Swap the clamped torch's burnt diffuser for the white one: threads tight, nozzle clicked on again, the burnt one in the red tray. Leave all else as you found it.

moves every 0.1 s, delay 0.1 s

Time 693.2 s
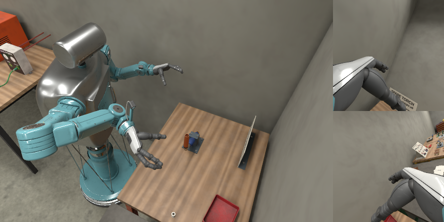C547 R497672363595530490489500401096t515488623i521606624m504606625e409635346 L509706507557517419422543454096t515512623i521394624m504394625e407745564

hold
R499497500 L500496500e499500495
R499489500e498487503 L499489500e498496488
R499481500e497477505 L499481500e497491484
R499478500e498473505 L499479500e497487483
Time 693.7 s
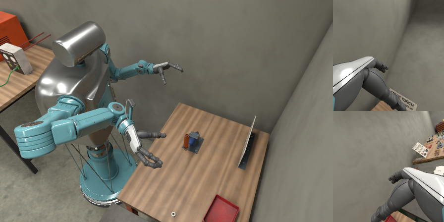C547 R496669363595530490489500401096t515488623i521606624m504606625e408633347 L509702507557517419422543455096t515512623i521394624m504394625e407744561

R500481500e500476504 L500482500e497486485
R501489500e501483503 L501489500e498491487
R502497500 L501497500e499498490
L501501500
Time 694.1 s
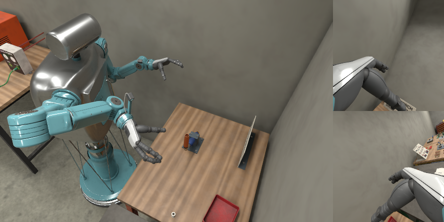C547 R496662364595530490489500401096t515488623i521606624m504606625e408623348 L509696507557517419422544455096t515512623i521394624m504394625e406739555

hold
hold
hold
hold
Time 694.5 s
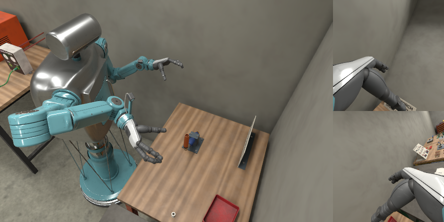C547 R497662364595530490489500401096t515488623i521606624m504606625e408623349 L509696507557517419422543455096t515512623i521394624m504394625e406740554

B507497495
B519492486
B532486476
R504503497 B543481469
B550477464
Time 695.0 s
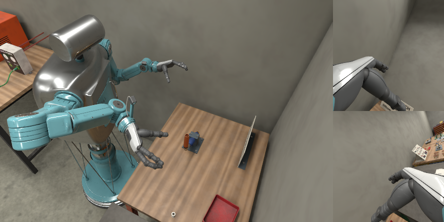C547 R499662356594530486485500401096t515488623i521606624m504606625e410623344 L517696499553517417421543458096t515512623i521394624m504394625e416740549

B551476462
B548478464
B541482470
B530487478
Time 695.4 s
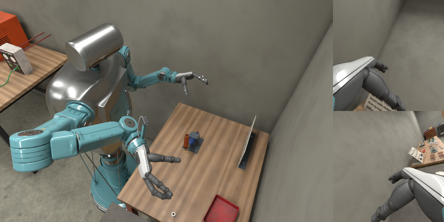C547 R507663330592530475474500403096t515488623i521606624m504606625e417623330 L541696471544517412416543467096t515512623i521394624m504394625e446740533

B517493487
hold
hold
hold
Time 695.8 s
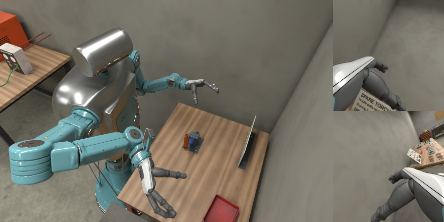C547 R509663320591530471470500405096t515488623i521606624m504606625e419623324 L550696459540517410415543471096t515512623i521394624m504394625e458740525

hold
hold
hold
hold
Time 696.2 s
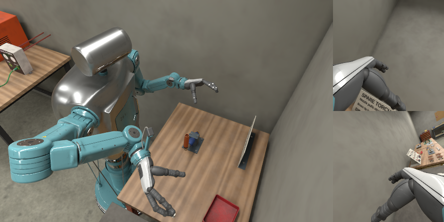C547 R509663321591530471470500405096t515488623i521606624m504606625e419623324 L549696460540517410415543471096t515512623i521394624m504394625e457740526

hold
Li501500500
Li502500500m501500500
Lm502500500
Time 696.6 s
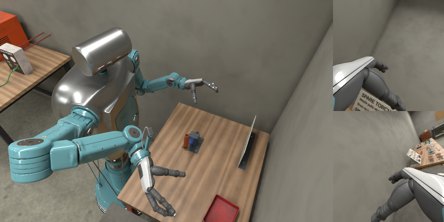C547 R509663321591530471470500405096t515488623i521606624m504606625e419623324 L549696460540517410415543471096t515512623i522395624m504394625e457740526

hold
Li501500500
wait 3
Rm500499500
Ri498500500m500488501
Ri496500500m500457488
Ri495500500m501442464
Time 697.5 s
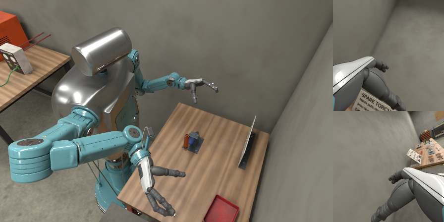C547 R509662321591530471470500405096t515488623i521606624m504603626e419623324 L549696460540517410415543471096t515512623i524395624m506394625e457740526

Rm502457455
Ri498500500m502481466
hold
Rm500498493
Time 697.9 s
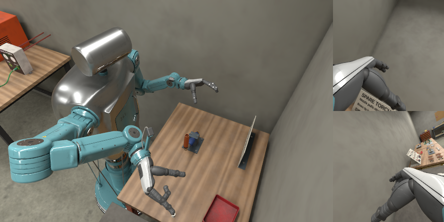C547 R509662321591530471470500405072t515488623i516604624m506545582e419623324 L549696460540517410415543471096t515512623i524395624m506394625e457740526

Rm500500495
R500501500
R499504500502500500500
R498510499506500501500
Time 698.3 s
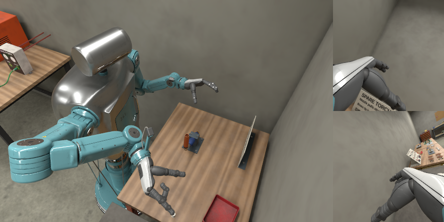C547 R509663321591530471470500405072t515488623i516605624m506544574e419623324 L549696460540517410415543471096t515512623i524395624m506394625e457740526

R497517499511501502500e496505497
R496524500515501502500e496505497
R494531502520502503500e494509494
R492538506525502503500e492513491
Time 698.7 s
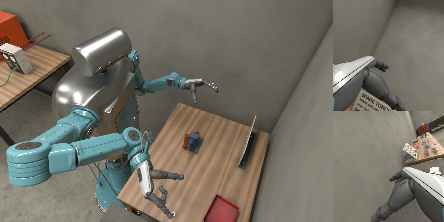C547 R508670321590536475469513406072t515488623i516606624m506544574e418625323 L549696460540517410415543471096t515512623i524395624m506394625e457740526

R491544511531503503500e491516490
R490546518536504502500e490518490
R489546526540506502500e488520489
R488544534544507501500e488524490
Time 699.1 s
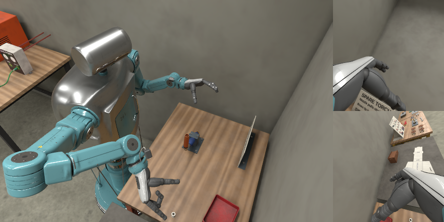C547 R504688326588547489464550421072t515488623i516606624m506544574e414631318 L549696460540517410415543471096t515512623i524395624m506394625e457739526

R490539543548509500500e488527489
R492530551552511499500e488530489
R495520556555513499500e488532490
R499507558558516499500e488534491
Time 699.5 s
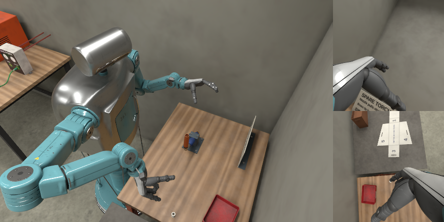C547 R499704344588547511456587476072t515488623i516606624m506544574e409642314 L549696460540517410415543471096t515512623i524395624m506394625e457739526

R504495556561519500500e490538492
R508482550563521501500e490539494
R512473541564523503500e492541496
R517466529564524505500e494544498
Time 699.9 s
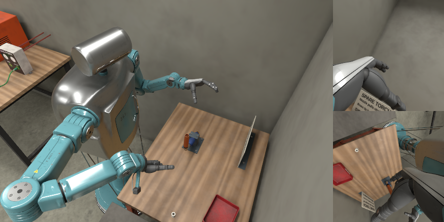C547 R501702368592532521462569562072t515488623i516606624m506544574e405657311 L549696460540517410415543471096t515512623i524395624m506394625e457739526

R520465515564525508500e495547499
R522468501564525511500e498546502
R523476491563525514500
R523487483560525517500
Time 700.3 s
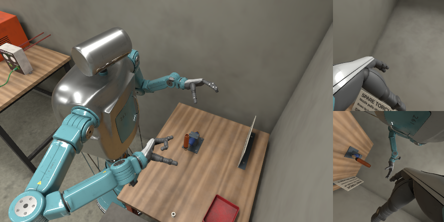C547 R508688375595528512492485598072t515488623i516606624m506544574e403674310 L549696460540517410415543471096t515512623i524395624m506394625e457740526

R521499479558523520500
R518512480555521522500e504541510
R515523484552519524500e505541512
R512532491548516526500e507537513
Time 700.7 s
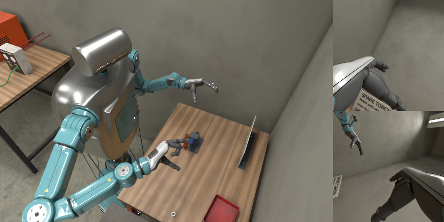C547 R517687367588546512535421550072t515488623i516606624m506544574e404690313 L549696460540517410415543471096t515512623i524395624m506394625e457740526

R508536499544512527500e508532513
R503539508540509528500e508529513
R499539515536507528500e508526512
R495536520531505526500e508523512
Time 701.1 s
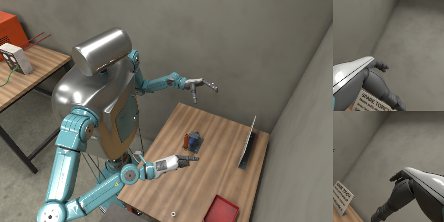C547 R520703367569564534571431487072t515488623i516606624m506544574e408705319 L549696460540517410415543471096t515512623i524395624m506394625e457739526

R493532523527503524500e508519511
R491527525523501522500e508517511
R490523524519499520500e507514509
R490518522516499517500e506511508
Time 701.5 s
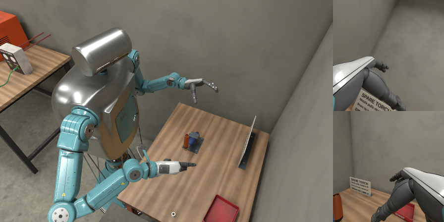C547 R516717378547566558588471462072t515488623i516606624m506544574e411713324 L549696460540517410415543471096t515512623i524395624m506394625e457740526

R491513518512499513500e505508506
R493508514508499509500e503506505
R496505509505499506500e503504503
R498502504
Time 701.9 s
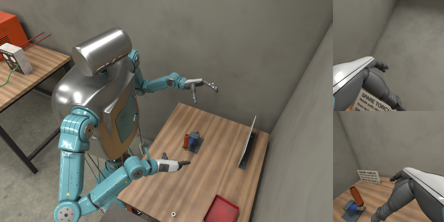C547 R512723386533562571592497461072t515488623i516606624m506544574e413717327 L549696460540517410415543471096t515512623i524395624m506394625e457740526

hold
hold
hold
Rt500503501i500497501 L499501498503502500500t500497501i500506501m500503500
Rt500509502i500492502 L497502495506503499500t500492501i500512501m500509500
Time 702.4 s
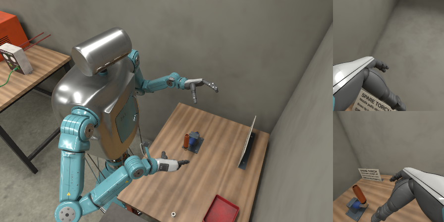C547 R511723387531562572592500461072t515488623i516606624m506544574e413718327 L549696460540517410415543471096t515512623i524395624m506394625e457740526

Rt500511501i500489501 L495502491509505499500t500489501i500514501m500512500
Rt500512500i500487500 L493503488512507499500t500488500i500511500m500512500
Rt500510500i500489500 L492503486514509498500t500489500i500511500m500512500
Rt500511500i500488500 L492504485515510498500t500488500i500511500m501512500
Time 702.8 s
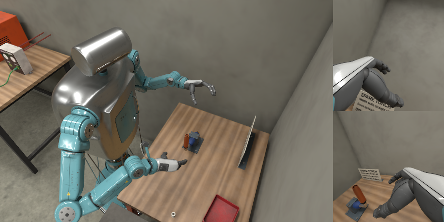C547 R511723387531562572592500461054t515500625i516593625m506544574e413718327 L547697456534528410414547482077t515501624i524410626m506406625e462737531

Rt500512500i500487500 L492504484516510498500t500487500i500511500m501512500
Rt500511500i500489500 L492504484516510498500t500489500i500505500m500510500
Rt500510500i500495500 L491505484516510498500t500496500i500503500m500505500
Rt500501500i500497500 L491505484516510498500t500497500m500503500
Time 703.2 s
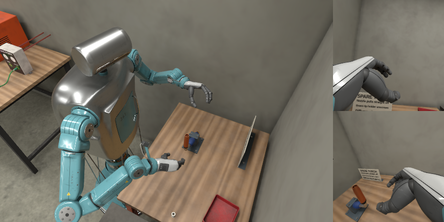C547 R511723387531562572592500461033t515513625i516578625m506544574e413718327 L543700450522547415414551506049t515486624i524422626m507421625e472730539

Rt501513498i501484497m500500498 L491505484516510498500i500503500
Rt500502500i500499500m500500501 L492504484516509498500t500491499i500506499m500505499
Rt500509499i500492499m500500499 L492504484516509498500t500499500i500501500m500501500
Rt499497500i499507501m500500501 L491505484516510499500i500498500m500499500
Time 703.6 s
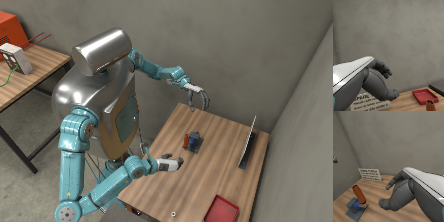C547 R511723387531562572592500461018t516523624i516567624m506544573e413718327 L539703443513566426418549530042t515482624i524426625m507424625e485722541

L491505484516510499500
L491505483515510498500
L491505483515510498500
L491504483516509498500
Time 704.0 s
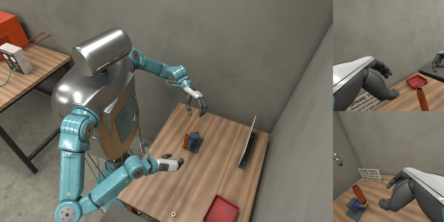C547 R511723387531562572592500461023t515520624i515574625m506544574e413718327 L535706437505581442425542551043t515482624i524424625m507424625e497717537

L490504483516509498500
L490505482516510498500
L490506482516510498500
L491505483516510498500
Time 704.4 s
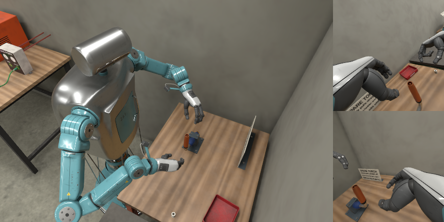C547 R511723387531562572592500461024t515520624i515574625m506544574e413718327 L531708430500592462434529570044t515482624i524424625m507424625e508711526

L491505483516510498500
L491506483515509498500
L491506483514508499500
L492505485513507499500
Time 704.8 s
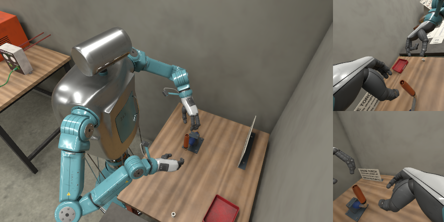C547 R511723387531562572592500461024t515520624i515574625m506544574e413718327 L527711424499599484446513583044t515482624i524424625m507424625e516705514

L494503489510506499500
L495502493506504499500
L497501497503502499500
hold
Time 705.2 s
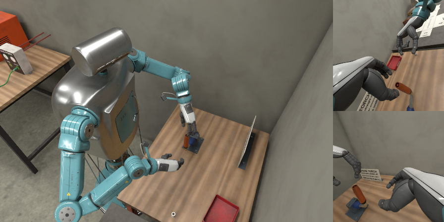C547 R511723387531562572592500461024t515520624i515574625m506544574e413718327 L525713420500600499453501589044t515482624i524424625m507424625e519701504

hold
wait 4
L502507499t500495500i500505500m500505500
L504515498
L505523498t500495500i500505500m500505500
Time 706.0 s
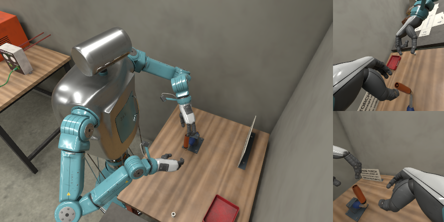C547 R511723387531562572592500461024t515520624i515574625m506544574e413718327 L525714419500600500454500589042t515482624i524425625m507425625e519701504

L504526499t500492498i500504499m500503499
L502527499t500499500i500501500m500501500
L501525500t500495499i500503499m500503499
L500522500t500503501i500499501m500499501
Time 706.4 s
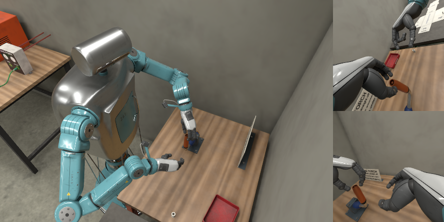C547 R511723387531562572592500461024t515520624i515574625m506544574e413718327 L526724419500600500454500589029t515474624i524430625m507430625e516707506

L500517500i500499500m500500501
L500509500
Lt500501500
L500500500
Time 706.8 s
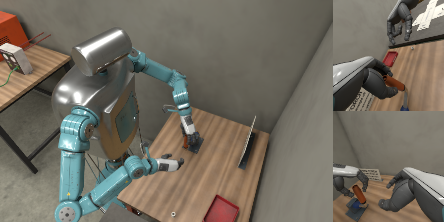C547 R511723387531562572592500461024t515520624i515574625m506544574e413718327 L526731419500600500454500589032t515477624i524430625m507430626e514710508

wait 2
Lt500495500i500504500m500506499
hold
Li500504500m500506500
Lt500496500i500504500m500505500
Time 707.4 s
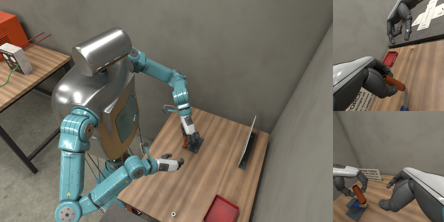C547 R511723387531562572592500461024t515520624i515574625m506544574e413718327 L526731419500600500454500589024t515473624i524433625m507435625e514710508

Lt500501500i500504500m500505500
Li500504500m500502500
Li500504500m500500499
Lt500493498i500502499m500503498
Lt501482495i499506498m499508497
Lt502478493i498509497m499511496
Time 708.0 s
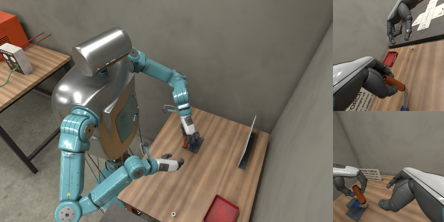C547 R511723387531562572592500461024t515520624i515574625m506544574e413718327 L526731419500600500454500589020t515473624i524437625m507438625e514710508

Lt502480494
L501500499
Lt502480494
L500499499i499509497
L500498499t502479493
L500497499t502478493i498510497m500510496
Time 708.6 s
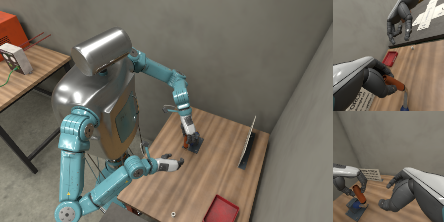C547 R511723387531562572592500461024t515520624i515574625m506544574e413718327 L526731419500600500454500589016t515470624i524438625m506440625e514710508

L500495499t503475491i498511496m500511495
L500493500t503473490i498512496m499513494
L500491500t503472489i498513495m499514493
L500488499
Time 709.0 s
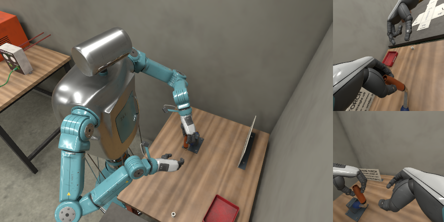C547 R511723387531562572592500461024t515520624i515574625m506544574e413718327 L526731419500600501454499589016t515470624i524438625m506440625e514710507

L500486499
L500487500
L500491500
L500493500
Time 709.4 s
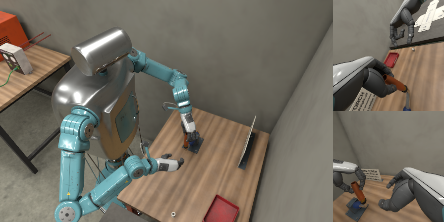C547 R511723387531562572592499461024t515520624i515574625m506544574e413718327 L526726418501600500454500589016t515469624i524438625m507440625e515708507

L500495500
hold
hold
hold
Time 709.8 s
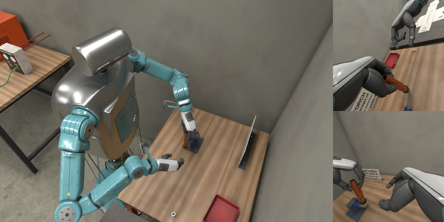C547 R511723387531562572592500461024t515520624i515574625m506544574e413718327 L526724418500600500454500589016t515469624i524438625m507440625e516707506

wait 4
L500492500500503500500t503477491i498512496m499512494
L500483500500507500500t502479493i498510497m499511495
L500472500500510500500t502481494i498509497m499510495
L500466500500512501500t501483495m499509496
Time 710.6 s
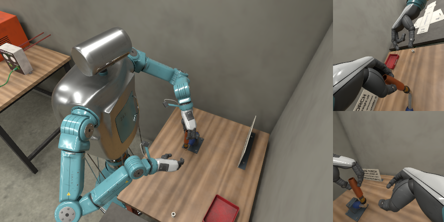C547 R511723387531562572592500461024t515520624i515574625m506544574e413718327 L526721418500600500458500591016t516470624i525438625m506440625e517705505

L500466500500513501500t501484495i498508497
L499471501500512500500m500508496
L496479504500510500500t501484495
L492486507500509500500t501485496i499507498m500507497
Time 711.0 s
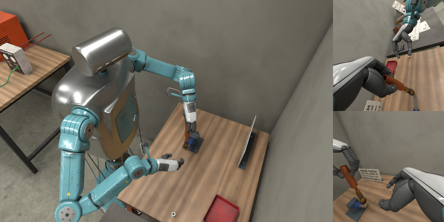C547 R511723387531562572592500461024t515520624i515574625m506544574e413718327 L526708419500600500475500597016t515470624i524437625m506440625e521697503

L487492512500509500500
L482497517500510500500
L480503520500512500500
L480508520500513500500t501486496
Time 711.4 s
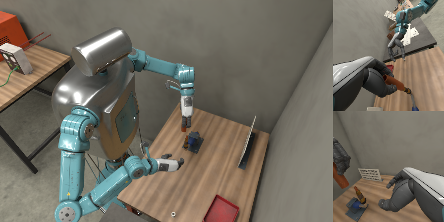C547 R511723387531562572592500461024t515520624i515574625m506544574e413718327 L521704423500600500489500599016t515470624i524437625m506440625e521696506

L482516517500514501500i498507498
L485523513500514501500
L488532511500515500500
L490539510501516500500
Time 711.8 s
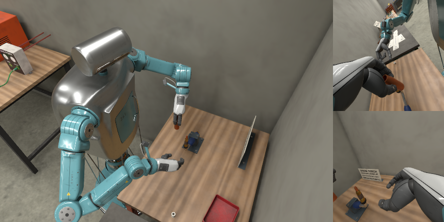C547 R511723387531562572592500461024t515520624i515574625m506544574e413718327 L513710430500600500509500600017t515470624i524437625m506440625e518701514

L490544510501517500500
L490545509500518500500
L491546509500519500500
L491546508500519500500
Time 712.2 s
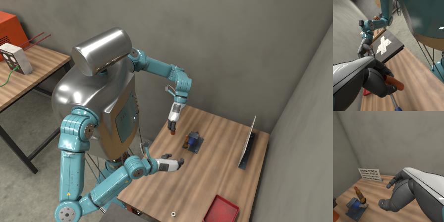C547 R511723387531562572592500461024t515520624i515574625m506544574e413718327 L509728435500600500533500594017t516470624i523437625m506440625e512709520

L493545507500518500500
L495543505500517500500
L498542503500516500500
L499542501500516500500t500486496
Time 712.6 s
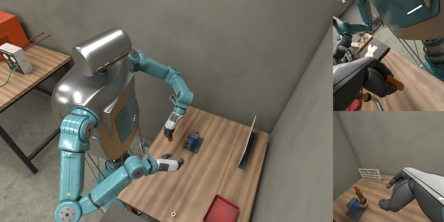C547 R511723387531562572592500461024t515520624i515574625m506544574e413718327 L506747437500600500556500583017t516470624i523437625m506440625e506715522

L499539500500515500500
L499534500500513500500
L500526500500509499500
L500518500500506499500
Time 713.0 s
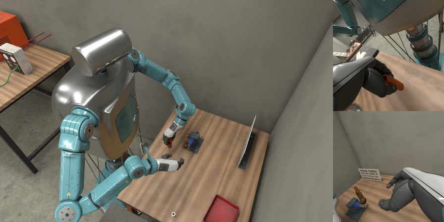C547 R511723387531562572592500461024t515520624i515574625m506544574e413718327 L506764438499600500573501569017t515470624i523437625m506440625e504719519

L500513500
L500510500
L500505500500500500500
hold
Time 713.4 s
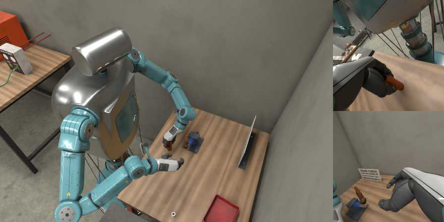C547 R511723387531562572592500461024t515520624i515574625m506544574e413718327 L506770438500600500576500564016t515470624i523437625m506440625e503721517

hold
Lt499490497i499505499m500505498
Lt500496499i500502499m500502499
L501502500t500501500i500499500m500499500
L501501500i500498500m500499500
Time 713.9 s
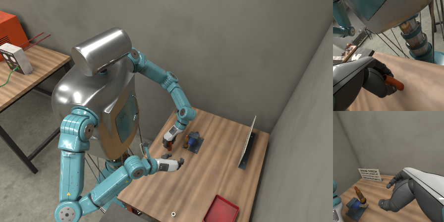C547 R511723387531562572592500461024t515520624i515574625m506544574e413718327 L506770438500600500577500564017t515471624i524437625m506440625e503721517

Lt500501500i500498500m500498500
L500498500t500502500i500497500m500497500
L500490500t500505500i500495500m500493500
L500481500m500493500
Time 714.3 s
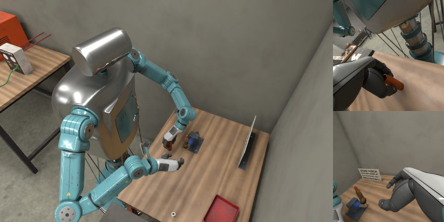C547 R511723387531562572592500461024t515520624i515574625m506544574e413718327 L506770438500600500576500564022t515473624i524434625m506437625e503721517

L500474500t500502500i500498500
L501471500500501500500
L502474498500504500500
L504478497500507500500
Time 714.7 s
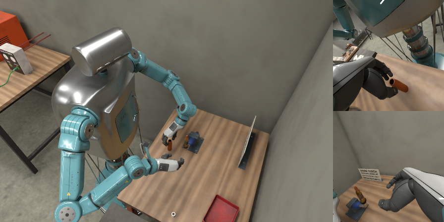C547 R511723387531562572592500461024t515520624i515574625m506544574e413718327 L506760438500600500577500564031t515476624i524431625m506430625e506718517

L506476495500511500500
L507471493500514500500
L509466491501516500500
L510463490501517501500
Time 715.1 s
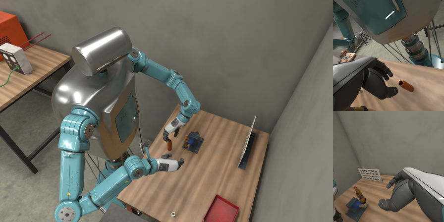C547 R511723387531562572592500461024t515520624i515574625m506544574e413718327 L508749436500600500585500552031t515476624i524431625m506430625e511713512

L510462490500518501500e519473472
L510462490500519500500e520465475
L510463490500519500500e519458476
L510464490500518500500e516456476
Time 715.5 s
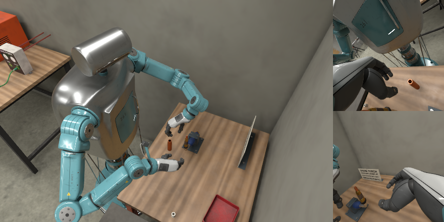C547 R511723387531562572592500461024t515520624i515574625m506544574e413718327 L512733432500600500596500528031t515476624i524431625m506430625e519702500

L513469488500518500500e511457473
L516474484500517500500e507459469
L519481481500516500500e502462465
L521488481500515499500e497467464
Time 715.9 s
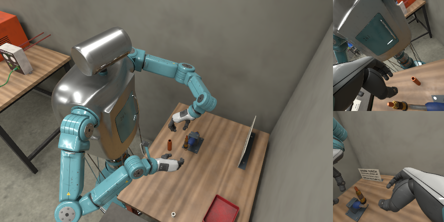C547 R511723387531562572592499461024t515520624i515574625m506544574e413718327 L518720426499600500600501502031t515476624i524431625m506430625e524684489

L518494484500512499500e494474468
L512499488500510500500e493482474
L508507493500509500500e494489482
L504513496500509499500e496494487
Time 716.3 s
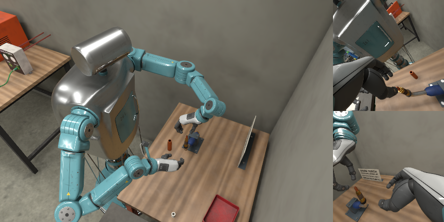C547 R511723387531562572592499461024t515520624i515574625m506544574e413718327 L525717420499600500599501483031t515476624i524431625m506430625e522673475

L502518498500509499500e496499491
L501520499500509499500e496503492
L500521500500510500500
L500521500500510500500
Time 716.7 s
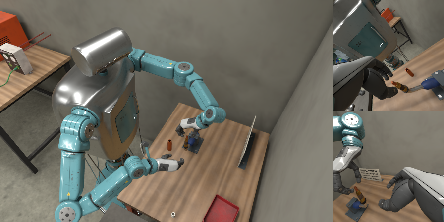C547 R511723387531562572592500461024t515520624i515574625m506544574e413718327 L526723419500600500595500470031t515476624i524431625m506430625e521672470

L500518500500508500500
L500514500500506500500
L499508500
hold
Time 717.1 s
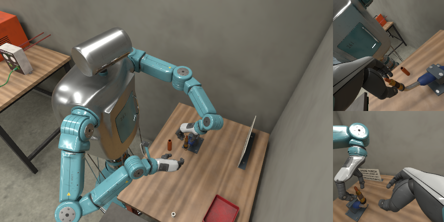C547 R511723387531562572592500461024t515520624i515574625m506544574e413718327 L526731419500600500591501459031t515476624i524431625m506430625e519675467

hold
hold
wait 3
L500499500t500494500i500504500m501504500
L499498500500498500500
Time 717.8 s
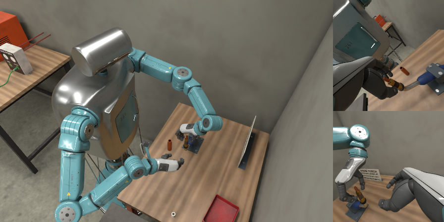C547 R511723387531562572592500461024t515520624i515574625m506544574e413718327 L526732419500600500591500458030t515476624i524431625m506430625e519676467

L499498500500497500500t500495500i500504500m500504500
L500499500500497500500t500496500i500504500m500504500
L500500500500497500500t500496500i500504500m500504500
L500500500500497500500t500496500i500504500m500504500
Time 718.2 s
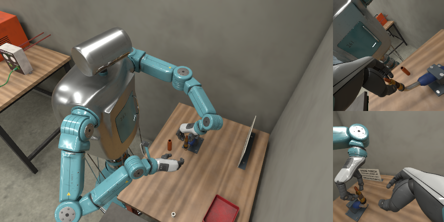C547 R511723387531562572592500461024t515520624i515574625m506544574e413718327 L526731419500600500592500462018t515469624i524436625m506436625e519676468

L500500500500497500500t500496500i500504500m500504500
L500500500500497500500t500501500i500504500m500504500
L500500500500494500500i500504500m500504500
L500500500500489500500t500499499m500502500
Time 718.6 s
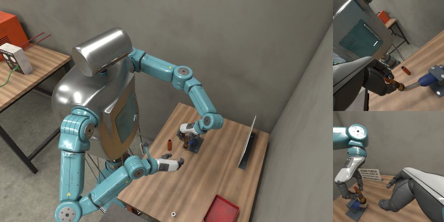C547 R511723387531562572592500461024t515520624i515574625m506544574e413718327 L526731419500600501594500466012t515468625i524441625m507441625e520676469

L500500500500483500500t501490498i499502499m500502499
L500500500500478500500t501483495i499505498m499505497e507500521
L500500500499473500500t502479493i498507497m499508496
L500500500499469500500t502481493i499508497
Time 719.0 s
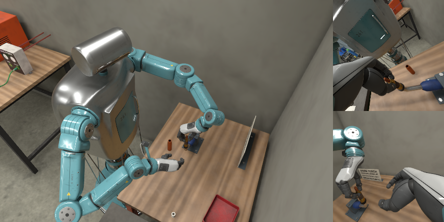C547 R511723387531562572592500461024t515520624i515574625m506544574e413718327 L526731419500600501600500493008t515465624i524442625m506441625e522677474

L499500500500463500500m500509496e510502536
L499500499500458500500
L500500500500453500500
L500500500499448500500e504496549
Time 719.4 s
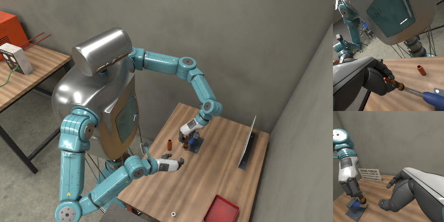C547 R511723387531562572592500461024t515520624i515574625m506544574e413718327 L526731419501600501588499547007t516465624i524443625m507441625e526677490

L500500499499447500500
L500500499499449501500
L500500499499454501500e498479527
L500500499499460501500
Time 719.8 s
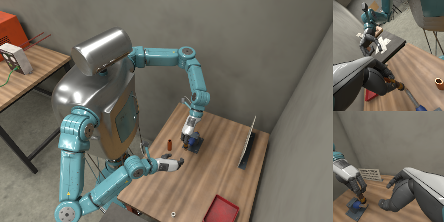C547 R511723387531562572592499461024t515520624i515574625m506544574e413718327 L526731419501600501533499594007t516465624i524443625m507441625e526674509

L500500499500463501500e499484508
L499500499500462501500e499505505
L500500499500459500500
L500500499500455500500
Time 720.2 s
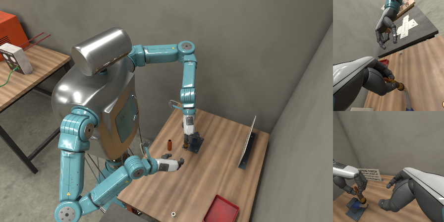C547 R511723387531562572592500461024t515520624i515574625m506544574e413718327 L526731419500600501479499598007t515465624i524443625m507441625e525669513

L500500499500451500500
L501500499500447500500
L501500499500444499500
L501500499500444499500e499510450
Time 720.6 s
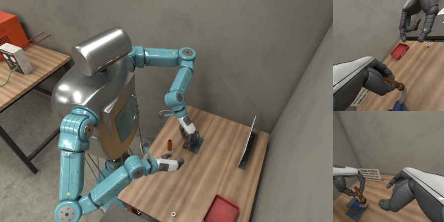C547 R511723387531562572592500461024t515520624i515574625m506544574e413717327 L526731419499600500420499560007t515465624i524443625m507441625e526674506

L501500499500444500500
L501500499501444500500e493495447
L501500500501444500500e491477448
L501500500502444500500e488468452
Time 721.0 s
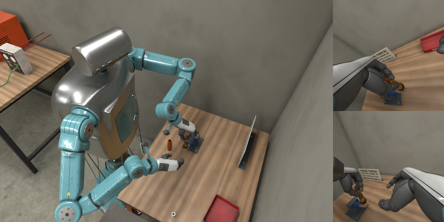C547 R511723387531562572592500461024t515520624i515574625m506544574e413718327 L526731418499600499401499484007t515465624i524444625m507441625e525676486

L501499500501444500500e486484458
L501499500501447500500
L501500500501457500500e489504477
L500500500501469500500e492496485
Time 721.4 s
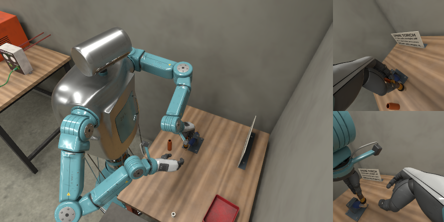C547 R511723387531562572592500461024t515520624i515574625m506544574e413718327 L526731418500600499440499420007t515465624i524444624m507441625e520670469

L500499501501484500500
hold
L501500500500499501500
hold
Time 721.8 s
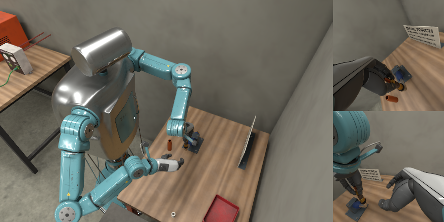C547 R511723387531562572592500461024t515520624i515574625m506544574e413718327 L526731418501600500457500410007t515465624i524444624m507441625e518670465

Lt502483494i498506498m499508496
Lt501492498i499503499m500504499
L500500501501502500500t500501500i501500500m501500500
L500500501500503501500i500499500m500499500
L500500501500504501500t500501500i500498500m500498500
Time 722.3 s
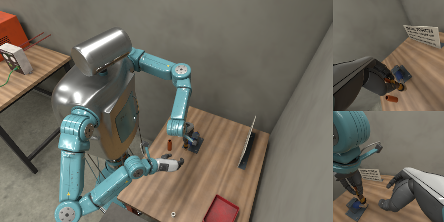C547 R511723387531562572592500461024t515520624i515574625m506544574e413718327 L526731418501600500456500410009t514466624i524443625m507441625e518669465

L499500500500509500500t500501500i500497500m500498500
L499500500501515500500t500503500i500496500m500496500
L500500500500524500500t500505500i500494500m500495500e505502510
L500500500500532500500t500505500i500495501
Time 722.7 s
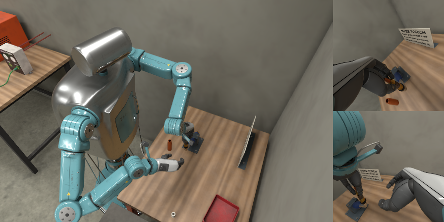C547 R511723387531562572592500461024t515520624i515574625m506544574e413718327 L526731419500600500445500416015t515469624i524440625m507438625e519668466

L500500501500541500500t501503500i500496501
L500500500500549500500
L500500500500554501500e511484535
L500500501500555501500
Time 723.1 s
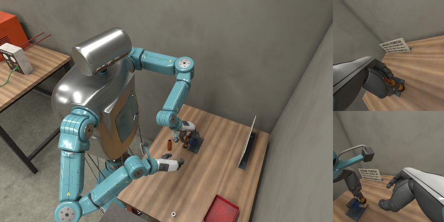C547 R511723387531562572592500461024t515520624i515574625m506544574e413718327 L526731418500600500408500460023t515473624i524435626m507434625e523666476

L500500501500555500500e508487545
L500500500500555500500
L500499500500555500500e502490547
L500500500500555501500
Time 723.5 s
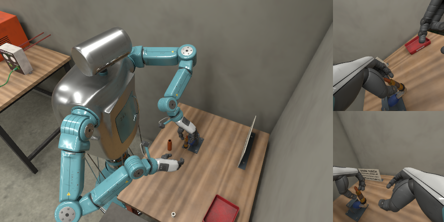C547 R511723387531562572592499461024t515520624i515574625m506544574e413718327 L526731419500600500408500539024t515473624i524434626m507434625e526661494

L500500500500550501500
L501500500500543501500e497488520
L501500500499539501500
L501500500499535500500
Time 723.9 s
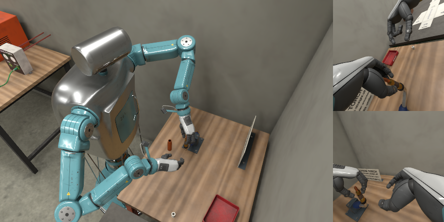C547 R511723387531562572592500461024t515520624i515574625m506544574e413718327 L525731419500600501457499590024t515473624i524434626m507434625e525656508

L502499499499531500500
L502499498500529500500e502514503
Re501500500 L500500498500529500500e505536505
L499501500500535500500e504551503
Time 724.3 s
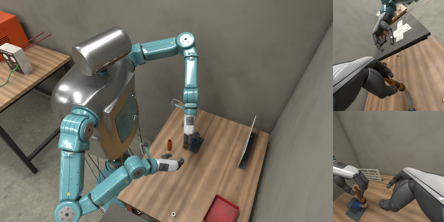C547 R511723387531562572592500461024t515520624i515574625m506544574e413717327 L526731418500600500502500600024t515473624i524434626m507434625e525655509

L500501501500542500500e503552491
L501499501500548500500
L499501500500552500500
L499500499500555500500
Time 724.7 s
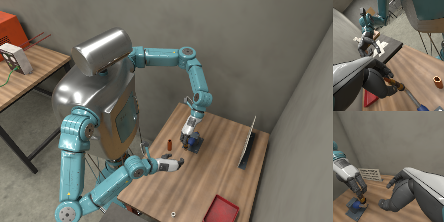C547 R511724387531562572592500461024t515520624i515574625m506544574e413718327 L526731419500600501556500583024t515473624i524434626m507434625e526674505

L500500500500556499500e495501443
L500500500500556499500
L500500500500556499500
L500500500501550499500e484493452
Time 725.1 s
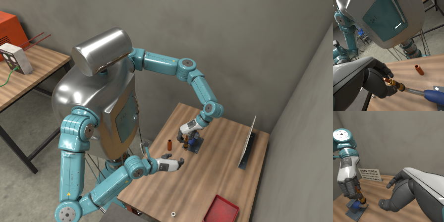C547 R511723387531562572592499461024t515520624i515574625m506544574e413718327 L526731419499600499599501517024t515473624i524434626m507434625e525677484

L501500500501540498500
L501500500501526498500
L501500500501512499500
hold
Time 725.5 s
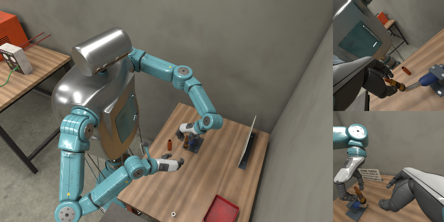C547 R511723387531562572592499461024t515520624i515574625m506544574e413718327 L525731418499600500592501460024t515473624i524434626m507434625e519675468

hold
hold
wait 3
L500501500500499500500t500494500i500506500m500505500
L500501500500498500500
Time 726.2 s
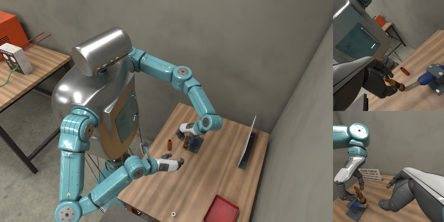C547 R511723387531562572592500461024t515520624i515574625m506544574e413718327 L526731419500600500591500458023t515473624i524434626m507434625e519675467

L500500500500497500500i500506500m500505500
L500500500500497500500t500495500i500506500m500505500
L500500500500497500500t500501500i500506500m500505500
L500500500500496500500t500501500i499502499m500505500
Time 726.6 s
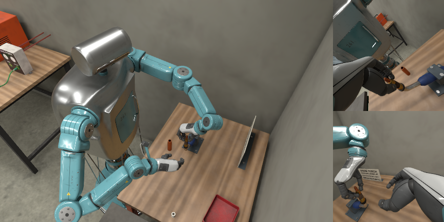C547 R511723387531562572592500461024t515520624i515574625m506544574e413718327 L526731418500600500592500461011t515468625i525442626m507441625e519675468

L500500500500494500500t500497499i499504499m500501500
L500500500500491500500t501490497i499505498m499502498
L500500500500483500500t501484496i498508498m499504497
L500500500499474500500t502487497e510501524
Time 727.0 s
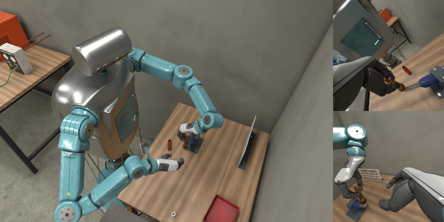C547 R511723387531562572592500461024t515520624i515574625m506544574e413718327 L526731419500600501596500472009t515467624i525443626m506442625e520676470

L500500500499463500500
L500500500500454500500
L500500500500449500500i499508497e511501552
L500500500500448500500t502487496i499509497
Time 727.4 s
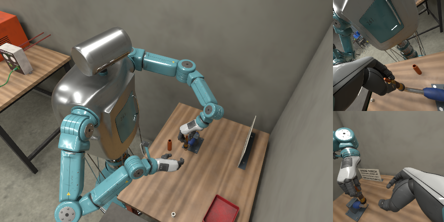C547 R511723387531562572592500461024t515520624i515574625m506544574e413718327 L526731419501600500596499528008t515466625i524443626m506443625e525677484

L500500500499448500500t502485495i498509496m500505498
L500500500499449501500t503483494i497510496e501490546
L500500500499453501500
L500500500499457501500m500506498e499474523
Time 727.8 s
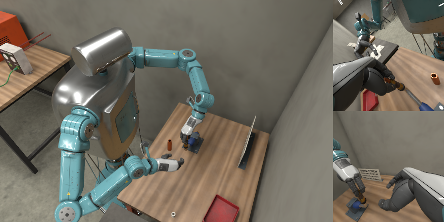C547 R511723387531562572592500461024t515520624i515574625m506544574e413718327 L526731419500600501551499586008t514466624i524443626m506443625e526675505

L500500500500460500500t504485495
L500500500500463500500e498469504
L499500500500466501500
L499501500500466501500
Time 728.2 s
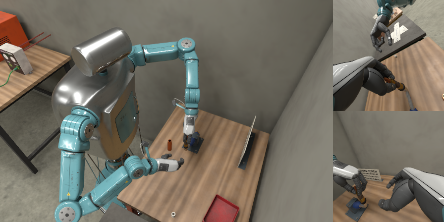C547 R511723387531562572592499461024t515520624i515574625m506544574e413718327 L526731419500600501498499600008t514466624i524443626m507443625e526663511

L499501500500463500500
L499500500500460500500
L500500499500456500500e503510482
L500500499500451500500
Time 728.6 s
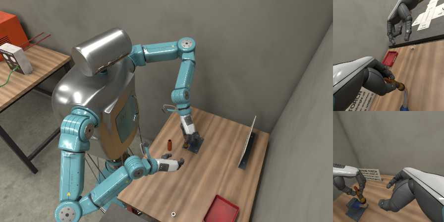C547 R511723387531562572592500461024t515520624i515574625m506544574e413718327 L526731419500600500447500585008t514466624i524443626m507443625e526662510

L500500499500448500500e501508459
L500500499500447500500
L500500499500447500500e496509452
L500500499501447500500
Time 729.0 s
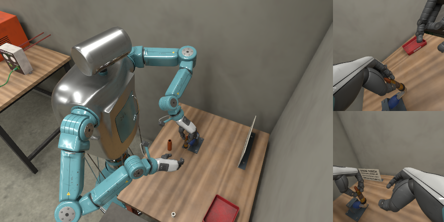C547 R511723387531562572592499461024t515520624i515574625m506544574e413718327 L526731419500600499404500527008t514466624i524443626m507444625e526665495

L500500499501447500500e490505453
L500500499501447500500e487491454
L500500499501447500500e486492459
L500500499501447500500e487513467
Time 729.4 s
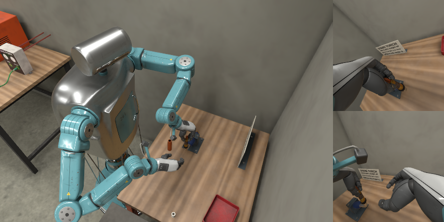C547 R511723387531562572592500461024t515520624i515574625m506544574e413718327 L526731419500600499412500453008t514466624i524443626m507444625e523666477

L500500499500454500500
L500500500500463501500e492508483
L500500499501477501500
L500500499501490501500
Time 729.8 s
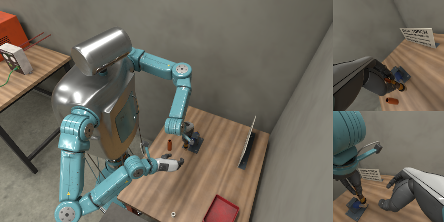C547 R511723387531562572592500461024t515520624i515574625m506544574e413718327 L526731419500600499454500411008t514466624i524443626m507444625e519670466

hold
hold
Lt505484495
Lt503489497i499506498m499504498
L500500500500501501500t501497500i500502500m500501500
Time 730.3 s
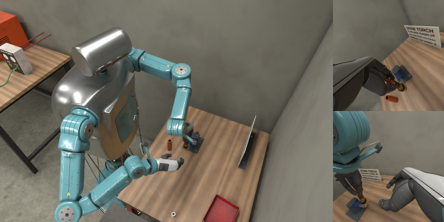C547 R511723387531562572592499461024t515520624i515574625m506544574e413718327 L526731419501600500457500409008t514466624i524443626m507443625e518670465

L500500500500503501500t500501500i500499500m500499500
L500500500500504501500t500501500i500499500m501498500
L500501500501506501500t500502500i499498500m500498500
L500501500501511501500i500497500m500497500
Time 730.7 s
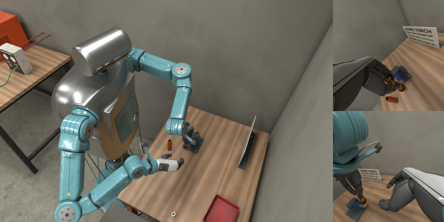C547 R511723387531562572592499461024t515520624i515574625m506544574e413718327 L526731419501600499454500411011t514468625i524442626m507442625e519670466

L499500500500519500500t501506499i500492499m500492500e504500508
L499500500500528500500m500492500
L500500500500537501500t501503500m500495500
L500500500500546501500t501500500
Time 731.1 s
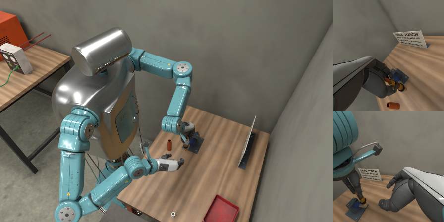C547 R511723387531562572592499461024t515520624i515574625m506544574e413718327 L526731419501600500432500426023t514473624i524435625m507435625e520669469

L500499500500552500500
L500500501500554500500e511484539
L500500500500555500500
L500500500500555500500e507489547
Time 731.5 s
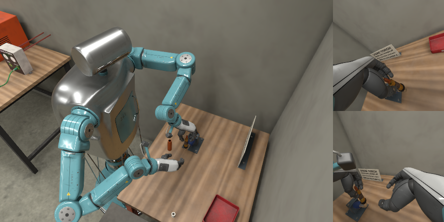C547 R511723387531562572592500461024t515520624i515574625m506544574e413718327 L526731419500600500401500490024t515473624i524433625m507434625e524663482

L500500500500555500500
L500500501500555501500e501493548
L500500500500553501500
L500500500500546501500e497488526
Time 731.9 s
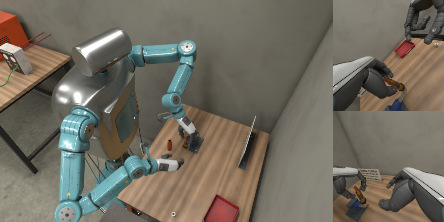C547 R511723387531562572592500461024t515520624i515574625m506544574e413718327 L526731419500600501424500565024t515473624i524433625m507434625e526659502

L501500500500541501500
L502499500499537501500
L502499499499532500500
L501499499499529500500
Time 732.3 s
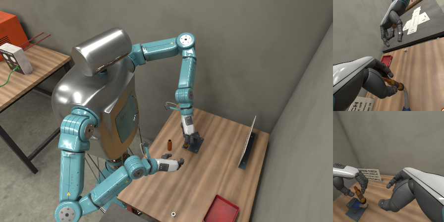C547 R511723387531562572592500461024t515520624i515574625m506544574e413718327 L526731419499600501476499597024t515473624i524433625m507434625e525654509

L500500499500529500500e504527503
L500501499500532500500e505545505
L500501500500539500500e503554498
L500500501500545500500
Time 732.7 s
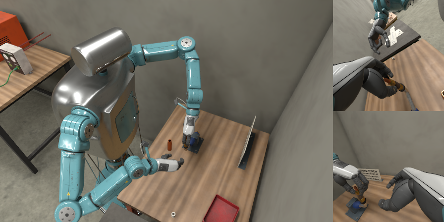C547 R511723387531562572592500461024t515520624i515574625m506544574e413718327 L526731418500600501519500598024t515473624i524433625m507434625e526663510

L500500501500550500500
L500500499500554500500
L500501499500556500500
L499501500500556499500
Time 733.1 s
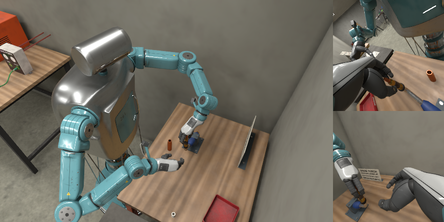C547 R511723387531562572592500461024t515520624i515574625m506544574e413718327 L526731419499600500578500563024t515473624i524433625m507434625e526676498

L499500500500556499500e488495445
L500500500500554499500
L501500500501545498500
L501500500501533498500
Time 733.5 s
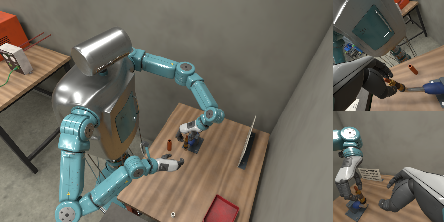C547 R511723387531562572592500461024t515520624i515574625m506544574e413718327 L525731418498600499599501488024t515473624i524433625m507434625e522676475

L501499500501519498500
L501500500
hold
hold
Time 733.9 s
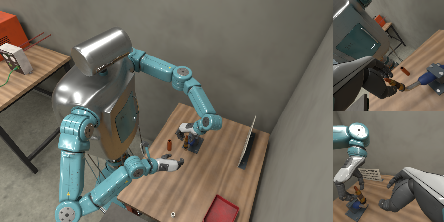C547 R511723387531562572592500461024t515520624i515574625m506544574e413718327 L526731418500600500590500457024t515473624i524433625m507434625e519675467

hold
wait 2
L500499500500499500500t500496500i500505500m500505500
L500499500500498500500
L500500500500497500500t500496500i500505500m500505500
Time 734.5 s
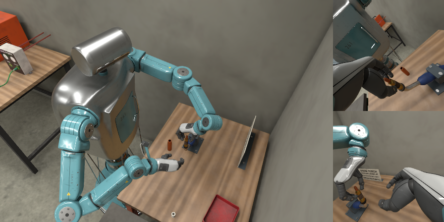C547 R511723387531562572592500461024t515520624i515574625m506544574e413718327 L526731419500600500591500458023t515472624i524434625m507435625e519675468

L500500500500497500500t500496500i500505500m500505500
L500500500500497500500i500505500m500505500
L500500500500496500500t500497500i500505500m500505500
L500500500500494500500t500499500i499501500m500501500e502497504
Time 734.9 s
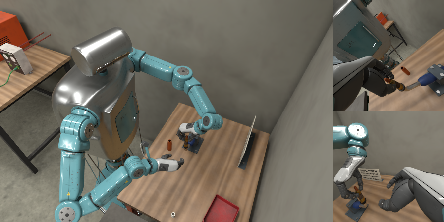C547 R511723387531562572592500461024t515520624i515574625m506544574e413718327 L526731419500600500592500462012t515468624i524441626m507441626e520676468

L501500500500491500500t500494498i499503498m499503498
L501500500500483500500t501488496i498505498m499505497
L500501500500474500500t502485495i498508497m499507496
L500500500499462500500e513503537
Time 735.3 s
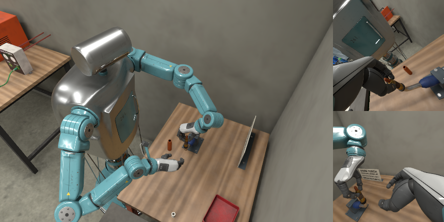C547 R511723387531562572592499461024t515520624i515574625m506544574e413718327 L526731419500600500597500476009t515466624i524442625m506442625e521675472

L500500500499453500500t501487496i499508497m500507497
L500500500500448501500m500506498
L500500500500446501500e507498554
L500500500500446500500
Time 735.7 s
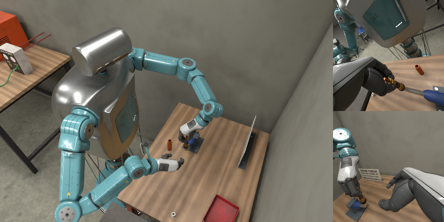C547 R511723387531562572592500461024t515520624i515574625m506544574e413718327 L526731419501600500592499539007t515465624i524443625m506443625e526677490

L500500500499447500500
L500500500499452500500e499481535
L500500500499457500500e499471521
L500500500500460501500
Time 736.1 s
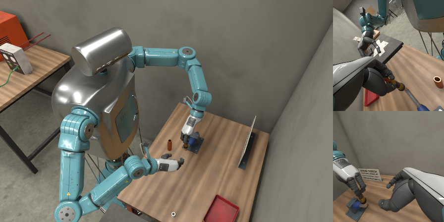C547 R511723387531562572592500461024t515520624i515574625m506544574e413718327 L526731419501600500541499591007t515465624i524443625m506443625e526672509

L500500500500463501500e498479508
L500500500500464501500e499495504
L499500500500463500500
L500500500500459500500
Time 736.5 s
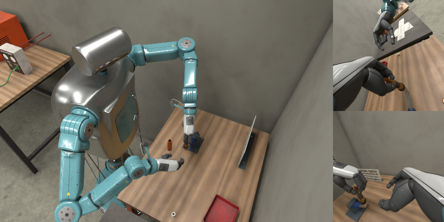C547 R511723387531562572592499461024t515520624i515574625m506544574e413717327 L526731419500600501488499599007t515465624i524443625m506443625e526663512

L500500499499456500500t502487496i498508498m500508497
L500500499499451500500
L500500499500448500500e502511462
L500500499500446500500
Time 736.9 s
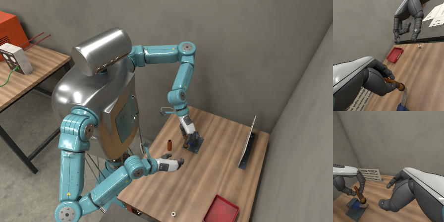C547 R511723387531562572592500461024t515520624i515574625m506544574e413718327 L526730419500600500432500573007t515465624i524443625m506443625e526668507

L500500500500445500500e497509450
L500500500500445500500
R500500500 L500500499501446500500e491501450
L500500500501446501500e488483452
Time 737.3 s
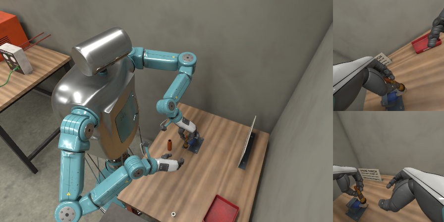C547 R511723387531562572592500461024t515520624i515574625m506544574e413718327 L526730419500600499400500504007t515466624i524443625m506444625e526672488

L500500500501446500500e486483456
L500500500501451500500
L500500500501458500500
L500499500500467501500e492505482
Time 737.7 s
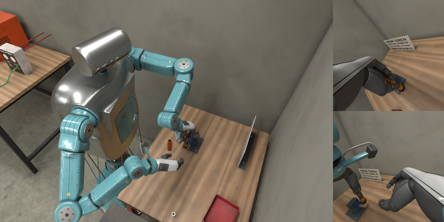C547 R511723387531562572592499461024t515520624i515574625m506544574e413718327 L526730419501600499424500435007t515466624i524444625m506444625e521668471

L500498499500476501500t502485495
L500497499500484500500e496496492
L500496500500489500500
hold
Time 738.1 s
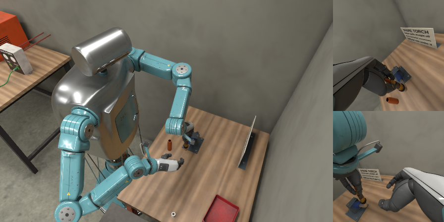C547 R511723387531562572592500461024t515520624i515574625m506544574e413718327 L526730419501600499453500412007t514466624i524444625m506443626e519669466

L500496500501498501500
Le499495498
hold
hold
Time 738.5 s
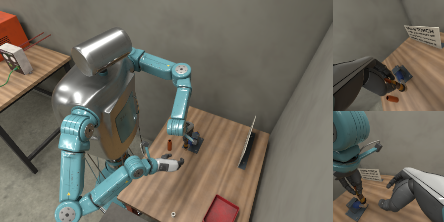C547 R511723387531562572592500461024t515520624i515574625m506544574e413718327 L526730419500600500458500409007t514466624i524444625m506443626e518669465

L500497500
Lt502492498i499504499m500504498
L500497500500502500500t500499500i500501500m500501500
L500498500500503500500t500501500i500499500m500499500
L500501500500504500500t500501500i500499500m500498500
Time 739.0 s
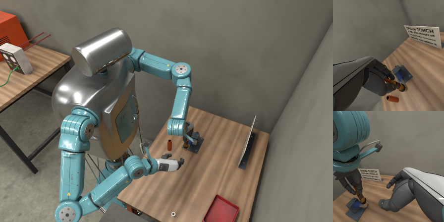C547 R511723387531562572592500461024t515520624i515574625m506544574e413718327 L526730419500600500457500410009t515467624i524443626m506443626e518668465

L500502500500507500500t500502499i500498499m500498499
L499502500500513500500i500497499m500497499
L499501500500521500500t500506500i500491500m500491500e505503510
L500501500500530501500
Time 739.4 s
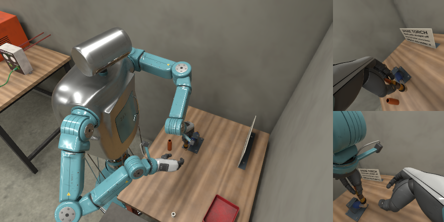C547 R511723387531562572592500461024t515520624i515574625m506544574e413718327 L526730419500600500447500415013t514469624i524441625m506440625e519668466

L500501500500539501500t501502501i499495500m500496500
L500500500500547500500
L500500500500552500500
L500500501500555500500e511483542
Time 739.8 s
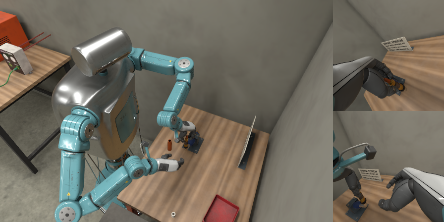C547 R511723387531562572592500461024t515520624i515574625m506544574e413718327 L526730418500600500411500455024t515473625i524433625m506433626e522666475

L500500501500555500500
L499500500500555501500e506487547
L500500500500555501500
L500499500500555501500
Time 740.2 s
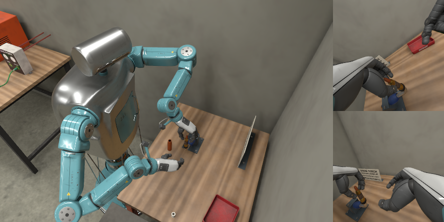C547 R511723387531562572592500461024t515520624i515574625m506544574e413718327 L526731419500600500406500533024t515472625i524433625m506433626e526660493

L500500501500552500500e498493536
L501500500499545501500
L501500500500540501500
L501500500500536501500
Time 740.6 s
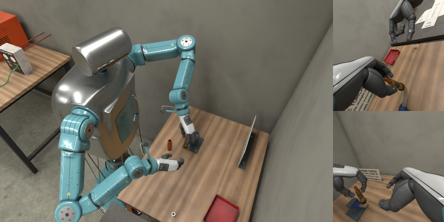C547 R511723387531562572592500461024t515520624i515574625m506544574e413718327 L525731419500600501453499588024t515472625i524433625m506433626e525656508

L502500499499532500500
L502499498499530500500
L501500499500530500500e504530505
L499500500500534500500e505549503
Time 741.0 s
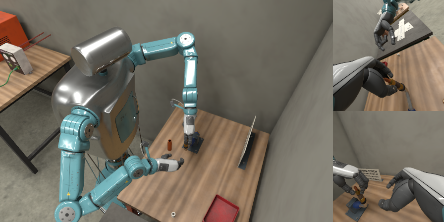C547 R511723387531562572592500461024t515520624i515574625m506544574e413718327 L526730419500600500500500600024t515472625i524433625m506433626e525655509

L500501501500541500500e503554494
L500500501500547500500
L500500500500552500500
L499500499500555500500
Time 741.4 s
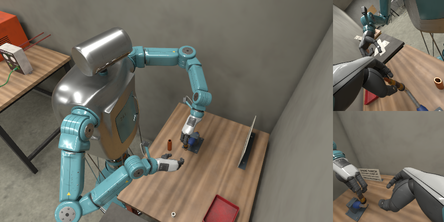C547 R511723387531562572592500461024t515520624i515574625m506544574e413718327 L526730419500600501553500585024t515472625i524433625m506433626e526674506

L499500499500556500500
L500500500500556499500e491497443
L500501500500555499500
L500500500500551499500
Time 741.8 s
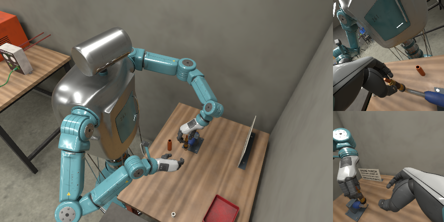C547 R511723387531562572592500461024t515520624i515574625m506544574e413718327 L526730419499600499598501521024t515472625i524433625m506433626e525677485

L501500500501542498500
L502500500501529498500
L501500500501515498500
L501500501
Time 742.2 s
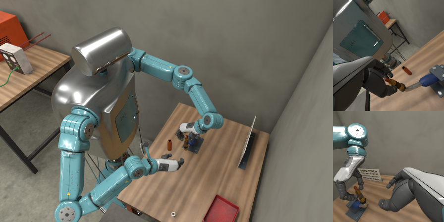C547 R511723387531562572592500461024t515520624i515574625m506544574e413718327 L526730418499600499592501461024t515472625i524433625m506433626e519676468

Le501495500
hold
hold
hold
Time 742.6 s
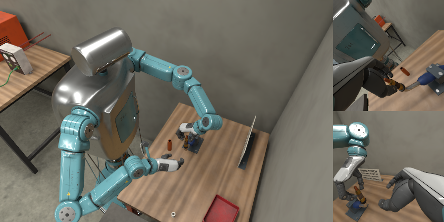C547 R511724387531562572592500461024t515520624i515574625m506544574e413718327 L526730419500600500590500457024t515472625i524433625m506433626e519674467

hold
L500500500500499500500t500494500i500504500m500505500
L500500499500497500500t500493500
L499501499500497500500t500493500i500504500m500506500
L499501500500497500500t500499499i500504500m500506499
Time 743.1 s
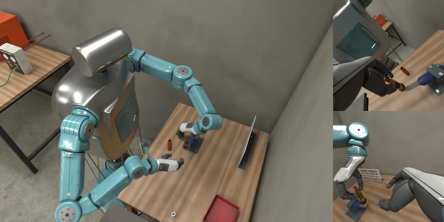C547 R511723387531562572592500461024t515520624i515574625m506544574e413718327 L526730418500600500591500459017t515468625i524436625m506437626e519674468

L499500500500497500500t500500499i500504500m500506499
L500500500500497500500i500505500m500505500
L500500500500495500500i500505500m500499500
L500500500500491500500t500499500i500505500m500499500
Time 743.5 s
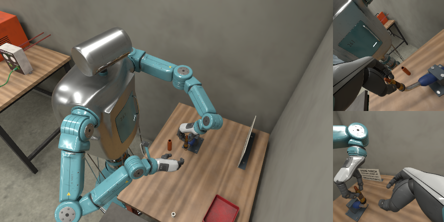C547 R511723387531562572592500461024t515520624i515574625m506544574e413718327 L526730418500600500593500463012t515469624i524441625m506443626e520675469

L501500500500483500500t500496499i500501499m500503499
L501500500500474500500t501490497i499503498m500506498
L500500500499462500500t501492498i499502499e512503538
L500500500499452500500t501492498i499504499
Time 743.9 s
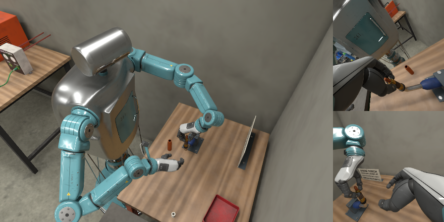C547 R511723387531562572592500461024t515520624i515574625m506544574e413718327 L526730418500600501599500486010t515468624i524442625m506443626e522676474

L500500501500447500500t501490498e511501554
L500500501500446501500t501489497i499505498m499506498
L500500500499446501500t501487496i499505498m499507497e504493552
L500500500499448500500t501486495i499506497
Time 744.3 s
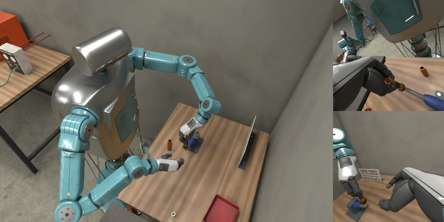C547 R511723387531562572592500461024t515520624i515574625m506544574e413718327 L526730418501600501583499556009t515467624i524443625m506443625e526676495

L500500500499452500500t501485495m500507497e499481535
L500500500500457500500e499473522
L500500500500460501500
L499500500500463501500e498478508
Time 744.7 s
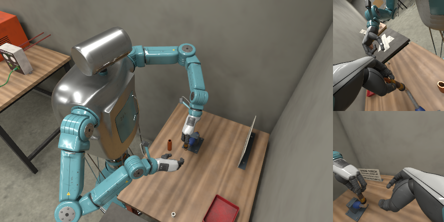C547 R511723387531562572592500461024t515520624i515574625m506544574e413718327 L526731419501600501527499596008t515466624i524443625m506443625e526668510

L499500500499464501500e499495505
L499500500500463500500
L499500500500459500500
L499499499500455500500t503486496i498507498m500509496
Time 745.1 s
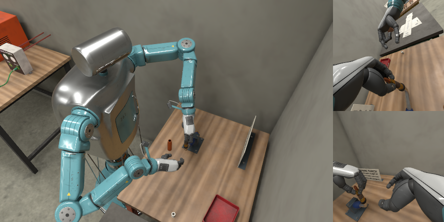C547 R511724387531562572592500461024t515520624i515574625m506544574e413718327 L526731419500600501474499597007t514465624i524443624m506443626e526664512

L499500499499451500500
L500500499500448500500
L499500499500446500500e500508455
L499500499500446500500
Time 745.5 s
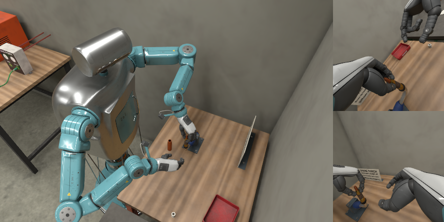C547 R511723387531562572592500461024t515520624i515574625m506544574e413718327 L526730419500600500419500558008t515466624i524443625m507443626e527668503

L500500499500446500500
L499500499501445501500e491502451
L499500499501445501500e487482449
L499500499501446500500e486482455
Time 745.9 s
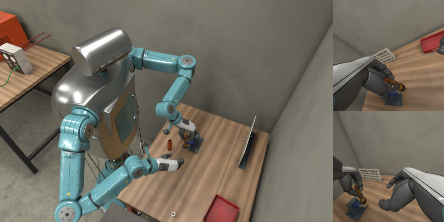C547 R511723387531562572592499461024t515520624i515574625m506544574e413718327 L526730419499600499401499485008t515466624i524443625m507443626e525671483

L499499499501451500500
L500499499501458500500
L500499499501467500500e491506481
L499498499501476500500
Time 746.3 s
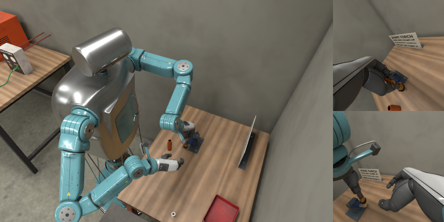C547 R511723387531562572592500461024t515520624i515574625m506544574e413718327 L526730419500600499434500425008t514466624i524444625m507443626e520669469

L500497499500484501500t504485495i499506498e496495492
L500496499500490501500
L500496499500494501500
L500496499
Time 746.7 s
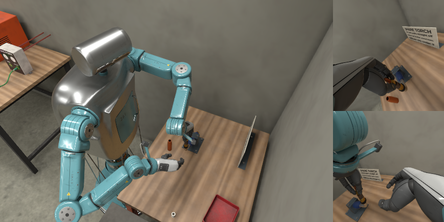C547 R511723387531562572592500461024t515520624i515574625m506544574e413718327 L526730419500600500456500410008t515466624i524443625m507443626e518668465

Lm499510495
hold
hold
L500496499500501500500t502492498i499504499m500506498
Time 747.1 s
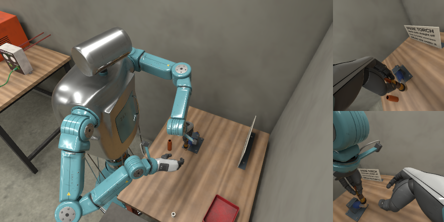C547 R511723387531562572592500461024t515520624i515574625m506544574e413718327 L526730419500600500458500409008t515466624i524443625m507443626e518669465

L500497499500503500500t500499500i500501500m500501500
L501499499501504500500t500501500i500499500m500499500
L500501499501505501500t500501499i500499499m500499499
L500501499500510501500t500502499i500497499m500498499
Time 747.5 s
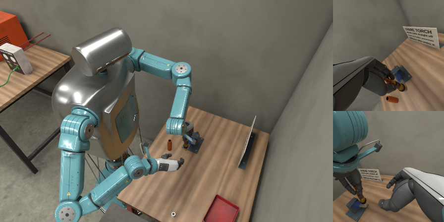C547 R511723387531562572592499461024t515520624i515574625m506544574e413718327 L526730419501600500455500411010t515467625i525442626m507441627e518668465

L500501500500517501500t500503500i500497500m500498499
L500500500500527501500t500506500i500492500m500492499e506501512
L499500500501535500500t500504500m500491499
L499500500500544500500i499496500m500495499
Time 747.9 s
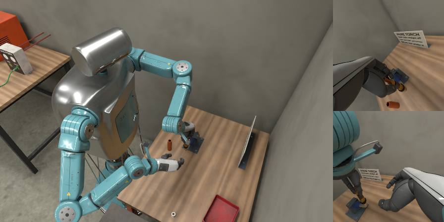C547 R511723387531562572592500461024t515520624i515574625m506544574e413718327 L526730418500600500434500425018t515471624i525438625m507437625e520668469

L500500500500551500500m500499500
L500500501500554500500m500502501e511483538
L500500501500555500500
L500500500500555501500m500501500e507486546
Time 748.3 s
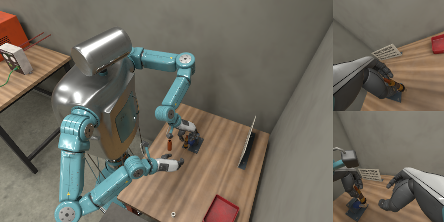C547 R511723387531562572592500461024t515520624i515574625m506544574e413718327 L526730418501600500401500486024t515473624i524434625m507433625e524663481

L500500500501555501500
L500500501500555500500
L500500501500554500500e499494541
L500500501500548501500
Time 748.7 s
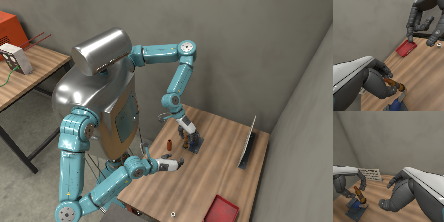C547 R511723387531562572592500461024t515520624i515574625m506544574e413718327 L526730418500600501421500562024t515473624i524434625m507434625e526659501

L501500500500541501500
L501500499500537501500e497484505
L501499499499534501500
L502499498499531500500
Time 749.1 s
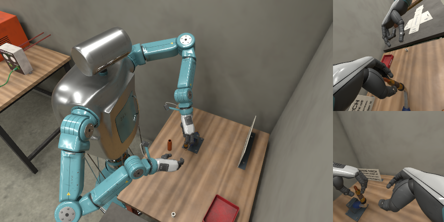C547 R511723387531562572592500461024t515520624i515574625m506544574e413718327 L525731419500600501473499596024t515473624i524434625m507434625e525654509

L501500499499529499500e504527505
L500500499500532500500e505544507
L500500501500539500500e504554498
L500500501500545500500
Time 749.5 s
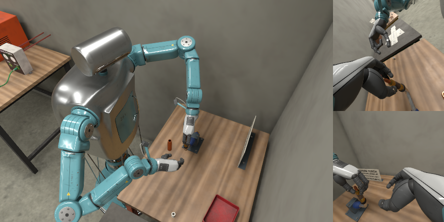C547 R511723387531562572592499461024t515520624i515574625m506544574e413718327 L526730418500600500517500598024t515473624i524434625m507434625e526662510

L500501500500550500500
L500500499500553500500
L499500499500555500500
L499500500500556499500
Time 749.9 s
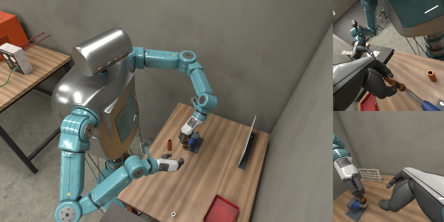C547 R511723387531562572592500461024t515520624i515574625m506544574e413718327 L526730418500600500577500564024t515473624i524434625m507434625e526676498

L500500500500556499500e489496441
L500500500501555499500
L501500500501546498500
L501500500501535498500
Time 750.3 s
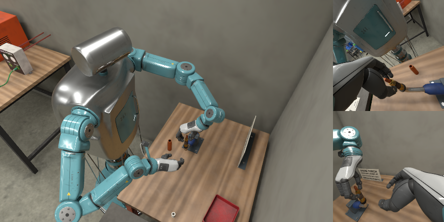C547 R511723387531562572592500461024t515520624i515574625m506544574e413718327 L526730418499600499599501489024t515473624i524434625m507434625e522676475

L501500501501520499500
hold
L501500500500501499500
hold
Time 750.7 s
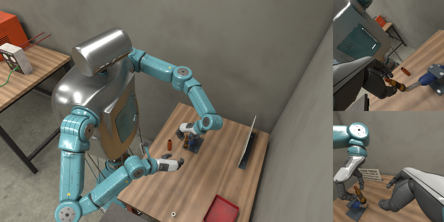C547 R511723387531562572592500461024t515520624i515574625m506544574e413718327 L526730418499600500591501458024t515473624i524434625m507434625e519675467

hold
hold
hold
L500500500500499500500t500497501i500503501m500505500
L500501500500498500500
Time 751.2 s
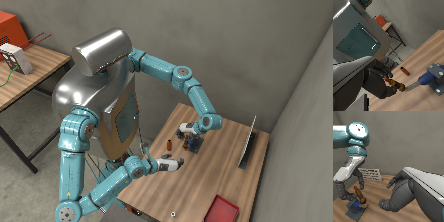C547 R511723387531562572592500461024t515520624i515574625m506544574e413718327 L526730418500600500591500458024t515473624i524434625m507434625e519675467

L500501500500497500500t500496500i500505500m500505500
L500500500500497500500t500495500i500506500m500505500
L500500500500497500500t500495500i500506500m500505500
L500500500500497500500t500495500i500506500m500505500
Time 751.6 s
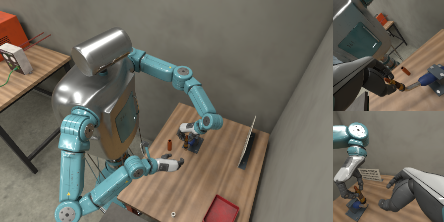C547 R511723387531562572592500461024t515520624i515574625m506544574e413718327 L526730418500600500592500462013t515468625i524440626m507440626e519675468

L500500500500494500500t500499499i500502499m500501499
L500500500500491500500t501493498i499504498m500503498e503497507
L501501500500483500500t501487496i499506498m499506497
L501500500500474500500t502483494i498508497m499508496
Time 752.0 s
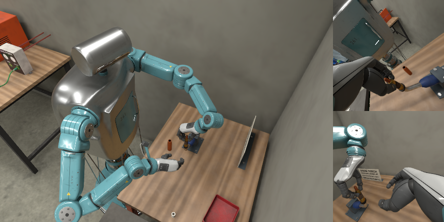C547 R511723387531562572592499461024t515520624i515574625m506544574e413718327 L526730418500600500596500472010t515467624i524442625m507442625e520675470

L500500500500462500500t502485495
L500500500500452500500t502485495i498508497m500508497e513502550
L500499500500448500500
L500500500500447500500
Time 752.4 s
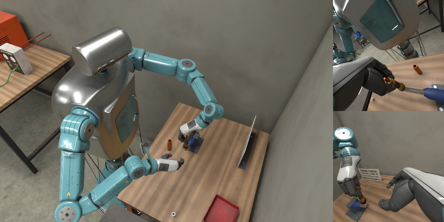C547 R511723387531562572592500461024t515520624i515574625m506544574e413718327 L526730418500600500595499530008t515466624i524443625m506443625e525676484

L500500501500446500500e504494553
L500500501499447500500
L500500500499452501500e499480535
L500500500500457500500
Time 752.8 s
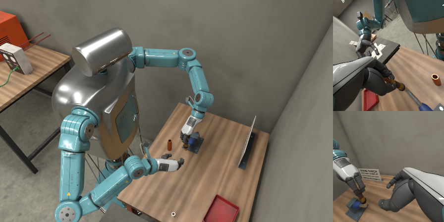C547 R511723387531562572592500461024t515520624i515574625m506544574e413718327 L526730419501600500548499588008t515466624i524443625m507443625e526674505

L500500500500460500500e498470512
L499500500500463501500e498477508
L499500500500464501500e499494505
L499500500500463500500
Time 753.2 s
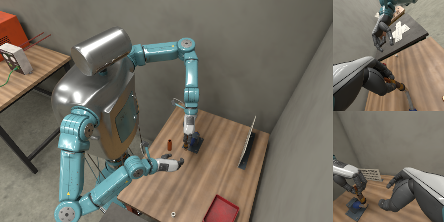C547 R511723387531562572592500461024t515520624i515574625m506544574e413718327 L526730419500600501494499600008t515466624i524443625m507443625e526663512

L499500500500459500500
L499500499499456500500
L500500499499451500500
L500500499500448500500e503509462
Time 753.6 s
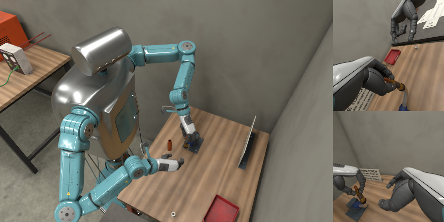C547 R511723387531562572592500461024t515520624i515574625m506544574e413718327 L526730419500600500439500579008t515465624i524443625m507443625e526666510

L500500499501446500500
L500499499501445500500e498508451
L500499499500445500500
L500500499501446500500e490501449
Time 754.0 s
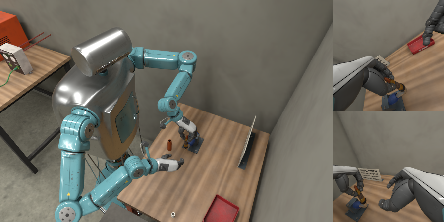C547 R511723387531562572592500461024t515520624i515574625m506544574e413718327 L526730419499600499401500514008t515466624i524443625m507443625e526670493

L500501500501446500500e487483450
L500499500501446500500e486483456
L500499500501451500500
L500499499501458500500
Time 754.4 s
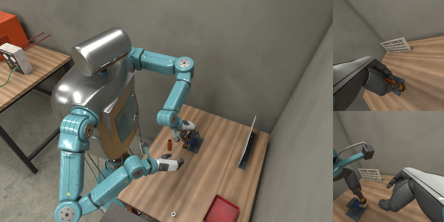C547 R511723387531562572592499461024t515520624i515574625m506544574e413718327 L526730419500600499419500441008t514466624i524443625m507443625e522667474

L500499499501467500500e491505481
L500497500501475500500
L500496500501483501500e496496492
L499498500500490501500e498495495
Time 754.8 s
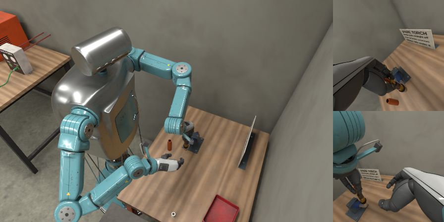C547 R511723387531562572592499461024t515520624i515574625m506544574e413718327 L526729419501600500452500412008t515466624i524443625m507443625e519669466

L499498500500495501500
hold
hold
hold
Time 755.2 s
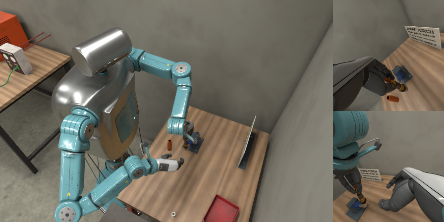C547 R511723387531562572592500461024t515520624i515574625m506544574e413718327 L526729419500600500458500409008t515466624i524443625m507443625e518668465

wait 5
R502501506499502501500i500499500 L499493500e499491499
R505503513497504503500t501508499i501492499m500500499 L500485501e500485501
R508504522494507504500t500502500i500498500m500500501 L503482505e502484506
R511505529492510505500t500506499i500494499m500500499 L507484510e504486510
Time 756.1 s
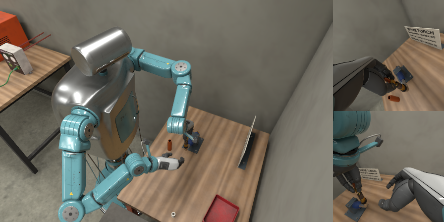C547 R512724389532564570591501459021t515521624i515572625m506544574e416721330 L526726419500600500458500409008t515466624i524443625m507443625e518665465

R513505535491513506500t501516496i502484496m500500497 L513485517e506483516
R514506537491514506500t500501500i500498500m500500501 L518486525e507476524
R513505535491513506500t500494502i499506502m500500502 L523483533e506466530
R511505531492511506500 L526480538e502460533
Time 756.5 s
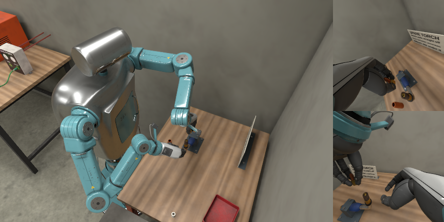C547 R517727403537574556583502444004t516533622i517560623m506543572e434733348 L531720425500600500458500409008t515466624i524443625m507443625e520657472

R509506525493508504500 L526480538e499462533
R508507519495506503500 L523483534e498472529
R508511514 L518487525
R508515510499501501500e503501507 L512492517
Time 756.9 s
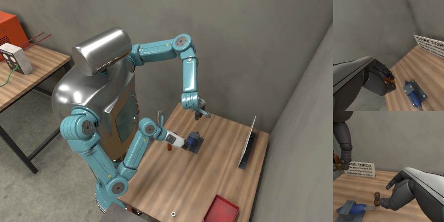C547 R521730413539581544575500433019t515523625i515570626m506543574e447735363 L541712441500600499458499409008t515466624i524443625m507443625e521642486

R508515508e500500503 L506495508
R506512506e499500503
R503508504e499501502
hold
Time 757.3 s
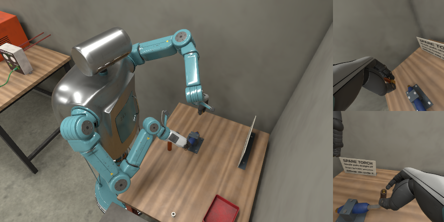C547 R525735417538582543574500433019t515523625i515570626m506543574e448736366 L544709446500600500458499409008t515466624i524443625m507443625e521640490

hold
hold
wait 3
R501500500t500506500i500493500 Lm499508495
hold
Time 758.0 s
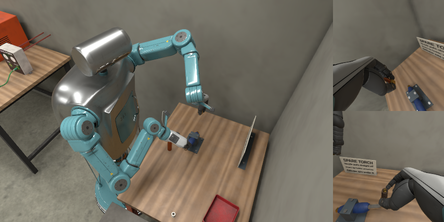C547 R525736417538582543574501433019t515523625i515570626m506543574e448736366 L544709445500600500458500409008t515466624i524443625m507443625e521641490

Rt500506500i500493500
Rt500505500i501493500
Rt500505500i501493500
Rt500505500i501493500
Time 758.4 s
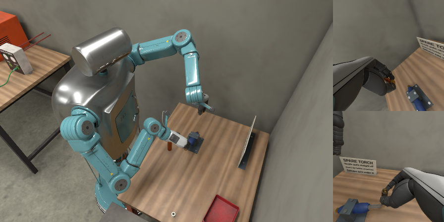C547 R525736417538582543574501433008t515530625i516562626m506543574e448736366 L544709445500600500458500409008t515466624i524443625m506443625e521641490

R500500501t500502499i500495498
R500499501t500505498i501492497m500500498
R500494501t501510497i502488496m500500497
R500487501m500500497
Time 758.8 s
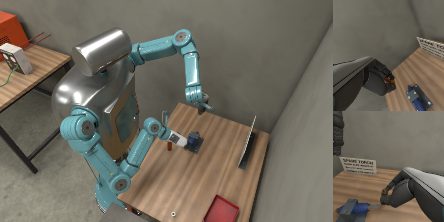C547 R525736417538582543574500433006t515531624i516560626m506544574e448736366 L544709445500600500458500409008t515466624i524443625m506443625e521641490

R500479501m500500497
R500474500m500500497
R501477498500501500500i501489496m500500497
R503482494500503500500
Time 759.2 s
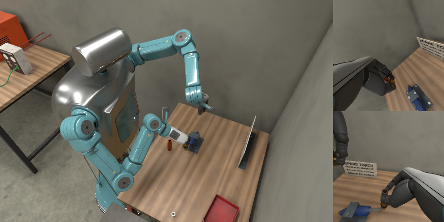C547 R525728418538582543574501433005t515531624i516559626m506544570e452734368 L544709445500600500458500409008t515466624i524443625m506443625e521641490

R507490486499505501500m500500497
R511495479499507501500e506494492
R515503471500510501500e502496489
R518510464500513501500i502490497m500500497e498498488
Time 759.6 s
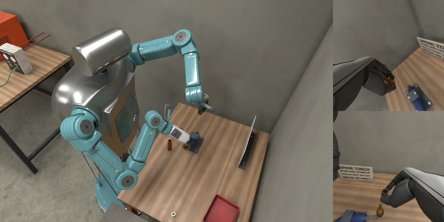C547 R528723412540582540569501428005t515531625i516558626m506544567e456732368 L544709446500600500458500409008t515466624i524443625m506443625e521641490

R520519460499515501500
R522524459499516501500
R522527457499516501500m500501498
R522528457499516501500
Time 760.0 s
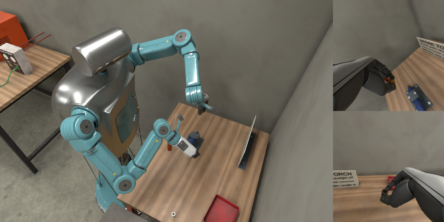C547 R537730396546583530553501415005t515531624i516559626m507544564e455731364 L544709445500600500458500409008t515466624i524443625m506443625e521641490

R522529457499517501500
R523529457499517501500e504497497
R523529457499517501500e508494498
R523529456499517501500e511493501
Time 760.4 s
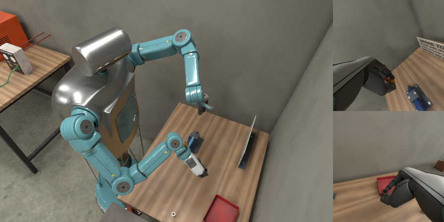C547 R547742377550585518532501405006t515531624i516559626m507545563e455731362 L544709445500600500458500409008t515466624i524443625m506443625e521641490

R523529457500517501500e515492504 Lm500508497
R523528458499517501500e519489505
R522526462499516501500
R519522465499514501500
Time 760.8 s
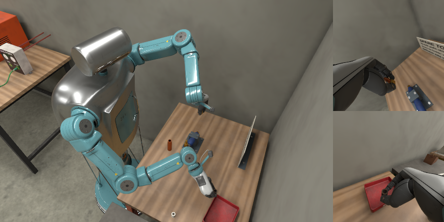C547 R557755359551586505507501400006t515531624i516559626m507545563e461727363 L544709445500600500458500409008t515466624i524443625m506443625e521641490

R514517474500510501500
R510511483500507500500
R505505492
R502501498499501500500
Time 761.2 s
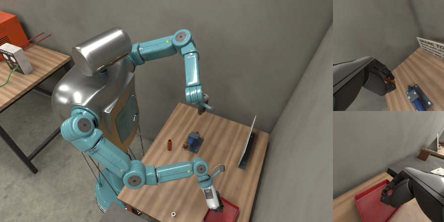C547 R563762347550587496491501400006t515531624i516559626m507545563e468722366 L544709445500600500458500409008t515466624i524443625m506443625e521641490

hold
hold
hold
hold
hold
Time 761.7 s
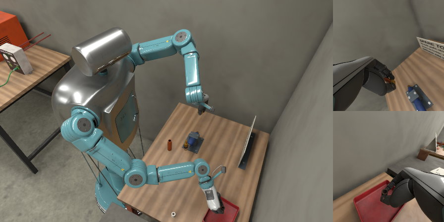C547 R564763346550587495490500400006t515531624i516559626m507545563e469721366 L544709445500600500458500409008t515466624i524443625m506443625e521641490

R502508498
R503516496
R503524496
R502527498
R500524499
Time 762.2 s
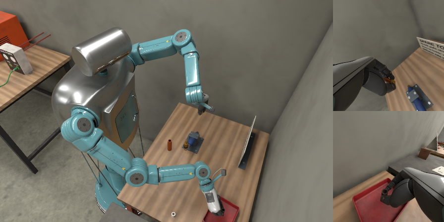C547 R565769345550587495491500400006t515531624i516559626m507545563e470720368 L544709445500600500458500409008t515466624i524443625m506443625e521641490

R500518500
R500514500
R500510500
R500505500
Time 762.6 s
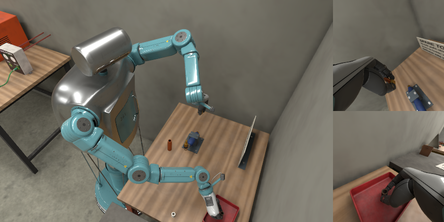C547 R565777345550587495490500400006t515531624i516559626m507545563e472719370 L544709445500600500458500409008t515466624i524443625m506443625e521641490

hold
hold
Rt502507498i501493498
R500500500t500502499i500497499
R500499500t500499500i500501500
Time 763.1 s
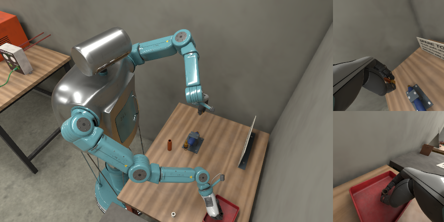C547 R565778345550587495491500400006t516531625i516559626m507545563e472719371 L544709445500600500458500409008t515466624i524443625m506443625e521641490

hold
R500498500t500499500i500502500
R500497500t500498500i500502500
R499491500t500494500i500507500m500500502
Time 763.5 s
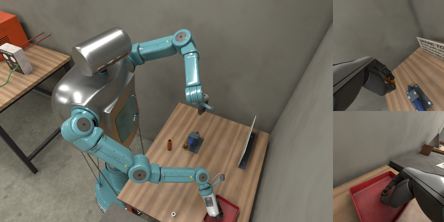C547 R565778345550587495491500400008t516529625i516561626m507545563e472719371 L544709445500600500458500409008t515466624i524443625m506443625e521641490

R499483500t499491500i499511500
R499475500t500494500i499509499m500499507
R498471500t500498500m500500506
R494473500i500501500m500500506e492504488
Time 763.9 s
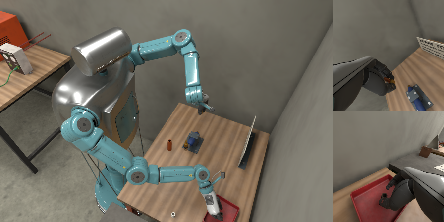C547 R564771345550587495490500400021t515522625i516570626m507544566e470721369 L544709445500600500458500409008t515466624i524443625m506443625e521641490

R489479500m500499505
R482488499500499499500
R475495499500498498500m500500502
R464500500500497498500
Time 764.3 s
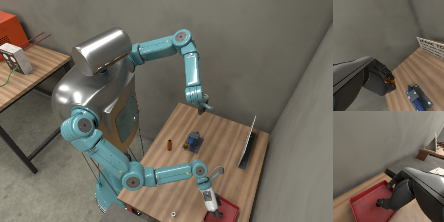C547 R560762345550586495491500400020t515522625i516572626m507543573e465724364 L544709445500600500458500409008t515466624i524443625m506443625e521641490

R454502500500496497500
R447503499501496496500e443520479
R444504499501496496500e440514478
R443504499500495497500e439509479
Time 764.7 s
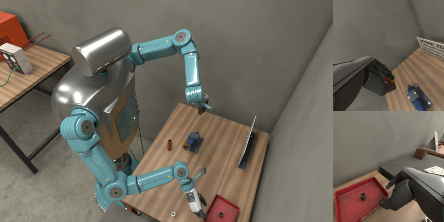C547 R542763344554584499496501400021t515522625i516572626m507544574e445733356 L544709445500600500458500409008t515466624i524443625m506443625e521641490

R443504499500495497500e438504481
R444504499500496496500e438497482
R445504499500496496500m500500501e439490483
R449504499500496497500e443485484
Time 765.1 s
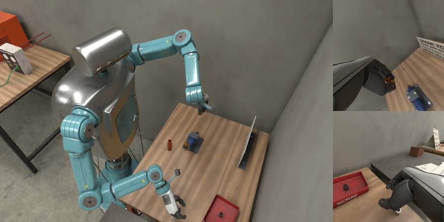C547 R518764344559581502503501400021t515522625i516572626m507544574e419735348 L544709445500600500458500409008t515466624i524443625m506443625e521641490

R455503499500496498500e451482487
R466504500500497498500e463484491 L501500500
R478507500500498498500e475488494
R490512500500498498500
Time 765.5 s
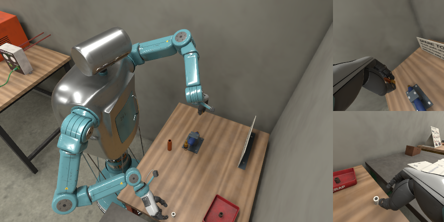C547 R499765344562579506509501400021t515522625i516572626m507544574e398728342 L544709445500600500458500409008t515466624i524443625m506443625e521640490

R499517500500498499500
R505518501500499499500
R506516501500499499500
R504510500
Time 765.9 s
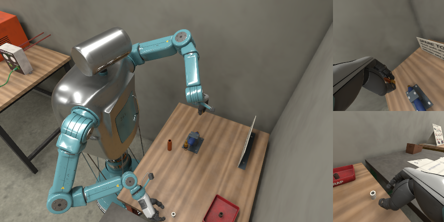C547 R497771344563577507511500401021t515522625i516572626m507544575e395728343 L544709445500600500458500409008t515466624i524443625m506443625e521641490

R502504500
hold
hold
hold
hold
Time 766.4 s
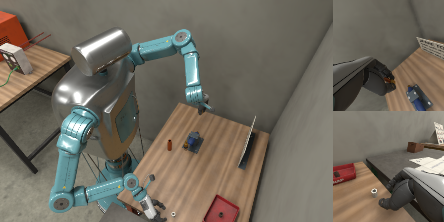C547 R498774344564577508512500401021t515522625i516572626m507544575e396728344 L544709445500600500458500409008t515466624i524443625m506443625e521641490

hold
R507503500t500501500i500499500
R514506500
R519508501
R520509501
R516509501e515506503
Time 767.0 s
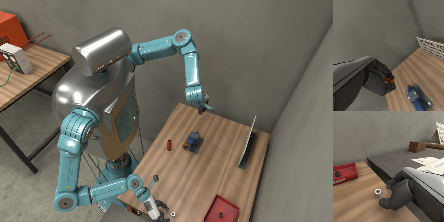C547 R503776344564577508512500401019t515523625i516571626m507544575e400731345 L544709445500600500458500409008t515466624i524443625m506443625e521641490

R510508501
R505505500
hold
hold
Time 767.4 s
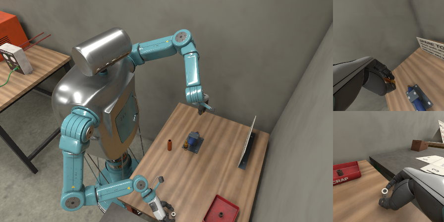C547 R508779344564577508512500401019t515523625i516571626m507544575e405733347 L544709445500600500458500409008t515466624i524443625m506443625e521641490

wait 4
Rt500506500i500493500
hold
Rt500505500i500493500
Rt500505500i500493500
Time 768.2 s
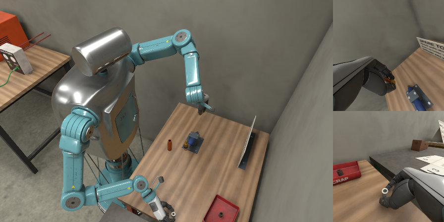C547 R508779344564577508512500401013t515527625i516566626m507544575e405733347 L544709445500600500458500409008t515466624i524443625m506443625e521641490

Rt499505500i500493500
Rt500505500i501492500
Rt500503499i501495498
Rt500507498i501492497m500500498
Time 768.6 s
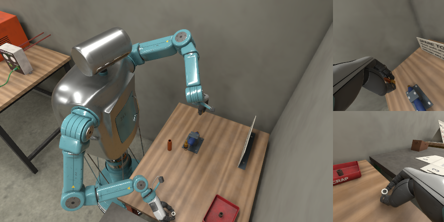C547 R508779344564577508512500401006t515531625i515560627m507544575e405733347 L544709445500600500458500409008t515466624i524443625m506443625e521641490

Rt501511497i501490496m500500497
Rt501511497m500500497
Rt501512497i502490497m500500497
Rt501511497m500500497
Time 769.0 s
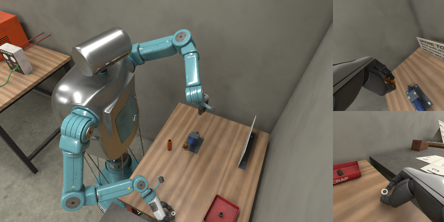C547 R508779344564577508512500401005t515531625i516559626m507544572e405733347 L544709445500600500458500409008t515466624i524443625m506443625e521641490

R500495500m500500497
R500487500
R501482503500499500500m500500497
R502480508500497500500
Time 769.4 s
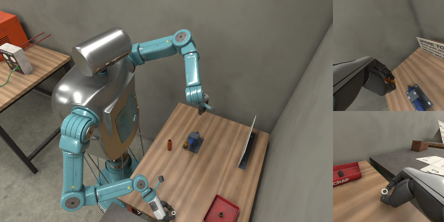C547 R508777344564577508512500401005t515531625i516559626m507544569e405733346 L544709445500600500458500409008t515466624i524443625m506443625e521641490

R504479515500495500500m500500497
R506477523500493500500e506499497
R508473532500491500500m500500497e510501498
R510469538500489500500e514503501
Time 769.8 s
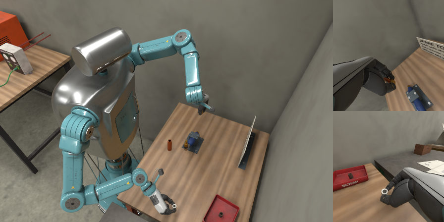C547 R510768351563577512518500402005t515531625i516559626m507544565e406732345 L544709445500600500458500409008t515466624i524443625m506443625e521641490

R511467542500488500500e518504503
R511465542500487500500
R511466542501487500500
R511466542500487500500
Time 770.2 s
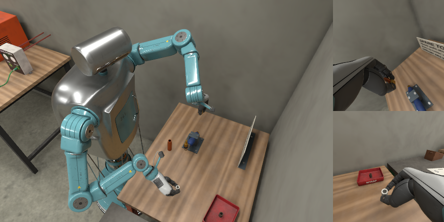C547 R514754368560577522535500406005t515531625i516559626m507544563e414734347 L544709445500600500458500409008t515466624i524443625m506443625e521640490

R511466543500487500500e532506511
R511466542500487500500e536504512
R511466542501488500500e539502515
R511466542501488500500
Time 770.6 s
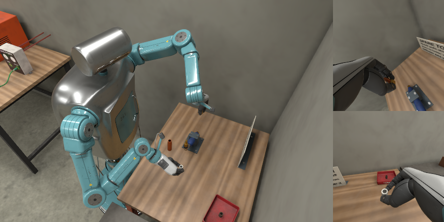C547 R518740386555577533551500414005t515531625i516559626m507544563e427736352 L544709445500600500458500409008t515466624i524443625m506443625e521641490

R510469540500488500500
R509474536500489500500
R509481533500491500500
R509490533500492500500e522496515
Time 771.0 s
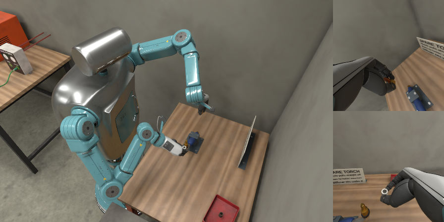C547 R522727403548577542565500424005t515531625i516559626m507544563e443736360 L544709445500600500458500409008t515466624i524443625m506443625e521641490

R507496529501492500500e516497512
R505500522501494500500t502510497m500501499e509499509
R504504514
R502509507500498499500
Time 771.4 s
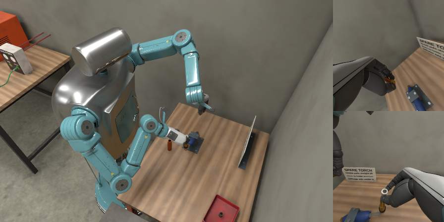C547 R524724416544577547573501431005t516532625i516559626m507545563e450735366 L544710445500600500458500409008t515466624i524443625m506443625e521641490

R500509502
R500505500
hold
hold
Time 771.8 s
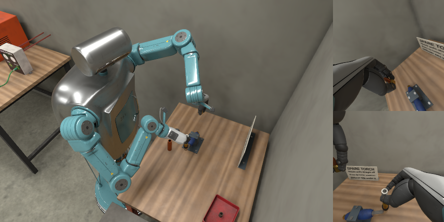C547 R525727418543577548574500433006t516532624i516559626m507545562e449735366 L544709445500600500458500409008t515466624i524443625m506443625e521641490

hold
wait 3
R500505499
R499509498
R499511499
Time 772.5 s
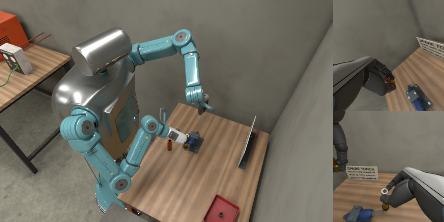C547 R525728418543576548574500433006t516532624i516559626m507545562e448736366 L544709445500600500458500409008t515466624i524443625m506443625e521641490

R500510499
R500506500
R500502500
hold
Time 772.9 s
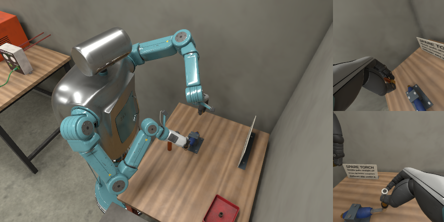C547 R525732417543576548574500433006t516532624i516559626m507545562e445736365 L544709445500600500458500409008t515466624i524443625m506443625e521641490

hold
hold
hold
hold
R500506500
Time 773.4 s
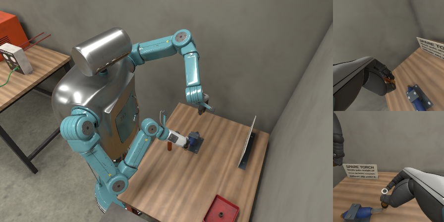C547 R525732417543576548574500433006t516532624i516559626m507545562e445736365 L544709445500600500458500409008t515466624i524443625m506443625e521641490

R500512500
R500513500
R500510500
R499506500
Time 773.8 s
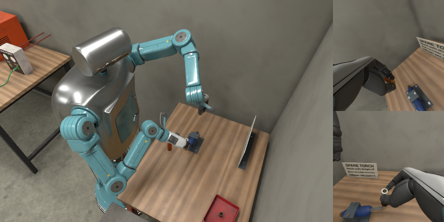C547 R525735417543576548574500433006t516532624i516559626m507545562e443737365 L544709445500600500458500409008t515466624i524443625m506443625e521641490

hold
hold
R500500500t500508498i501492497
R500499500t500503499i500497499
Rt500499500i500501500
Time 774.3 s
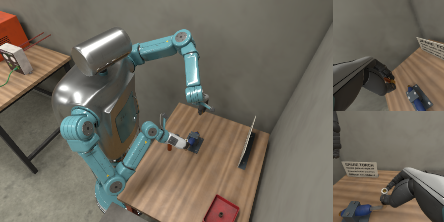C547 R525737417543576548574500433006t517532624i516559626m507545562e442737365 L544709445500600500458500409008t515466624i524443625m506443625e521641490

R500498500t500499500i500501500 L499500499
Rt500498500i500502500 L495503493
R499497499t500498500i500502500 L490507486
R496492495t500495500i500507500m500500502e502497495 L483512476
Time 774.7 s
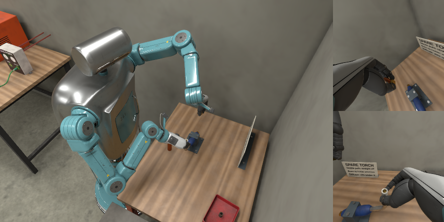C547 R525736417543577548574500433009t517530625i516562626m507545562e443737365 L543710444500600500458500409008t515466624i524443625m506443625e521641489

R492487490t499490500i499511499e501496491 L477516468
R488484485501499500500t499492500i499509499m500498507e497496486 L473519462
R487484481502497499500t499496500m500498508 L472520461e493521462
R489488478503494498500i500501500m499499508 L476517465
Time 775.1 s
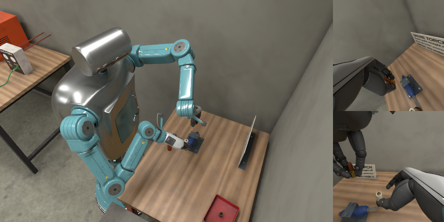C547 R521730413543576549575500433022t516521625i515572625m507544567e442736361 L533717430500600500458500409008t515466624i524443625m506443625e519645476

R490493475504491498500 L481514472e497531477
R488494468506488497500 L487514482e500532485
R487493463507486495500m500500501 L492515490e501527493
R486492462507486495500 L497514495e501522496
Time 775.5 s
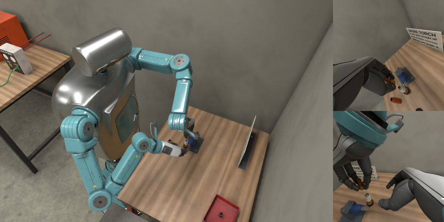C547 R516727401538571560583501445022t515521625i515573625m506543573e433733347 L526724419500600500458500409008t515466624i524443625m506443625e517657465

R487493466507487495500 L499514499e502521500
R491495475506490497500 L501509501e502514501
R494496483504493498500 L501503501
R497498491502496499500
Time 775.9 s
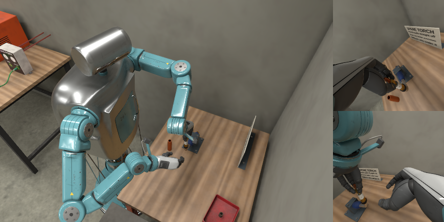C547 R512724389531563571592501460022t515521625i515573625m506543574e416719328 L526728419500600500458500409008t515466624i524443625m506443625e518665465

hold
L500500500
hold
hold
hold
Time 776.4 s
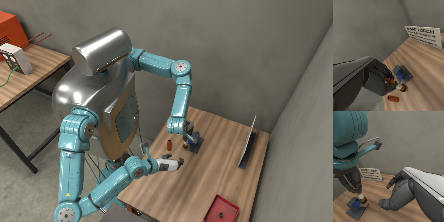C547 R511723387530562573592500462022t515521625i515573625m506543574e414715325 L526728419500600500458500409008t515466624i524443625m506443625e518665465

hold
L500503500
L500505500e500507499
L500506500e501511501
Re500498498 L500505500500501500500e501510501
L500503500500506500500
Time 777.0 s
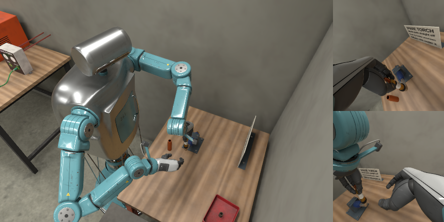C547 R511723387530562573592500462022t515521625i515573625m506543574e414715325 L526730419500600500458500409008t515466624i524443625m506443625e518668465

L500502500500512500500
L500502500500522500500e505501510
L500502500500531500500
L500502500500541500500
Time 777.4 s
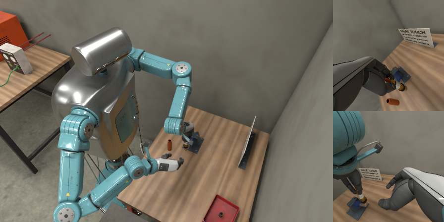C547 R511723387530562573592500462022t515521625i515573625m506543574e414715325 L526730419500600500443500418008t515466624i524443625m506443625e519669467

L501502500500549500500
L501501500500553500500
L501501500500554500500
L501502500500554500500
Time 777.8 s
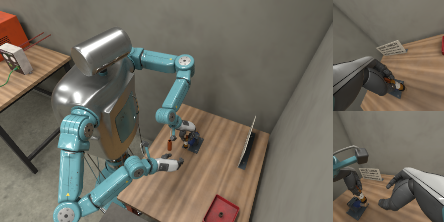C547 R511723387530562573592500462022t515521625i515573625m506543574e414715325 L526731419500600500404500470008t515466624i524443625m506443625e523664478

L500502500500554500500e507488547
L500502500500555500500
L500502499501555501500
L500502500501554501500e499493539
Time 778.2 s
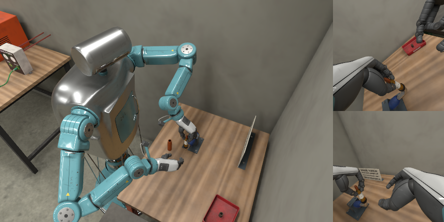C547 R511723387530562573592500462022t515521625i515573625m506543574e414715325 L526731419500600500411500546008t515466624i524443625m506443625e526660497

L500502500500552501500e497488528
L500502500499544500500
L499502500499535500500
L500502500500531500500
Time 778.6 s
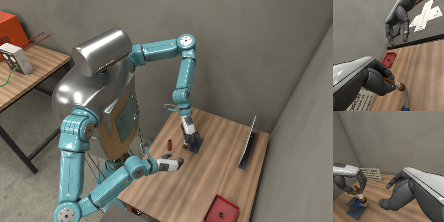C547 R511723387530562573592500462022t515521625i515573625m506543574e414715324 L526731419500600501464499593007t515466624i524443625m506443625e525656509

L500502499500530500500
L500501499500530500500e504527503
L500501499500531501500e505545504
L500501499500533501500e503547499
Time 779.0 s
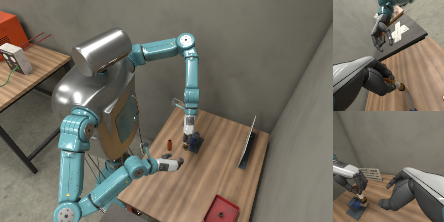C547 R511723387530562573592500462022t515521625i515573625m506543574e414715324 L526731418501600501507499600007t515466624i524443625m506443625e525658509

L500502499500540500500
L500502499500548500500
L499502499500553501500
L499502499500554501500
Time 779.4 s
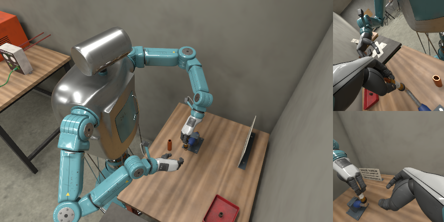C547 R511723387530562573592500462022t515521625i515573625m506543574e414715325 L526731418501600501560499580008t515466624i524443625m506443625e526673504

L499501500500555500500e494503446
L499501500500554500500
L499501500500549500500
L499501500500542500500e488496457
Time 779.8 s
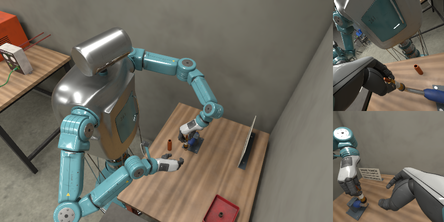C547 R511724387530562573592500462022t515521625i515573625m506543574e414715325 L526731418500600500599500515008t515466624i524443625m506443625e524676483

L499500500501533500500
L499498500501524500500
L499496500500516500500
L499495500500510500500
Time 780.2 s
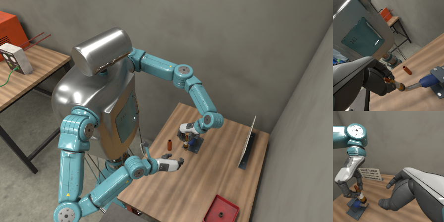C547 R511723387530562573592500462022t515521625i515573625m506543574e414715324 L526731418500600500594500467008t515466624i524443625m506443625e520675469

L499495500500505500500
L499495500500502500500
hold
L499496500
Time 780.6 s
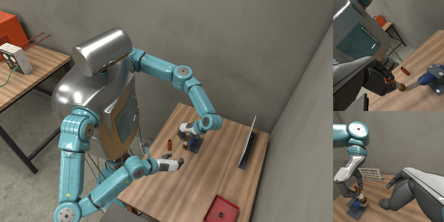C547 R511724387530562573592501462022t515521625i515573625m506543574e414715324 L526730418500600500591500458008t515466624i524443625m506443625e519674468

hold
Lt501491498i499504499m500504498
L499496500500499500500t500499500i500501500m500501500
L499497500500497500500t500501500i500499500m500499500
L500501501500496500500t500501500i500499500m500498500
L501504501500493500500t500501499i500498499m500498499
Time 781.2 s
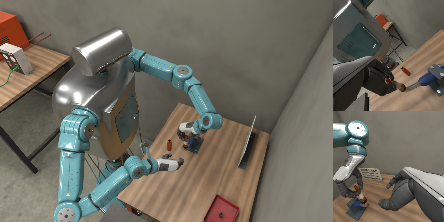C547 R511723387530562573592500462022t515521625i515573625m506543574e414715324 L526730418500600500592500460012t515469625i524441626m507442626e519674468

L501503500500487500500t500502500i500497500m500497500
L500502500500479500500t500506500i500492500m500491500e507500517
L500501501500470500500t500504500m500493500
L500500501500461500500
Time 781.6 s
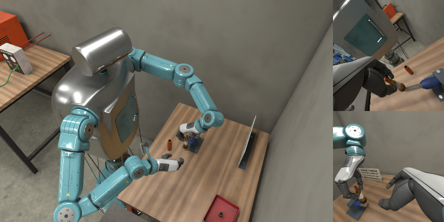C547 R511723387530562573592500462022t515521625i515573625m506543574e414715325 L526731418500600500598500483021t515472625i524436626m507436625e521675472

L500500500500452500500i500499500e513503548
L501500500500447500500
L500500501500445500500e507497556
L500500501499445500500
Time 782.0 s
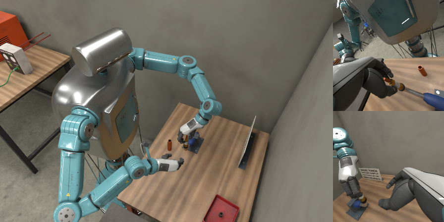C547 R511724387530562573592501462022t515521625i515573625m506543574e414715324 L526731419501600501586499550025t515473624i524434626m507433625e526676491

L500500500499445500500e500483546
L500500500499448500500e499471532
L499500500499456500500
L499500500499463501500
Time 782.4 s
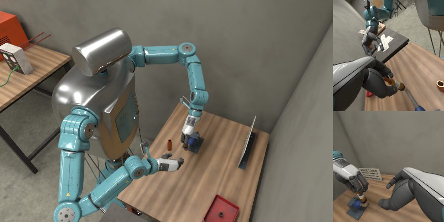C547 R511724387530562573592500462022t515521625i515573625m506543574e414715324 L526731419501600501527499596025t515473624i524434625m507433625e526668509

L499500500499465501500e498485505
L499500500500464501500e499504505
L500500500500463500500
L501500499500460500500
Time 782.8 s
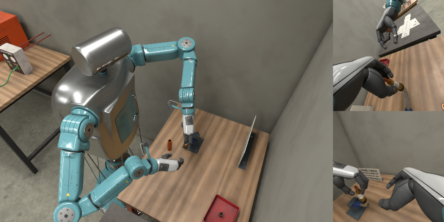C547 R511723387530562573592500462022t515521625i515573625m506543574e414715325 L525731419499600501476499597025t515473624i524434625m507433625e526663512

L501500499499454500500
L501499499499448499500
L501499499500445499500
L500499499500444500500e500508451
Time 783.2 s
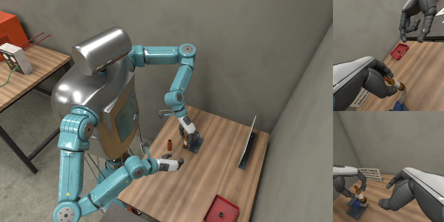C547 R511723387530562573592500462022t515521625i515573625m506543574e414714325 L526731419500600500420500560025t515473624i524434625m507433625e526668506

L500500499500444500500
L500500500501444499500e492506447
L500500500501444500500e489491449
L499500500501444500500e486481452
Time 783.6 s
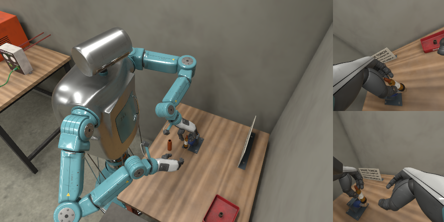C547 R511723387530562573592500462022t515521625i515573625m506543574e414715324 L526731419500600499401500484025t515473624i524434625m507433625e525672486

L500500500501444500500
L500500500500448500500e487506468
L500501500500458500500e490504478
L500499500500470500500e493498485
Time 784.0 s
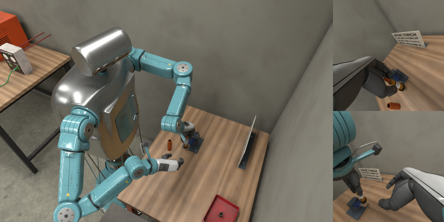C547 R511724387530562573592500462022t515521625i515573625m506543574e414715325 L526731419500600500440500420025t515473624i524434625m507433625e520670469

L500499500500485500500
L500500500
hold
L500500500500500500500
hold
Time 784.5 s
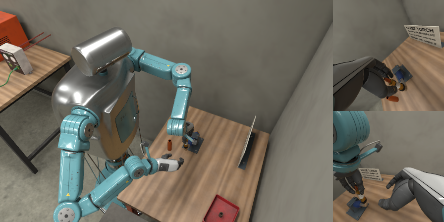C547 R511723387530562573592500462022t515521625i515573625m506543574e414715325 L526730419500600500458500409025t515473624i524434625m507433625e518669465

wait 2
L500501500500501500500t500496500i500504500m500504500
L501501500500502500500t500495500i500505500m500505500
L501500500500503500500t500495500i500506500m500505500
L500500500500503500500t500495500i500506500m500505500
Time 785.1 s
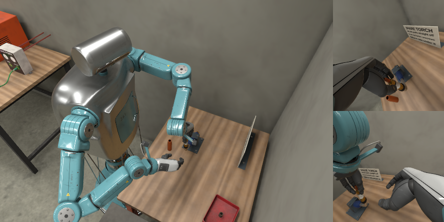C547 R511723387530562573592500462022t515521625i515573625m506543574e414715325 L526731419500600500456500410017t515469624i524438626m507437625e518669465

L500500500500503500500t500496500i500505500m500505500
L500500500500504500500t500499499i500501499m500500499
L500500500500506500500t500493497i499503498m500501498
L500500500500509500500t501487496i498506498m499504498
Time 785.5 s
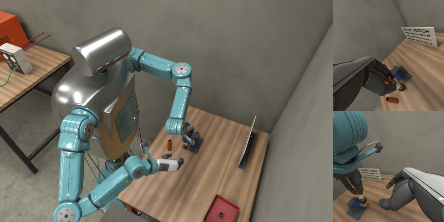C547 R511723387530562573592500462022t515521625i515573625m506543574e414715325 L526731419500600500451500413012t515468624i524441625m507441625e519669466

L500500500500517500500t501486496i498507498m499506498e504501508
L500499501500526500500i499508498
L500499501500537500500t501486496i499509497m500505498
L501500501500546500500
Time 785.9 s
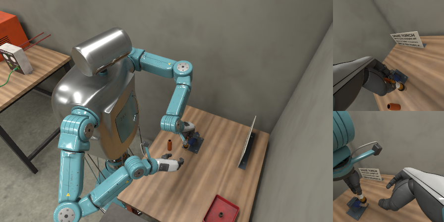C547 R511723387530562573592500462022t515521625i515573625m506543574e414715324 L526731419500600500427500431008t516466624i524442625m506443624e520669469

L500500500500551500500
L500500500500552500500t501486495
L501500500500552500500e509486541
L501500500500551500500
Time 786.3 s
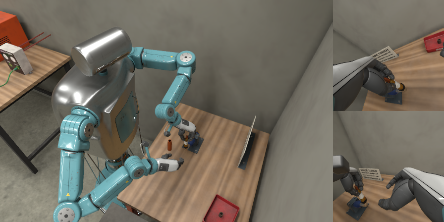C547 R511723387530562573592500462022t515521625i515573625m506543574e414715324 L526731419500600500400500498008t515465624i524442625m506443624e524664482

L501500500500551500500e505490547
L500500500500552501500
L500500500500552501500e499492540
L500500500500551501500
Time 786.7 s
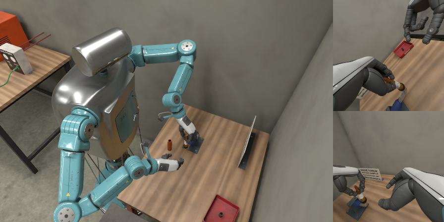C547 R511723387530562573592500462022t515521625i515573625m506543574e414715324 L526731419500600501426499567008t515465624i524442625m506443624e526659500

L500500500499543501500e496486518
Re499500500 L500500500499535501500
L500500500500531500500
L500500499500530500500
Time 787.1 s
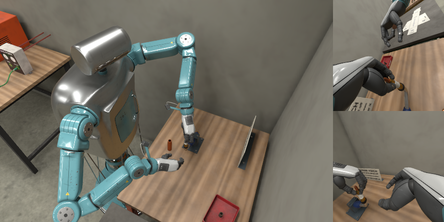C547 R511724387530562573592500462022t515521625i515573625m506543574e413714325 L526731419500600500476499597008t515465624i524442625m506442624e525654509

L500499499500529499500e503520505
L500499499499529499500e505539507
L500500499500531500500e504546503
L500500499500539500500
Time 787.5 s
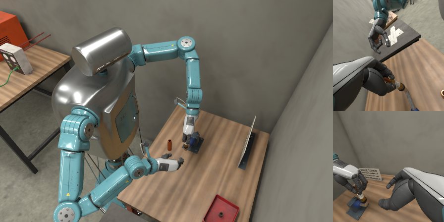C547 R511723387530562573592500462022t515521625i515573625m506543574e414715325 L526731419500600500518500598008t515465624i524442625m506443624e526661510

L500500500500547500500
L500500500500552500500
L500500500500553500500
L499500499500553500500
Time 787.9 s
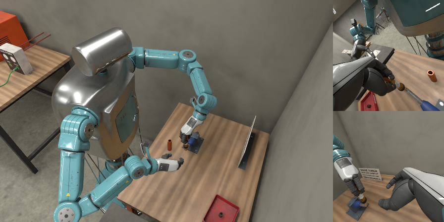C547 R511723387530562573592500462022t515521625i515573625m506543574e414715325 L526731419500600500575500566008t515465624i524442625m506443624e527674502

L499500499501553500500e491500445
L499500500501553499500
L499500500501551499500
L499499500501543499500
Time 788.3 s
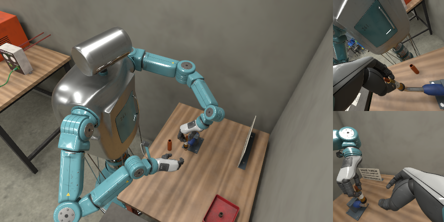C547 R511723387530562573592500462022t515521625i515573625m506543574e414715325 L526731419500600499600500496008t515465624i524442625m506443624e524676480

L499499500501533499500e489494471
L499499500501519499500
hold
hold
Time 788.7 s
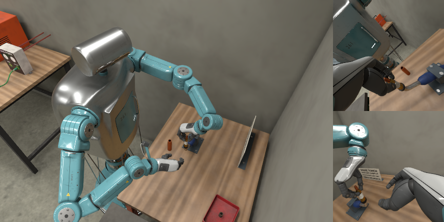C547 R511724387530562573592501462022t515521625i515573625m506543574e414715325 L526731418499600499591500458008t516465624i524442625m506443624e519674468

hold
L499500500501499499500t500493498i499504499m500502499
L499500500501498499500t501500500i500501500m500501500
L500499500501497499500t500501500i500499500m500499500
L500500500501495500500t500501500i500498500m500498500
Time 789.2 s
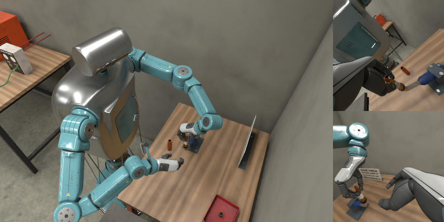C547 R511723387530562573592500462022t515521625i515573625m506543574e414715325 L526731418500600499591500459009t516467624i524442626m506443624e519674468

L500500501500489500500t500501500i500497500m500497500
L500500501500482500500t500502500i500497500m500497500
L500500501500474500500t499505500i500494500m500494501
L500500500500465500500t499506500m500494501e511501533
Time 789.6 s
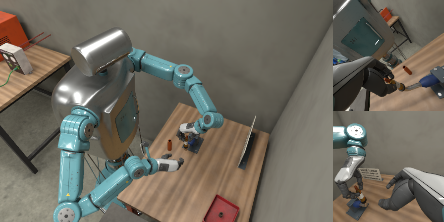C547 R511723387530562573592500462022t515521625i515573625m506543574e414715325 L526731418500600500597500474015t516469624i525439626m506440624e521675471

L501500500500456500500t499503500i499497500
L501500501500449500500e512500552
L500500501500445500500t500499500m500499500
L500500501500444500500e505494555
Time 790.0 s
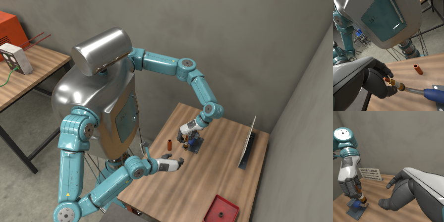C547 R511724387530562573592500462022t515521625i515573625m506543574e414715325 L526731418501600500594499534024t515474624i524434626m506434625e525676488

L500500500499444500500
L500500500499446500500e499475538
L500499500499453500500
L499499500499461500500
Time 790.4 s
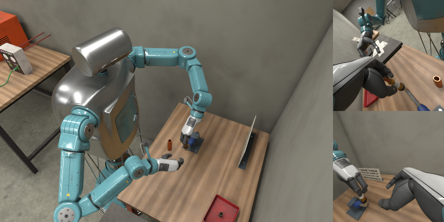C547 R511723387530562573592500462022t515521625i515573625m506543574e414715324 L526731419501600501541499591024t515473624i524434626m506434625e526670508

L499500500499465501500
L499500500500465501500e499495505
L499500500500464501500e500514504
L501500500500462500500
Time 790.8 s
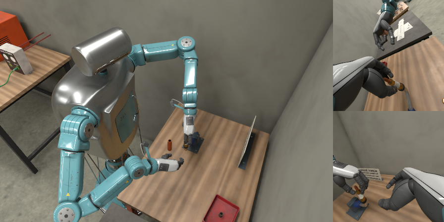C547 R511723387530562573592500462022t515521625i515573625m506543574e414715325 L526731419500600501488499599024t515473624i524434626m506434625e526662512

L502500499499456499500
L501500499499449499500
L501499499499445500500e503509463
L500499499500444500500
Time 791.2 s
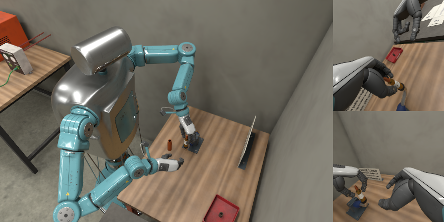C547 R511724387530562573592500462022t515521625i515573625m506543574e414714325 L526731419500600500432500573024t515473624i524434626m506434625e526669507

L500500499501444500500
L500500500501444500500e493510448
L499500500501445500500e490495449
L499500500501445500500e487480449
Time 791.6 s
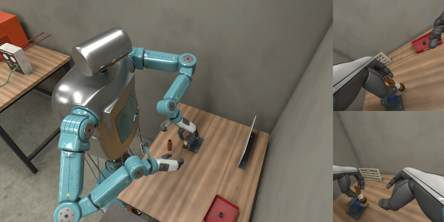C547 R511723387530562573592500462022t515521625i515573625m506543574e414715325 L526731419499600499400499502024t515473624i524434626m506434625e526673488

L500500500501444499500e486487456
L501500500501445499500
L500500500500453500500e489507475
L499500500500464500500e491499482
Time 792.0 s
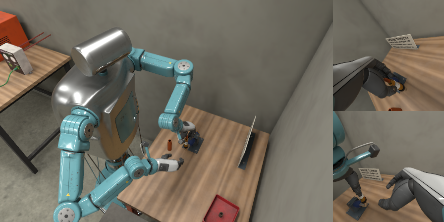C547 R511724387530562573592500462022t515521625i515573625m506543574e414715325 L526731419500600500429500429024t515473624i524434626m506434625e521670470

L500499500500479500500
L500500500
hold
hold
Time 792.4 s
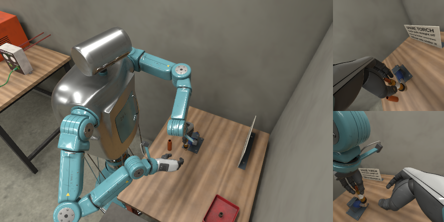C547 R511723387530562573592500462022t515521625i515573625m506543574e414715325 L526731419500600500458500409024t515473624i524434626m506434625e518670465

hold
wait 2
L500500500500501500500t500495500i500505500m500504500
L500500500500502500500i500506500m500505500
L500499500500503500500t500495500i500506500m500505500
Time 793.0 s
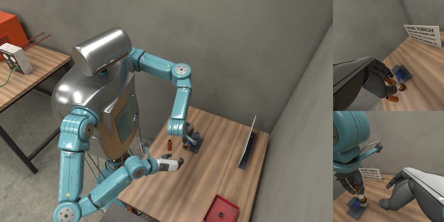C547 R511723387530562573592500462022t515521625i515573625m506543574e414715325 L526731419500600500457500410022t515472624i524435626m506435625e518670465

L500500500500503500500t500496500i500506500m500505500
L500500500500503500500t500501500m500505500
L500500500500503500500t500497499i500502499m500501499
L500500500500506500500t501492497i499503498m500501498
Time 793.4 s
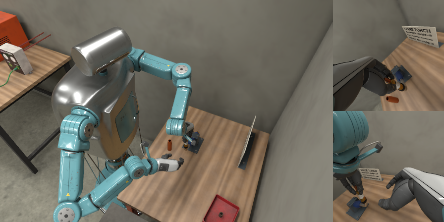C547 R511723387530562573592500462022t515521625i515573625m506543574e414715325 L526731419500600500453500411012t515468625i524442626m506441625e519669466

L500500500500510500500t501491497
L500500500500517500500t500491498i499504499m500503499e504500508
L500499500500525500500t500491497i499505498
L501499501500537500500t500490497i499506498m500504499
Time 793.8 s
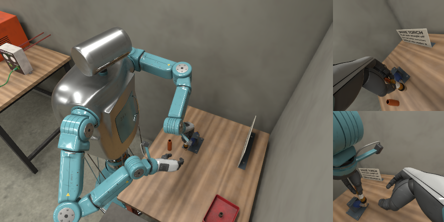C547 R511723387530562573592500462022t515521625i515573625m506543574e414715325 L526731418500600500441500420010t515466624i524442625m506441624e519669467

L501500501500547500500t501489497m500505498
L500500500500551500500t501487496i499506498
L500499500500551500500t501486496i499507498m500505498
L500500500500552500500e509485541
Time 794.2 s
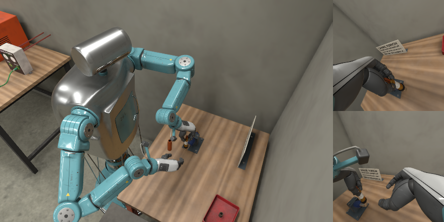C547 R511723387530562573592500462022t515521625i515573625m506543574e414715325 L526731418500600500405500470009t515466624i523443625m506442624e523665478

L501500500499552500500m499506498
L501500500499552500500
L501500500500552501500e502493546
L500500500500552501500
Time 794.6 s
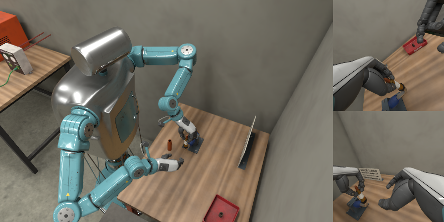C547 R511723387530562573592500462022t515521625i515573625m506543574e414715325 L526731419500600500410500543008t515466624i524443625m506442625e526661496

L500500500500550501500e497488530
L500500500499543501500
L500500500499535500500
L500500500500531500500
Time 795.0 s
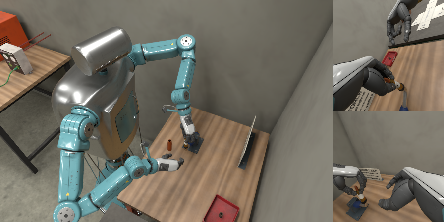C547 R511723387530562573592500462022t515521625i515573625m506543574e414714325 L526731419500600501460499591008t515465624i524443625m506442625e525656508

L501500500500530500500
L501500499500529500500e503519503
L500500499500529500500e505539506
L500500499500531500500e504546503
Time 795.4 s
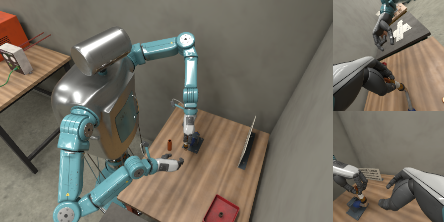C547 R511723387530562573592500462022t515521625i515573625m506543574e414715325 L526731419500600501502499600008t515466624i524443625m506442625e525656509

L500500500500539500500
L500500500500547500500
L500500500500552500500
L500500500500553500500
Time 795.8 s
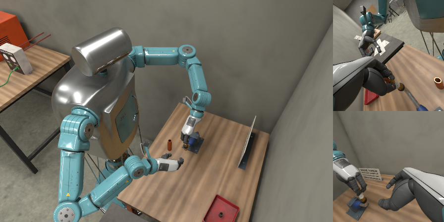C547 R511723387530562573592500462022t515521625i515573625m506543574e414715325 L526731419500600500554499584008t515466624i524443625m506442625e526672506

L500500499500553500500
L500500499501553500500e492500443
L499500500501553500500
L499500500501551500500
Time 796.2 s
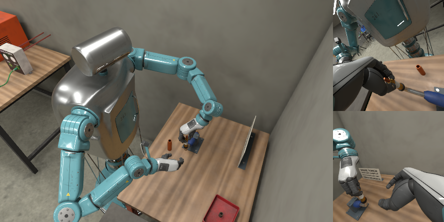C547 R511723387530562573592500462022t515521625i515573625m506543574e414715325 L526731419500600499597500524008t515466624i524443625m506442625e525676486

L499500500501543500500
L499499500501533499500e489494469
L499499500501519499500
hold
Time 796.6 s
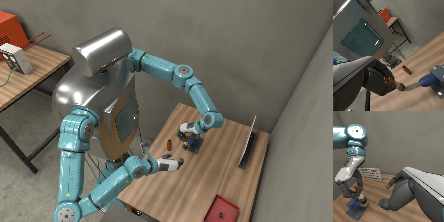C547 R511723387530562573592500462022t515521625i515573625m506543574e414715325 L526731419499600499593500464008t515466624i524443625m506442625e520675469

hold
hold
Lt501493498i499503499m500503499
L499500500501498500500t500499500i500499500m500501500
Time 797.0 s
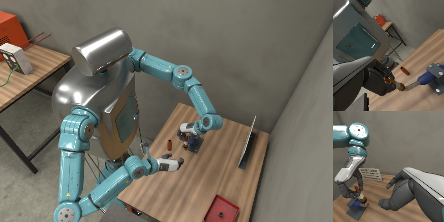C547 R511723387530562573592500462022t515521625i515573625m506543574e414715325 L526731419500600500591500458008t515466624i524443625m506442625e519674468

L499500500500496500500t500501500m500499500
L500500500500495500500t500501500i500498500m500498500
L500500500500490500500t500502500i500498500m500497500
L500500500500483500500t500502500i500497500m500497500
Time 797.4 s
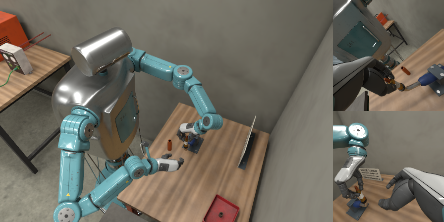C547 R511723387530562573592500462022t515521625i515573625m506543574e414715325 L526731419500600500593500462012t515468625i524442625m506441625e520674468

L500500500500473500500t500506500i500492500m500495500
L500500501500465500500t500504500i500493500m500495500e512502532
L500500501500456500500t500502500i500496500
L501500501500449500500m501498500
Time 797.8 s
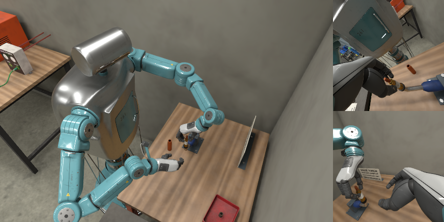C547 R511723387530562573592500462022t515521625i515573625m506543574e414715325 L526731418500600500600500498022t515473625i524435625m506435625e523676478

L500500500500445500500e508498557
L500500500500444500500
L500500500499444500500e501486550
L500500500499446500500e499475540
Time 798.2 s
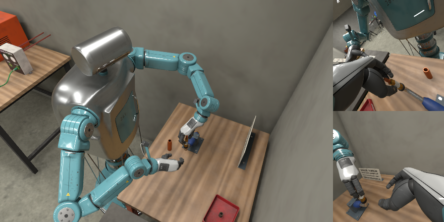C547 R511723387530562573592500462022t515521625i515573625m506543574e414715325 L526731419501600501573499568024t515473625i524434625m507434625e526675499

L500499501499453500500
L500500500499461500500e498469512
L500500500499465501500e498476505
L499500500500465501500e499496505
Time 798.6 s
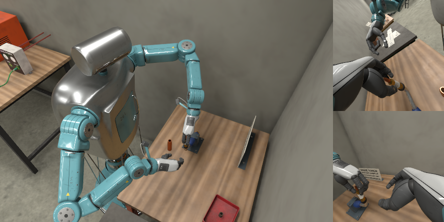C547 R511724387530562573592500462022t515521625i515573625m506543574e414715325 L526731419501600501513499599024t515473625i524434625m507434625e526664511

L499500500500464501500e500515504
L500500500500462500500
L501500499500456499500
L501499498499449499500
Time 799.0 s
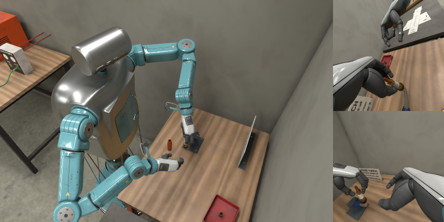C547 R511723387530562573592500462022t515521625i515573625m506543574e414714325 L525731419499600501462499593024t515473625i524434625m507434625e526665512

L501499499499445499500e503511463
L501500500500444500500
L501500500500444500500e497509449
L500500500501444500500
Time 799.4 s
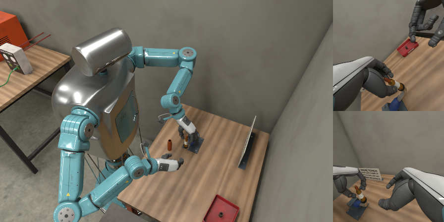C547 R511724387530562573592501462022t515521625i515573625m506543574e414715325 L526731419499600500409500541024t515473625i524434625m507434625e527671498

L499500500501445500500e490497449
L499501500501445500500e487480450
L500499500501444499500e486485456
L500499500501445500500
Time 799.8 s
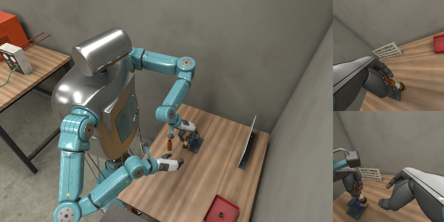C547 R511723387530562573592500462022t515521625i515573625m506543574e414715325 L526731419499600499407499463024t515473625i524434625m507434625e523669478

L500500500500453500500e489507475
L500500500500464500500e491499482
L500500500500479499500
hold
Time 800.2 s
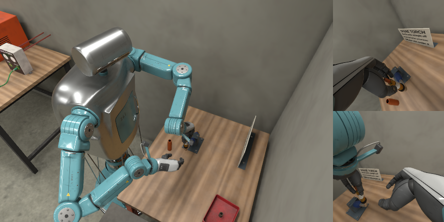C547 R511723387530562573592500462022t515521625i515573625m506543574e414715325 L526731419500600500452500412024t515473625i524434625m507434625e519670466

L500501500
hold
hold
hold
hold
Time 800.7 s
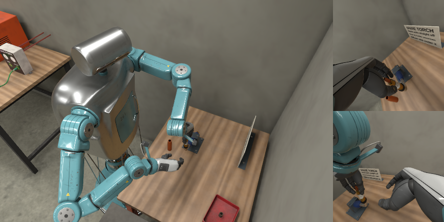C547 R511723387530562573592500462022t515521625i515573625m506543574e414715325 L526731419500600500458500409024t515473625i524434625m507434625e518670465

L500500500500501500500t500495500i500504500m500504500
L500499500500502500500t500494500i500505500m500505500
L500499500500503500500t500494500i500505500m500505500
L500500500500503500500t500495500i500505500m500505500
L500501500500503500500t500495500i500505500m500505500
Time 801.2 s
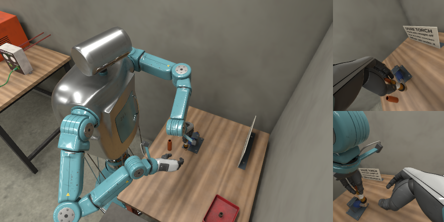C547 R511723387530562573592500462022t515521625i515573625m506543574e414715325 L526731419500600500455500411014t515468625i524438625m507438625e518670465

L500500500500503500500t500496498i499501499m500501499
L500500500500506500500t501491496i499503498m499502498
L500501500500509500500t501485494i498506497m499504497
L500500501500517500500m500505498e504500507
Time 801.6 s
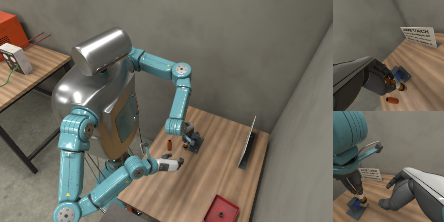C547 R511723387530562573592500462022t515521625i515573625m506543574e414715325 L526731418500600500450500413010t515466624i524440625m506441625e519669466

L500499501500526500500t501487496i499507498
L501499501500537500500
L501499501500546500500
L501500500500551500500
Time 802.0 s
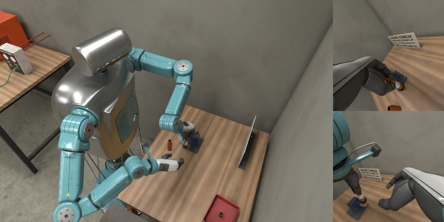C547 R511723387530562573592500462022t515521625i515573625m506543574e414715325 L526731418500600500422500437008t515465624i524441625m507442624e521668471

L501500500500552500500
L501500500500552500500e509486541
L501499500500552500500
L501499500500552501500
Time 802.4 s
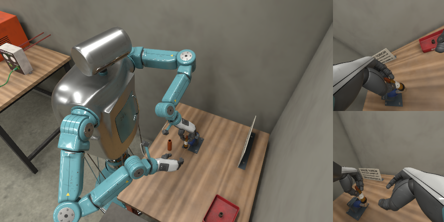C547 R511723387530562573592500462022t515521625i515573625m506543574e414715325 L526731419500600500400500506008t515465624i524441625m507442624e525662486

L500500500500552501500e502492546
L500500500500553500500
L500500500500551500500e497488530
L500500499499543501500
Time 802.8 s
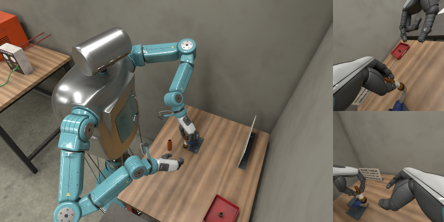C547 R511723387530562573592500462022t515521625i515573625m506543574e414715325 L526731419500600501432499573008t515464624i524441625m507441624e526659504

L500500499499536501500
L499500499500532500500
L500500499500530499500
L500500499500529500500e503519503
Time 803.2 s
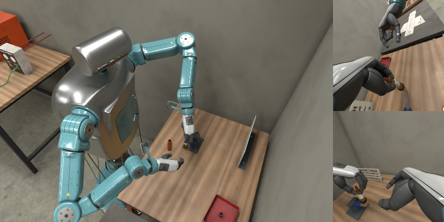C547 R511723387530562573592500462022t515521625i515573625m506543574e414715325 L526731419500600501482499598008t515464624i524441625m507441624e525653509

L500500499499529500500e505539506
L500500499499531500500e504546503
L499500499500539500500
L499500499501547500500
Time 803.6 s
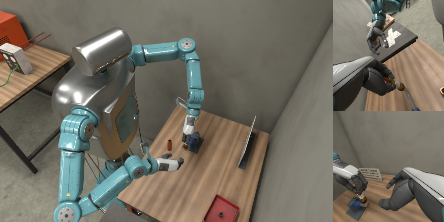C547 R511723387530562573592500462022t515521625i515573625m506543574e414715325 L526731419500600500524500597008t515465624i524441625m507442624e526665510

L499500499501552500500
L499500499500553500500
L499500500500553501500
L499500500501553500500e492501445
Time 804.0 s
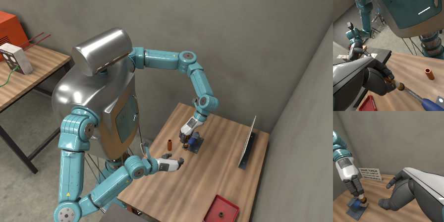C547 R511723387530562573592500462022t515521625i515573625m506543574e414715325 L526731419501600500581500558008t515465624i524441625m507442624e526675497

L498500500501553500500
L498500500501551499500
L498499500501543500500
L499499500501533500500e488495471
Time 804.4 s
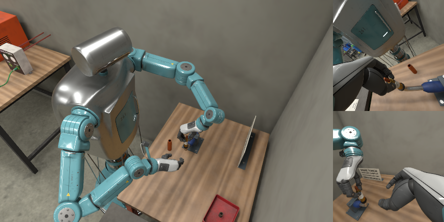C547 R511724387530562573592500462022t515521625i515573625m506543574e414715325 L526731418500600499599500487008t515465624i524441625m507442624e522676475

L499499501501519500500
hold
hold
hold
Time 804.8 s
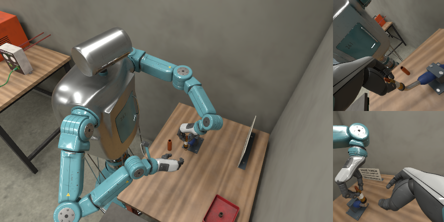C547 R511723387530562573592500462022t515521625i515573625m506543574e414715325 L526731418499600499591500458008t516465624i524441625m507442624e519674468

L499500501501499499500t500493498i499503499m500502499
L499500501501498499500t500499500i500500501m500501500
L499499501501497499500t500501500i500499500m500499500
L499500501501495500500t500501500i500498500m500498500
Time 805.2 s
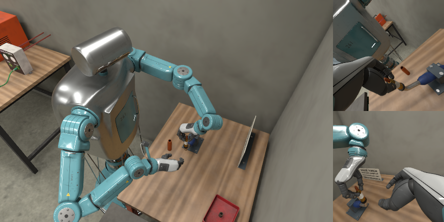C547 R511723387530562573592500462022t515521625i515573625m506543574e414715325 L526731418500600499592500460010t516466624i524440626m507442625e519674468

L500500500501490500500t500501500m500497500
L500500500500483500500t500502500i500497500m500497500
L500500501500473500500t500505500i500496500m500495501
L500500501500465500500i500496500m500495501e512501533
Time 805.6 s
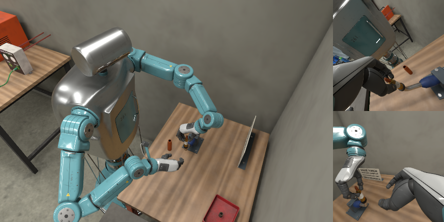C547 R511723387530562573592500462022t515521625i515573625m506543574e414715325 L526731418500600500598500478016t515469625i524438625m507439624e521675471

L500500501500459500500
L500500500500455500500m500498500
L500500500499453500500i500499500e508500548
L500500500499453501500
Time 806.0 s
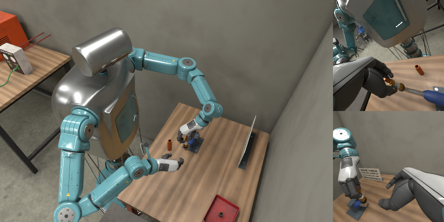C547 R511723387530562573592500462022t515521625i515573625m506543574e414715324 L526731418501600501592499538023t515472624i524434625m507434625e525676487

L500500501499453501500e502492546
L500500501500453500500
L501500500500455500500
L500500500500458500500
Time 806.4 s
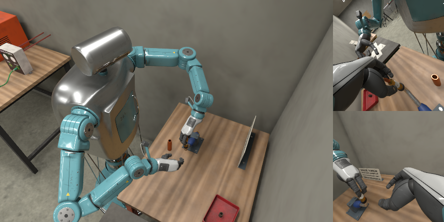C547 R511723387530562573592500462022t515521625i515573625m506543574e414715325 L526731419501600501548499588024t515473624i524434625m507434625e526673505

L500500500499461500500e498472514
L499499500499463500500
L498500500500464501500e499496505
L499500500500461501500e501520503
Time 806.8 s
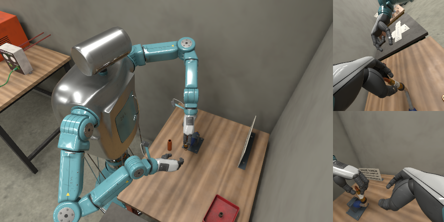C547 R511723387530562573592500462022t515521625i515573625m506543574e414715325 L526731419501600501494499600024t515473624i524434625m507434625e526662512

L501500499499457500500
L502499499499460499500
L502497498499468499500
L501499499499481500500
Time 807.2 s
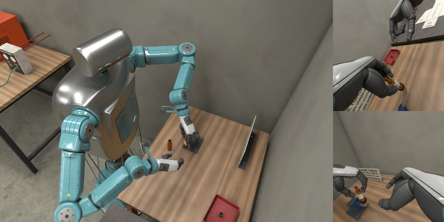C547 R511723387530562573592501462022t515521625i515573625m506543574e414715324 L526731419500600500442500581024t515473624i524434625m507434625e526669510

L500500500499492500500
hold
hold
hold
hold
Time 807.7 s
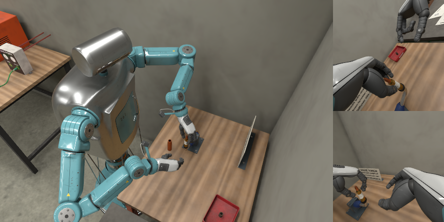C547 R511723387530562573592500462022t515521625i515573625m506543574e414715324 L526731419500600499432501574024t515473624i524434625m507434625e526671508

hold
L501501500501502500500t500494500i500505500m500505500
L501501499501503500500
L500501499500503500500i500505500m500505500
L500500500500503500500t499500500i500505500m500505500
L500500500500503500500t500499500i500503500m500502500
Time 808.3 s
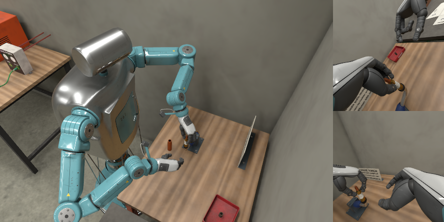C547 R511723387530562573592500462022t515521625i515573625m506543574e414715324 L526731418500600500435500576015t515469625i524438625m507439625e526670508

L501500500500503500500t500494498i499501499m500501499
L500500500500505500500t501487496i499503498m499503498
L500500500500509500500t502481494i499506498m499506497
L501500500500517500500i499506498
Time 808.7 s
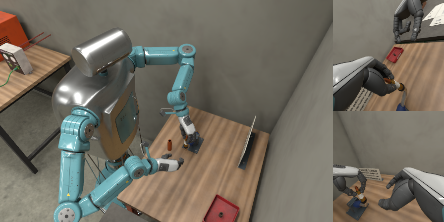C547 R511723387530562573592500462022t515521625i515573625m506543574e414715324 L526731419500600500439500579010t515467624i523442625m506441625e526670509

L501500500500525500500i499507498m500507497e498490510
L501500500500531501500m500508497e498483507
L501500500500535501500t500484494
L501500499500536500500t499484494
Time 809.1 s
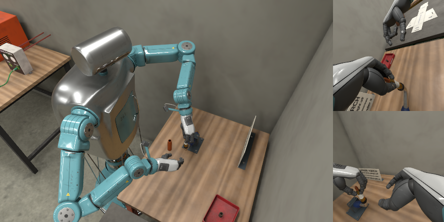C547 R511723387530562573592500462022t515521625i515573625m506543574e414715325 L526731419500600501468499595008t517465624i524442625m506442624e526666512

L501500499499533500500
L500500499499530500500
L500500499499519500500
L500500499500508500500t497483494m500505497
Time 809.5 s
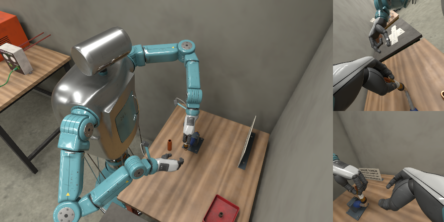C547 R511723387530562573592500462022t515521625i515573625m506543574e414715325 L526731419500600500515500599008t518465624i524442625m506443624e526667512

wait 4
Lt495483494i498508497m500504498
hold
hold
L499500499500512499500
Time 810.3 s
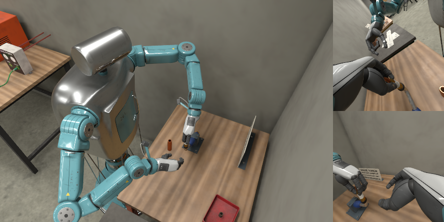C547 R511723387530562573592500462022t515521625i515573625m506543574e414715325 L526731419499600500522500598008t518465624i523441625m506443624e526668511

L499500499500524499500
L499500499500533500500
L499500499500537500500e501512475
L499500499500535500500t495484494i499510496
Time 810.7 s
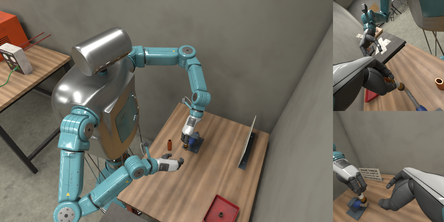C547 R511723387530562573592500462022t515521625i515573625m506543574e414715325 L526731419500600500548500588008t517465624i523440625m506443624e526673507

L498500500500530500500
L498499500500519500500
L498499500501508500500t492485494m500502499
hold
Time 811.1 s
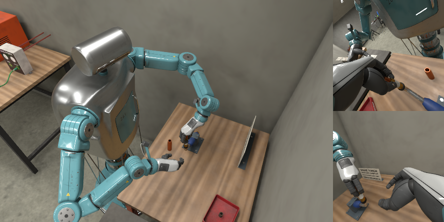C547 R511724387530562573592501462022t515521625i515573625m506543574e414715325 L526731418500600499579501562006t520464624i524441625m506445623e526676498

Lt490486494m500501500
hold
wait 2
L498500500501512500500
L498500500501525500500
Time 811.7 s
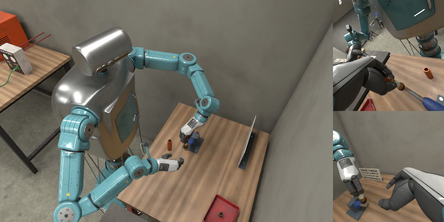C547 R511723387530562573592500462022t515521625i515573625m506543574e414715325 L526731419500600499579501561006t519464624i524441625m505445624e526676497

L498500500501533500500e496499466
L498500500500536499500
L498499501501535499500
L498499501501531500500
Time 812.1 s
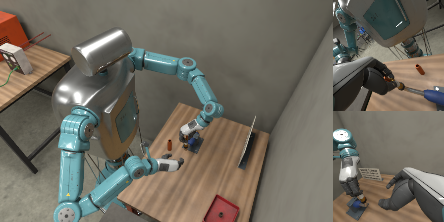C547 R511724387530562573592501462022t515521625i515573625m506543574e414715325 L526732418500600499597500524004t521463623i524441625m505447623e525676485

L498499501501519500500
L498499501501508500500
hold
hold
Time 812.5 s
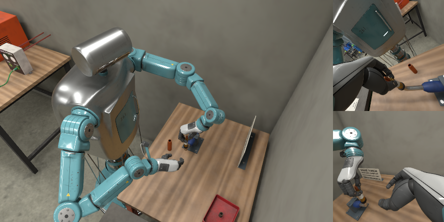C547 R511723387530562573592500462022t515521625i515573625m506543574e414715325 L526732418499600499600501497003t523463623i524441625m505448623e523676477

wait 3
Lt493493498i499505498
L498498502t500499500i500501500m500499500
Lt500501500i500499500
L499497502t498502500i500498500m500498500
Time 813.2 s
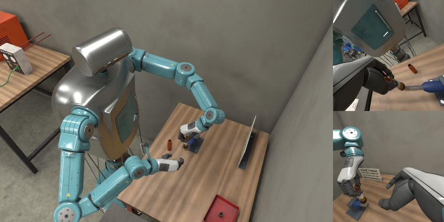C547 R511724387530562573592500462022t515521625i515573625m506543574e414715325 L526731418499600499600501496004t525463623i524440625m505448623e523676477

L499497502501501499500t498502500i500498500m500496501
L499495502t498503500i500497500m500495501
L499489503501499499500t495510500i500492500m500485501
L500483502500496500500t492514500i500491500m501481501
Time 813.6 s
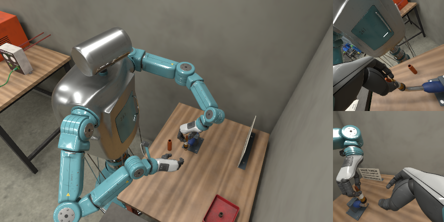C547 R511723387530562573592500462022t515521625i515573625m506543574e414715325 L526730418500600500600500496012t523467624i524437625m505443624e523676477

L500477501500494500500t493509500i500494500m501487501e504486506
L500474501500492500500m501495501e504484509
L497478503500492500500t498500501e504488513
L493485507500492500500
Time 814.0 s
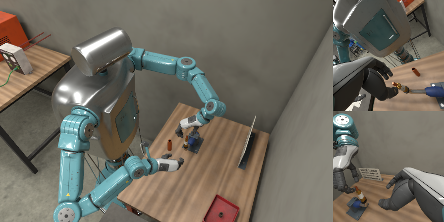C547 R511723387530562573592500462022t515521625i515573625m506543574e414715325 L526720419500600500600500505034t516478624i524429625m506428625e524671480

L488493512500492500500
L484498516500492500500
L480503519500491501500
L479507520500489501500
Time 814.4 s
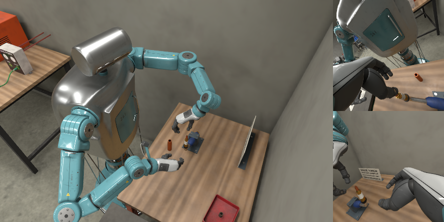C547 R511723387530562573592500462022t515521625i515573625m506543574e414715325 L520718424501600500599499517034t515477625i524429625m506428625e526669490

L482515518500488501500e501505532
L484523515500488501500
L485533514500487500500
L485540514500486500500
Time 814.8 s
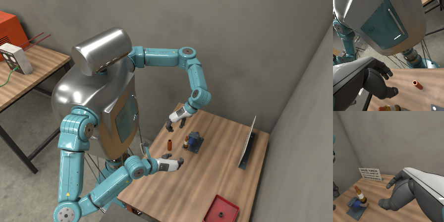C547 R511723387530562573592500462022t515521625i515573625m506543574e414715325 L512725431500600500594500534034t515477625i524429625m506428625e527672504

L486544515500485501500e495519526
L486545514500485501500
L490542510500486500500
L494538505500487500500
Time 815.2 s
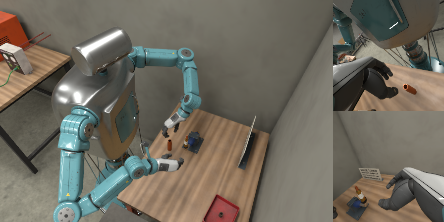C547 R511723387530562573592500462022t515521625i515573625m506543574e414715325 L506744437500600500585500553034t515477625i524429625m506428625e524680515

L498530502500490500500
L499521501500493500500
L500510500
hold
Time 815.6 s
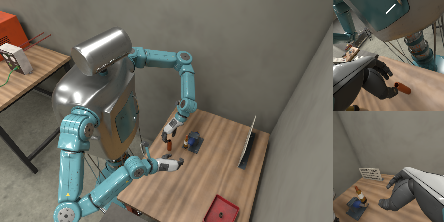C547 R511723387530562573592500462022t515521625i515573625m506543574e414715325 L505755438500600500577500564034t515477625i524429625m506428625e522686518

hold
hold
L500500500
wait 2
L501505500t500497499
L501511501t500493499i499502500m500502500e500502498
L500516501t500498499i500499500m500501500
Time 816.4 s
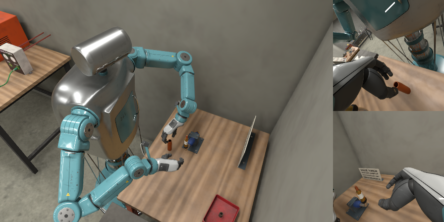C547 R511723387530562573592500462022t515521625i515573625m506543574e414715325 L505756438500600500577500564033t515477625i524429625m506428625e522687518

L500517500t500495499i500502500m500502499
L500515500t500503500i500500501m500501500
L500512500t500503501
L500507500
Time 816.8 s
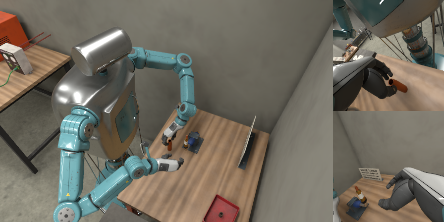C547 R511723387530562573592500462022t515521625i515573625m506543574e414715325 L505763438500600500577500564027t515472623i524430625m506430625e522690517

hold
hold
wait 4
Lt500495500i500507499m500504500
hold
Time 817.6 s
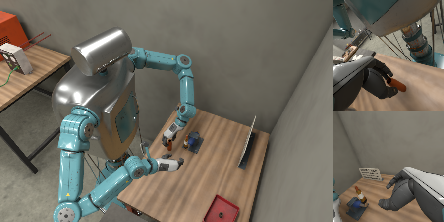C547 R511723387530562573592500462022t515521625i515573625m506543574e414715325 L505764438500600500577500564031t515476624i524430626m506430625e521691517

Lt500495500i500506500m500505500
Lt500495500i500505500m500504500
Li500505500m500504500
Lt500501500i500501500m500505500
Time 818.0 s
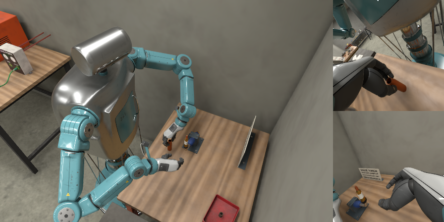C547 R511723387530562573592500462022t515521625i515573625m506543574e414715325 L506764438500600500577500564019t515471625i524437626m506436625e521691517

Lm500505500
Lt500495499i500503499m500500499
Lt501488497i499506498m500501499
Lt501487497
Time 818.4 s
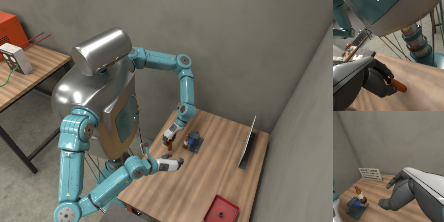C547 R511723387530562573592500462022t515521625i515573625m506543574e414715325 L505764438500600500577500564018t515472625i524438626m506439625e521691517

Lt501488497i499506499m500504499
Lt501488497i499507498m500505498
L499497500500498500500
L500491500500495500500t501488497
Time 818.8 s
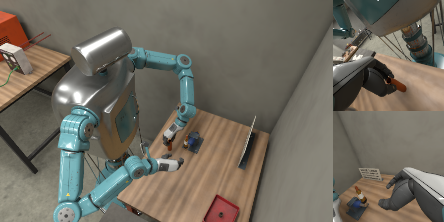C547 R511723387530562573592500462022t515521625i515573625m506543574e414715325 L505764438500600500577500564015t515469624i524439626m506438625e521691517

L500483500500492500500
L499476499500489500500
L500472499500487500500t501487496i498508498
L501470499500486500500t502485495i498508497m500506497e501480512
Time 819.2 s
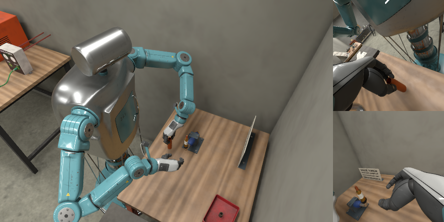C547 R511723387530562573592500462022t515521625i515573625m506543574e414715325 L505758438500600500569500572015t515469625i524439626m506439625e521687520

L503468497500484500500t502484495i498509497e501478511
L505466495500483500500e501478510
L506465494500482500500e500480509
L507464494500482500500m499507497e500478507
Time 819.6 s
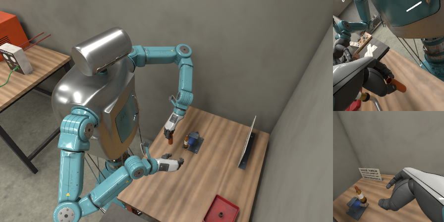C547 R511724387530562573592500462022t515521625i515573625m506543574e414715325 L507745437500600500551500586015t515468624i524439626m507439625e522679525

L507464493500482501500e500478505
L507464492500482501500e500479503
L508464492500481500500e500478501
L508464492500481500500e500477500
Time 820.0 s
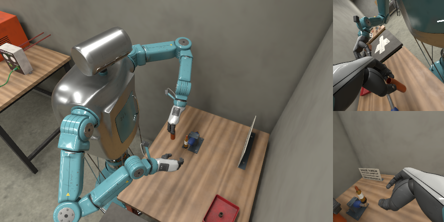C547 R511723387530562573592500462022t515521625i515573625m506543574e414715325 L510729434500600500527500596014t515468624i524439626m506439625e522670527

L508464493500482500500e499477499
L507464493500482500500
L507465492500482500500
L507468492500483500500
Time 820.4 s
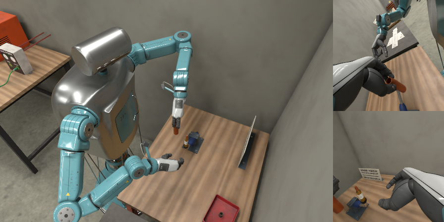C547 R511723387530562573592500462022t515521625i515573625m506543574e414714325 L513714431500600500500500600014t515468624i524439626m506439625e521660527

L510472491500484500500
L512478489500484500500
L515486485499484500500
L519494482499485500500e503491481
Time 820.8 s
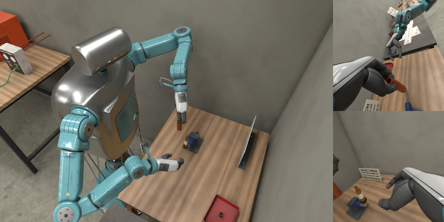C547 R511723387530562573592500462022t515521625i515573625m506543574e414714325 L517702427500600500476500597014t515468624i524439626m506439625e522653523

L519499482500487500500e503492481
L515500485500489500500
L510502490500492500500
L506506495
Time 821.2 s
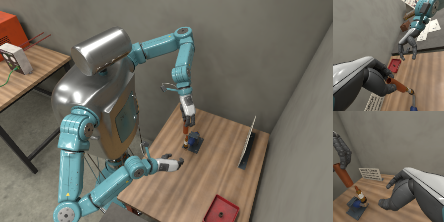C547 R511724387530562573592501462022t515521625i515573625m506543574e414715325 L524701420500600500457500590014t515468624i524439626m506439625e523650515

L502507498
hold
hold
hold
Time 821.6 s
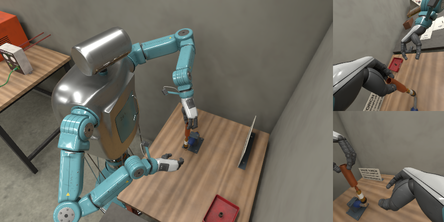C547 R511723387530562573592500462022t515521625i515573625m506543574e414715325 L526703419500600500454500589014t515468624i524439626m506439625e523651513

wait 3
L500500500
hold
hold
L500501501499499501500
L501503501498499501500
L501507501498500501500
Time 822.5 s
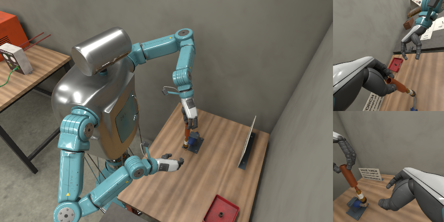C547 R511723387530562573592500462022t515521625i515573625m506543574e414715325 L526703419499600499454500589014t515468624i524439626m506439625e523651514

L500511501
L500513501
L500512500
L500508500
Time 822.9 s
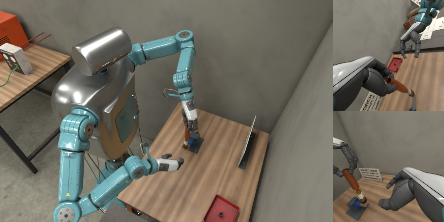C547 R511723387530562573592500462022t515521625i515573625m506543574e414715325 L526708419498600498454501589014t515468624i524439626m506439625e524654515

hold
Lt501485495i498510497m500506498
hold
hold
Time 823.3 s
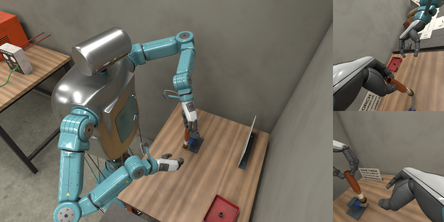C547 R511723387530562573592500462022t515521625i515573625m506543574e414715325 L526709419498600498454501589014t515468624i524439626m506439625e524655514

hold
hold
L499503500
L499507499
L499509499
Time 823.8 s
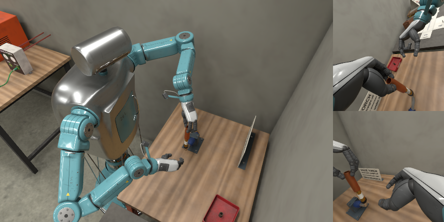C547 R511723387530562573592500462022t515521625i515573625m506543574e414715325 L526710419498600498454501589014t515468624i524439626m506439625e524655514

L500510500
L500510500
L500509500
L500509500
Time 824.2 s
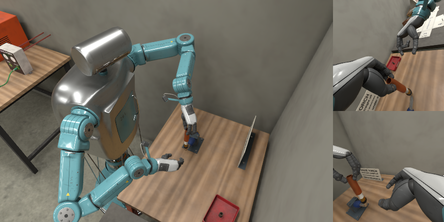C547 R511723387530562573592500462022t515521625i515573625m506543574e414715325 L526714419498600498454501589014t515468624i524439626m506439625e525658514

L500509500
hold
L500501500
hold
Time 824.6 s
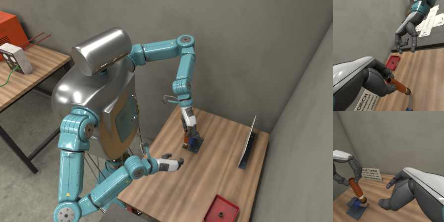C547 R511723387530562573592500462022t515521625i515573625m506543574e414715325 L526717419498600498454501589014t515468624i524439626m506439625e525660514

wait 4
L500504500
L500508500
L500510500
L500509500e501503499
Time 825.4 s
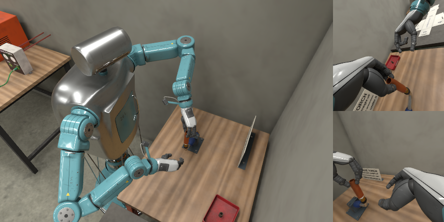C547 R511723387530562573592500462022t515521625i515573625m506543574e414715325 L526719419498600498454501589014t515468624i524439626m506439625e525661514

L500508500e500501499
L501508500
L500505500
hold
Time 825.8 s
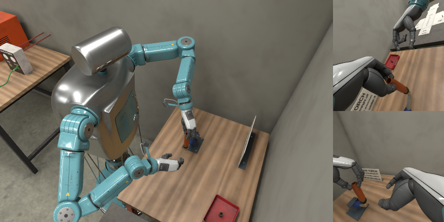C547 R511723387530562573592500462022t515521625i515573625m506543574e414714325 L526723419498600497454502589014t515468624i524439626m506439625e525662513

hold
hold
hold
Lt502477492i498515494m500510495
Lt503471489i497518493m500513494
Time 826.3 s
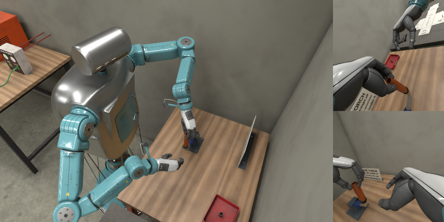C547 R511723387530562573592500462022t515521625i515573625m506543574e414714325 L526723419498600497454502589014t515468624i524439626m506439625e525663513

L500503500t503471488
L500506500t504470488
L499510501500500501500
L499512502
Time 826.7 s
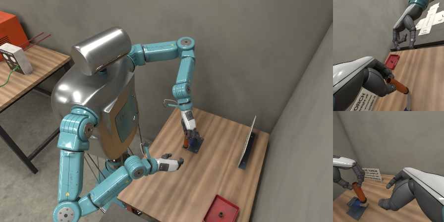C547 R511723387530562573592500462022t515521625i515573625m506543574e414714325 L526723418499600497454502589014t514468624i524440625m507439625e525663513

L499511501
L498512502
L498514502
L499515503t505469487i497516494
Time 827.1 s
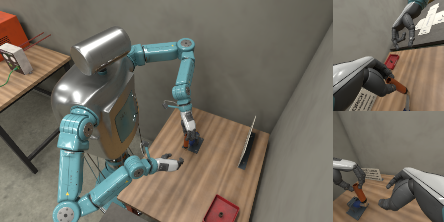C547 R511723387530562573592500462022t515521625i515573625m506543574e414714325 L526725418499600496454503589014t514468624i524440625m507439625e525665513

L499516503
L499513502
L498513502
hold
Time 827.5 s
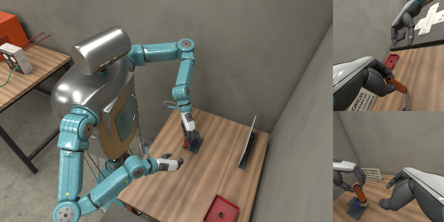C547 R511723387530562573592500462022t515521625i515573625m506543574e414714325 L526726419499600496454503589014t514468624i525440625m507439624e525666514

L498512502
L499509501
L499506501
L499503501
L500501500
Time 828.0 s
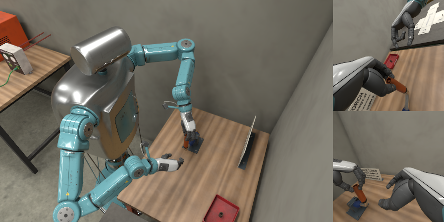C547 R511723387530562573592500462022t515521625i515573625m506543574e414714325 L526726419498600497454502589013t514468624i525440626m507438625e525666514

L500499499
L500498499
hold
hold
L500498500m499514493
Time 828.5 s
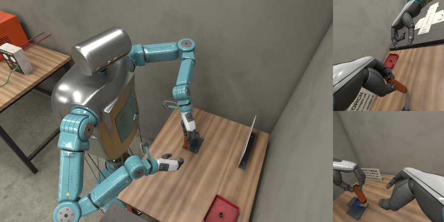C547 R511723387530562573592500462022t515521625i515573625m506543574e414714325 L526726419498600497454501589013t514468624i525440626m507438625e525665513

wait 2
L500500500t502484495i498508497m499507497
L500502499t499500500i500501500m499500500
Lt500501500i500499500m500499500
L500502500t500501500i500498500m501498500
Lt500501500i500498500m501497500
L500500500t500501500i500497500m500497500
L500495500t501507499i500491499m500492500
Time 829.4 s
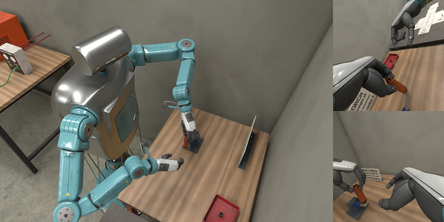C547 R511723387530562573592500462022t515521625i515573625m506543574e414714325 L526726419498600497454501589019t514471625i525438626m507436625e525665513

L500487500t501513499i499487499m500487500
L499479501t501511500i499488500m500490500e499485503
L498475502499500499500e498482504
L496479504497500497500
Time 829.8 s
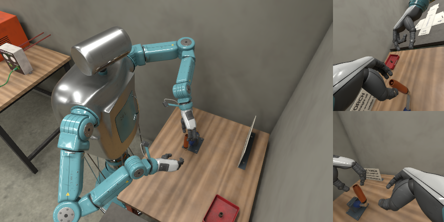C547 R511723387530562573592500462022t515521625i515573625m506543574e414715325 L526721419498600497454501589041t515481624i524426625m507425625e525662514

L493483508496500496500
L489485513493500494500
L486484516491500492500
L484483518490500491500
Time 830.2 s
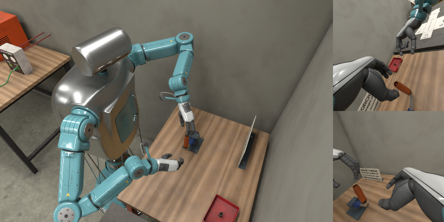C547 R511723387530562573592500462022t515521625i515573625m506543574e414715325 L523713422504599491454510588045t515484624i524423625m507423625e524659520

L485483517490500492500
L488487513492500494500
L492492509495500496500
L496496504498500497500
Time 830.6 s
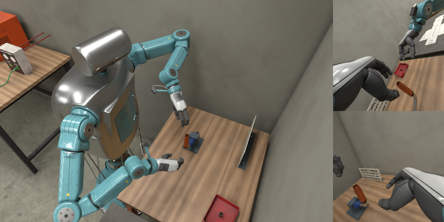C547 R511723387530562573592500462022t515521625i515573625m506543574e414715325 L517706428516596477457527586046t515484624i524423626m507423625e520661530

hold
hold
hold
hold
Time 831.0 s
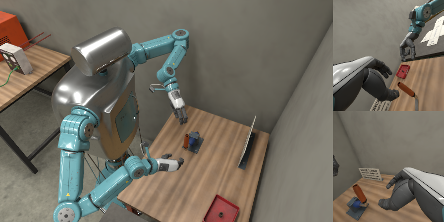C547 R511723387530562573592500462022t515521625i515573625m506543574e414715325 L516705429518595475457530585046t515484624i524423626m507423625e519661532

hold
hold
hold
hold
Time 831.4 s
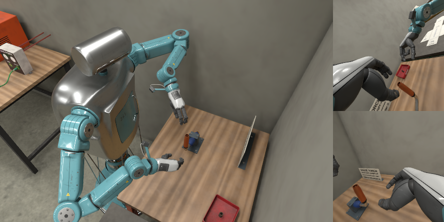C547 R511723387530562573592500462022t515521625i515573625m506543574e414715325 L517705429518595476457530585046t515484624i524423626m507423625e519661532

hold
hold
hold
hold
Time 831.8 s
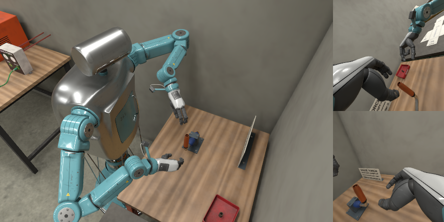C547 R511723387530562573592500462022t515521625i515573625m506543574e414715325 L517705429518595476457530585046t515484624i524423626m507423625e519661532

done
